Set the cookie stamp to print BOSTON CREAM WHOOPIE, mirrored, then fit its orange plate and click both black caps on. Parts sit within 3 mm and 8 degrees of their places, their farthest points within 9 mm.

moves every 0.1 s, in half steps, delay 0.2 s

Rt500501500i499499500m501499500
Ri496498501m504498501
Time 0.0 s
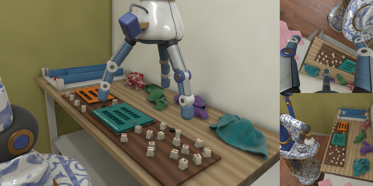C520 R503533338500600501441499581142t500418647i571541647m429541647e425478319

Rt500520506i483490505m517490505
Rt500525507i483490505m517490505
Rt500525506i483490504m517490504
Rt500529501i483490502m517490502
Rt500532497i483490501m517490501
Rt500532494i483490500m517490500
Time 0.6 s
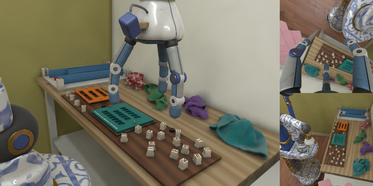C520 R503533338500600501441499581100t500445654i552530652m448530652e425478319

Rt500531490i485491499m515491499
Rt500529486i489494498m511494498
Rt500527483i492496497m508496497
Rt500524480i494497497m506497497
Rt500520480i495497497m505497497
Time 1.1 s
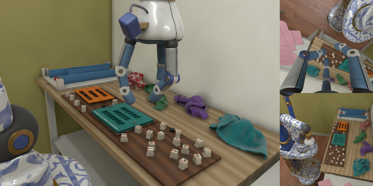C520 R503533338500600501441499581032t500496641i529517651m471517651e425478319

Rt500516482i495497497m505497497
Rt500514479 B500503500
Rt500508488 B501510501
Rt500504493 B503520502
Rt500500496 B505531503
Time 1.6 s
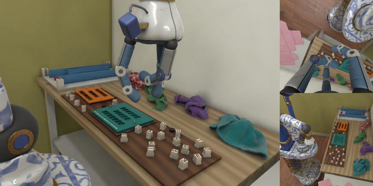C520 R503533338500600501441499581035t500526610i522513647m478513647e425478319

B505539504
Rt500500496 B506545504
Rt500500496 B507550505
Rt500500496 B507552505
B507554505
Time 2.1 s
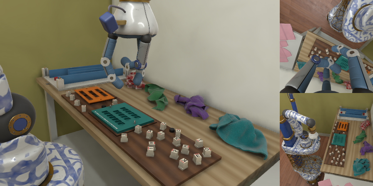C520 R493533358500600501440499580035t500527603i521512647m479512647e417478335

B507552505
B507549505
Rt500500501 B506543504
Rt500501501 B505536503
Rt500501502 B503528503
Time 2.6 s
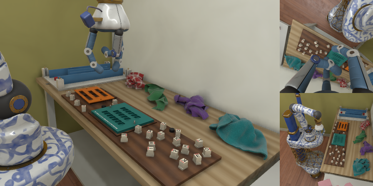C520 R479533385500600501438499579035t500527599i521512647m479512647e403478361

B502519502
Rt500500502 B501508501
Rt500500501
hold
hold
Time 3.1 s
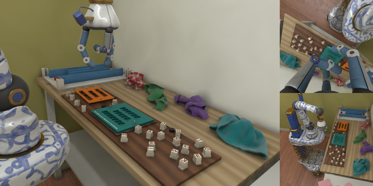C520 R473533395500600501438499578036t500528602i521512647m479512647e396478372

hold
hold
R496500510500496500500
R489500526500490500500
R479502547500480500500t500500499
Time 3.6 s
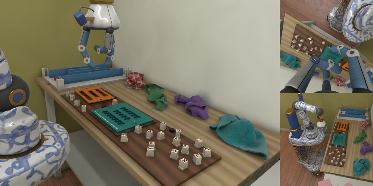C520 R473533394500600501438499578036t500528602i521512647m479512647e396478372

R470506568500472500500
R460518590500464500500t500500501
R455532604501456501500t500500501
R452552612501454501500
R452566612501454501500
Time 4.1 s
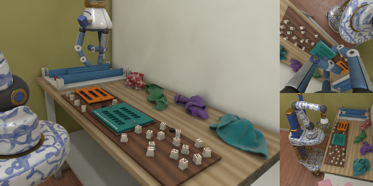C520 R465536412500600500420500559036t500528602i521512647m479512647e396478370

R449578612501452501500t500500499
R451584611503452500500
R449588612503452500500
R451586611503454500500t500500501
R453586605503456500500t500500501
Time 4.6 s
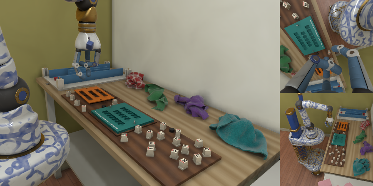C520 R452557443500600499402500518036t500528602i521512647m479512647e404476379

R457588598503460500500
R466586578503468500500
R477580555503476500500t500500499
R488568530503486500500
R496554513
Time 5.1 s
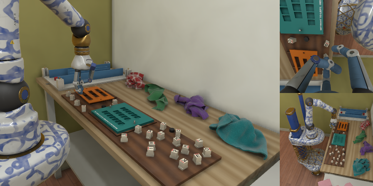C520 R440580468500600498402500482036t500528603i521512647m479512647e410475406

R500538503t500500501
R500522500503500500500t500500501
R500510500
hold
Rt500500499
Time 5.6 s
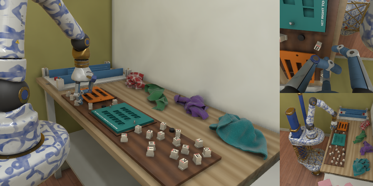C520 R439592471500600500402500478036t500528603i521512647m479512647e411477417

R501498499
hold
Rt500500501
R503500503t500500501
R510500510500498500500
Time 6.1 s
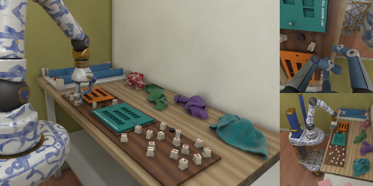C520 R439592471500600500402500478036t500529602i521512647m479512647e411477417

R520500522
R532500536500496500500t500500499
R536500541500496500500
R534500536500496500500
R524500527t500500501
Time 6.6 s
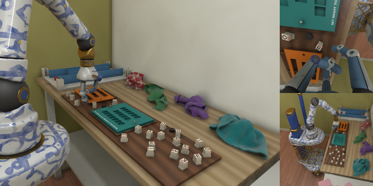C520 R445592477500600500403500476036t500529602i521512647m479512647e413478422

R511500514t500500501
R504500504
hold
Rt500500499
hold
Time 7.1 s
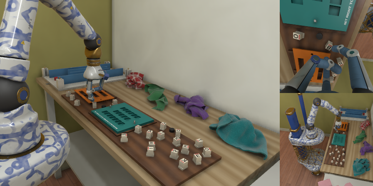C520 R449592482500600500403500475036t500529603i521512647m479512647e416480428

hold
R501500499t500500501
R504500496t500500501
R506508494500502500500
R506516491
R507522493t500500499e499506513
R506524494500502500500
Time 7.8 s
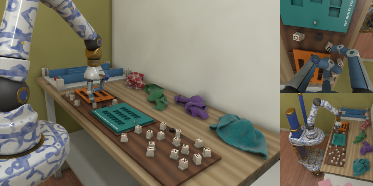C520 R450593481500600500403500475036t500529603i521512647m479512647e416481428

R501520499
R501512499
Rt500500501
R500502500
hold
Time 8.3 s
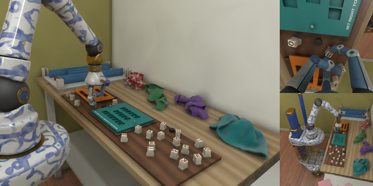C520 R451598480500600500403500476036t500529602i521512647m479512647e416482431

Rt500500499
Ri498498501m502498501
hold
Rt500500501i497499501m503499501
Ri497498500m503498500
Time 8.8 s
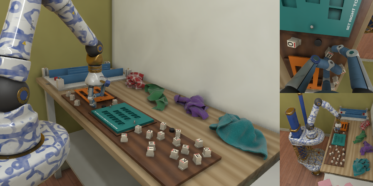C520 R451598480500600500403500476035t500529602i521512647m479512647e416482431

Ri496498500m504498500
Ri496498499m504498499
Rt500500499i496498499m504498499
Ri495498499m505498499
Ri495497498m505497498
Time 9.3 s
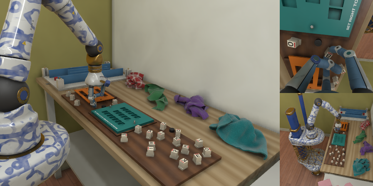C520 R451598480500600500403500476028t500529603i516509648m484509648e416482431

Ri494498498m506498498
Ri493498497m507498497
Ri493499497m507499497
Ri492500497m508500497
R500498500
R500488500
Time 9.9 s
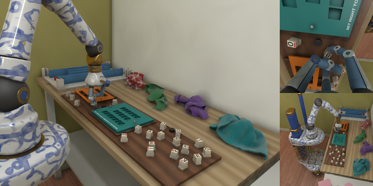C520 R451598480500600500403500476026t500529602i515507647m485507647e416482431

R501476499
R507460493500504500500
R517450488500512500500
R536460477500524500500
R556474465500538500500
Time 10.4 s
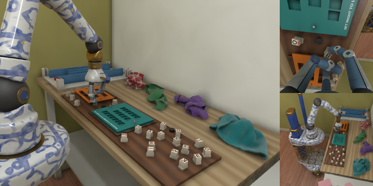C520 R451593480500600500403500477026t500529602i515508647m485508647e416481427

R579486451500552500500
R593496442499560499500
R598500436499566499500
R600500435500568500500e530512518
R598500436500566500500
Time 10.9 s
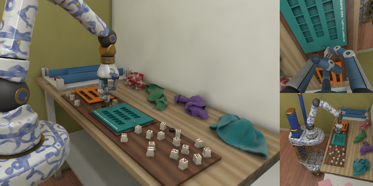C520 R469587469500600500402500518026t500529602i515508647m485508647e419480424

R593500442499562499500
R579502448499552499500
R560504461500540497500
R536506477500526497500
R518506490499512499500
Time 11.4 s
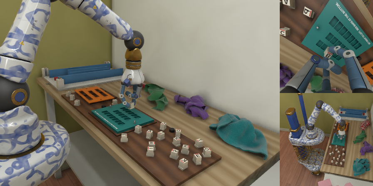C520 R494587453499600500429499570026t500529602i515508647m485508647e429484428

R508508494499504499500
R501506499
R499504499
hold
R500502500
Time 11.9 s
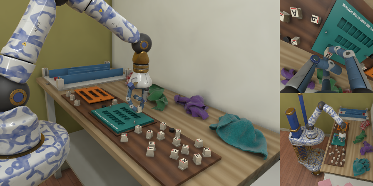C520 R500589449500600500439500579026t500529602i515508647m485508647e433486430

hold
hold
hold
R499506504500502500500
R496512507500504500500
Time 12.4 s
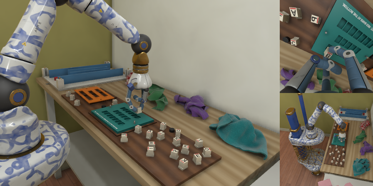C520 R500589449500600500438500579026t500529602i515508647m485508647e433486430

R497518506
R497520503500502500500
R499518501
R500516500
R500514500
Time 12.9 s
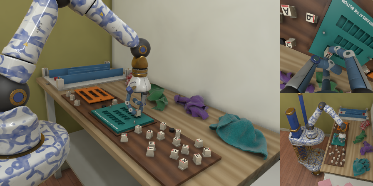C520 R499594450500600500440500580026t500529602i515508647m485508647e434487432

R500512500
R500508500
R501506499
hold
hold
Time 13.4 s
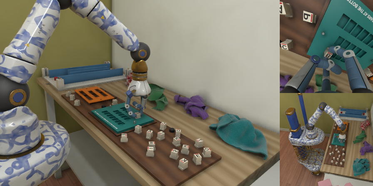C520 R499597451500600500440500580026t500529602i515508647m485508647e435488433

Ri502501500m498501500
Rt500500501
Ri502502500m498502500
Ri502502500m498502500
hold
Rt500500499i503502500m497502500
Ri503503500m497502500
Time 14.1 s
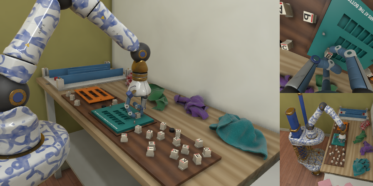C520 R500597450500600500440500580029t500529603i517509647m483509647e435488433

Ri504503501m496503501
Ri505503502m495503502
Rt500500501
Ri503500502m496501502
hold
R500500500
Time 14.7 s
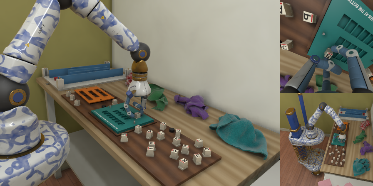C520 R499597450500600500440500580034t500529602i520512647m480512647e435488433

R500494500
R499482501
R492468511500502500500i499500499m502499499
R481462526i500501499m502500499
R465470547500504500500m501500499e466490506
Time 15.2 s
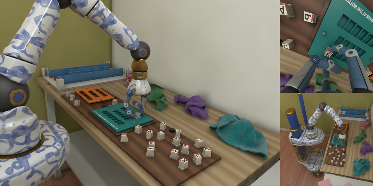C520 R499595451500600500440500580037t500529603i522511648m477512648e435488432

R453484566500508500500i500501499e465496516
R440496584500510500500t500500499m500501499e463500520
R431500594501512501500e462502525
R429500593501512501500
R436500586500510500500
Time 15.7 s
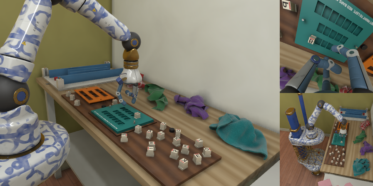C520 R489589465500600500445500584036t500529603i521512647m479512647e426486434

R449504570501508499500
R462506550
R479506527501502501500
R492508511
R499508504t500499500
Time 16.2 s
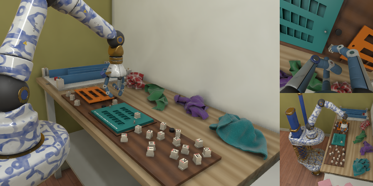C520 R473589486501600500452501588036t500529602i521512647m479513647e418488441

hold
R501502499t500500501
hold
hold
hold
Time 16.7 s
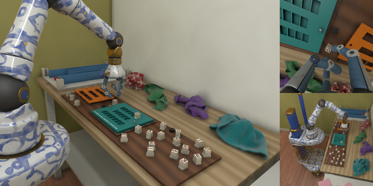C520 R472591488500600500453500588036t500528602i521512647m479513647e419488442

R501508499500502500500t500500499
R503520500500504500500
R501526501
R500526500
R500520500t500500501
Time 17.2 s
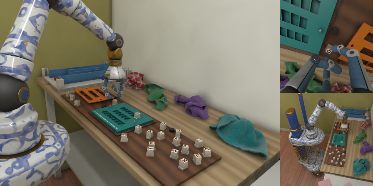C520 R472593488500600500454500589036t500529602i521512647m479513647e419489443

R500514500
R500508500
Rt500500499
hold
hold
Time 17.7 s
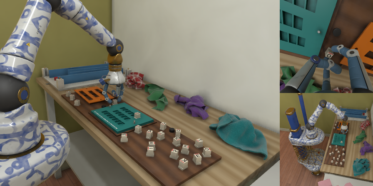C520 R472598488500600500455500589036t500529603i521512647m479513647e420491445

Rt500500501i497499501m502498501
Rt500500501
Ri498498501m502498501
Ri497498500m503499500
Rt500500499i496498499m504498499
Ri496498499
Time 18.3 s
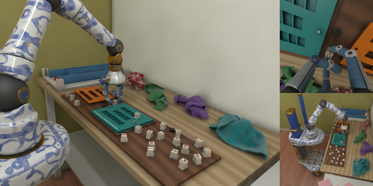C520 R472598488500600500455500589033t500529603i519511648m480511648e420491445

Ri496498499m504498500
Rt500500501i496498499
Ri496498499
Ri496498499m505498499
Ri496498499m506498498
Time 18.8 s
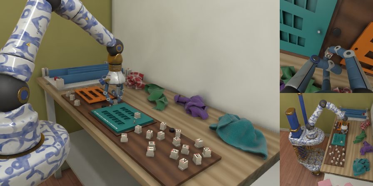C520 R472598488500600500455500589028t500529602i515509647m484509648e420491445

Rt500500499i495499498m507498497
R500498500i493499498
R500490500
R501476499e490494493
R504460493
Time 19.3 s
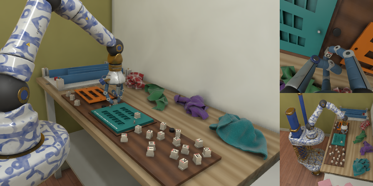C520 R472598488500600500455500589026t500529602i516507648m485508647e420491445

R510448487500498500500
R525456469500494500500
R536474449500492500500
R547488431499490501500
R558496420499486501500
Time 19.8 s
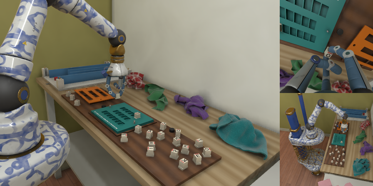C520 R476588483500600500452500588026t500529602i515507648m485508647e419487440

R563500416500486500500e527494478
R560500416500488500500
R550500429499488499500
R539502446499492499500
R524506467499496499500
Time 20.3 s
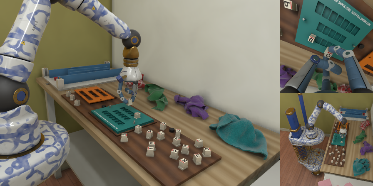C520 R492587461500600501442499581026t500529602i515507648m485508647e427485433

R511508483
R504508493499498501500
R501506499
R501504501
R500502500
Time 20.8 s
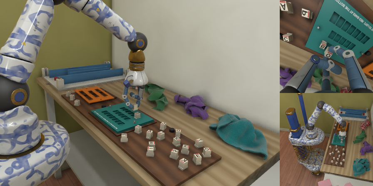C520 R496588454499600500439499579026t500529602i515507648m485508647e431485431

hold
hold
R499500501
hold
R500500500
R499506499500502500500
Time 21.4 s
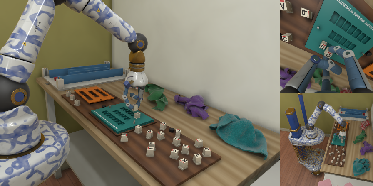C520 R496589455499600500439500579026t500529602i515507648m485508647e431486431

R499512499500504500500
R499516499500504500500
R500518500501504499500
R500518500
R500516500
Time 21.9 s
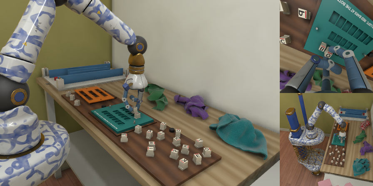C520 R496592454500600500441500581026t500529602i515507648m485508647e431486432

R500512500
R500510500
R501508499
R500506500
hold
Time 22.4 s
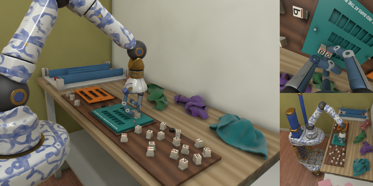C520 R496596454500600501441500581026t500529602i515507648m485508647e433487433

hold
hold
Ri503501500m497501500
hold
Rm498502500
Ri502502500m498502500
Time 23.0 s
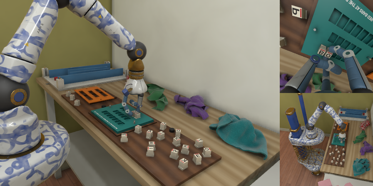C520 R496596454500600501441500581028t500529602i516508648m483508647e433488434

Ri502502500
Ri502503500m498502500
Rm498502499
Rt500500501i502502500
hold
Ri502501499m499501500
Ri501501499
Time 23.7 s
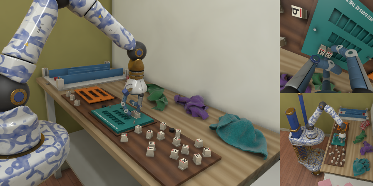C520 R496596454500600501441500581034t500529602i520511648m480512647e433488434

Rt500500499
R501498499
R501490499
R500480497
R505470486500506500500t500500501
R514464469500516500500e491492489
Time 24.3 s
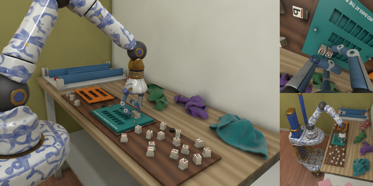C520 R496596454500600501441499581036t500529602i522512647m479512647e433487433

R525472446500528500500
R534486427499538501500t500500499
R544496409499546501500
R547500398499552499500
R549500392499554499500t500500501
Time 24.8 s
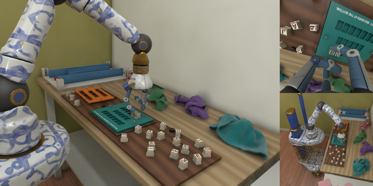C520 R501589443500600501459499591036t500529602i522512647m479512647e433486429

R549500392500554500500e542518494
R549500392499554499500e547522495
R550498395499554499500e552524489
R545500399499552499500t500499499e554526485
R543502408499548499500e551528482
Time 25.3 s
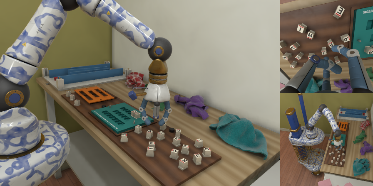C520 R515589414500600500509500600036t500529603i522512647m479512647e444489426

R534502427499538499500e544526484
R523504447499526499500e532520487
R512508470499514499500t500500501e518512493
R506508489501506499500e510506498
R503506497e504504501
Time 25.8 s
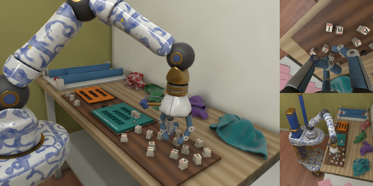C520 R526589391500600500548500588035t500528602i522512647m479512647e457497422

R500504500t500500499e500502500
hold
hold
Rt500500501
hold
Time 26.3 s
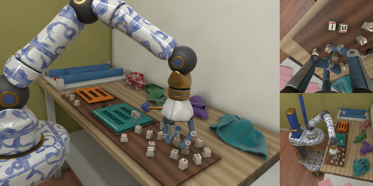C520 R526591390500600501550499587035t500528602i522512647m479512647e459498421

R500502500
R503510500
R504518499500498500500t500500499
R504524499
R501526499
R500522500
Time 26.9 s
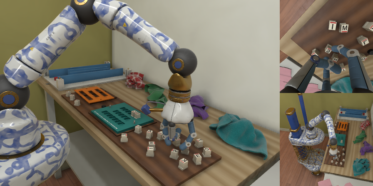C520 R527593390500600501549499587035t500528603i522512647m479512647e460499421

R500514500
R499506499
R499502499
R500500500
Rt500500499
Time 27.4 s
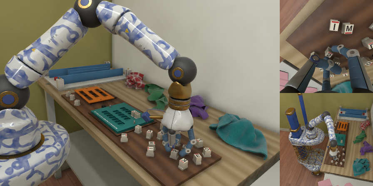C520 R527598390500600501549499587035t500528602i522512647m479512647e462500421

Rt500501500i497499501m502498501
Rt500500501
Rt500500501m503499501
Ri497498500m503499500
Ri497498500m504498500
Rt500500499i496498499m504498499
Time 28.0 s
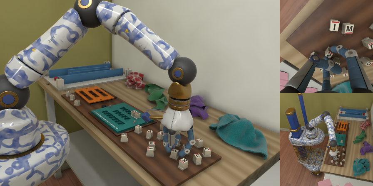C520 R527598390500600501549499587032t500528602i519511648m481511648e462500421

Ri496497499m504497499
Ri496497499m504497499
Rt500500501m505497498
Ri495498499m506498498
Ri494499498m507499497
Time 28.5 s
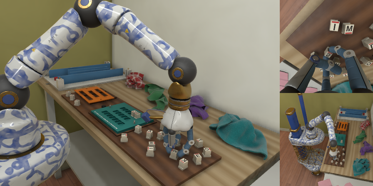C520 R527598390500600501549499587027t500528601i516508647m484508647e462500421

Ri492500497m508500497
Rt500500499i492501497m508501497
R500498500
R500490500
R499478501
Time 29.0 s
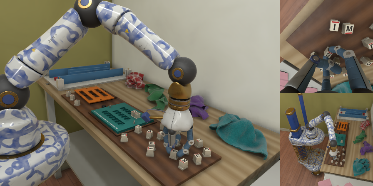C520 R527598390500600501549499587026t500528602i516509648m486508647e462500421

R494460509500496500500
R492448520500490500500
R481456543499480501500
R468472564499470501500
R457486587500458500500e444470523
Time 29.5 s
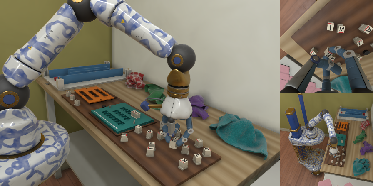C520 R526589393500600501544499590026t500528602i516509648m485508647e457497421

R450496605500448500500
R445500614499446501500
R444500615500444503500
R444500615501442501500
R445500617501444501500e456486513
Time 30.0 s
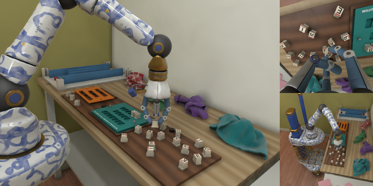C520 R512586420501600499501501600026t500528602i516509648m486508647e442488426

R445500614500446503500e463492517
R446500610501448501500e471496516
R456502591501456501500
R466504570501466501500
R481506543501480501500
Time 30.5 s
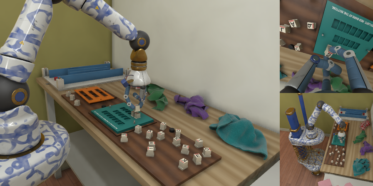C520 R497586450500600500451500587026t500528602i516509648m486508647e430485430

R490506521500490500500
R494508509500496500500
R499508501
hold
R500502500
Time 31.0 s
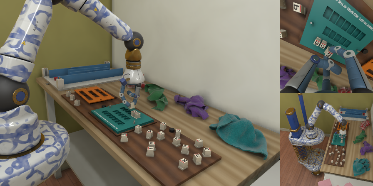C520 R493588459500600500439500579026t500528602i516509648m486508647e428485432

hold
hold
hold
R500506497500498500500
R500512497500496500500
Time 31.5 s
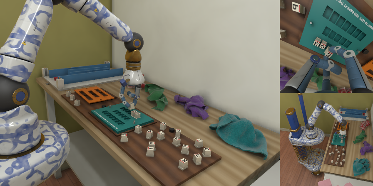C520 R493589459500600500439500579026t500528602i516509648m486508647e428485433

R500516500
R500518500500498500500
R499518499
R500516500
R500514500
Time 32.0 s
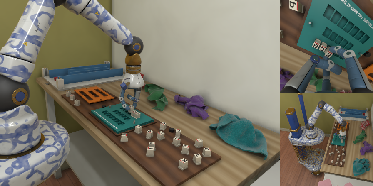C520 R493593459500600500437500578026t500528602i516509648m486508647e430486434

R500510500
R500508500
R500506500
hold
hold
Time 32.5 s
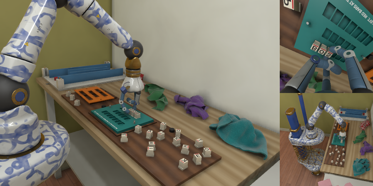C520 R493596459500600500437500578026t500528602i516509648m485508647e431487435

hold
hold
Rt500500501i502501500m497501500
Rt500500499
Ri502502500m498502500
Rt500500499i502502500m498502500
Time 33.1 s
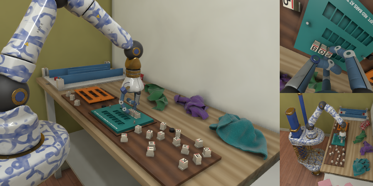C520 R493596459500600500437500578027t500528602i516509647m485509647e431488435

Rt500500502i503502500m498502500
Rt500500502m497501500
Rt500500501i503501499m497501499
Rm498501500
Rt500500499
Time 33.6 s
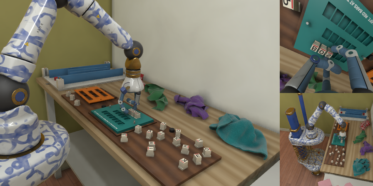C520 R493596459500600500437500578033t500528603i520512647m481511647e431488435

Rm499501500
hold
Rt500500501
R500498500
R500490500
R503480497
R513470487500502500500t500500499
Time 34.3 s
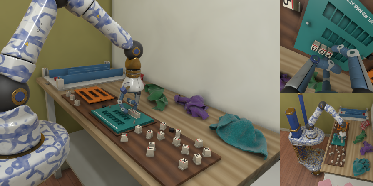C520 R493596459500600500437500578036t500528603i521512646m479512647e431488435

R527464476500504500500
R548474457500506500500
R566488441500508500500e535512498
R582496427500510500500t500500501e550522501
R592500417500512500500e564528495
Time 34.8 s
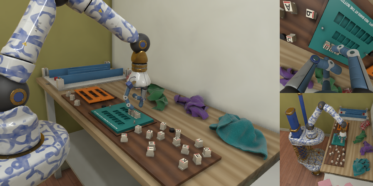C520 R501589451500600500440500580036t500528602i521512646m479512647e432486432

R596500412500512500500e569532489
R596500412500512500500t500500499e573538485
R595502414499512499500e576542479
R595502414500512497500e575548472
R591500418500512497500t500500501e573552468
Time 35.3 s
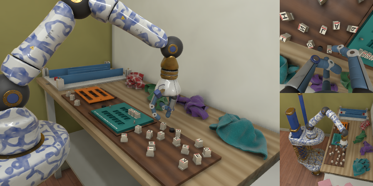C520 R527589428499600500449499586036t500528602i521512646m479512647e450495430

R582502427499510499500t500500501e569554464
R566504441499508499500e555546467
R548506457501506499500e539538474
R525508477501504499500t500500499e521522484
R511508491
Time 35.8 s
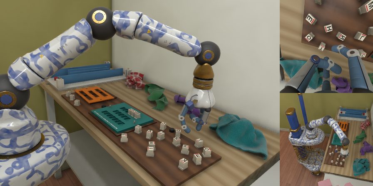C520 R549589409499600500458500591036t500528603i521512646m479512647e470509420

R504506499
Rt500500501
Rt500500501
hold
hold
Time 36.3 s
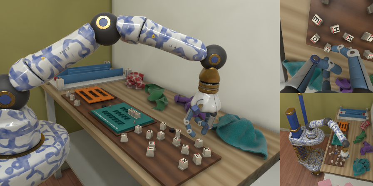C520 R552591406499600500459500591036t500529602i521512646m479512647e473513418

Rt500500499
R500502500
R503510497
R507518496t500500501
R506524497t500500501
R501526499
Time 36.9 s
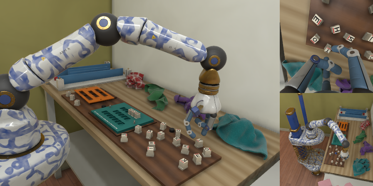C520 R552592406500600500459500591036t500529602i521512646m479512647e474513418

R499520499
R500512500t500500499
R500506500
hold
hold
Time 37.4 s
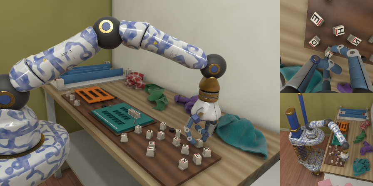C520 R553598406500600500459500591036t500529602i521512646m479512647e475516418

Rt500500501
R500500500i497499501m503499501
hold
Rt500500499
Ri497498500m503498500
Ri497498500m503498500
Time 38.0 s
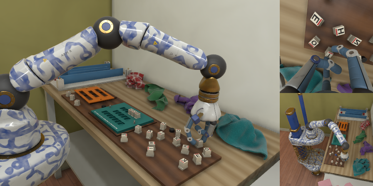C520 R552598406500600500459500591034t500529603i520512647m480512647e475516418

Rt500500501i497498500m503498500
Ri497498499m504497499
Ri496497499
Rm505497498
Rt500500499i496498499m505498498
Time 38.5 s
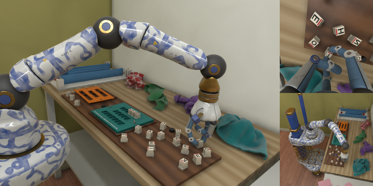C520 R552598406500600500459500591029t500529602i517510647m484509648e475516418

Ri495499499m506498498
Ri493500498m507499498
Rt500500501i492501498m507500498
R500498500i492501497m508501497
R500488500
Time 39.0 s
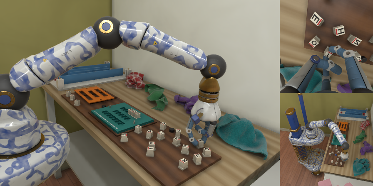C520 R552598406500600500459500591026t500529602i516508648m485507647e475516418

R499476501
R494460506
R486450514
R466458529500496500500
R450474546500494500500
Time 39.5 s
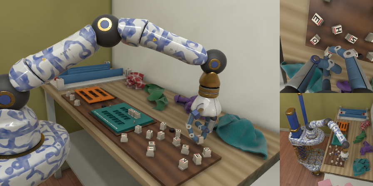C520 R552593406500600500459500591027t500529603i516509648m485509647e474513418

R432486562500492500500e440450542
R420494573500492500500
R413498580500492500500
R412500579499490501500
R413498580500490503500
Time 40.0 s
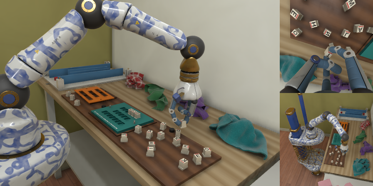C520 R537586420501600501454500589027t500529603i516509648m485509647e459500426

R412498582500490503500
R412498579500490500500e434472516
R413500580500490500500
R415500579500490503500
R419500575500492503500
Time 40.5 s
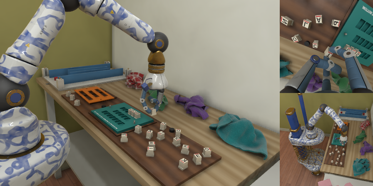C520 R512586443501600500446500584027t500529603i516509648m485509647e439489431

R433500563501494501500
R447502549501494501500
R468504530
R483508514
R494508506501498501500
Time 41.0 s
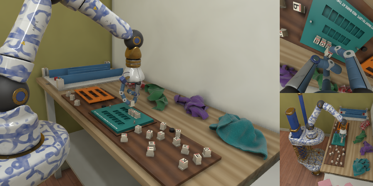C520 R492587461500600500439500580027t500529603i516509648m485509647e427485432

R499508501
hold
R500502500
hold
hold
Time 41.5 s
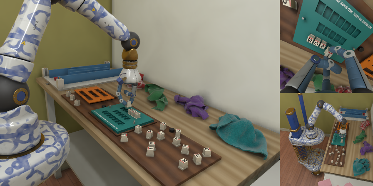C520 R489589463500600501439499579027t500529603i516509648m485509647e427485433

hold
R501506499497498500500
R501514499
R500518500
R500518500500498500500
R501518499
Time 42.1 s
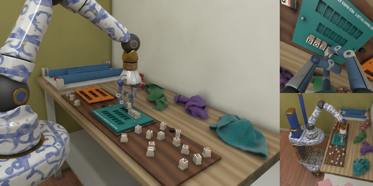C520 R489591463500600499438500578027t500529603i516509648m485509647e427486434

R501516499e502508513
R500512500
R500510500
R500510500
hold
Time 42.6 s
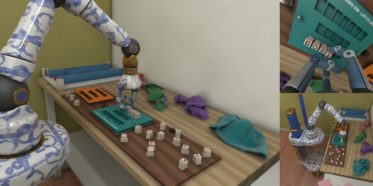C520 R490595463500600499437500578027t500529603i516509648m485509647e428487436

R499502499
hold
R500500500
hold
Ri502501500m497501500
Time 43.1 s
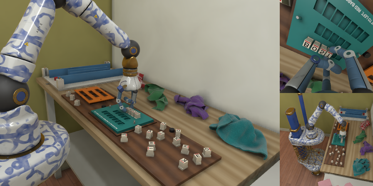C520 R489596463500600499437500578027t500529603i515509647m485509647e429488437

hold
Ri502502500m498502500
Rt500500499i502502500m498502500
Ri503502500m497502500
R500500500
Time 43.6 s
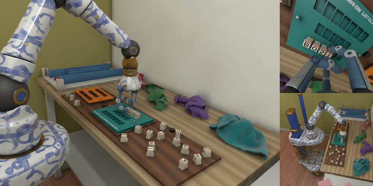C520 R490596463500600499437500578030t500529603i517511647m483510647e429488437

Ri503501499
Rm498501499
hold
Rm499500500
hold
hold
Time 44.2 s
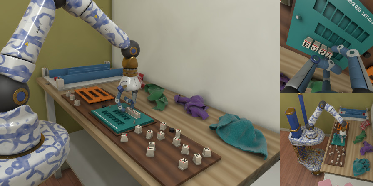C520 R490596463500600499437500578036t500529602i521513646m479512646e429488437

R500490500
R499480501
R486468509
R468462519500498500500
R445472533500494500500
R426488545500492500500
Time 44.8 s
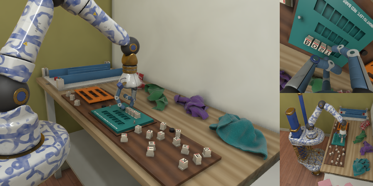C520 R488592464500600499437500578036t500529602i521513646m479512647e427486435

R407496558500490500500
R392498565501490501500
R388500567501490501500
R389500568501490501500e456498508
R389500568501490501500
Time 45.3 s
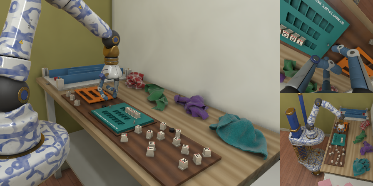C520 R466588477500600500431500573036t500529602i521513646m479512647e416482431

R388500567501488501500
R388500567501488501500
R391500566501490501500
R395500565501490501500
R402502558501490501500
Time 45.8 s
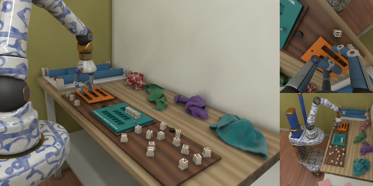C520 R435588495500600500424500565036t500529602i521513646m479512647e405483434

R423504545501492501500e468518524
R445506533501494501500
R469506520
R487508507
R496506501
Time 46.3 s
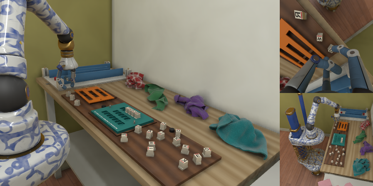C520 R412589509500600500419500559036t500529602i521513646m479512647e396487441

R500504500
hold
hold
hold
R503510500
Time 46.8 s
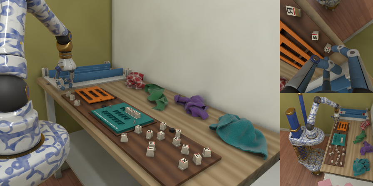C520 R410591510500600500419500559036t500529602i521513646m479512647e396488442

R507520501500498500500
R507524501
R503524500
R500520500
R500516500
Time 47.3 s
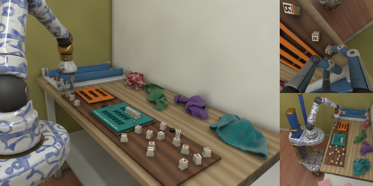C520 R411595511500600500418500558036t500529602i521513646m479512647e396489444

hold
hold
hold
Ri498498501m503499501
hold
Ri498498501
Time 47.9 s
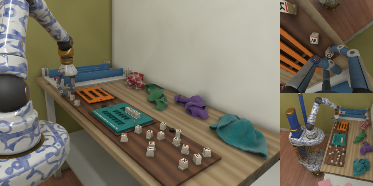C520 R411598511500600500419500558036t500529602i521513646m479512647e396490445

Ri497499501m503498500
Ri497499500m504497499
Ri496498499m504497499
Ri496497499m504498499
Ri496497499m503498499
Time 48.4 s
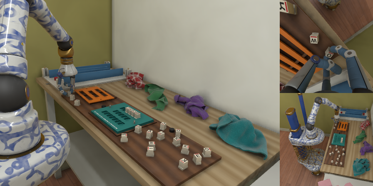C520 R411598511500600500419500558030t500529602i518510648m484510647e396490445

Ri496498499m505498499
Ri495499498m505498498
Ri493500498m506499498
Rm507500498
R500498500i492501497m507501497
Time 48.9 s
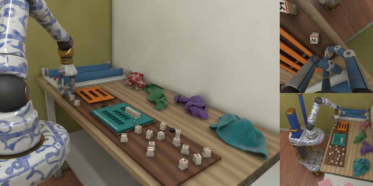C520 R411598511500600500419500558026t500529602i516508647m485507647e396490445

R500490500m508501497
R501476499
R508460494
R520450488500502500500
R538458478500506500500
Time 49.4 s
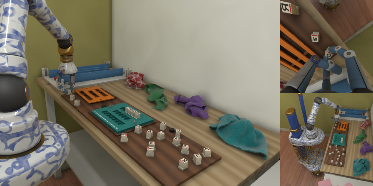C520 R412593510500600501418500558027t500529602i516510647m486509647e397488443

R559472465500508500500
R583486452497508500500
R597496444497510500500e527488478
R604500439500512500500e528488480
R605498438500512500500e531490483
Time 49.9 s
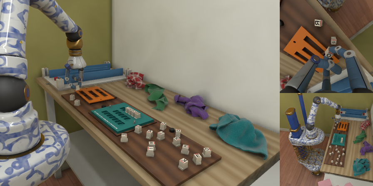C520 R427586501500600500422500563027t500529602i516510647m486509647e402484436

R608498438499512499500
R608500438499512499500
R607500439499512499500
R605500438499512499500
R602500441499510499500
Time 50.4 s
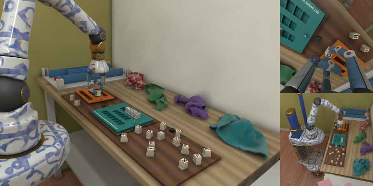C520 R456586484499600501430499571027t500529602i516510647m486509647e411482432

R598498442499510499500e535510509
R581502451499510499500e530512512
R565504462500508497500e526510508
R539506477
R520506488500502500500
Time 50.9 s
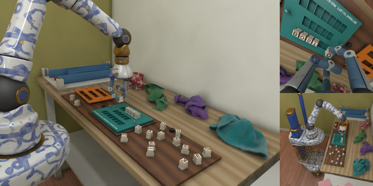C520 R482587470499600500437499578027t500529602i516510647m486509647e422484433

R507506496
R501506499
R500506500
hold
hold
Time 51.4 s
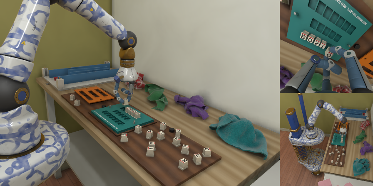C520 R486588467499600500439499579027t500529602i516510647m486509647e425485434

hold
hold
R501506499500498500500
R503512497
R503516497500498500500
R501520499
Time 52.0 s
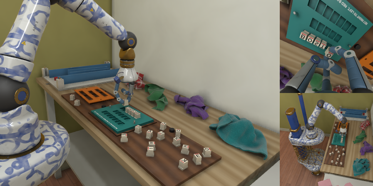C520 R486589467500600500438500578027t500529602i516510647m486509647e425486435

R500520500
R500516500
R499512499
R499510499
R500508500
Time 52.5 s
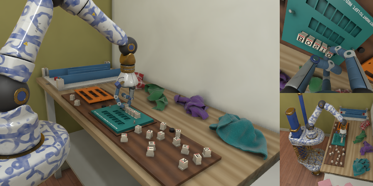C520 R487594467499600500437500578027t500529602i516510647m486509647e427487436

R500506500
hold
hold
hold
hold
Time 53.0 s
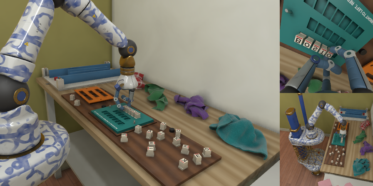C520 R486596467500600500437500578027t500529602i516510647m486509647e427488437

Ri503502500m497501500
hold
Rm498502500
Ri503501500m498502500
Rm498502500
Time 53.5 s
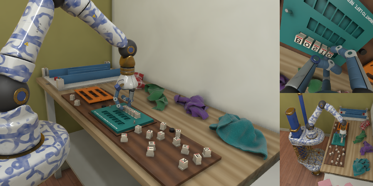C520 R486596467500600500437500578030t500529602i518511647m483510647e427488437

Rm497501500
Rm497501500
Ri501500499
hold
hold
hold
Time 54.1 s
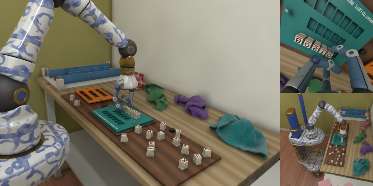C520 R486596467500600500437500578035t500529602i521512647m480512647e427488437

R500490500
R503480497500502500500
R510468487500510500500
R521464473500522500500
R536474451500540500500
R550488434500558500500e514504500
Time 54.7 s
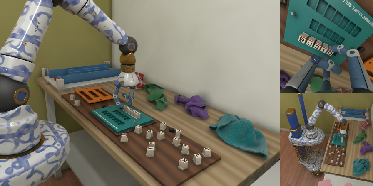C520 R487592466500600500440500580035t500529602i521512646m479512647e427486435

R561496420499572499500
R570498409499580499500
R574500401501584499500
R572500403501582499500e548526508
R571500404499582499500
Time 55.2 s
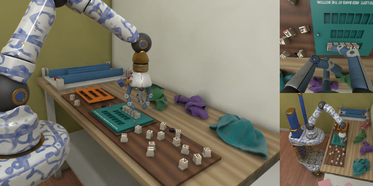C520 R502588447500600500494500600036t500529602i521512646m479512647e432487434

R571500407499582499500
R570500409499580499500
R561500417499572499500
R549504436500556497500
R535506453500540497500e537528497
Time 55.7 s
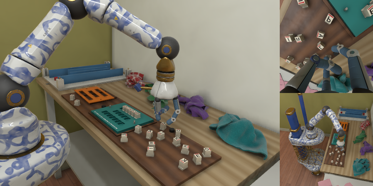C520 R522588420499600500567500574036t500529602i521512646m479512647e448496434

R519506471499524499500
R507508490500510500500
R503506497
R501504499
hold
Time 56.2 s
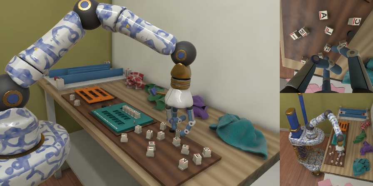C520 R531590409499600500588500547035t500529602i521512646m479512647e458503433

hold
hold
hold
R497510497
R496520493
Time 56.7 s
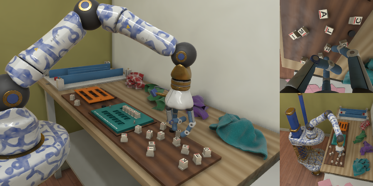C520 R531591409500600500588500547035t500529602i521512646m479512647e458503433

R497524494
R500526497
R499522499
R499514499
R500506500
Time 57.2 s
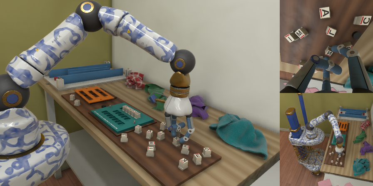C520 R530597408500600500588500547036t500529602i521512646m479512647e459504433

hold
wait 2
Ri497499501m502498501
hold
Rm503498500
Ri497498500m504498499
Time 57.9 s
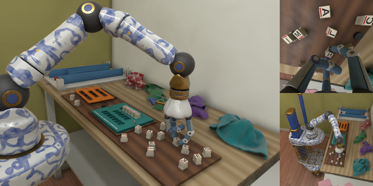C520 R530598408500600500588500547035t500529602i521512647m479512647e460505433

Ri497498500m504498499
Ri497498500m504498499
Ri496498499m503498499
Ri496498499m504498499
Ri495498499
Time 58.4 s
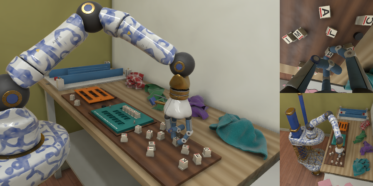C520 R530598408500600500588500547029t500529602i517510648m484509647e460505433

Rm505500499
Ri494498498m506501499
Ri493498497
R500498500m507501498
R500490500
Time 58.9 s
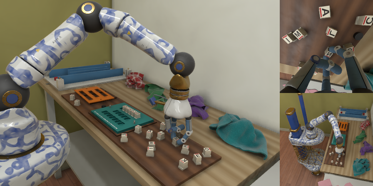C520 R530598408500600500588500547027t500529602i516508648m485508647e460505433

R500478500
R494460506499504499500
R487448516499510499500
R475456534500520500500
R464472551501530499500e455484532
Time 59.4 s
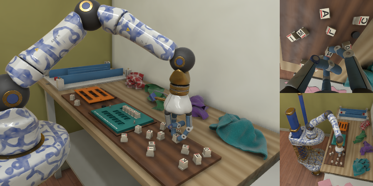C520 R529591409500600500589500545027t500529602i516508647m485509648e456501433

R449486573501542499500
R435494587500552500500
R430498591500556500500
R432500593501556499500e424500549
R431500594503556500500e424506549
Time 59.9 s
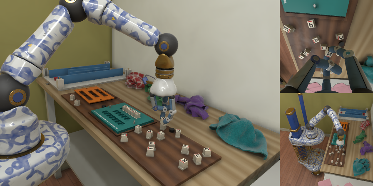C520 R518586425501600500599499514027t500529602i516508647m485509648e442497442

R429500596501558501500
R429500596500558500500
R431500597501558499500
R432500593503556500500e428522533
R436500586503554500500e433528532
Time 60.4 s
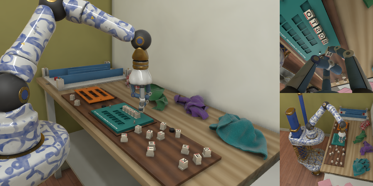C520 R498586451501600499592499461027t500529602i516508647m485509648e421499454

R446500573503544500500e445524525
R458502557501534501500
R475506534501522501500
R486508517501512501500
R494508506
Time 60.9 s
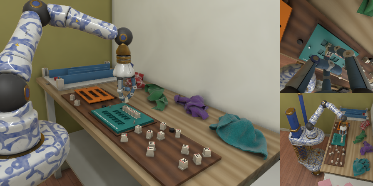C520 R482586472500600499565499424027t500529602i516508647m485509648e404505462

R499508501
hold
R501502499
hold
hold
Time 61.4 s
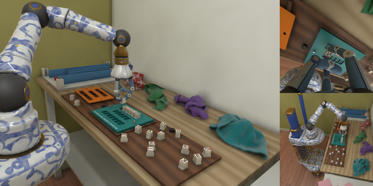C520 R480588475500600500561500421027t500529602i516508647m485509648e402506463

R500500500
hold
hold
R500500500500502500500
R500500500500506500500
R500506497500510503500
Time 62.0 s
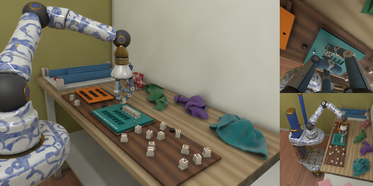C520 R480589475500600500561500421027t500529602i516508647m485509648e403506463

R500512497500510503500
R501518499500510503500
R501520499499508501500
R501518499500504500500
R499516499
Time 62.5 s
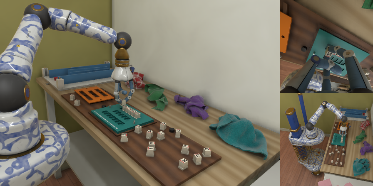C520 R480591474498600500555501416027t500529602i516508647m485509648e404508464

R499514499
R500510500
R501508501
R500506500
hold
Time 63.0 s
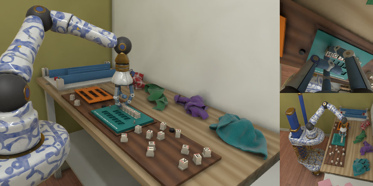C520 R480596474498600500553501415027t500529602i516508647m485509648e405509465

hold
R500500500
hold
Ri503501500m497501500
hold
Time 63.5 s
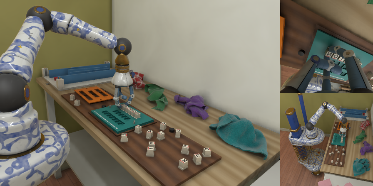C520 R480596474498600500553501415027t500529602i516508647m485509648e405510466

Ri502502500
Ri502502500m498502500
Ri502502499m498502499
Ri502502499m497501499
Ri502502500
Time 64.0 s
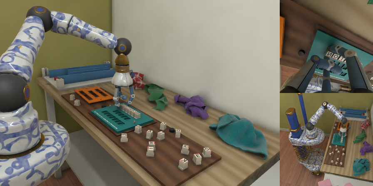C520 R480596474498600500553501415031t500529602i519510647m482511648e405510466

Ri502502500m498501500
hold
hold
Rm499500500
hold
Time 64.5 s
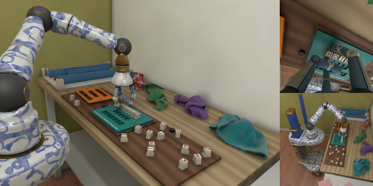C520 R480596474498600500553501415036t500529602i521512647m479512647e405510466

hold
R500490500
R503480497
R511468489500496500500e506492494
R524462478500492500500
R541474464500488500500
R557488450499484499500
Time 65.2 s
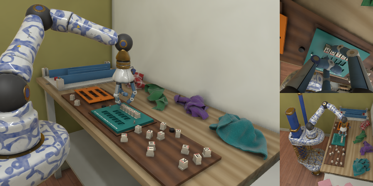C520 R482591472498600500555501417036t500529602i521512647m479512647e405508465

R573496437499478499500
R582498427500474500500e580500486
R587500422500474500500
R582502427499474499500
R580500430499476499500
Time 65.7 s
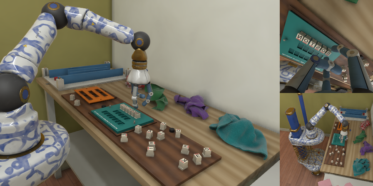C520 R501589456498600500570501429036t500529602i521512647m479512647e421506461

R574500433499478499500e572512475
R559504445501482499500e556514479
R541506464501488499500
R522506480500494497500
R510508493
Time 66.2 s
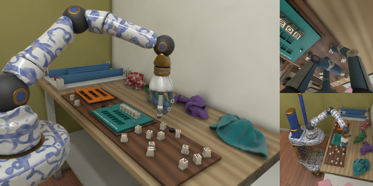C520 R520589439499600500583501444036t500529602i521512647m479512647e442508454

R503506497499498499500
R501504499
R500502500500500500500
hold
hold
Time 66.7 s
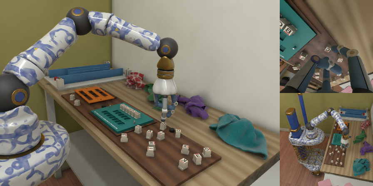C520 R523591437500600500585500447036t500529602i521512647m479512647e445509453

R496508499
R491520497500502500500
R494526497
R499526499
R500522500
R500516500
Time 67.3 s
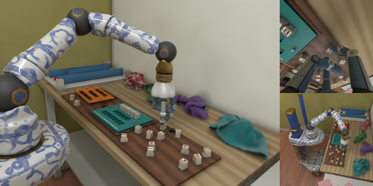C520 R522595437500600500584500446036t500529602i521512647m479512647e445510453

hold
hold
hold
hold
Ri497499501m503499501
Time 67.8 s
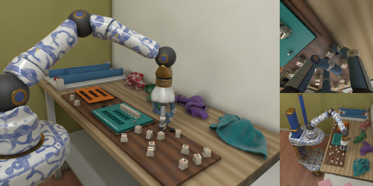C520 R522598437500600500584500446036t500529602i521512647m479512647e446511454

hold
hold
Ri497498500m503498500
Ri497498499m504497499
Ri496498499m504497499
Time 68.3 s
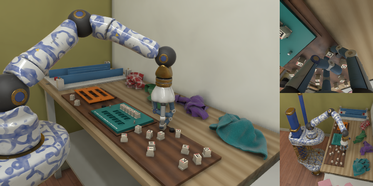C520 R522598437500600500584500446033t500529602i519511648m481511648e446511454

Ri496498499m504498499
Ri497498500m504498499
Rm505498499
Ri497498500m506498498
Ri495499499m507499498
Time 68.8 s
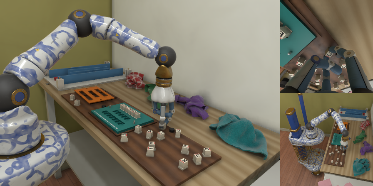C520 R522598437500600500584500446027t500529602i516509648m484508647e446511454

Ri494499498
Ri492500497
R500490500
R497478500
R489460503500502500500
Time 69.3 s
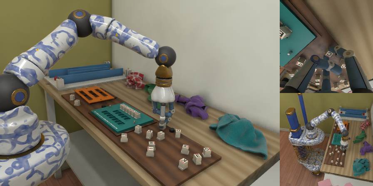C520 R522597437500600500584500446026t500529602i516509648m485508648e446511454

R477450509500508500500
R452458518500514500500e446474509
R425474525500520500500e424474518
R403488534500526500500e405474520
R390496538500530500500e394478517
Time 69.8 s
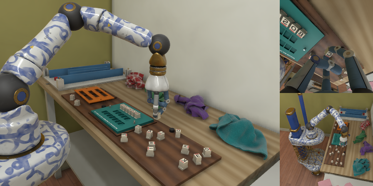C520 R514588440500600500580500439026t500529602i516509648m485508648e438506454

R401500532500528500500e404486513
R421502526501522501500
R452506518501514501500
R475508509499508501500
R492508503499504501500
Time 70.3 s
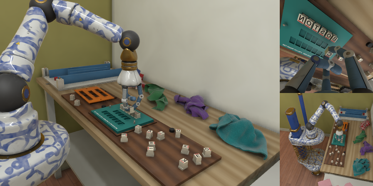C520 R489587448501600500563500423026t500529602i516509648m485508648e413500457

R499508501
R500506500
hold
hold
R500506500500496500500
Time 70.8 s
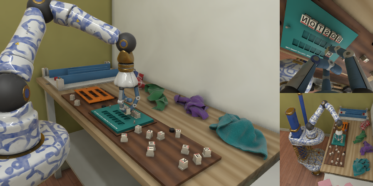C520 R487589449500600500561500421026t500529602i516509648m485508648e410501458

R500514500500492500500
R501518499500492500500
R501520499
R499520499
R499516499
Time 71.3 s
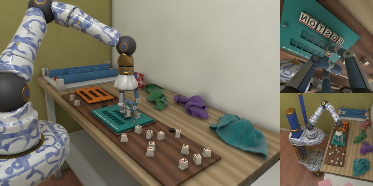C520 R487593449500600500565500424026t500529602i516509648m485508648e411501458

R500512500
R501510501
R500508500
R500506500
hold
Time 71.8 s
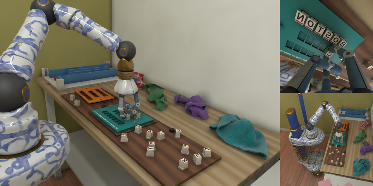C520 R487597449500600500565500424026t500529602i516509648m485508648e412502459

Ri495500498
Rm505500498
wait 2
R500498500
R500492500
R500486500
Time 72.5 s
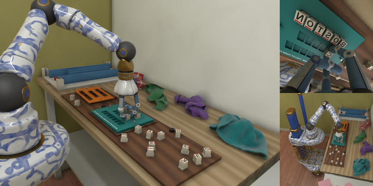C520 R487597449500600500565500424026t500529602i516509647m485508647e412502459

R500484500
R500488500
R500492500
R500494500
hold
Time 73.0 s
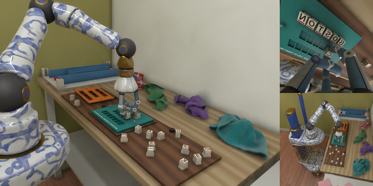C520 R487594449500600500565500424027t500529602i516509647m485508647e411501458

hold
hold
hold
R501502499500498500500e500506506
hold
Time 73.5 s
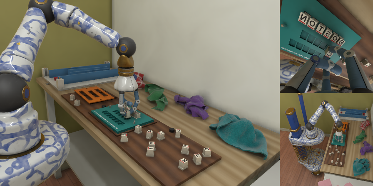C520 R487593449500600500565500424027t500529602i516509647m485508647e411501458

R500504500500498500500
R500506500
R500508500
R500508500
R500506500
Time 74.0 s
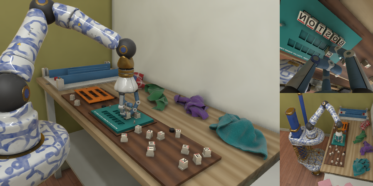C520 R487595449500600500566500425027t500529602i516509647m485508647e412502459

R500506500
R500506500
hold
hold
hold
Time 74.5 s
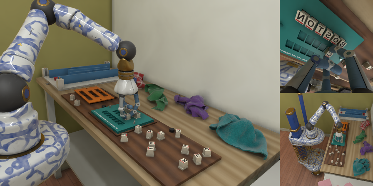C520 R487596449500600500566500425027t500529602i516509647m485508647e412502460

R500500500i503502500m497501500
hold
Rm497502500
hold
Rm498502500
Ri499500499m498502499
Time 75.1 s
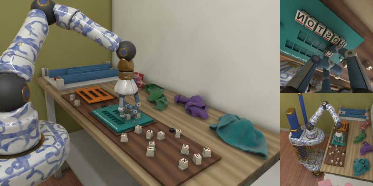C520 R487597449500600500566500425030t500529602i518511647m483509647e412502460

Rm498502499
Rm498502500
Rm497502500
Rm497502500
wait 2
R499490499
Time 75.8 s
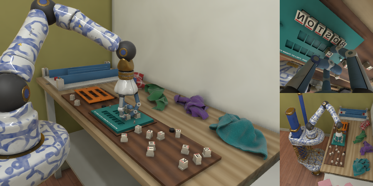C520 R487597449500600500566500425034t500529602i518511646m478513646e412502460

R497480500500498500500
R489468506500488500500
R479464513500476500500
R461472523500458500500
R442486533499440501500
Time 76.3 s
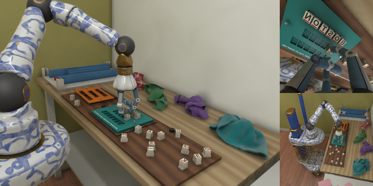C520 R485591450500600500571500429035t500529602i518511646m477513646e410500458

R428496539499428501500e444472463
R421500543499418501500e444470457
R416500546499412501500e451468447
R416500549499412501500
R416500549499412501500
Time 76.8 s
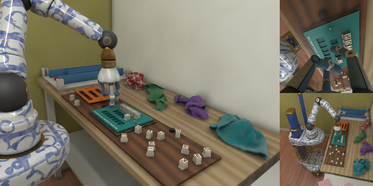C520 R467589460501600500599499488035t500529602i518511646m477513646e396492447

R417500548499414501500
R417500548499414501500e485480455
R416500546499414501500e490484462
R420500545500418503500e497486469
R427500541500424503500
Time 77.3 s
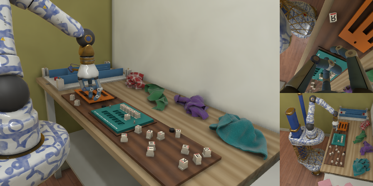C520 R443589473501600500574499567035t500529602i518511646m477513646e387484433

R441502535499438501500
R458506523499458501500
R476508513501476501500
R492508506501490501500
R499506501
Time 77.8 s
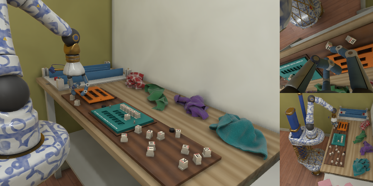C520 R427590482501600500526500597035t500529602i518511646m477513646e386482428

R500504500
hold
hold
hold
R501510496
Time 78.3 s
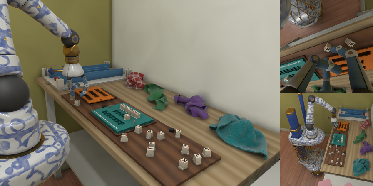C520 R426591482500600500523500597035t500529602i518511646m477513646e387482428

R501520493500502500500
R499526496
R499526499500502500500
R501522499e492510517
R501514499
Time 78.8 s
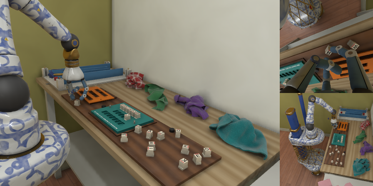C520 R426595481500600500524500597035t500529602i518511646m477513646e386483430

R500506500
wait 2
Ri498498501m502498501
hold
Rm502498501
Ri497498500m503499501
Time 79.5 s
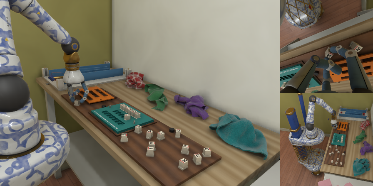C520 R426598481500600500525500597034t500529602i518510647m477513647e385485433

Ri497499499m503499500
Rm504498500
Rm504498500
Rm504498499
Ri498499500m505497499
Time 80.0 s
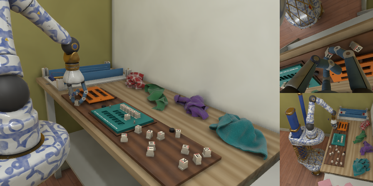C520 R426598481500600500525500597029t500529602i514508647m481511648e385485433

Ri497499500m506497498
Ri496499499
Ri495499498m507498497
Ri494500497
R499490499
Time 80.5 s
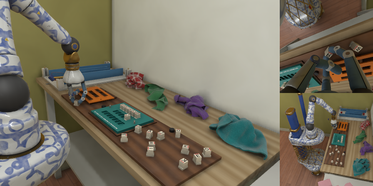C520 R426598481500600500525500597027t500529602i515507647m483509648e385485433

R501476499
R507460496500496500500
R515448493500492500500
R535456481500486500500
R555472470499476499500
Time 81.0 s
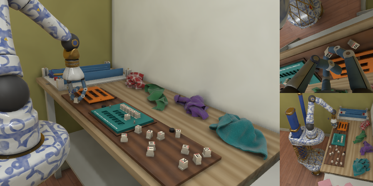C520 R427593481500600500524500597026t500529602i515507647m484508647e387483429

R576488459497468500500e541490490
R590496454497462500500e542494499
R597500449497458500500e542498505
R601500445499454499500e543500511
R601500445499456499500e543504516
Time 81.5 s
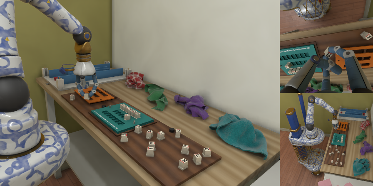C520 R444586472500600500499500600026t500529602i515507647m484508647e397479423

R600500446499456499500e544508523
R598502448497456500500
R593502451497460500500
R579502459499466499500
R559504468500472497500
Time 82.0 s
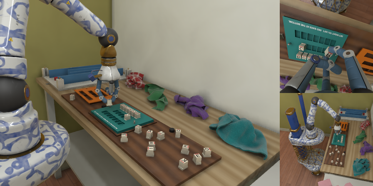C520 R471586457499600500458499591026t500529602i515507647m484508647e410480428

R537506480500482497500
R520506488499492499500
R507506496e503506511
R503508500e499506510
Re500504506
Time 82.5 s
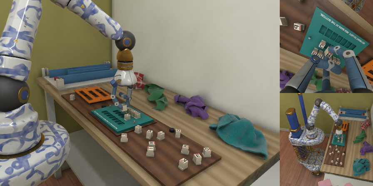C520 R486587450500600500439500579026t500529602i515507647m484508647e419482431

R500502500
hold
hold
hold
R500506500503498500500
R500512500504496499500
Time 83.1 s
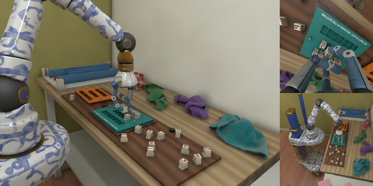C520 R486589450500600500439500579026t500529602i515507647m484508647e419483433

R500518500
R499520499501498499500
R500518500
R500514500
R500514500
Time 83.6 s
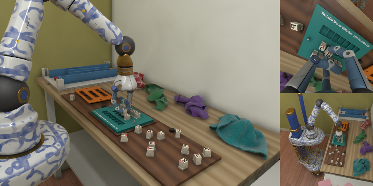C520 R486593450501600502437499578026t500529602i515507647m484508647e421484433

R500512500
R500508500
R500506500
hold
hold
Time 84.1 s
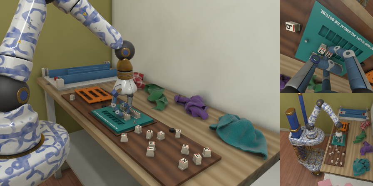C520 R486596450501600502437499578026t500529602i515507647m484508647e422485434

Ri503501500m498501500
Rm497502500
Ri502502500
Ri502502500
Ri502502500m500501500
Ri502502500
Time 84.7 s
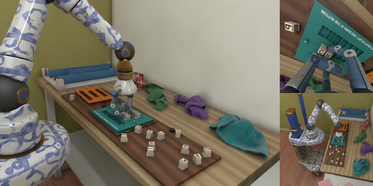C520 R486596450501600502437499578029t500529602i517508646m482509647e422485435

Ri503503500
hold
Ri503502500
Ri503502500m500500499
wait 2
R500490500
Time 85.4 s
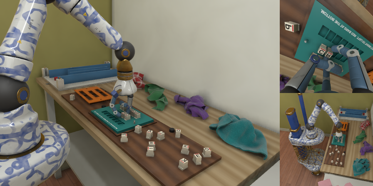C520 R486596450501600502437499578034t500529602i522512646m482510647e422485435

R500480497500502500500
R500470486500506500500
R501464470500512500500
R504472448500522500500e490486473
R503486428499532501500e494490477
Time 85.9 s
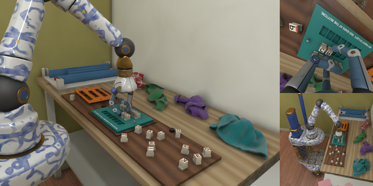C520 R486592449501600502439499579035t500529602i523513646m482510646e421483432

R505496412499540501500e501490476
R504498401499544501500e505492474
R504500401499544501500e508494480
R503500408499540501500
R503502428496532501500
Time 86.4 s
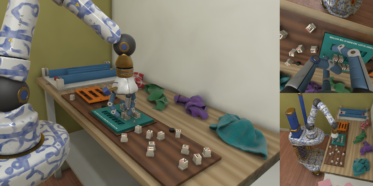C520 R487589428501600502466499594035t500529602i523513646m482510646e420480424

R501506448496524501500
R502508472499514501500
R501508487
R501506496
R500504500499500499500
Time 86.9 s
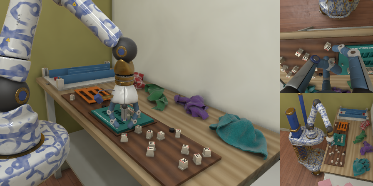C520 R488590411500600501493499600035t500529602i523513646m482510646e423480422

hold
hold
hold
hold
R501510499500502500500
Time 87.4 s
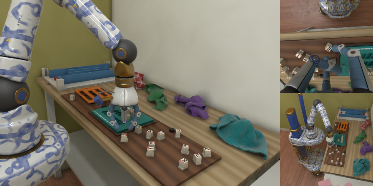C520 R488591410500600500493500600035t500529602i523513646m482510646e423480422

R503520497500504500500
R501526499
R499526499
R499522499
R500514500
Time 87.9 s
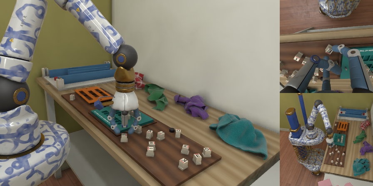C520 R488595410500600500495500600035t500529602i523513646m482510646e426481424

hold
R500502500
Re502504507
hold
hold
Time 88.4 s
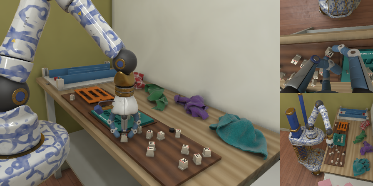C520 R488598410500600500495500600035t500529602i523513646m482510646e428482425

Ri497499501m503499501
hold
hold
Ri498498501m504498500
Ri498498501
Ri497498500
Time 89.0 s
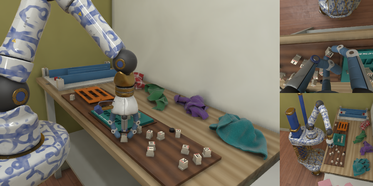C520 R488598410500600500495500600032t500529602i521512647m484510647e428483426

Ri496498499m501499499
Ri495498499
hold
Ri496498499m502500499
Rm503500499
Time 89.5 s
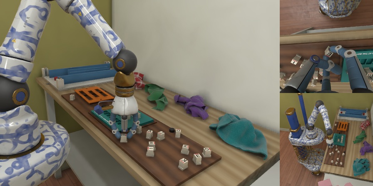C520 R488598410500600500495500600028t500529602i518510648m485508647e428483426

Rm505500498
R500498500m506500498
R500488500
R500476500500502500500
R500462506500508500500
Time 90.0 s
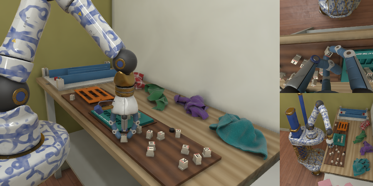C520 R488598410500600500495500600027t500529602i517509648m486508647e428483426

R499452513500518500500
R497460523500534500500
R495474534501550499500e475504523
R492488545501568499500
R489498554501580499500
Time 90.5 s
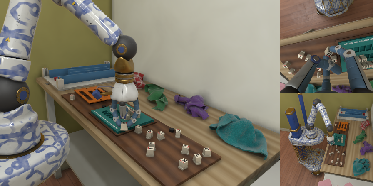C520 R487588414500600500515500599027t500529602i518509648m487508646e421480424

R492500557501586499500
R492500557501588499500e474536572
R489500557503588500500e473542574
R489500557503586500500e473544568
R489500557501588499500e473546563
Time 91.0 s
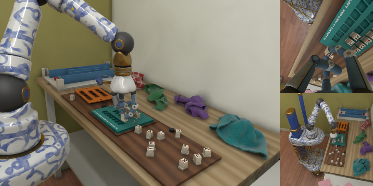C520 R485587429500600499581500559027t500529602i518509648m487508646e414486440

R491500558503588497500e471548558
R491500558503588497500e472550554
R489500557503588500500e474552550
R489500557503586500500e477552544
R491500552503582497500e478548537
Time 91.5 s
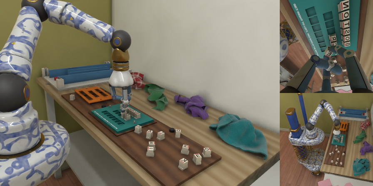C520 R482587445500600499598499478027t500529602i518509648m487508646e406500458

R492502543501570499500e483540529
R493504533503552500500e490530519
R496506521503532500500
R499508510501516499500
R500508503501508501500
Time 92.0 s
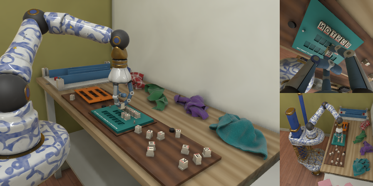C520 R480588457500600499565499424027t500529602i518509648m487508646e400512467

R500506500501502501500
R500504500
R500502500
R500502500
hold
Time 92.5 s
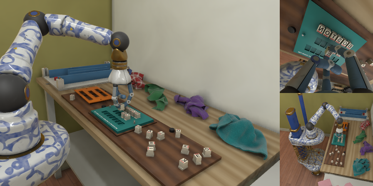C520 R480589457500600500561500421027t500529602i518509648m487508646e400514468

hold
hold
R501504496501502499500
R501512496503504497500
R501516496501504499500
R500518497
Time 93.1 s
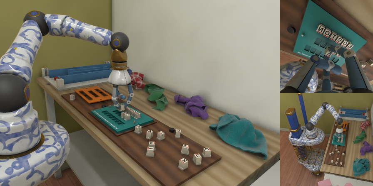C520 R480591457501600501560500420027t500529602i518509648m487508646e400514468

R500518497
R500516500
R500512500
R500510500
R500508500
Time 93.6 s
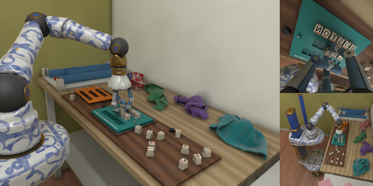C520 R480595457501600501559500420027t500529602i518509648m487508646e401515469

R500506500
hold
hold
Ri502503500m497501500
Ri501504500
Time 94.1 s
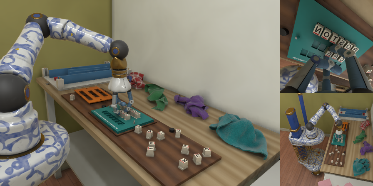C520 R480597457501600501559500420027t500529602i518509648m487508646e401516469

Ri500505500m498502500
Ri501503499m498502499
Ri500500499m498502500
Ri500498499m497501500
Ri499497499m497502500
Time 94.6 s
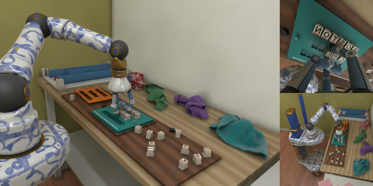C520 R480597457501600501559500420031t500529602i519513647m484510646e401516469

Rm497502500
Rm496502501
Rm496502501
hold
hold
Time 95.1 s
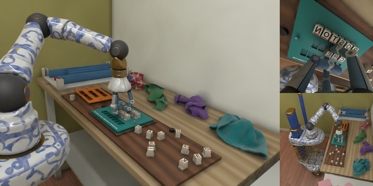C520 R480597457501600501559500420033t500529602i518511646m479512647e401516469

R500490500
R503478497
R510468487501496501500e508488494
R518464476501490501500
R535472456499482501500
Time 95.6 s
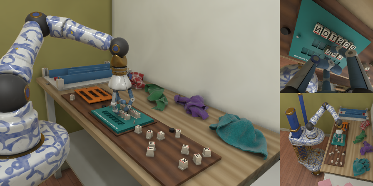C520 R481594456501600501560501420035t500529602i518510646m477513647e401515469

R550486437497474500500
R564496420497468500500e582480479
R571498410499464501500e594486475
R572500411499462501500
R567502417497464500500
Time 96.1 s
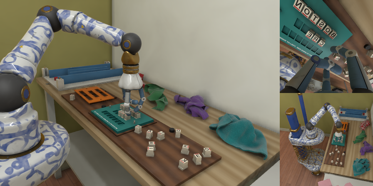C520 R493589440500600501576501436035t500529602i518510646m477513647e415509464

R551502433497472500500
R536504451497480500500e546502481
R521506473499490499500e525508494
R510508490499496499500e511506500
R503506497
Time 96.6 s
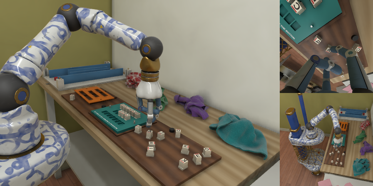C520 R508590422499600500591501458035t500529602i518510646m477513647e436506456

R500504500
hold
hold
hold
R500500500
R500502500
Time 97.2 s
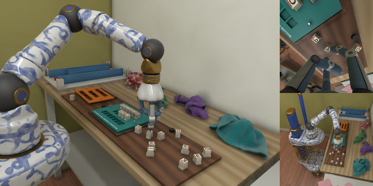C520 R509591421500600500591500459035t500529602i518510646m477513647e438507456

R496510499500502500500
R493518499500506500500
R494524500
R497528500
R499522499
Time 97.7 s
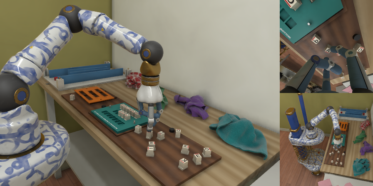C520 R508593421500600500590500457035t500529602i518510646m477513647e438508456

R499514499
R500506500
hold
hold
hold
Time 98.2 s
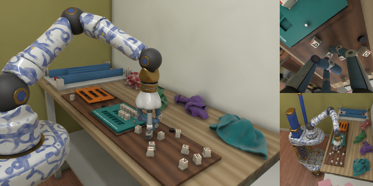C520 R507598421500600500590500457035t500529602i518510646m477513647e439509457

Ri497499501m502499501
hold
hold
Ri497498499m503498500
Rm503498500
Rm503498500
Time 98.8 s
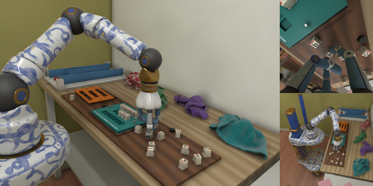C520 R508598421500600500590500457032t500529602i516509647m479512648e439509457

Ri499499500m504498499
Rm504498499
Ri498499500m505498499
Ri497499500
Ri495499499m505498499
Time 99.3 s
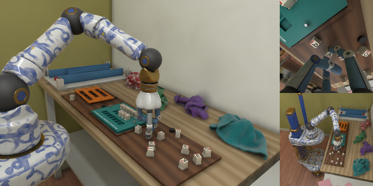C520 R508598421500600500590500457028t500529602i515508647m482510648e439509457

Rm506498498
Ri494500498
R500490500i495501498m507498497
R499476501
R492460509500504500500e479490502
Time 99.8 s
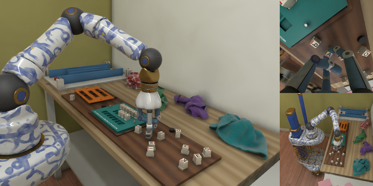C520 R508598421500600500590500457027t500529602i514507647m483509648e439509457

R485452521501508499500e466488506
R471460541501514499500e449490515
R454474561500520500500e434496525
R437488584500526500500e416508532
R426498599500530500500e404518535
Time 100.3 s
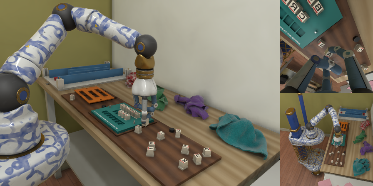C520 R503588428501600500586499449027t500529602i515508647m484509647e431506458

R424500604500532500500e401522532
R426500599503532500500e407524524
R437502581503528500500e425526517
R451504564501522501500
R471506541501512501500
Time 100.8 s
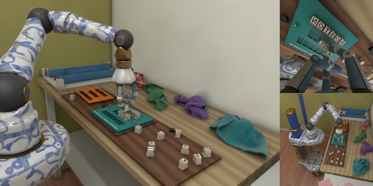C520 R483587454501600500568499427027t500529602i515508647m484509647e405511467

R486508520501506501500
R496508507
R500508503
R500506500
hold
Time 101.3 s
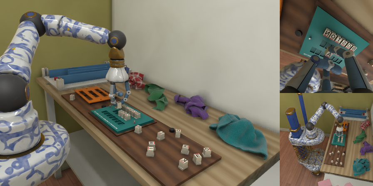C520 R477589462500600500561500421027t500529602i515508647m484509647e397515468

hold
hold
R501506499500498500500
R501512499500496500500
R501516499
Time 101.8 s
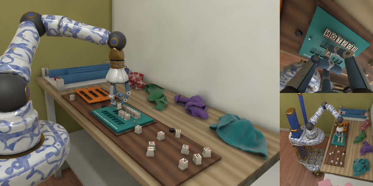C520 R477590462500600500562500421027t500529602i515508647m484509647e397515469

R501518499500498500500
R500516500
R500514500
R499512499
R500510500
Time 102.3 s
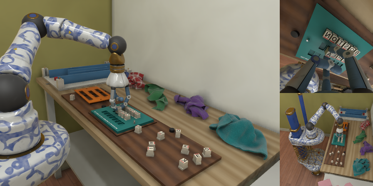C520 R477594462500600500563500423027t500529602i515508647m484509647e398516469

R500508500
hold
R500502500
hold
hold
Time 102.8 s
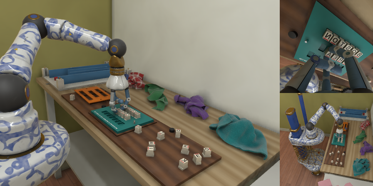C520 R477596461500600500563500423027t500529602i515508647m484509647e398517470

hold
Ri503501500m497501500
hold
Ri502502500m498502500
Ri503502500m498502500
Ri501502500m498502500
hold
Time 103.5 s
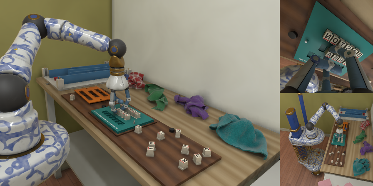C520 R477597462500600500563500423030t500529602i517509647m481510647e398517470

Rm498502500
Rm498502499
Rm498502499
hold
Rm499500500
Rm499500500
R500498500
R500490500
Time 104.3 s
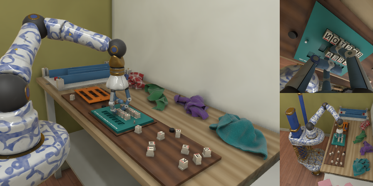C520 R477597462500600500563500423034t500529602i518511647m478513647e398517470

R501480499500498500500e496498499
R506470489500488500500
R511464477500476500500
R521474462499458501500
R528488449499440501500
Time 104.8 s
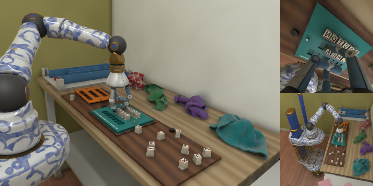C520 R478593461500600500566500425035t500529602i518511647m477513647e398515469

R535496436499426501500e548458471
R539498426499416501500e555458467
R540500422497410500500
R539500423497412500500
R539498423496412501500e560460447
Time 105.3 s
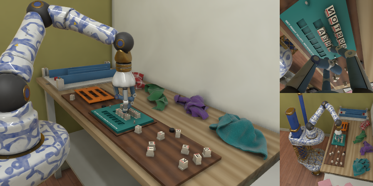C520 R486589446500600501597500476035t500529602i518511647m477513647e409504461

R540498425497412503500e560466447
R540500425499410501500e557470444
R540500425499410501500e554474441
R539500423499412501500e553480443
R540500425499412501500e550486446
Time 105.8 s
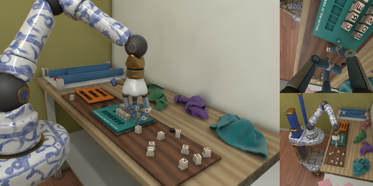C520 R497589425500600501582500557035t500529602i518511647m477513647e426493445

R537500427497416500500e547490448
R533500435500422500500e542494454
R526504447500438500500
R519506463499456499500
R511506480499474499500
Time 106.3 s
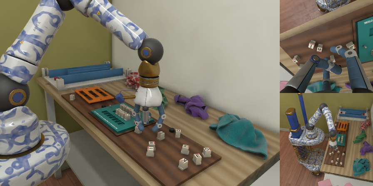C520 R507589405500600501515499599035t500529602i518511647m477513647e440489430

R506508491500488500500
R500508497
R500504500
hold
R500500500
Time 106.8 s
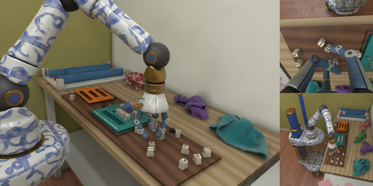C520 R510591399500600501491499600035t500529602i518511647m477513647e444490426

hold
hold
R501510499500504500500
R503520497500506500500
R504526499
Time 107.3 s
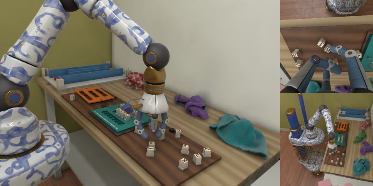C520 R510591399500600501492499600035t500529602i518511647m477513647e444490426

R503526500
R500520500
R500512500
R500506500
hold
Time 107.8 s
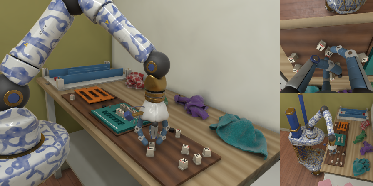C520 R511597399500600501495499600035t500529602i518511647m477513647e448492427

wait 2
Ri497498500m502499501
hold
Ri497498500m502499501
Ri497498499m502498500
Rm503498501
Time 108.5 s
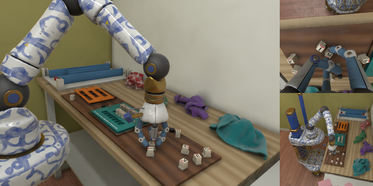C520 R511598399500600501494499600033t500529602i516510647m478513647e448492427

Rm503498500
Rm504498500
Rm505498499
hold
Ri498500500m506498498
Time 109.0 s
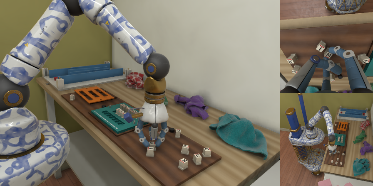C520 R511598399500600501494499600028t500529602i514508647m481511648e448492427

Ri497500500m506498497
Ri496500500m506498498
R500498500i495501499m506498497
R500490500i494501498m506498498
R500478500500502500500
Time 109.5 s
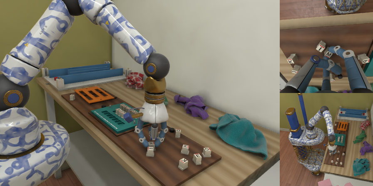C520 R511598399500600501494499600027t500529602i515508648m484509647e448492427

R497460506500508500500e477490506
R493450516500516500500
R483460531500534500500
R474476547500552500500
R465490564500568500500e452498543
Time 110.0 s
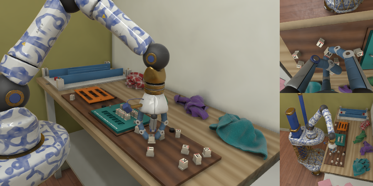C520 R510590401500600501501499600027t500529602i515508647m484509647e443490428

R460496575500580497500e447506554
R459498580500586497500e443512559
R456498580501588499500e443518559
R454500581503588500500e441524560
R456500583503588500500e440530559
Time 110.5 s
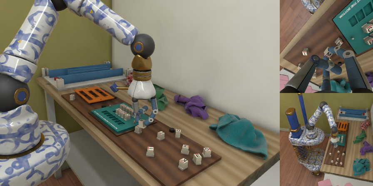C520 R500587418501600500562500578027t500529602i515508647m484509647e429490440

R457500581501588499500e439538557
R454500581501588499500e436542555
R454500581504590499500e436546552
R456500580504588499500e440550547
R457500578503586500500e441552540
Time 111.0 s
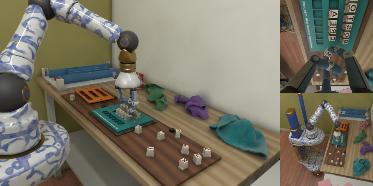C520 R488587441501600499600499504027t500529602i515508647m484509647e411499456

R459502577503582500500e445550533
R465504564503570500500e456542525
R472504548503554500500e469532517
R483506529503534500500
R492508514501518501500
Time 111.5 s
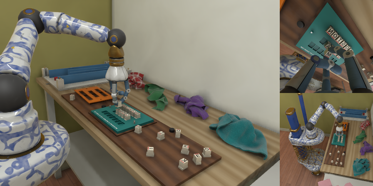C520 R476587461501600499574499433027t500529602i515508647m484509647e395513467

R497508506
R500506500500502500500
R501504499
R500502500
R500502500
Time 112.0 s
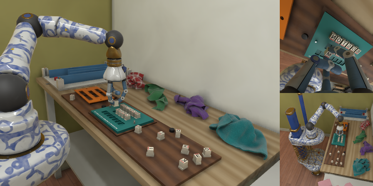C520 R474589466500600499561500421027t500529602i515508647m484509647e393516469

hold
hold
hold
R501504499503494500500
R501512496506490500500
R501516496504492499500
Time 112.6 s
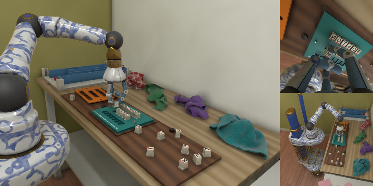C520 R474590466500600500561500421027t500529602i515508647m484509647e393516469

R500518497503496497500
R500518500501498499500
R500516500
R500512500
R500510500
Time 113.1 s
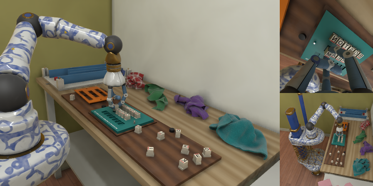C520 R474594465501600503566502425027t500529602i515508647m484509647e394516469

R500508500
R500506500
hold
hold
Ri503501500m497501500
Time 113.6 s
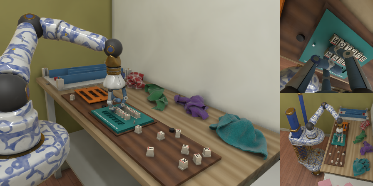C520 R474597465501600503566502425027t500529602i514508647m484509647e394517469

hold
Ri502502500m498502500
Ri503502500m498502500
Ri502501500
Rm498502500
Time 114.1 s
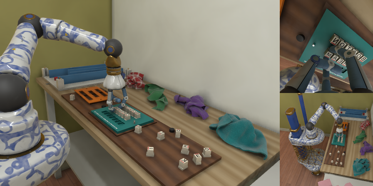C520 R474597465501600503566502425030t500529602i517510647m481510647e394517469

Rm498502499
Rm498502499
Ri500500499m498502499
Rm498501500
hold
hold
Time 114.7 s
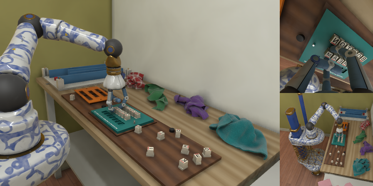C520 R474597465501600503566502425034t500529602i518510647m478513646e394517469

R500490500
R499478501e496496496
R487468507500496500500e483492492
R473464516500490500500e470488488
R452474529500484500500e453490482
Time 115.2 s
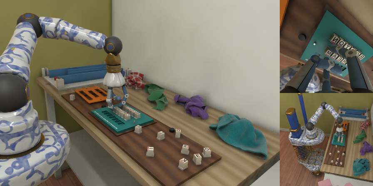C520 R474594466501600503566502425035t500529602i518510646m477513647e393516469

R435488540499478501500e439496480
R417494551499472501500e428500474
R407498558499468501500e423502470
R405500561499468501500e426504467
R406500559499468501500e433504466
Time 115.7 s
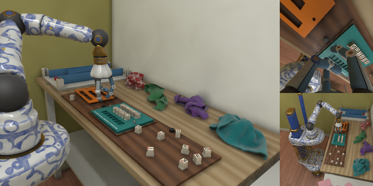C520 R456589476500600502580501440035t500529602i518510646m477513647e379515464

R403500559499466501500e439506465
R403500559500466500500e444508465
R409502556500470500500e454508469
R416502552499472501500e466506475
R434502542499476501500e477506483
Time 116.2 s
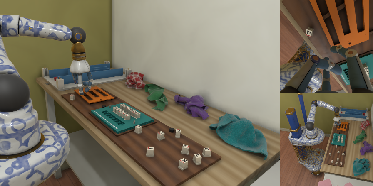C520 R430589493501600501595500468035t500529602i518510646m477513647e360517454

R454504530500484500500
R473508516501492501500
R489510506501496501500
R499506501
hold
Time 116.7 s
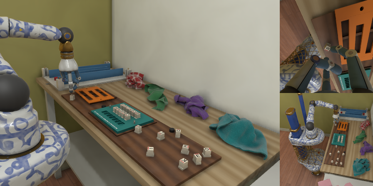C520 R416590501501600500599499484035t500529602i518510646m477513647e353519450

R501502499
hold
hold
hold
R497508500
R496520499500502500500
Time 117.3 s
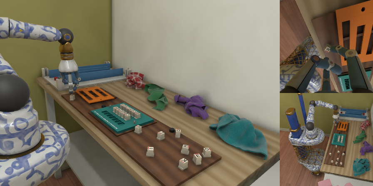C520 R416591501500600500599500484035t500529602i518510646m477513647e353519450

R496526499
R499526499500502500500
R500520500
R500514500
hold
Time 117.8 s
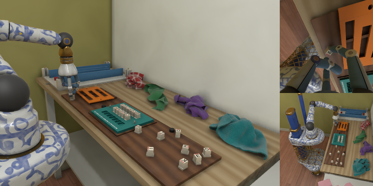C520 R415597501500600500598499483035t500529602i518510646m477513647e352521451

R500502500
hold
hold
Ri497499501m503499501
hold
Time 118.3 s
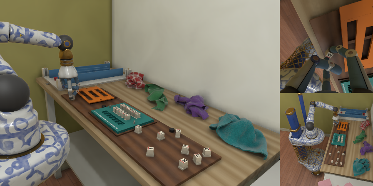C520 R415598501500600500598500483035t500529602i518510646m477513647e352522451

hold
Ri497498499m502498500
Rm503498500
Rm503498500
Ri499499500m503498500
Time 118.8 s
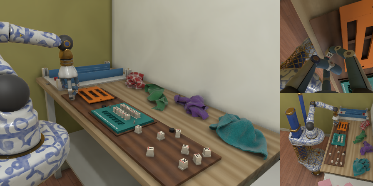C520 R415598501500600500598500483031t500529602i515509647m480512647e352522451

Ri498499500m503498499
Rm504498500
Ri497500500
Ri496500500m504499499
Rm506498498
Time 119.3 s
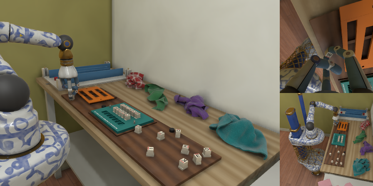C520 R415598501500600500598500483028t500529602i515508647m482510648e352522451

R500498500i494501498m507498497
R500490500i495501498m507499497e499504501
R501478499
R508462491500502500500
R520452483500506500500
R538462464500512500500
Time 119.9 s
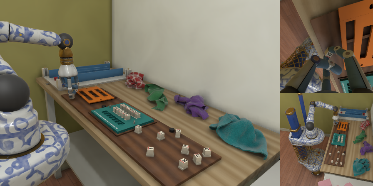C520 R415596501500600500598500483027t500529602i515508648m484509648e352521450

R557476447500518500500e518484504
R575488431499524501500e526488514
R587496420499526501500e536486521
R592500414499528499500e543484525
R594500410499530499500e553484529
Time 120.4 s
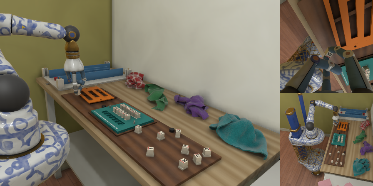C520 R427588489500600500595500469027t500529602i515508648m484509647e357515450

R595500411499530499500e563486533
R595500411499530499500e573488534
R595500411499530499500e584488534
R594500412499530499500e592488531
R591500413499528499500e598490526
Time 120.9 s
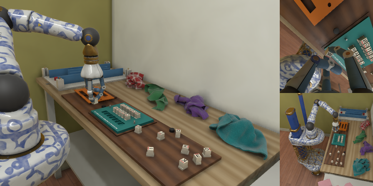C520 R453588465500600501583501444027t500529602i515508648m484509647e373510458

R587500417497526500500
R574500430496524499500
R557502447497518497500
R536506466500510497500
R520508483499506499500
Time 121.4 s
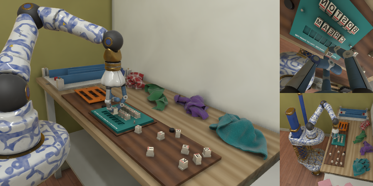C520 R476588443499600500566501425027t500529602i515508648m484509647e400507464

R507508493
R501506499
R500504500501500499500
hold
R500502500
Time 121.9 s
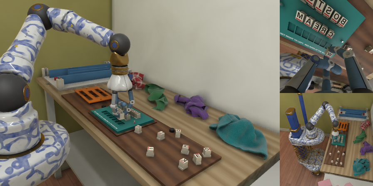C520 R482590438500600499561500421027t500529602i515508648m484509647e407508464

hold
hold
hold
R501504501500498500500
R501510501501496499500e501506504
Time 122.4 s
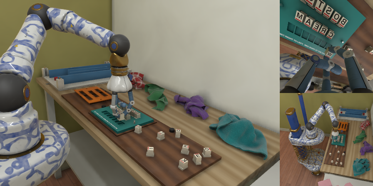C520 R482590438500600500561500421027t500529602i515508648m484509647e407507464

R501516499
R500518500501498499500
R500516500
R500512500
R500512500
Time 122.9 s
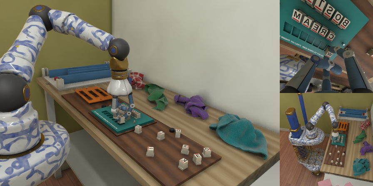C520 R482594438501600501563500423027t500529602i515508648m484509647e408509465

R500510500
R500506500
R500504500
R500504500
hold
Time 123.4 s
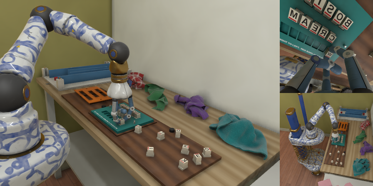C520 R482597438501600501563500422027t500529602i515508648m484509647e408509465

hold
hold
Ri503501500m497501500
hold
Ri502502500m498502500
Ri503502500m498502499
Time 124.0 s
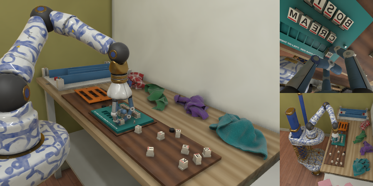C520 R482597438501600501563500423028t500529602i516508647m483509647e408509465

Ri501501500m498502500
Rm497501500
Rm497502500
Rm497502500
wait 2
R500490500i500500499
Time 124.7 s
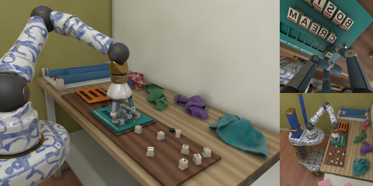C520 R482597438501600501563500422034t500529602i518510647m478513647e409509465

R501478499500498500500
R510468493500490500500
R521462484499478501500
R536472471499460501500e541478478
R550488460499444501500e562476471
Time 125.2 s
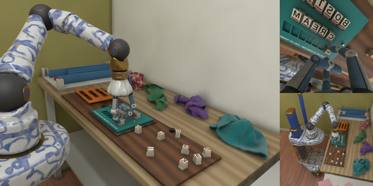C520 R483593438502600501566500425035t500529602i518510646m477513647e408507464

R566496450499428501500e579472459
R574498441499418501500e588474452
R574500441499416501500e586482449
R577502441499414501500e584488448
R576500442497414500500e579494448
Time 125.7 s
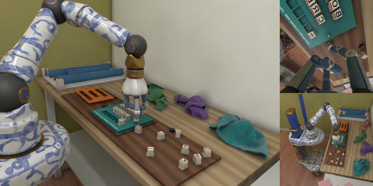C520 R498589426500600501596500473035t500529602i518510646m477513647e426500454

R576500442497414500500e576500448
R574502441500416500500e573508448
R574502441500416500500e570514445
R571500444500418500500e563516447
R566502450500424500500
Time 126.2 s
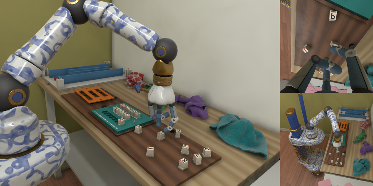C520 R519589410499600501585500552035t500529602i518510646m477513647e449500440

R553504460499440499500
R536506471499458499500
R518508484499476499500
R508508494501490499500
R503506500
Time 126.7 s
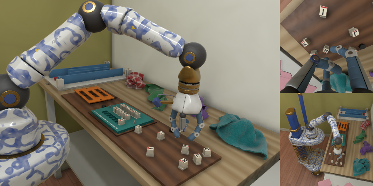C520 R535590397499600500538500592035t500529602i518510646m477513647e463505427

R500504500
hold
hold
R500500500
hold
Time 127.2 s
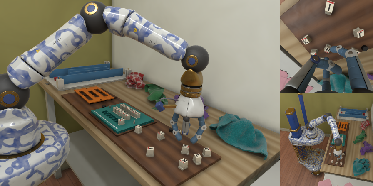C520 R536591397500600501534499594035t500529602i518510646m477513647e464505426

R500502500
R503510497
R503518494
R503522494
R501524496
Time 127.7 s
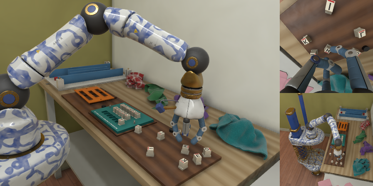C520 R537593396500600501534499594035t500529602i518510646m477513647e465506426

R500520500
R500514500
hold
hold
hold
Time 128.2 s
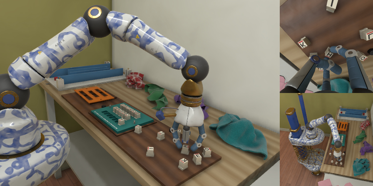C520 R537598396500600501534500594035t500529602i518510646m477513647e467508425

Ri497499500m502498500
Rm502498501
Rm502498501
Ri498498500m503499500
Ri498498500m503498500
Rm504498500
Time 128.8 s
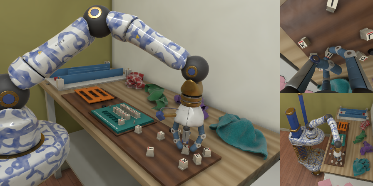C520 R537598396500600501534499594031t500529602i515509646m479512648e467508425

hold
Ri499500500m504498499
Ri498500500m505498498
Ri497500500m506498498
Ri496501500m506498498
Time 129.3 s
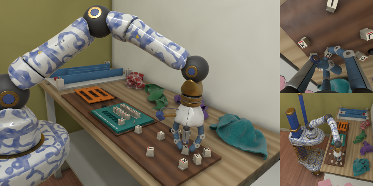C520 R537598396500600501534499594028t500529602i515508647m482510648e467508425

Ri495501499
Ri494501499m506499498
R500490500i493501498e497502509
R499478501e493496507
R493464507499508499500
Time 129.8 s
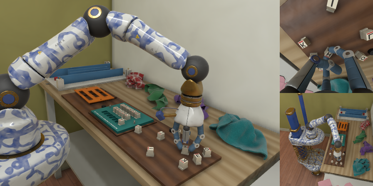C520 R537597396500600501534499594027t500529602i514508648m483509647e467508425

R483452514500518500500
R466460526500534500500
R451478539500552500500
R436488552500568500500
R427494560500578500500e430482557
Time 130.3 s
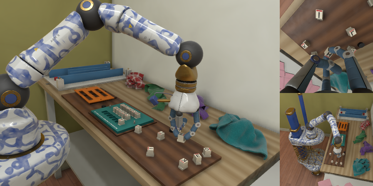C520 R531588400500600500552500585027t500529602i514509648m483509647e461503429

R420498565501584499500e424488563
R420500565501586499500e420492559
R420498565500584500500e419498555
R420498565500584500500e417504553
R419500566500586500500e414512553
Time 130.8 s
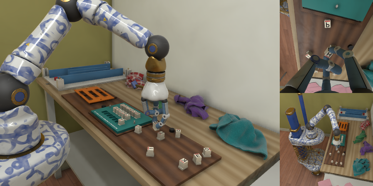C520 R510587417501600500597499524027t500529602i514509648m483509647e441498444

R419500566503586500500e412520553
R423500565503582500500e413528549
R426500562503580500500e413534544
R438500549500566500500
R452502537501550501500
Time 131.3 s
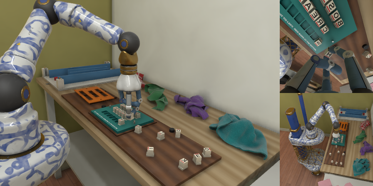C520 R488588435501600500585499447027t500529602i514509648m483509647e416502458

R471506524501532501500
R486508511501516501500
R496508504500506500500
R499508501500502500500
R500506500
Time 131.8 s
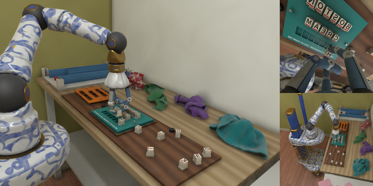C520 R479589442500600500562500421027t500529602i514509648m483509647e402508464

hold
hold
hold
R501506499503496500500
R501512499507492498500
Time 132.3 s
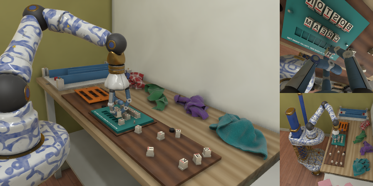C520 R479590442500600500561500421027t500529602i514509648m483509647e402509465

R500516497507492498500
R500518497
R500516500503498500500
R501514501
R501512499
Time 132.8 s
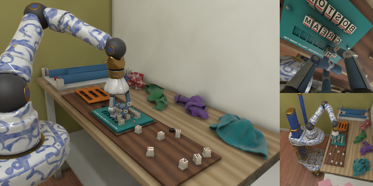C520 R479594442501600504565503424027t500529602i514509648m483509647e404507463

R500510500
R500508500
R500506500e500508508
hold
hold
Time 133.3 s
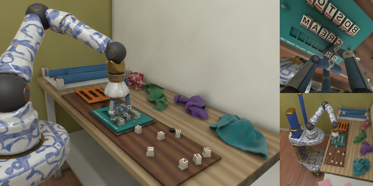C520 R479597442501600505565503424027t500529602i514509648m483509647e405507464

hold
hold
Ri503501500m498501500
hold
Rm498502500
Ri503502500m498502499
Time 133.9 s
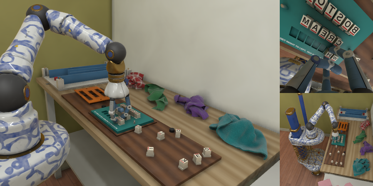C520 R479597442501600505565503424028t500529602i514509648m483509648e405508465

Ri501501500m497502500
hold
hold
hold
hold
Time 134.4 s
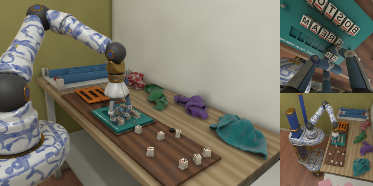C520 R479597442501600505565503424033t500529602i517511647m479512647e405508465

R501490499
R503480497
R514468494499494501500m499501500
R531464491497490500500i501500499
R555474484497484500500m499501499
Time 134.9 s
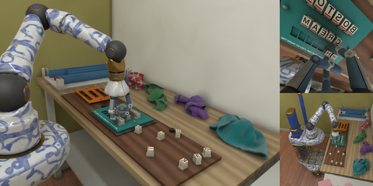C520 R479595442501600505565503424033t500529602i517511647m479512647e405507464

R575488475499476501500
R594496469499468501500e599504485
R608498466497464500500e609516483
R613502465496464499500e610520476
R614502463496462499500e606524469
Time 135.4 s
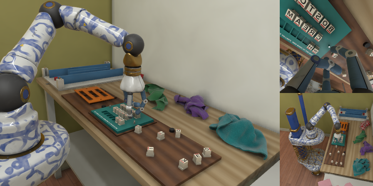C520 R496589437499600503579502439034t500529602i518511646m478513647e422506460

R608502466499464499500e599528465
R600504469499468499500
R577504475499474499500
R556506482500482497500
R531508491500490497500
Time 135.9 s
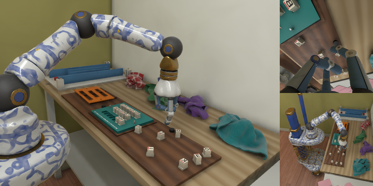C520 R526589427499600500595501468034t500529602i518511646m477513646e451513452

R514510497
R504506499501498499500
R500504500
hold
hold
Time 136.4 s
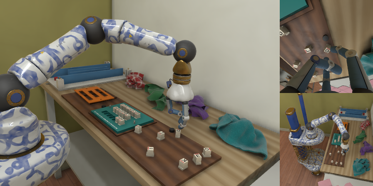C520 R535591425500600500597500477035t500529602i518511647m477513646e458516447

hold
R497508497
R493518496500502500500
R494526497
R499526499
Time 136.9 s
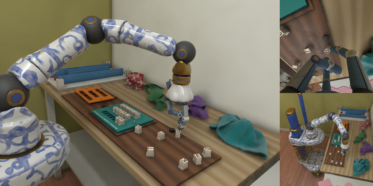C520 R534592424500600500597500477035t500529602i518511647m477513646e458516448

R500520497e503514508
R499514499e502512507
hold
hold
hold
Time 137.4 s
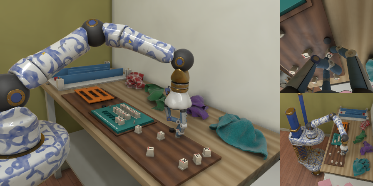C520 R534598424500600500597500476034t500529602i518511646m477513646e458519449

R500500500
Ri498498501m503499501
hold
Ri498498500
Ri496498500m502498501
Ri497498499m503498500
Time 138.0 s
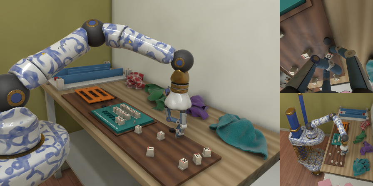C520 R533598424500600500597500476033t500529602i517510647m479512647e458519449

Rm503498500
Rm504498499
Ri498500499m504498499
Rm505497499
Ri496501499
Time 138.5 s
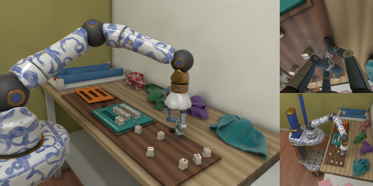C520 R533598424500600500597500476028t500529602i514507647m482510648e458519449

Ri495501499m505498498
Ri494502499m507498497
hold
R500498500
R500488500
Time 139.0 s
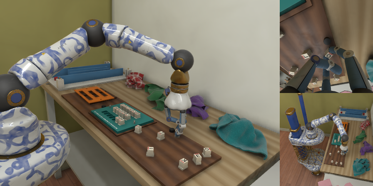C520 R534598424500600500597500476027t500529602i515509647m483509648e458519449

R500476500
R496460501500494500500
R489450503499484501500
R475458509499470501500
R462474513500454500500e460464506
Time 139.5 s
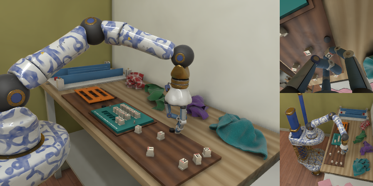C520 R533593424500600500598500478027t500529602i515510648m484508647e457516448

R449486518500436500500e451460508
R439494519499422501500e443454501
R434498522497414503500e440450492
R432500524497414503500e442450485
R432500524500414503500e440450478
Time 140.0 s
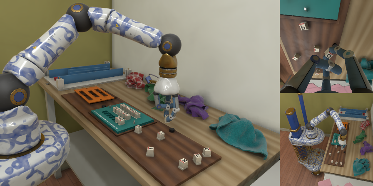C520 R521587428501600500596499529027t500529602i515510648m484508647e445505449

R432498524500414503500e443452472
R432498524499414501500e444454465
R432500524499414501500e449456458
R432500524497414503500e453458454
R432498524497414503500e457462450
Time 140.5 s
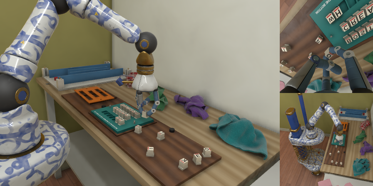C520 R502587435501600500543499590027t500529602i515510648m484508647e428491442

R435498523500416503500e461466445
R437500522500420503500e470472445
R446502518499434501500e477478455
R461502515499450501500
R475506509499468501500
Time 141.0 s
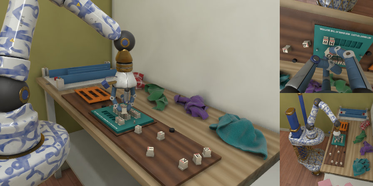C520 R484587441500600500463500593027t500529602i515510648m484508647e417481427

R487508504500484500500
R494508503501494501500
R499506501
R501504499
R501502499
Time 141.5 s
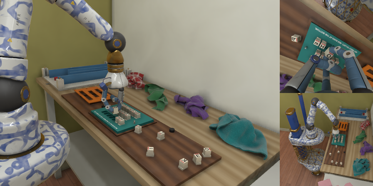C520 R477588443500600500439500579027t500529602i515510648m484508647e415478422

R500502500
hold
hold
hold
R500498500500496500500
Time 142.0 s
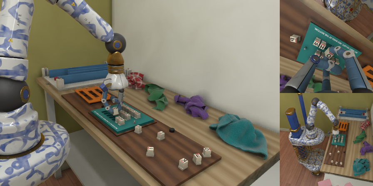C520 R477589443500600500439500579027t500529602i515510648m484508647e415479423

R501500499500490500500
R503506500500486500500
R503512500500484500500
R501518499500486500500
R500520500500490500500
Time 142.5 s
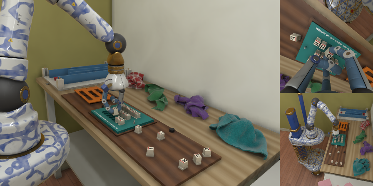C520 R478590443500600501434499575027t500529602i515510648m484508647e416479423

R500518500
R499516499
R499514499
R500512500
R501508501
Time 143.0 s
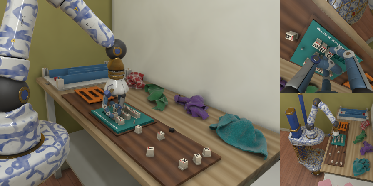C520 R478595443500600500428500570027t500529602i515510648m484508647e418480426

R500506500
hold
hold
Ri503501500m498501500
Rm497502500
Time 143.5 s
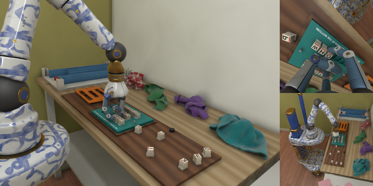C520 R478597443500600501428500570027t500529602i514509647m483508647e419481427

hold
Ri502502500m498502500
Ri503502500m500501500
Ri503502500m501500500
Ri503502500m501499500
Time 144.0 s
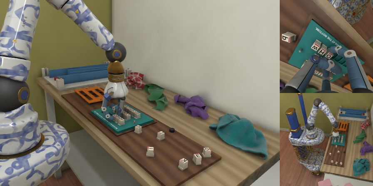C520 R478597443500600501428500570031t500529602i517510647m481510647e419481428

hold
Ri502501500
Ri502501500m500501500
hold
hold
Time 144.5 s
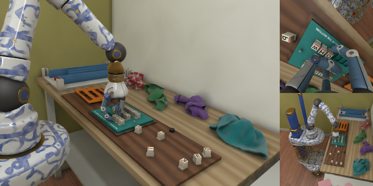C520 R478597443500600501428500570033t500529602i521513647m482509647e419481428

Ri501500499
R500494500m500500499
R500486500
R507474496
R521464487500504500500e496496490
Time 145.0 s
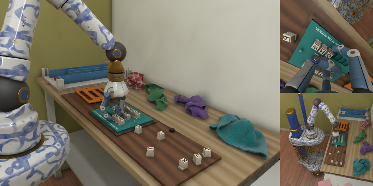C520 R478596443500600501428500570034t500529602i522513646m482510647e419481427

R541466473500512500500
R562480460499518501500
R583494447499522501500
R598500436499526499500
R605500429499528499500e578540532
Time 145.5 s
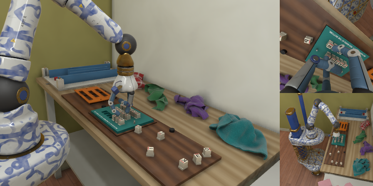C520 R489589436499600500436499577035t500529602i523513646m482510646e421481426

R607500428499528499500e585546524
R607502431500530497500e589548512
R607500428500530497500e593552499
R605500429499530499500e593558487
R607502431500530497500e594564475
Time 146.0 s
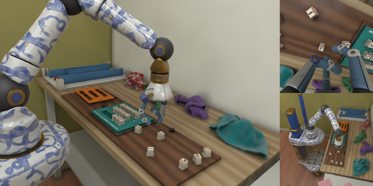C520 R518589417499600500459500591035t500529602i523513646m482510646e444492433

R604502434500528497500e590566462
R600502438500526497500e584568454
R586502447500524497500e570562451
R565506460500518497500e550550457
R541508475500510497500e531534471
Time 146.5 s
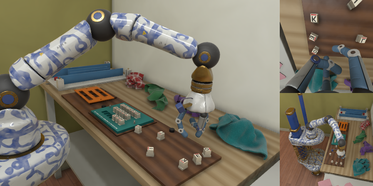C520 R546589398499600500485500599034t500529602i523513646m482510646e469511425

R521508487500506497500e515518484
R508506497e504506496
R501504501e501502501
hold
hold
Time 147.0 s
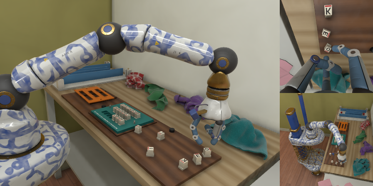C520 R554591393500600500492500600035t500529602i523513646m482510646e477519417

hold
R503510497
R506520494
R504524496
R501524499
R500518500
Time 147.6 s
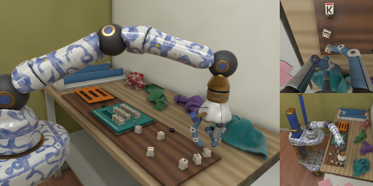C520 R555593393500600500492500600035t500529602i523513646m482510646e478521417

R500512500
R500508500
hold
hold
hold
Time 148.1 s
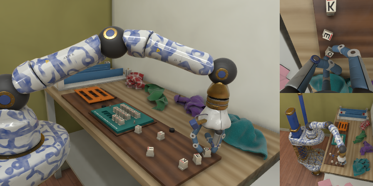C520 R555598393500600500492500600035t500529602i523513646m482510646e479522417

Ri498498501m503499501
hold
Ri498498501
Ri497499500m503498499
Ri497499500
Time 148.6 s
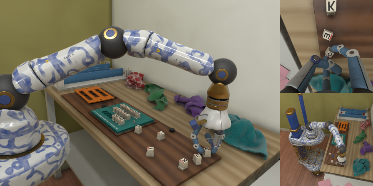C520 R555598393500600500492500600032t500529602i521512647m484509647e479522417

Ri497499500
Ri497498500
hold
Ri497498500m503499500
Rm503500500
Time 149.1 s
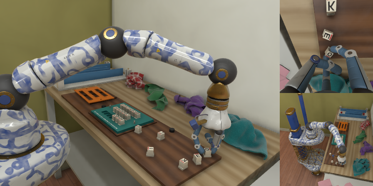C520 R555598393500600500492500600028t500529602i518510648m485508647e479522417

Ri497499500m504500500
Ri495499499
R500498500i494498498m505501499
R500490500i493498498m505501498
R499478501
R492460506500508500500
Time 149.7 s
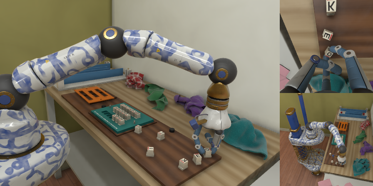C520 R555598393500600500492500600027t500529602i517509648m486508648e479522417

R480450514500518500500
R459460527500534500500e465462539
R441476540500552500500e451458559
R422486555501570499500e434454570
R406494565501584499500e420454579
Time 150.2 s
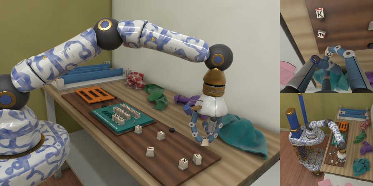C520 R550589396500600500507500600027t500529602i517509648m486508647e474515421

R402496569500588500500e413462578
R401498571500590500500e409470573
R398498571500590500500e405478569
R398498571500588500500e402486564
R399498572500590500500e398496562
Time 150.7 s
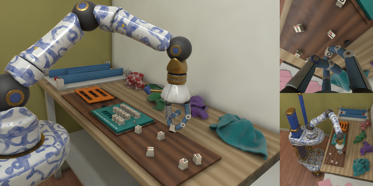C520 R526587413501600501574499567027t500529602i517509648m486508647e452504442

R399498572501590501500e396506558
R396500572503590500500e390516555
R399500569501588499500e389526551
R402500569501588501500e389534545
R406500568501584501500e393540538
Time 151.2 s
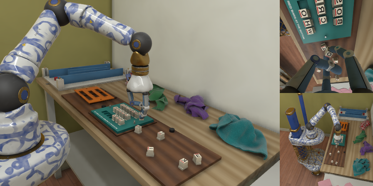C520 R497587433501600500599499488027t500529602i517509648m486508647e422503458

R420500556501570501500e408540528
R437504545503554500500
R462506527501534501500
R482508513500518503500
R494508506
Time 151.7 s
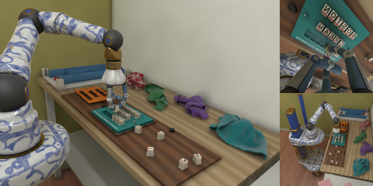C520 R474588449501600500568499426027t500529602i517509648m486508647e395513467

R499508501500502500500
R500506500
hold
hold
hold
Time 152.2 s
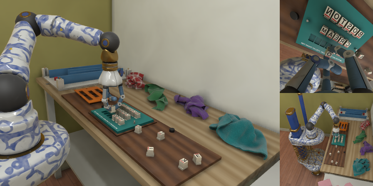C520 R472590451500600500561500421027t500529602i517509648m486508647e393515468

R501506499503504500500
R501514499504508501500
R501518499504508501500
R501520499
R501518499500502500500
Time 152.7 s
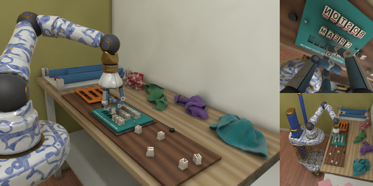C520 R472592451499600502558502419027t500529602i517509648m486508647e394515468

R500516500
R500514500
R500512500
R500508500
R500506500
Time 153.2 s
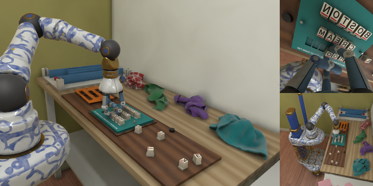C520 R472596450499600502557502418027t500529602i517509648m486508647e395516469

hold
hold
Ri502502500m497501500
hold
Ri502503500m498502500
Ri502503500m498502500
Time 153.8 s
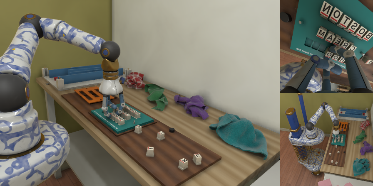C520 R472597450499600502557502418028t500529602i517510648m485509647e395517470

Rm498502499
Ri502502500m497502500
Ri503501499m496502500
Ri503500500m496502501
Ri503498499
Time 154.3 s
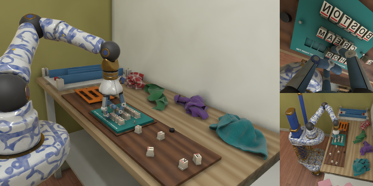C520 R472597450499600502557502418033t500529602i519512648m481511647e395517470

Ri501496499
Ri500496499
Ri498496499
Ri497498500
Ri497500500
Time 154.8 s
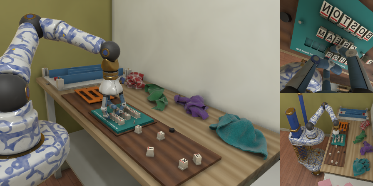C520 R472597450499600502557502418034t500529602i519509646m478513647e395517470

R500496500i499502501
R500488500e497502500
R503476497500504500500i501502500m499500499e501500499
R511464491500514500500i501501500
R524462481500530500500
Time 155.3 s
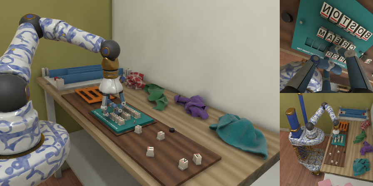C520 R472596450499600502556502417033t500529602i517509647m478513647e395517469

R541474470500550500500
R557488458499570499500e568522516
R570498448499586499500e588534519
R576500442500594500500e598534511
R574500444500594500500e598534503
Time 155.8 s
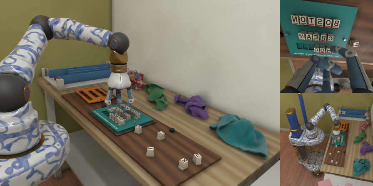C520 R483589443500600501514501401034t500529602i518510647m477513647e404518471

R566502450499584499500e583532497
R550506463499564499500e564524495
R534506474499544499500e545518494
R517508486500522497500
R506508494500508497500
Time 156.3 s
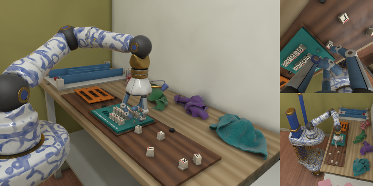C520 R500590430499600500442500419034t500529602i518510647m477513647e429526471

R501504499
R500504500500500500500
hold
hold
hold
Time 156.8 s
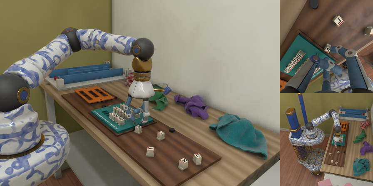C520 R502591428500600500436500423034t500529602i518510647m477513647e432528471

R500508503500498500500
R500520506500496500500
R500526503
R500526500
R500520500
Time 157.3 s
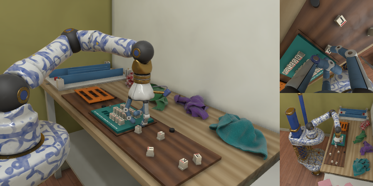C520 R502594429500600500438500422034t500529602i518510647m477513647e432529471

R500514500
hold
hold
hold
Ri497499501m503499501
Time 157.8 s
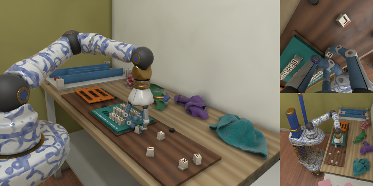C520 R502598429500600500438500422034t500529602i518510647m477513647e432531472

hold
Ri497498500
Ri497498499m502498500
Rm503498500
Rm503498500
Rm503498500
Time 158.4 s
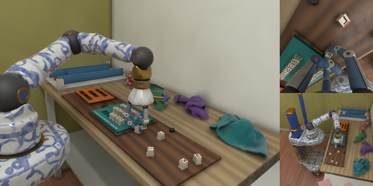C520 R502598429500600500438500422029t500529602i514508647m480511647e432531472

Ri498499500m504499500
Rm504499500
Ri496499499m505499499
Ri495500498m506498498
Rm507498498
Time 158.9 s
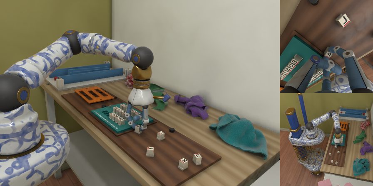C520 R502598429500600500438500422027t500529602i515507647m483510648e432531472

R500498500i494501498
R500490500
R499478501500498500500e497496500
R493460507500492500500e487486499
R485450513500482500500e475474498
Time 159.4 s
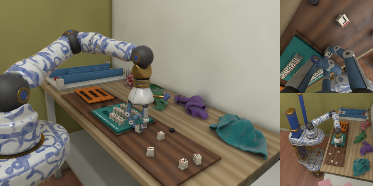C520 R502597429500600500438500422027t500529602i514508647m483509648e432530472

R468460524499462501500e455470501
R451474539499442501500e434472505
R434486553500424503500e414474505
R422496563500410503500e397472500
R417500565499406501500e390470490
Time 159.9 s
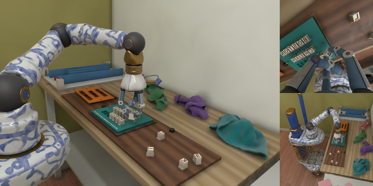C520 R493587436500600500470500405027t500529602i514508647m483509648e422524472

R419500563499406501500e395472482
R434502553500422503500e419478480
R450502543500440503500e442484482
R469504526500462503500
R483508512499480501500
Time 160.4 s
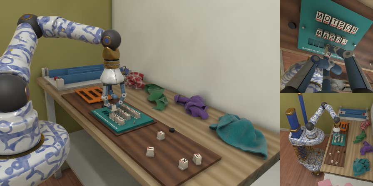C520 R472588452501600500549500413027t500529602i514508647m483509648e394517469

R494508503
R499508501
R500506500501500501500
hold
hold
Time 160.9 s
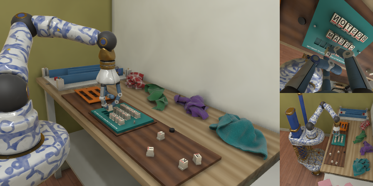C520 R469590455500600499561499421027t500529602i514508647m483509648e389516468

hold
R501506499
R501512499
R501516499
R501518499
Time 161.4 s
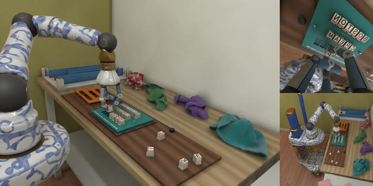C520 R469591455500600500561500421027t500529602i514508647m483509648e389516468

R500516500
R500514500
R499512499
R500510500
R500508500
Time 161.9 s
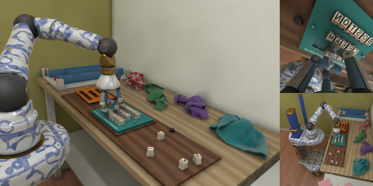C520 R469595455500600500561500421027t500529602i514508647m483509648e390517469

R500506500
hold
hold
Ri503502500m497501500
hold
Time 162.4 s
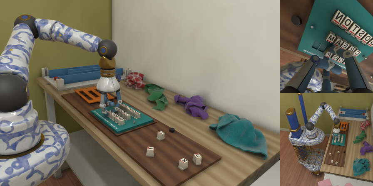C520 R469597455500600500561500421027t500529602i514508647m483509648e390518469

Rm498502500
Ri503502500m498502500
Ri502501500m498502500
Rm497501500
Rm497501500
Rm497501499
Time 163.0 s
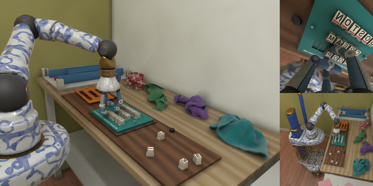C520 R469597455500600500561500421032t500529602i518510647m480512648e390518469

Rm498502500
Rm498502499
Rm500501499
Rm500500499
R501498499
R501490499
R501480496
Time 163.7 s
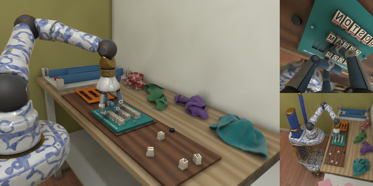C520 R469597455500600500561500421035t500529602i518511647m477514647e390518469

R508470486500504500500e506494497
R519464471500510500500
R535474450500518500500
R549488433500526500500
R560496416500530500500e588496505
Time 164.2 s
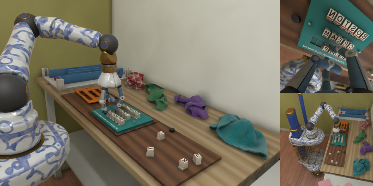C520 R471591452500600500558500419035t500529602i518511647m477513647e392516468

R567500406499534499500e602502501
R569500400499536499500e609500492
R569500400499536499500e613502482
R568500402499534499500e613508473
R569500400499534499500e610508465
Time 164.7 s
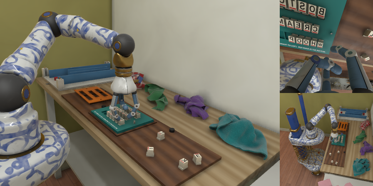C520 R487589428500600500532500405035t500529602i518511647m477513647e417514467

R564500406499534499500e603510458
R558502414499532499500e590514456
R547504431499524499500e570514462
R535506450499518499500e551512471
R519508474499510499500e528510485
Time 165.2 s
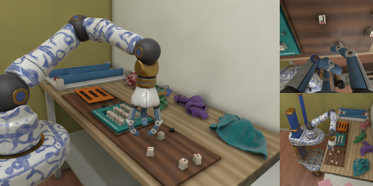C520 R506589402499600500500500400035t500529602i518511647m477513647e447516457

R508508489
R503506497
hold
hold
hold
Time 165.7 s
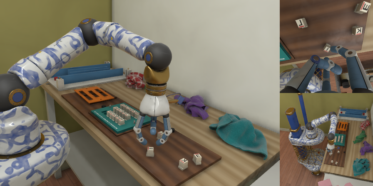C520 R511591395500600500491500400035t500529602i518511647m477513647e454518453

R499510504
R496522507
R497526506
R500526503
R500522500
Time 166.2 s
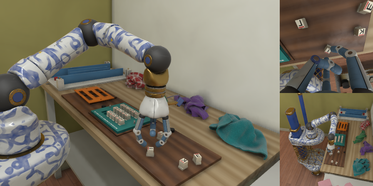C520 R510594396500600500492500400035t500529602i518511647m477513647e454519454

R500514500
hold
hold
hold
Ri497498500m502498500
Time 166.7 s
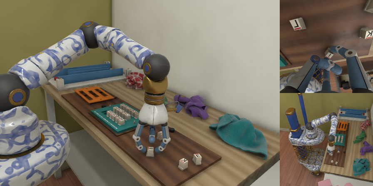C520 R510598396500600499492499400035t500529602i518511647m477513647e455521454

Rm502498501
Ri497498500m503499501
Ri497498500m503499501
Rm503498500
Rm504498499
Ri499500499m504497499
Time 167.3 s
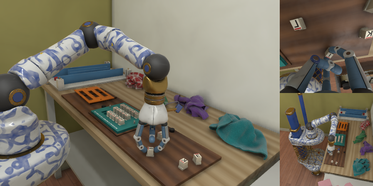C520 R510598396500600500492500400030t500529602i515508647m480512648e455521454

Rm504498499
Ri498500498m504498499
Ri496500498m505499499
Ri495500499
Rm505499499
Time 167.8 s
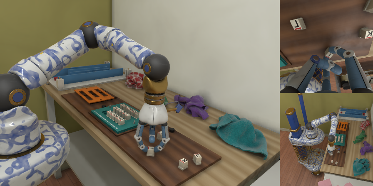C520 R510598396500600500492500400028t500529602i515508646m483509648e455521454

Ri496501500m506499498
R500490500i495501500m507499498
R499476501500498500500
R493460507500496500500e486488503
R486450517500494500500
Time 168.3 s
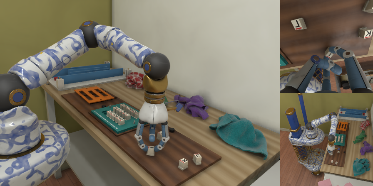C520 R510597396500600500492500400027t500529602i515509648m484510648e455520454

R474458539500488500500
R458474560500480500500
R443488581501474501500e413486541
R432496596501468501500e397494545
R426498604500466500500e385496541
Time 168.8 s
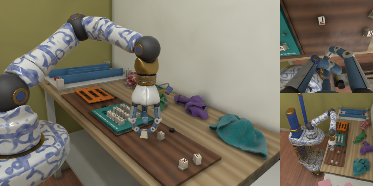C520 R503587407501600500504500400027t500529602i515509648m484510648e443515458

R425500606499464501500e380498531
R424500607500464503500e381502521
R425500608501464501500e384504510
R428500606501466501500e390506501
R431500597501468501500e402508494
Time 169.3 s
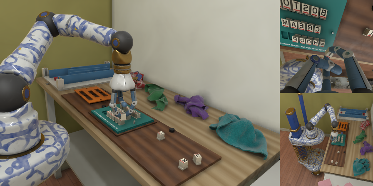C520 R482587435501600499537499407027t500529602i515509648m484510648e411514468

R442502583501472501500e424508493
R454504567501478501500e445508494
R472506543501486501500
R486508520
R496508507501498501500
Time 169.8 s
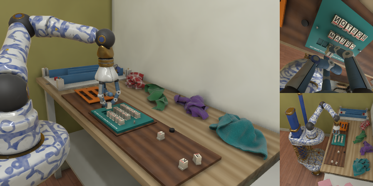C520 R467588458501600500560499420027t500529602i515509648m484510648e386517468

R499508501
R500506500
hold
hold
hold
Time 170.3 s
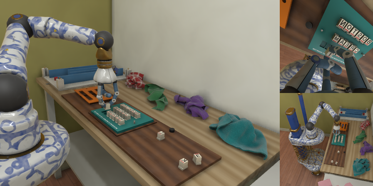C520 R465589459500600500561500421027t500529602i515509648m484510648e385517468

R500506500501494499500
R500512500503488497500
R497516500503490497500
R499518499500494497500
R500518500
R501516501
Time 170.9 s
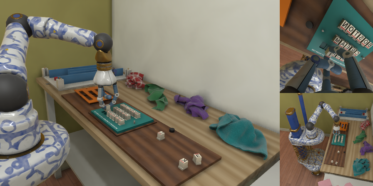C520 R465592459502600502566500425027t500529602i515509648m484510648e384517467

R500512500
R500510500
R500508500
R500506500
hold
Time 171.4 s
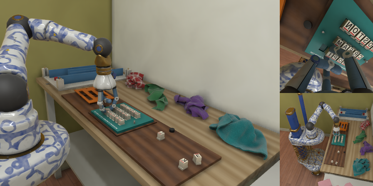C520 R465596460502600501566500425027t500529602i515509648m484510648e384518468

hold
Ri502501500m497501499
Ri503502500
Rm498502500
Rm497503500
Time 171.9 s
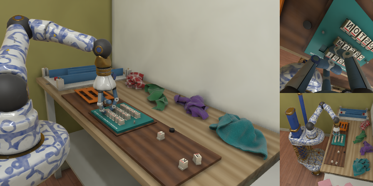C520 R465597460502600501566499425029t500529602i515509648m482510648e384519468

Ri501500499m497502500
hold
Ri501500499m498501499
hold
hold
Rm499500500
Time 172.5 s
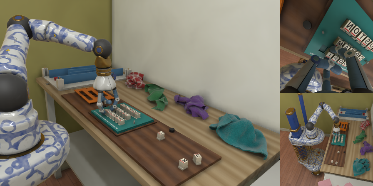C520 R465597460502600501566499425033t500529602i518510647m479513647e384519468

hold
hold
R501490499
R503480497
R511470489500494500500e511488494
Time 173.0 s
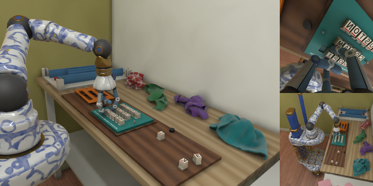C520 R465597460502600501566499425034t500529602i518510647m478513647e384519468

R527464476500488500500e527480495
R546472456499482501500e557472496
R566488438499476501500e582470496
R581498425499468501500e602470490
R589498414499464501500e617470483
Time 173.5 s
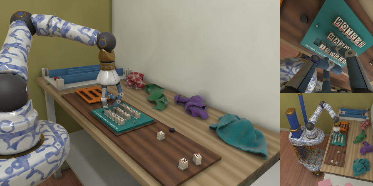C520 R471590454502600501573500431034t500529602i518510647m478513647e391514467

R594498412499462501500e618474476
R595500411497462500500e618482467
R592502411497462500500e614490460
R591500413497462500500e611498455
R595500411497462500500e608506449
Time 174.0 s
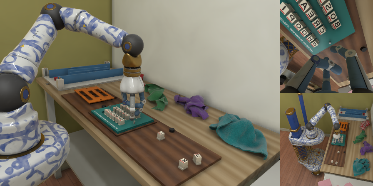C520 R496589431500600502591501459034t500529602i518510647m478513647e423506461

R596502412499462499500e605512443
R594502412499462499500e600518438
R592502414497462500500e594524432
R588502418499464499500e585528430
R580502427500468500500e574532433
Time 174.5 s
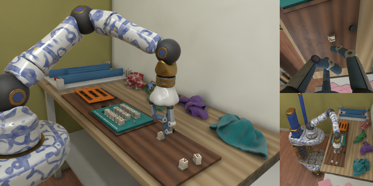C520 R522589407500600501600501495034t500529602i518510647m478513647e453508445

R564504443500474500500e556530443
R546508458499480499500
R525510477500488497500
R511510491
R504506499
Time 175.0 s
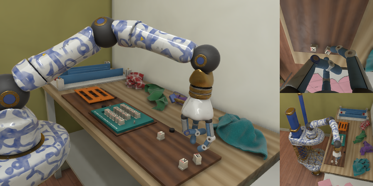C520 R541590388499600500597501523034t500529602i518510647m478513647e472517428

R501504501
hold
hold
hold
hold
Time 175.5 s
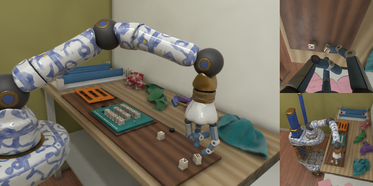C520 R543591387500600500597500524035t500529602i518510647m478513647e473517427

R497510497500502500500
R496518493500504500500
R497524494
R500524497
R500520500
R500512500
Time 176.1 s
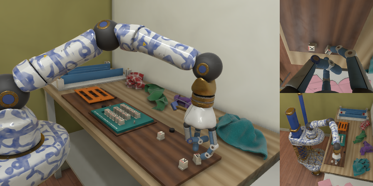C520 R542595386500600500597500523035t500529602i518510647m478513647e473518427

R500506500
hold
hold
hold
Ri497498500m503499501
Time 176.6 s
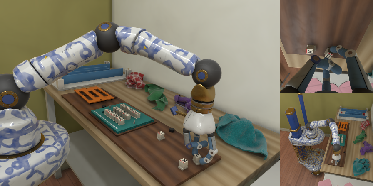C520 R542598386500600500597500523034t500529602i518510647m478513647e474520427

hold
Ri497498500
Ri497498499m502498500
Rm503498500
Rm503498500
Ri499500500m503498500
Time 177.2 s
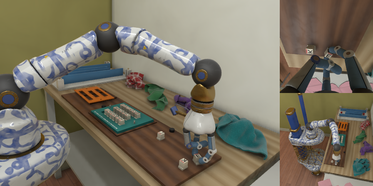C520 R542598386500600500597500523029t500529602i515508647m480511647e474520427

Ri498500500m504498500
Ri497500500
Ri495500500m505498499
Ri495500499m506497498
Ri494500498
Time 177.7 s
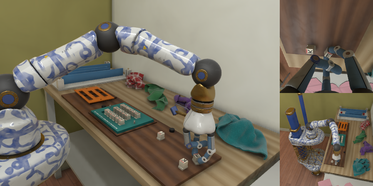C520 R542598386500600500597500523027t500529602i515508647m483510648e474520427

R500498500i495501498m507498497
R500490500
R499478501
R493460504500496500500e489486506
R485448513500490500500
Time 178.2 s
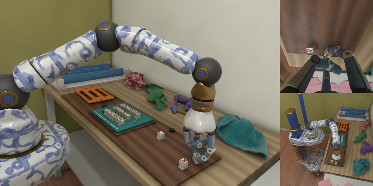C520 R542597386500600500597500523027t500529602i514508648m484508648e474519427

R471458530500478500500
R454472544499466501500
R437486559499454501500
R425494572500444503500e424448543
R418498579500438503500e414450539
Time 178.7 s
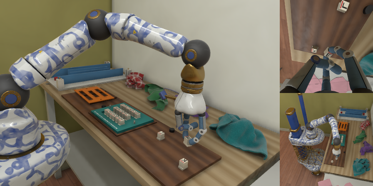C520 R534587394501600500591500542027t500529602i515508648m484508648e466511432

R418500579499438501500e411448528
R418498579499438501500e410450515
R416498580500438503500e411452505
R416500580500438503500e414456494
R416498580500438503500e416460486
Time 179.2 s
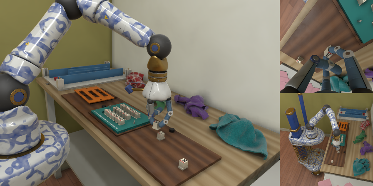C520 R511587416501600500552500586027t500529602i515508648m484508648e442496440

R416498580500440503500e423464478
R416500580500438503500e429466473
R419500580500438503500e437472467
R419498580500440503500e446476464
R419498577500442500500e454480464
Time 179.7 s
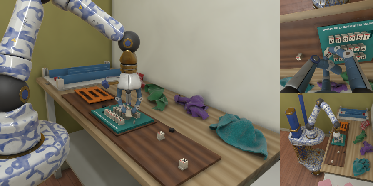C520 R488587438500600500494500600027t500529602i515508648m484508648e419485436

R422500575500442500500e463484469
R433502563500452503500
R451504547500464503500
R471506530501476501500
R485506516501488501500
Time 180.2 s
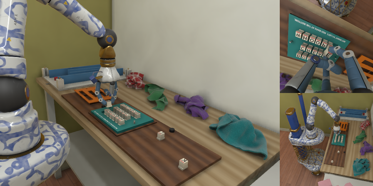C520 R467587457500600499446501584027t500529602i515508648m484508648e407480427

R494508506
R499508501
hold
R501502499
hold
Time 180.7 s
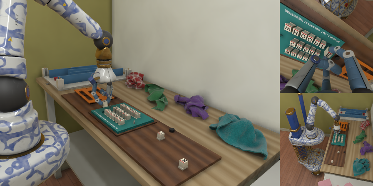C520 R464589460500600500439500579027t500529602i515508648m484508648e406480428

hold
hold
R499506499500492500500
R499512499500486500500
R501516499500488500500
R501520499500492500500
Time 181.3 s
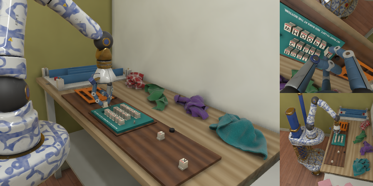C520 R464590460500600500437500577027t500529602i515508648m484508648e406480428

R501518499500496500500
R500516500
R500514500
R500512500
R500508500e497504511
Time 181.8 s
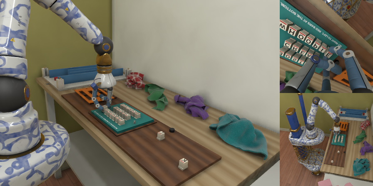C520 R464595460500600500432500573027t500529602i515508648m484508648e408481431

R500504500
R500502500
hold
hold
Ri503501500m498501500
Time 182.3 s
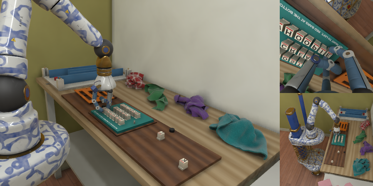C520 R464597460500600500432500573027t500529602i515508648m484508648e408482433

Rm497502500
Ri502502500
Ri502502500
Ri502502500m500500499
Ri503501499m501500499
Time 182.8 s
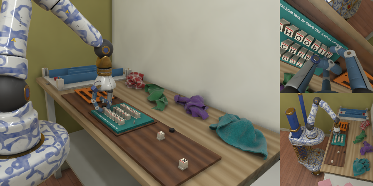C520 R464597460500600500432500573031t500529602i517510647m481510648e408482433

Ri503501499
hold
Ri502501500
hold
hold
hold
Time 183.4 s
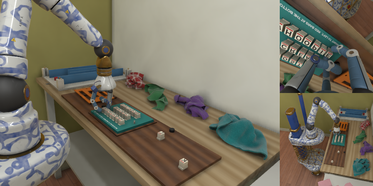C520 R464597460500600500432500573033t500529602i520512647m482510647e408482433

R500490500
R500478500
R499474499
R500478500
R500486500
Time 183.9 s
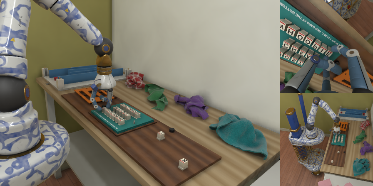C520 R464594460500600500432500573033t500529602i521512647m482510647e408481431

hold
hold
hold
Ri510506501m491505500
Ri516510504m484509504
Ri516510503m484510504
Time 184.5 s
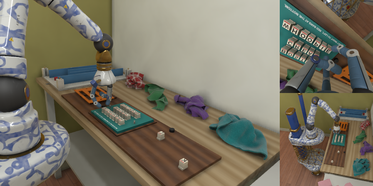C520 R464591460500600500432500573034t500529602i521512647m482510647e407480429

Ri517510502m484510503
Ri517510500m483510501
Ri517510499m483510500
Ri517510497m483510498
Ri517510496m483510497
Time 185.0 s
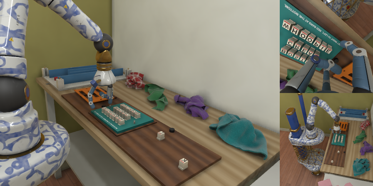C520 R464591460500600500432500573072t500529602i547527650m457525651e407480429

Ri517509495m483510496
Ri513507496m483510495
Ri510505497m486508495
Rt500499499i507504498m489507495
R500500503t500499498i506504498m491505496
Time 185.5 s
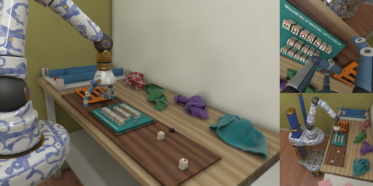C520 R464591460500600500432500573110t500529602i570540645m432540646e407480429

R496496513i506504498m493504497
R490492527500502500500i506503497m495503498
R481490548500504500500i504502498
R471492573499506499500e475518537
R462496597499508499500t500500501e467530554
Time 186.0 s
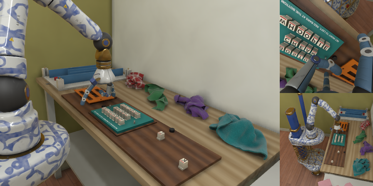C520 R463590464500600500433500574126t500528600i580546642m419547641e406481430

R456500611499510501500t500501502e467536563
R455500615499510501500e471542564
R456500614500508500500e475544560
R463502595500508500500
R471504573500506500500
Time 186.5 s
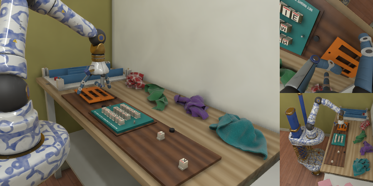C520 R452589492500600497439503579128t500529602i581547641m419547641e398489444

R482506544
R493506521503502500500t500500501
R497506509t500500503
R500504503t500500504
R500502500500500500500t500500504
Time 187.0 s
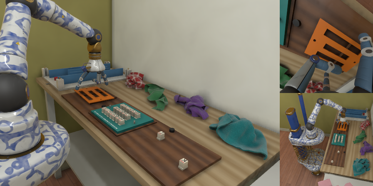C520 R446591506501600497442503582128t500529603i581547641m419547641e395497453

R501502499t500500503
Rt500500502
hold
hold
R500506500504500501500t500500502
R500514500506502503500
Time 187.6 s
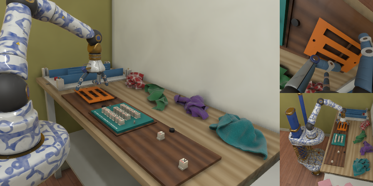C520 R446591506501600497442503582128t500529608i581547641m419547641e395497454

R500522500504502501500t500500502
R500526500504500501500
R500524500
R501522499
R500518500
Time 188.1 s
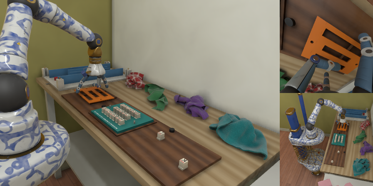C520 R446596507499600500443499582128t500529610i581547641m419547641e396497454

R500512500e494510509
R500508500e493508507
R500506500e499504504
Re501500501
hold
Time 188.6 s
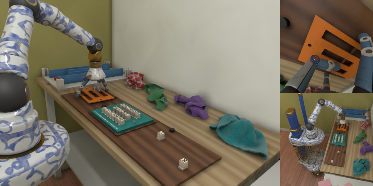C520 R446600507499600501443499582128t500529611i581547641m419547641e396499456

hold
Ri494497504m505497503
Ri492495505m508495505
Ri492495504
Rm505497503
Ri495498502
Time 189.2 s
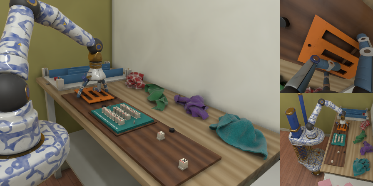C520 R446601507499600501443499582122t500529611i577544644m422545643e396499456

Rt500500495i492497503m503499501
Rt500498500i490497503
Rt500497501i491498503m504499501
Rt500498501i494499502m505499502
Ri496500502m507498503
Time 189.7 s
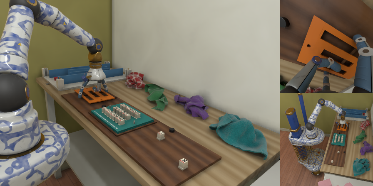C520 R446601507499600501443499582116t500529608i572541646m424543645e396499456

hold
hold
R500494500
R500490500
R500486500
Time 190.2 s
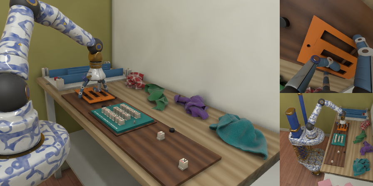C520 R446601507499600501443499582115t500527609i572541646m425542645e396499456

R500482500
R500482500
R500486500
R500492500
hold
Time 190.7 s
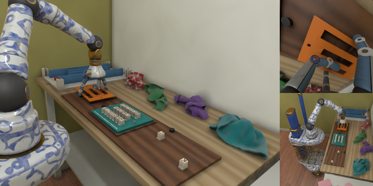C520 R446597507499600501443499582115t500527609i572541646m425542645e396498455

hold
R500488497
R503476494
R510466484
R519462471
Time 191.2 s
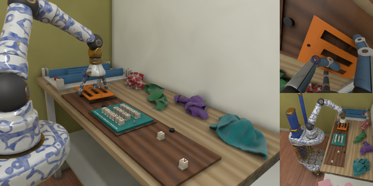C520 R446595507499600501443499582115t500527609i572541646m425542645e396497454

R532470456
R543482439499498499500e515480476
R550492429e517482477
R551496424497498500500
R554498422
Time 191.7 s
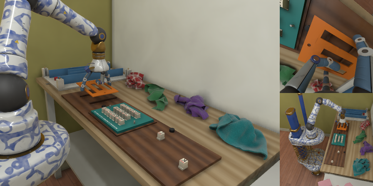C520 R453588497499600501442499582115t500527609i572541646m425542645e399491447

R554498422499498499500
R553498423e525486480
R553498423499498499500e525490483
R553498423e528492483
R554498422497498500500
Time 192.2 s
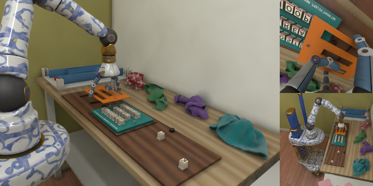C520 R468587475500600500441500581115t500527609i572541646m425542645e406486440

R554498424
R550500429499498499500
R539502440e525500494
R531506454e520504503
R519512471
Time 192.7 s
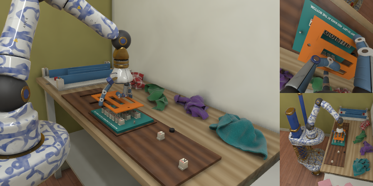C520 R482588455500600499439501580115t500527609i572541646m425542645e415484435

R510514484
R503514494
R501514499
R500510500
R500504500
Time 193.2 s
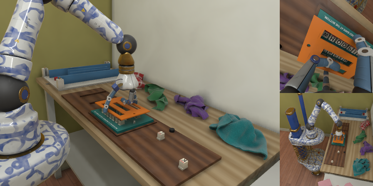C520 R487591447501600499439501579115t500527609i572541646m425542645e419485436

hold
hold
R500502500501498501500
R500504500
R501506499501500501500
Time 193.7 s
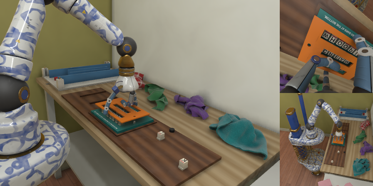C520 R487593447501600499439501579115t500527609i572541646m425542645e420486437

R500508500
R500506500
R500504500
R501504501
hold
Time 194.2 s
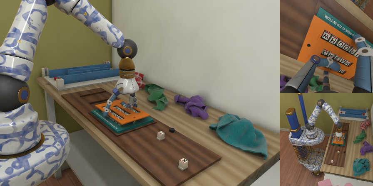C520 R487595447500600500439500579115t500527609i572541646m425542645e421486438

R500500500
R499500499
R497500497
hold
R501502499
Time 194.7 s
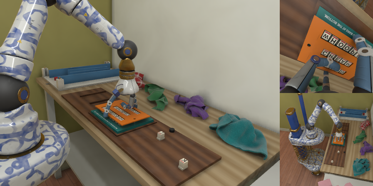C520 R487595448500600500439500579115t500527609i572541646m425542645e422486438

R501506501
R501508501
R500508500
R500508500
R500506500
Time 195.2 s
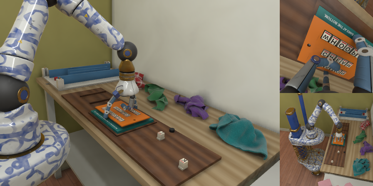C520 R488597447500600500439500579115t500527609i572541646m425542645e422487439

hold
Rt500500498
hold
Rt500501497
Rt500501497i506504497m494504496
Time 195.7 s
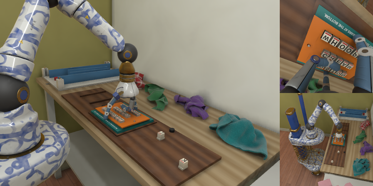C520 R488598447500600500439500579115t500527608i572541646m425542645e423487439

Ri508505495m492505495
Rt500499499i508505495m492505495
R500502500i508504495
Ri504502498m500501500
Rt500499499i501501500
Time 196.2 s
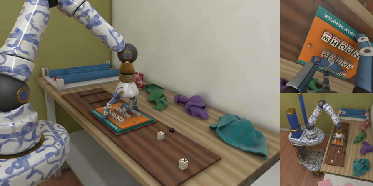C520 R488598447500600500439500579125t500528605i579545642m418546641e423487439

Rt500500498
Rt500501497
Rt500501497i499500500m501500500
Rt500501499
Rt500501501
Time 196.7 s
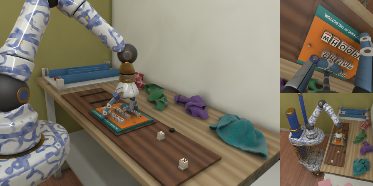C520 R488598447500600500439500579128t500527603i582547641m418547641e423488439

hold
hold
R499488499
R499476499t500500501
R499468501t500500503
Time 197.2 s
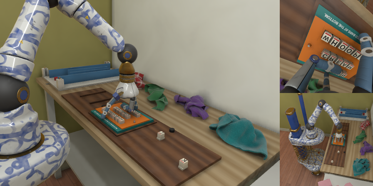C520 R488598447500600500439500579128t500528603i581547641m419547641e423488439

R500468503t500500504e486494492
R501472501t500501504
R500482500
Rt500500502
R500498500
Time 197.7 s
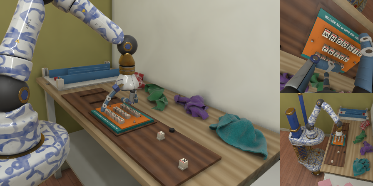C520 R488590448500600500439500579128t500529607i581547641m419547641e420485436

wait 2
Rt500497505i499500500
Rt500478527i497498502m503498502
Rt500438543i494496504m506496504
Rt500412534i492495505m509495505
Rt500420512i492496504m508496504
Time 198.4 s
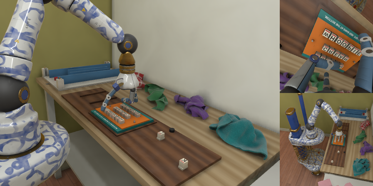C520 R487590447500600500439500579124t500523618i580547641m419547641e420485436

Rt500451498m505497503
Rt500474494
Rt500486496
Rt500493497
R499498501t500509499i495496500m505497500
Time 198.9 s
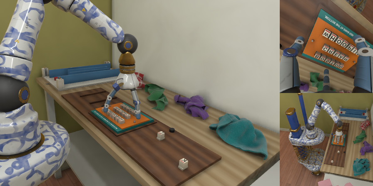C520 R487590447500600500439500579142t500424649i571542646m428541646e420485436

R496496504500504500500t500513500i490494501m510494500
R490494510500510500500t500512500i490494500m510495500
R486494517500516500500t500508500i490494500m509495500
R480496523500522500500t500506500i491495500m509495500
R475498529500526500500t500504500i490494500m509495500
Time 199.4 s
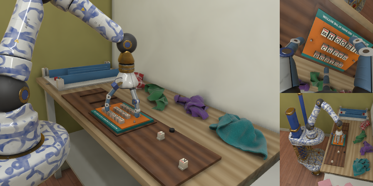C520 R486589449500600500442500581126t500430647i562536647m438536647e418485435

R472498531500530500500t500505500i490494500m509495500
R471500533501530499500t500506500i490494500m509495500
R471500533501530499500t500507500i490494500m509494500e472506515
R472500531501530501500t500508500i490494500m509494500e473508519
R472500534501530501500t500508500i490494500m509494500
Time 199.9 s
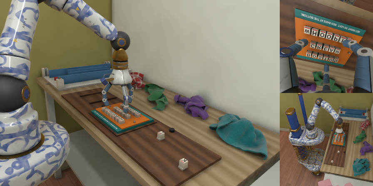C520 R480589457500600500464500593099t500439647i547527647m451529647e412485437

R472500534501530499500t500508500i489494500m510494500
R472498534501532499500t500508500i489494500m511494500
R471498533501530501500t500509500i489494500m511494500
R471500533501530501500t500512499i489494499m512494499
R472500531501530499500t500512499i495497499m512494499
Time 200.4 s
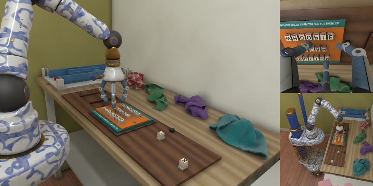C520 R472589466500600500494500600068t500451647i532519647m465520647e405487442

R472500534501530499500t500513500i495497500m505497500e469514517
R472500534500530500500t500512500i496498500m504497500e469518520
R474500530501528501500t500511500m502498500e475514514
R479502524503524500500t500506498i491495497m511494496
R485506519500518500500t500501500i499499500m501499500
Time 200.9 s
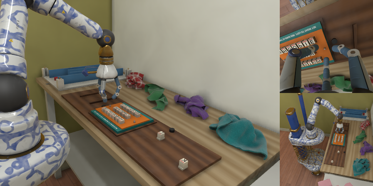C520 R464589475500600500523500597039t500470647i522513647m478513647e397490446

R489512511500510500500t500503499i497498499m504498499
R494514506501506501500t500510497i491494496m509495496
R499512501t500499501i502501501m498501501
R500510500500500500500t500498502i505503502m495503502
R500506500t500496502
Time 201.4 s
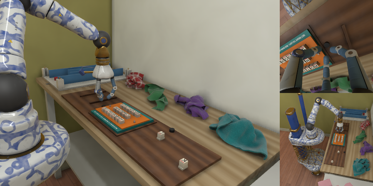C520 R460591479500600500538500593022t500479645i515509645m485509645e393493449

R500502500
hold
R500500500
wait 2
R497508500
R496516501
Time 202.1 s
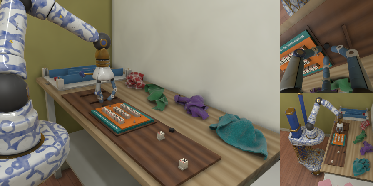C520 R460593480500600500538500593030t500477646i520511647m480511647e394494450

R496520501
R497524500
R500524500
R500520500
R500516500
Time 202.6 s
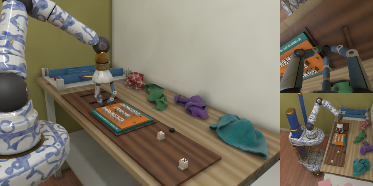C520 R459597480500600500538500593030t500477646i520511647m480511647e394495451

R500512500e497508509
R501508499
hold
R501504499
Rt500498501
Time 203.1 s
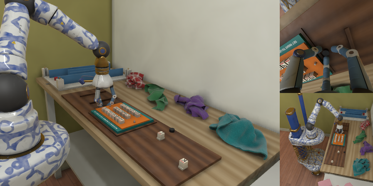C520 R459601480500600500538500593029t500478646i520511646m480511647e394497453

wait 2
Rt500504501i496498501m504497500
hold
Rt500505500i496498500m505497500
Rt500506500i495497500m505498500
R501504499t500506500i495497500m505498500
Rt500501500m501500500
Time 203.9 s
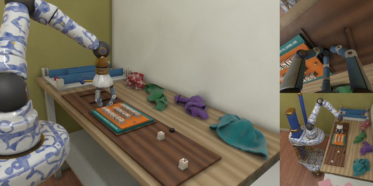C520 R459601480500600500538500593022t500481647i518510647m484509647e395497453

Rt500503499i498499499m503498499
Rt500506497i494497497m507495496
hold
hold
hold
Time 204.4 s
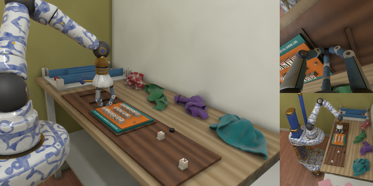C520 R459601480500600500538500593016t500484647i514508647m486509647e395497453

R500492500
R501478499
R504456499500496500500
R507442496500490500500
R518448490500476500500e508478474
R529464481500462500500
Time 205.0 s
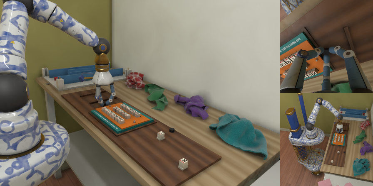C520 R459596480500600500536500593016t500484647i514508647m487509647e394495451

R537484480497454500500
R534498480497456500500
R524504487500468500500
R513506493500484500500
R504506496500494500500
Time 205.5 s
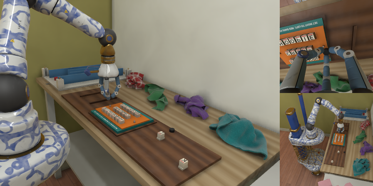C520 R467588475500600500503500600016t500484647i514508647m487509647e401489445

R501506499
R500504500
hold
hold
R500500500
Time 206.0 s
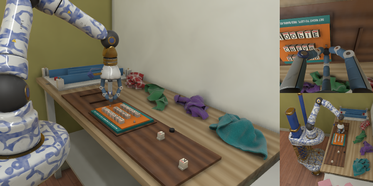C520 R468589474500600500495500600016t500484647i514508647m487509647e403489445

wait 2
R497504497
R496508496m505495497
R496510496
R496514496e494506509
R497514497
R499512499
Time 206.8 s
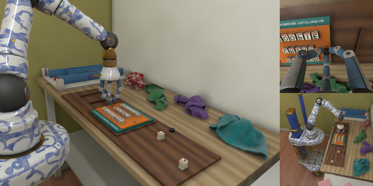C520 R468591474500600500495500600016t500484647i514508647m486508647e403489445

R500510500
R500508500
R500506500
R500506500
R500506500
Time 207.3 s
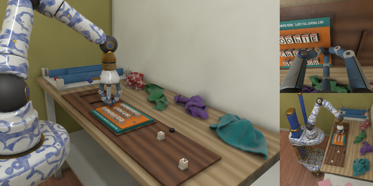C520 R467595473500600500495500600016t500484647i514508647m486508647e403491447

R500504500
R500502500
hold
hold
Rt500504499i496497498m505497498
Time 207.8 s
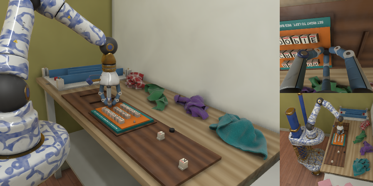C520 R467596473500600500495500600016t500484647i514508647m486508647e403491447

Rt500501499i499499499m502499499
Rt500499500i501500500m499500500
Rt500499500i501501500m499501500
Rt500498500i502501500m498501500
Rt500498500i502502500m498501500
Rt500495500i504503500m496502500
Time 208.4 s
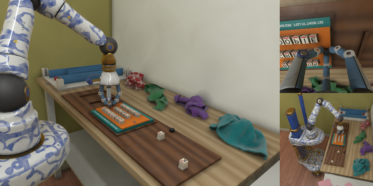C520 R467596473500600500495500600019t500483647i515509647m485509647e403491447

Ri503502500
hold
hold
Rt500500499
R500492500
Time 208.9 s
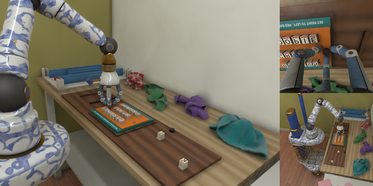C520 R467596473500600500495500600029t500477647i519511647m481511647e403491447

R500484500
R500482500
R500486500
hold
R500498500
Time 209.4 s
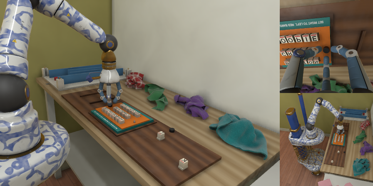C520 R467593473500600500495500600029t500478646i519511647m481511647e402490446

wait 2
R500498500t500504500i495497500m505497499
R500496500
Rt500504501m505497500
Rt500504500i495497500m504497500
Rt500505500i495497500m504498500
Rt500506500i495497500m505497500
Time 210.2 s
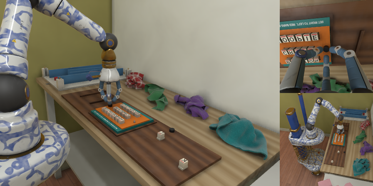C520 R467592473500600500495500600020t500481647i515509647m485509647e402490445

R500502500t500505500i495497500m505497500
R500504500t500505500i495497500m505497500
R500504500t500505500i495497500m505497500
R500506500t500505500i495497500m505497500
R500508500t500505500i496498499
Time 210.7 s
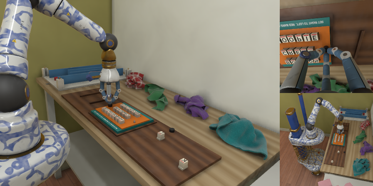C520 R467592474500600500495500600005t500489647i508505647m491505647e402490446

R500510500t500507496i490494494m510494494
R499514499t500506497i492496496m508496496
R500520497t500509495i488493493m513493493
R500524497t500519489i477487483m524487483
R500530497t500527481i467481470m533482470
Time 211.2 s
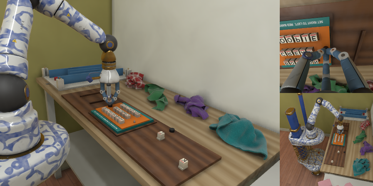C520 R467594474500600501495499600000t500492647i506503647m494503647e403490446

R499532499
R499534499
R499534499
R503502503500500500500
hold
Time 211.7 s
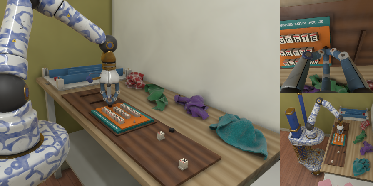C520 R467594474500600501495499600000t500494646i505503646m495503646e403490446

hold
hold
hold
hold
R499496496t500523484i471482473m530483473
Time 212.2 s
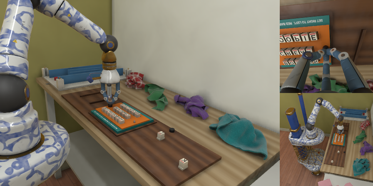C520 R468594474500600502495498600000t500494646i505503646m495503646e403490446

R496490493t500510492i484490486m516490486
R496490496t500492498i505502497m495502497
Rt500483500i516509500m484508500
Rm484509502
R500502500m488507503
R500504500t500497501i505503501
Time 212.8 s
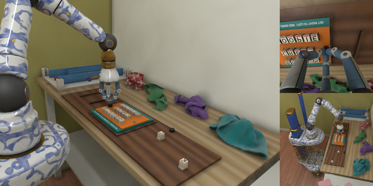C520 R467592473500600501495499600007t500487644i509504644m490504644e403489444

R501506499i501501501m499501500
R501510499
R500514500m501500500
R499516501
R500514500t500501500i499500500
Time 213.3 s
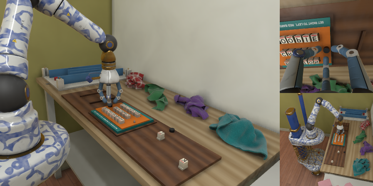C520 R467594473500600501495499600031t500477646i521511647m479511647e403489445

R501508499m501500500
R500506500
hold
Rm501500500
hold
hold
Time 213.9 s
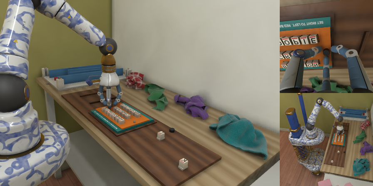C520 R467596473501600501495499600029t500478646i520511647m480511647e404490446

Rt500504501i495497500m505498500
hold
Rt500505500i495497500m505497500
Rt500506500i499499499m505497500
Rt500506500m501500500
Rt500505500
Rt500502498i493496497m505497497
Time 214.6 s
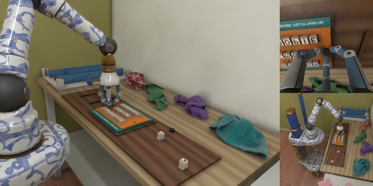C520 R467596473501600501495499600020t500483647i517510647m485509647e404490446

R499506501t500503497i491494496m508495496
Rt500503498
Ri492495497m506497498
hold
hold
hold
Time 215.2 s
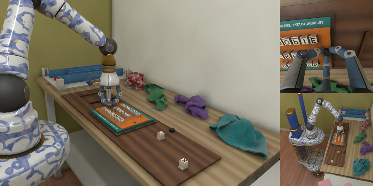C520 R467596473501600501495499600018t500484646i515510647m486508647e404490446

R499500499
R499498499
Ri494495497m506497497
R500498500t500503499i496496498m505497498
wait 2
Rt500502499i497497498m504498498
Rt500501500i499499500m501500500
Rt500499500i501501500m499500500
Rt500499500i502502500m499501500
Rt500498500i503502500m498501500
Rt500497500i503502500m498501500
Rt500496500i504502500m496502500
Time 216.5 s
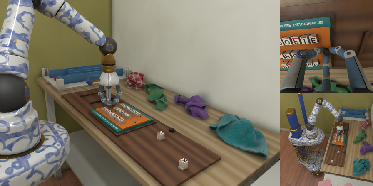C520 R467596473500600501495499600020t500482647i516510647m484509647e404490446

hold
Ri501500500
hold
hold
R500496500
R500490500
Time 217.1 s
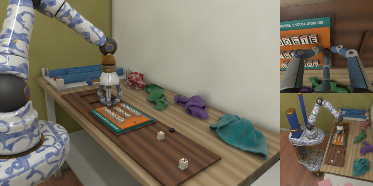C520 R467596473500600501495499600029t500478647i519512647m480511647e404490446

R500482500e493498499
R500480500
R500488500
hold
hold
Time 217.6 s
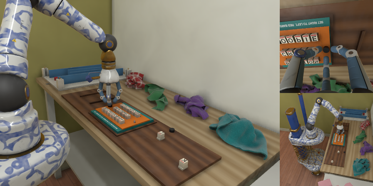C520 R467593473500600501495499600029t500478647i519512647m480511647e402489445

hold
R508494494t500499500i501500500
R522486486
R542484471
R562486460499500501500
R581490448e554510511
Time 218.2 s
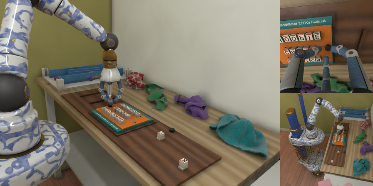C520 R469591472500600502495499600029t500477647i520511647m480511647e404488444

R593496439e564516515
R598500436499500499500e572520512
R601500434497500500500e578524509
R601500434e581528503
R601502434e583530497
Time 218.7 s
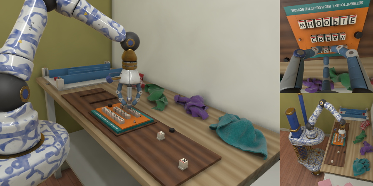C520 R492589457500600501495499600030t500477647i520512647m480511647e420491446

R598500436499500499500e583534492
R597500438e582536488
R584504445e573534485
R569506455e561530484
R546508470
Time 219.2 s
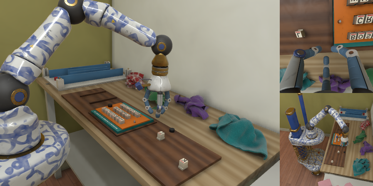C520 R520589439499600500495500600030t500477647i520512647m480511647e444501445

R528512483
R513512493
R504512499
R500508500
R499504501
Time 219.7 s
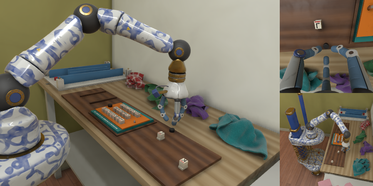C520 R532592432500600500495500600030t500477647i520512647m480511647e455507442

R499502501
hold
hold
R499506499
R497514497
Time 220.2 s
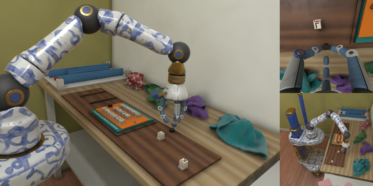C520 R532593432500600500495500600030t500477647i520512647m480511647e455507442

R499520496
R500522497
R500522500
R500520500
R500514500
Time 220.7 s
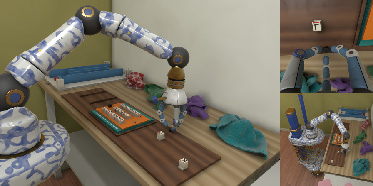C520 R531598431500600500496500600030t500477647i520512647m480511647e456508442

R500510500
R500506500
R500504500
Rm500501499
hold
R501504499
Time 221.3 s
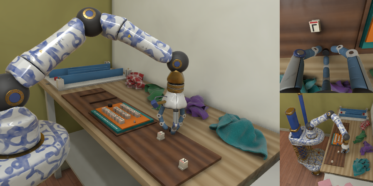C520 R531601432500600500495500600029t500477647i520511646m481511647e457509443

Rm499500500
Rt500503500i498499501m502499501
Rt500505500i496498501m503498501
Rt500506500i496498500m504497500
Rt500506500i495497500m503498500
Rt500505500i495497500m501499499
Rt500505500
Rt500506500i496498500
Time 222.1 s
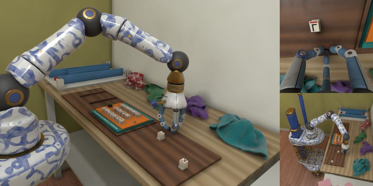C520 R531601432500600500495500600022t500483647i517510646m482511647e457509443

Rt500502499i499500500m502499499
R500506500t500503498i496497498m507496498
Rt500504498i495496497m508495497
Rt500504498m508496497
hold
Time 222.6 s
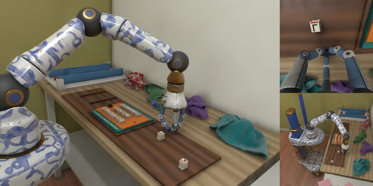C520 R531601432500600500495500600017t500487647i514508646m482511647e457509443

R499504499499500501500i495498498
hold
hold
R499492499
R497480500
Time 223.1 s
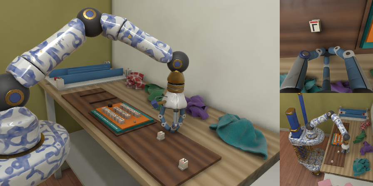C520 R532601432500600500495500600016t500488646i513508646m482511647e457510443

R492458500m508495496e482484502
R480444503500498500500m507496497
R455452509500496500500
R428466514500496500500
R403482520500494500500
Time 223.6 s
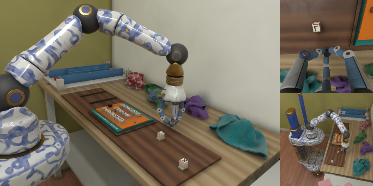C520 R529593432500600500495500600016t500488646i513508646m483510647e453506443

R390494521500492500500e408448497
R397500520499492501500
R418502515499494501500
R449504509
R473506505500498503500
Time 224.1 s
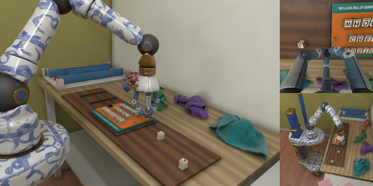C520 R504588437501600500489500599016t500488646i513508646m483510647e431491441

R490508504
R497506500
R500504500
hold
hold
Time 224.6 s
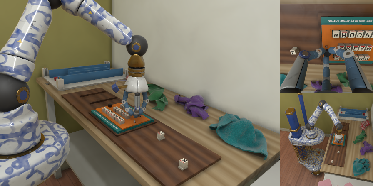C520 R496590438500600500487500599016t500488646i513508646m483510647e425488440

hold
R499504496
R496508493
R497512494
R497514497
R497516497
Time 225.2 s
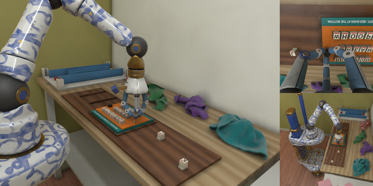C520 R496591437500600500487500599016t500488646i513508646m483510647e426488440

R499514499
R500510500
R500508500
R500508500
R501508501
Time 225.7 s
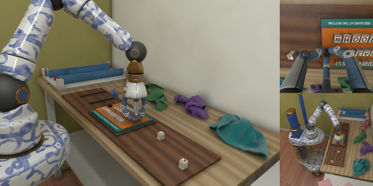C520 R495595437500600500487500599016t500488646i513508646m483510647e427489440

R501506501
R500506500
hold
hold
Rt500501499i497499499m503499499
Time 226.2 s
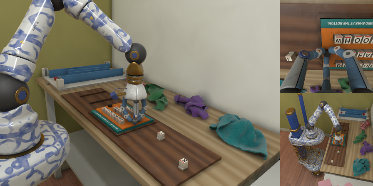C520 R495596437500600500487500599016t500488646i514507646m483510646e428490441

Rt500499500i499500500m501500500
Ri501501500m499501500
Rt500499500i502501500m498501500
Rt500498500i503502500m498501500
Rt500496500i503502500m497502500
Rt500490501i506504501m494503501
Rt500489501i507504501m493504501
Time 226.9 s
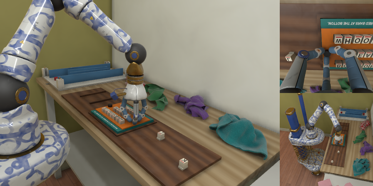C520 R495597437500600500487500599018t500486646i515508645m482511646e428490441

Rt500490501i507505502m493504502
Rt500498500i507504502m493504502
R501498501t500502500i506504502m493503502
R501488504i506504503m493503502
R500482506
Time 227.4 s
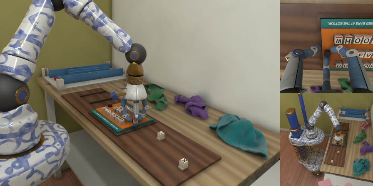C520 R495597437500600500487500599033t500475647i520511645m478513646e428490441

R500484503i498499500m502499500e490498502
R500490500i495497499m506497500
Rm507496499
R500498500m506497499
hold
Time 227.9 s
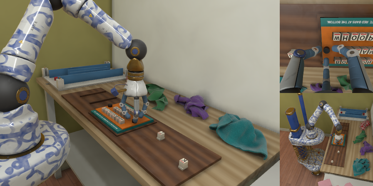C520 R496593438500600500487500599034t500478647i521512647m476513647e426489440

hold
Rt500505500i495497500m504498500
R500498500
R500496500t500505500i495497500m504498500
Rt500505500i495497500m504498500
Rt500505500i495497500m504498500
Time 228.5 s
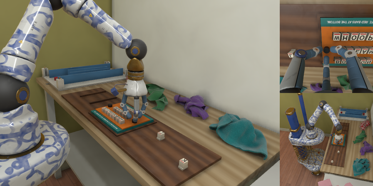C520 R496593438500600500487500599023t500481647i517510647m483510646e426489440

Rt500505500i495497499m504498500
R500502500t500505500i495497499m504497500
R500504500t500505500i495497500m504497500
R500506500t500505500m504497500
R500506500t500505500i496497500m504498500
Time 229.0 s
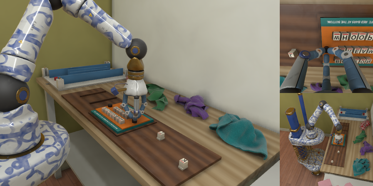C520 R496593438500600500487500599009t500489647i510506647m488507647e426489440

R500508500t500504500i496498500
R501514499t500506496i492495495m508496495
R501520499
R500526500t500505496
R499528499
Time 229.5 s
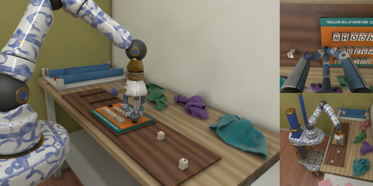C520 R496593438500600500487500599001t500493647i506504647m491505647e427489440

R499532499
R499536499
R497538500
R499538501
R499536501
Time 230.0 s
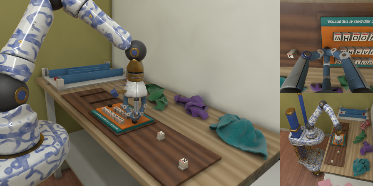C520 R496594438501600500487500599000t500493645i505504645m491507645e427489440

R497528500
R497516500
R497504500
R497496500
R499494499m506496497
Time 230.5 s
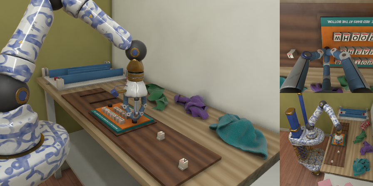C520 R496594438500600500487500599000t500492646i505503645m491506645e427489440

Rm505497498
Rt500501501i499499501m499500502
Rt500503501i498499501m502499502
Rt500496500i504502500m498501501
R500498500t500491499i509505499m493504499e496502507
R500496500t500486499i513507499m489506499
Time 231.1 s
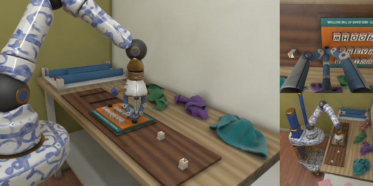C520 R496593438500600500487500599001t500492648i506504648m492505647e426489440

hold
hold
hold
R500502500
R500504500
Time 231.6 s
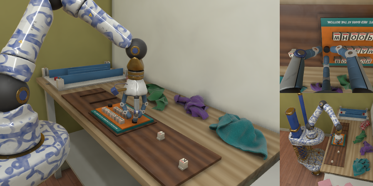C520 R496593438500600500487500599027t500478647i518511647m482510646e426489440

R500508500
R500512500
R500514500
R500514500
R500512500
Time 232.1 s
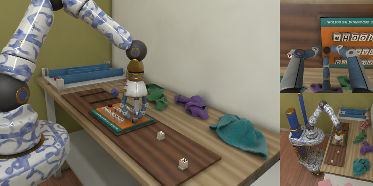C520 R496594438500600500487500599028t500478647i520511647m481511647e427490441

R500510500
R500508500
hold
Ri500500501m500501501
hold
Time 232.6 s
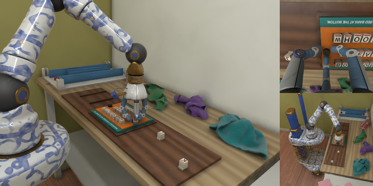C520 R496596438500600500487500599028t500478647i519511646m481510646e428490441

Rm499501501
Rt500503500i498500501m502500501
Rt500505500i496498501m504498501
Rt500505500m504498500
Rt500505500i496498500m505498500
Rt500505500i495498500m505498500
Rt500501500i496498500m505498500
Rt500502499i499499499m502499499
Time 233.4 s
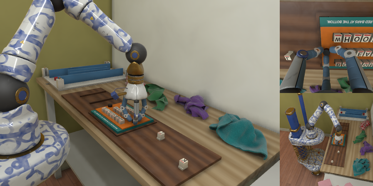C520 R496596438500600500487500599019t500483647i516509646m485509647e428490441

Rt500505497i495497497m506497497
hold
Rm505497498
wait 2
R499502499
R499498499
R500496500
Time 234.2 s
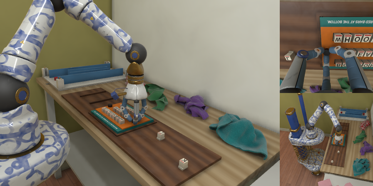C520 R496596438500600500487500599016t500485646i515509646m486508646e428490441

hold
Rm505497497
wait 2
Rt500502499i498498499m503499499
Rt500501500i499500500m500500501
Rt500499500i501501500m499500500
Rt500498500i501501500m499501500
Rt500498499i502501499m498501499
Rt500497500i503501500m497502500
Rt500496500m497502500
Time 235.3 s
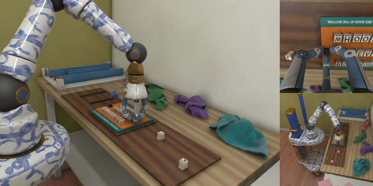C520 R496596438500600500487500599020t500483646i516510646m485509647e428490441

hold
Rm498501500
Rt500499500
hold
R500496500
R500490500
R500482500
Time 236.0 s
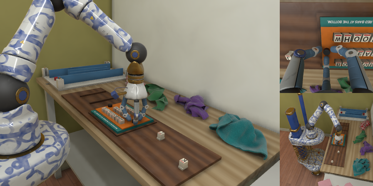C520 R496596438500600500487500599028t500478646i519511646m481511647e428490441

R500484500
R499492499
hold
R500500500
hold
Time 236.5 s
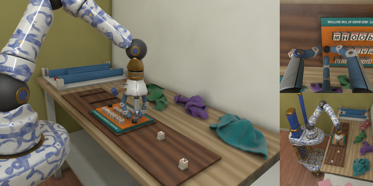C520 R496593438500600500487500599028t500478646i519511646m481511647e426489440

R500494497t500494500i506503500m495503500
R503484491t500488500i510506500m490505500
R508464477t500485500i513508500m487507500
R515442456e493482473
R522426435
R527420415
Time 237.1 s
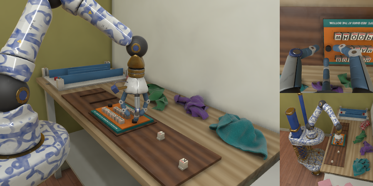C520 R496589435500600500487500599048t500467646i527515646m473516647e426487437

R530428409
R527450418e519496474
R522472437497500500500
R514490460
R505498477
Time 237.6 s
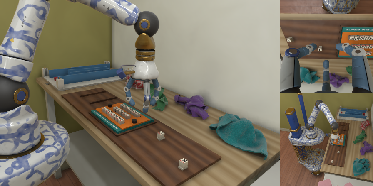C520 R503570414500600501486499599060t500462646i533519646m467519647e428483427

R503500491
hold
hold
hold
hold
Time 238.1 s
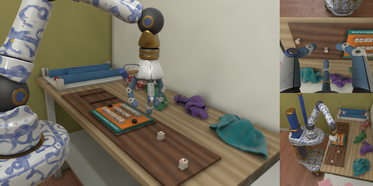C520 R505569408500600500487500599060t500462646i533519646m467519647e430483425

hold
hold
hold
hold
hold
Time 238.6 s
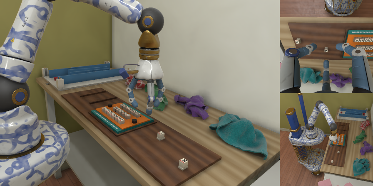C520 R505569408500600500487500599060t500462646i533519646m467519647e430483426

hold
hold
hold
hold
hold
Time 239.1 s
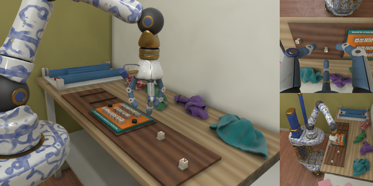C520 R505569408500600500487500599060t500462646i533519646m467519647e430483426

done
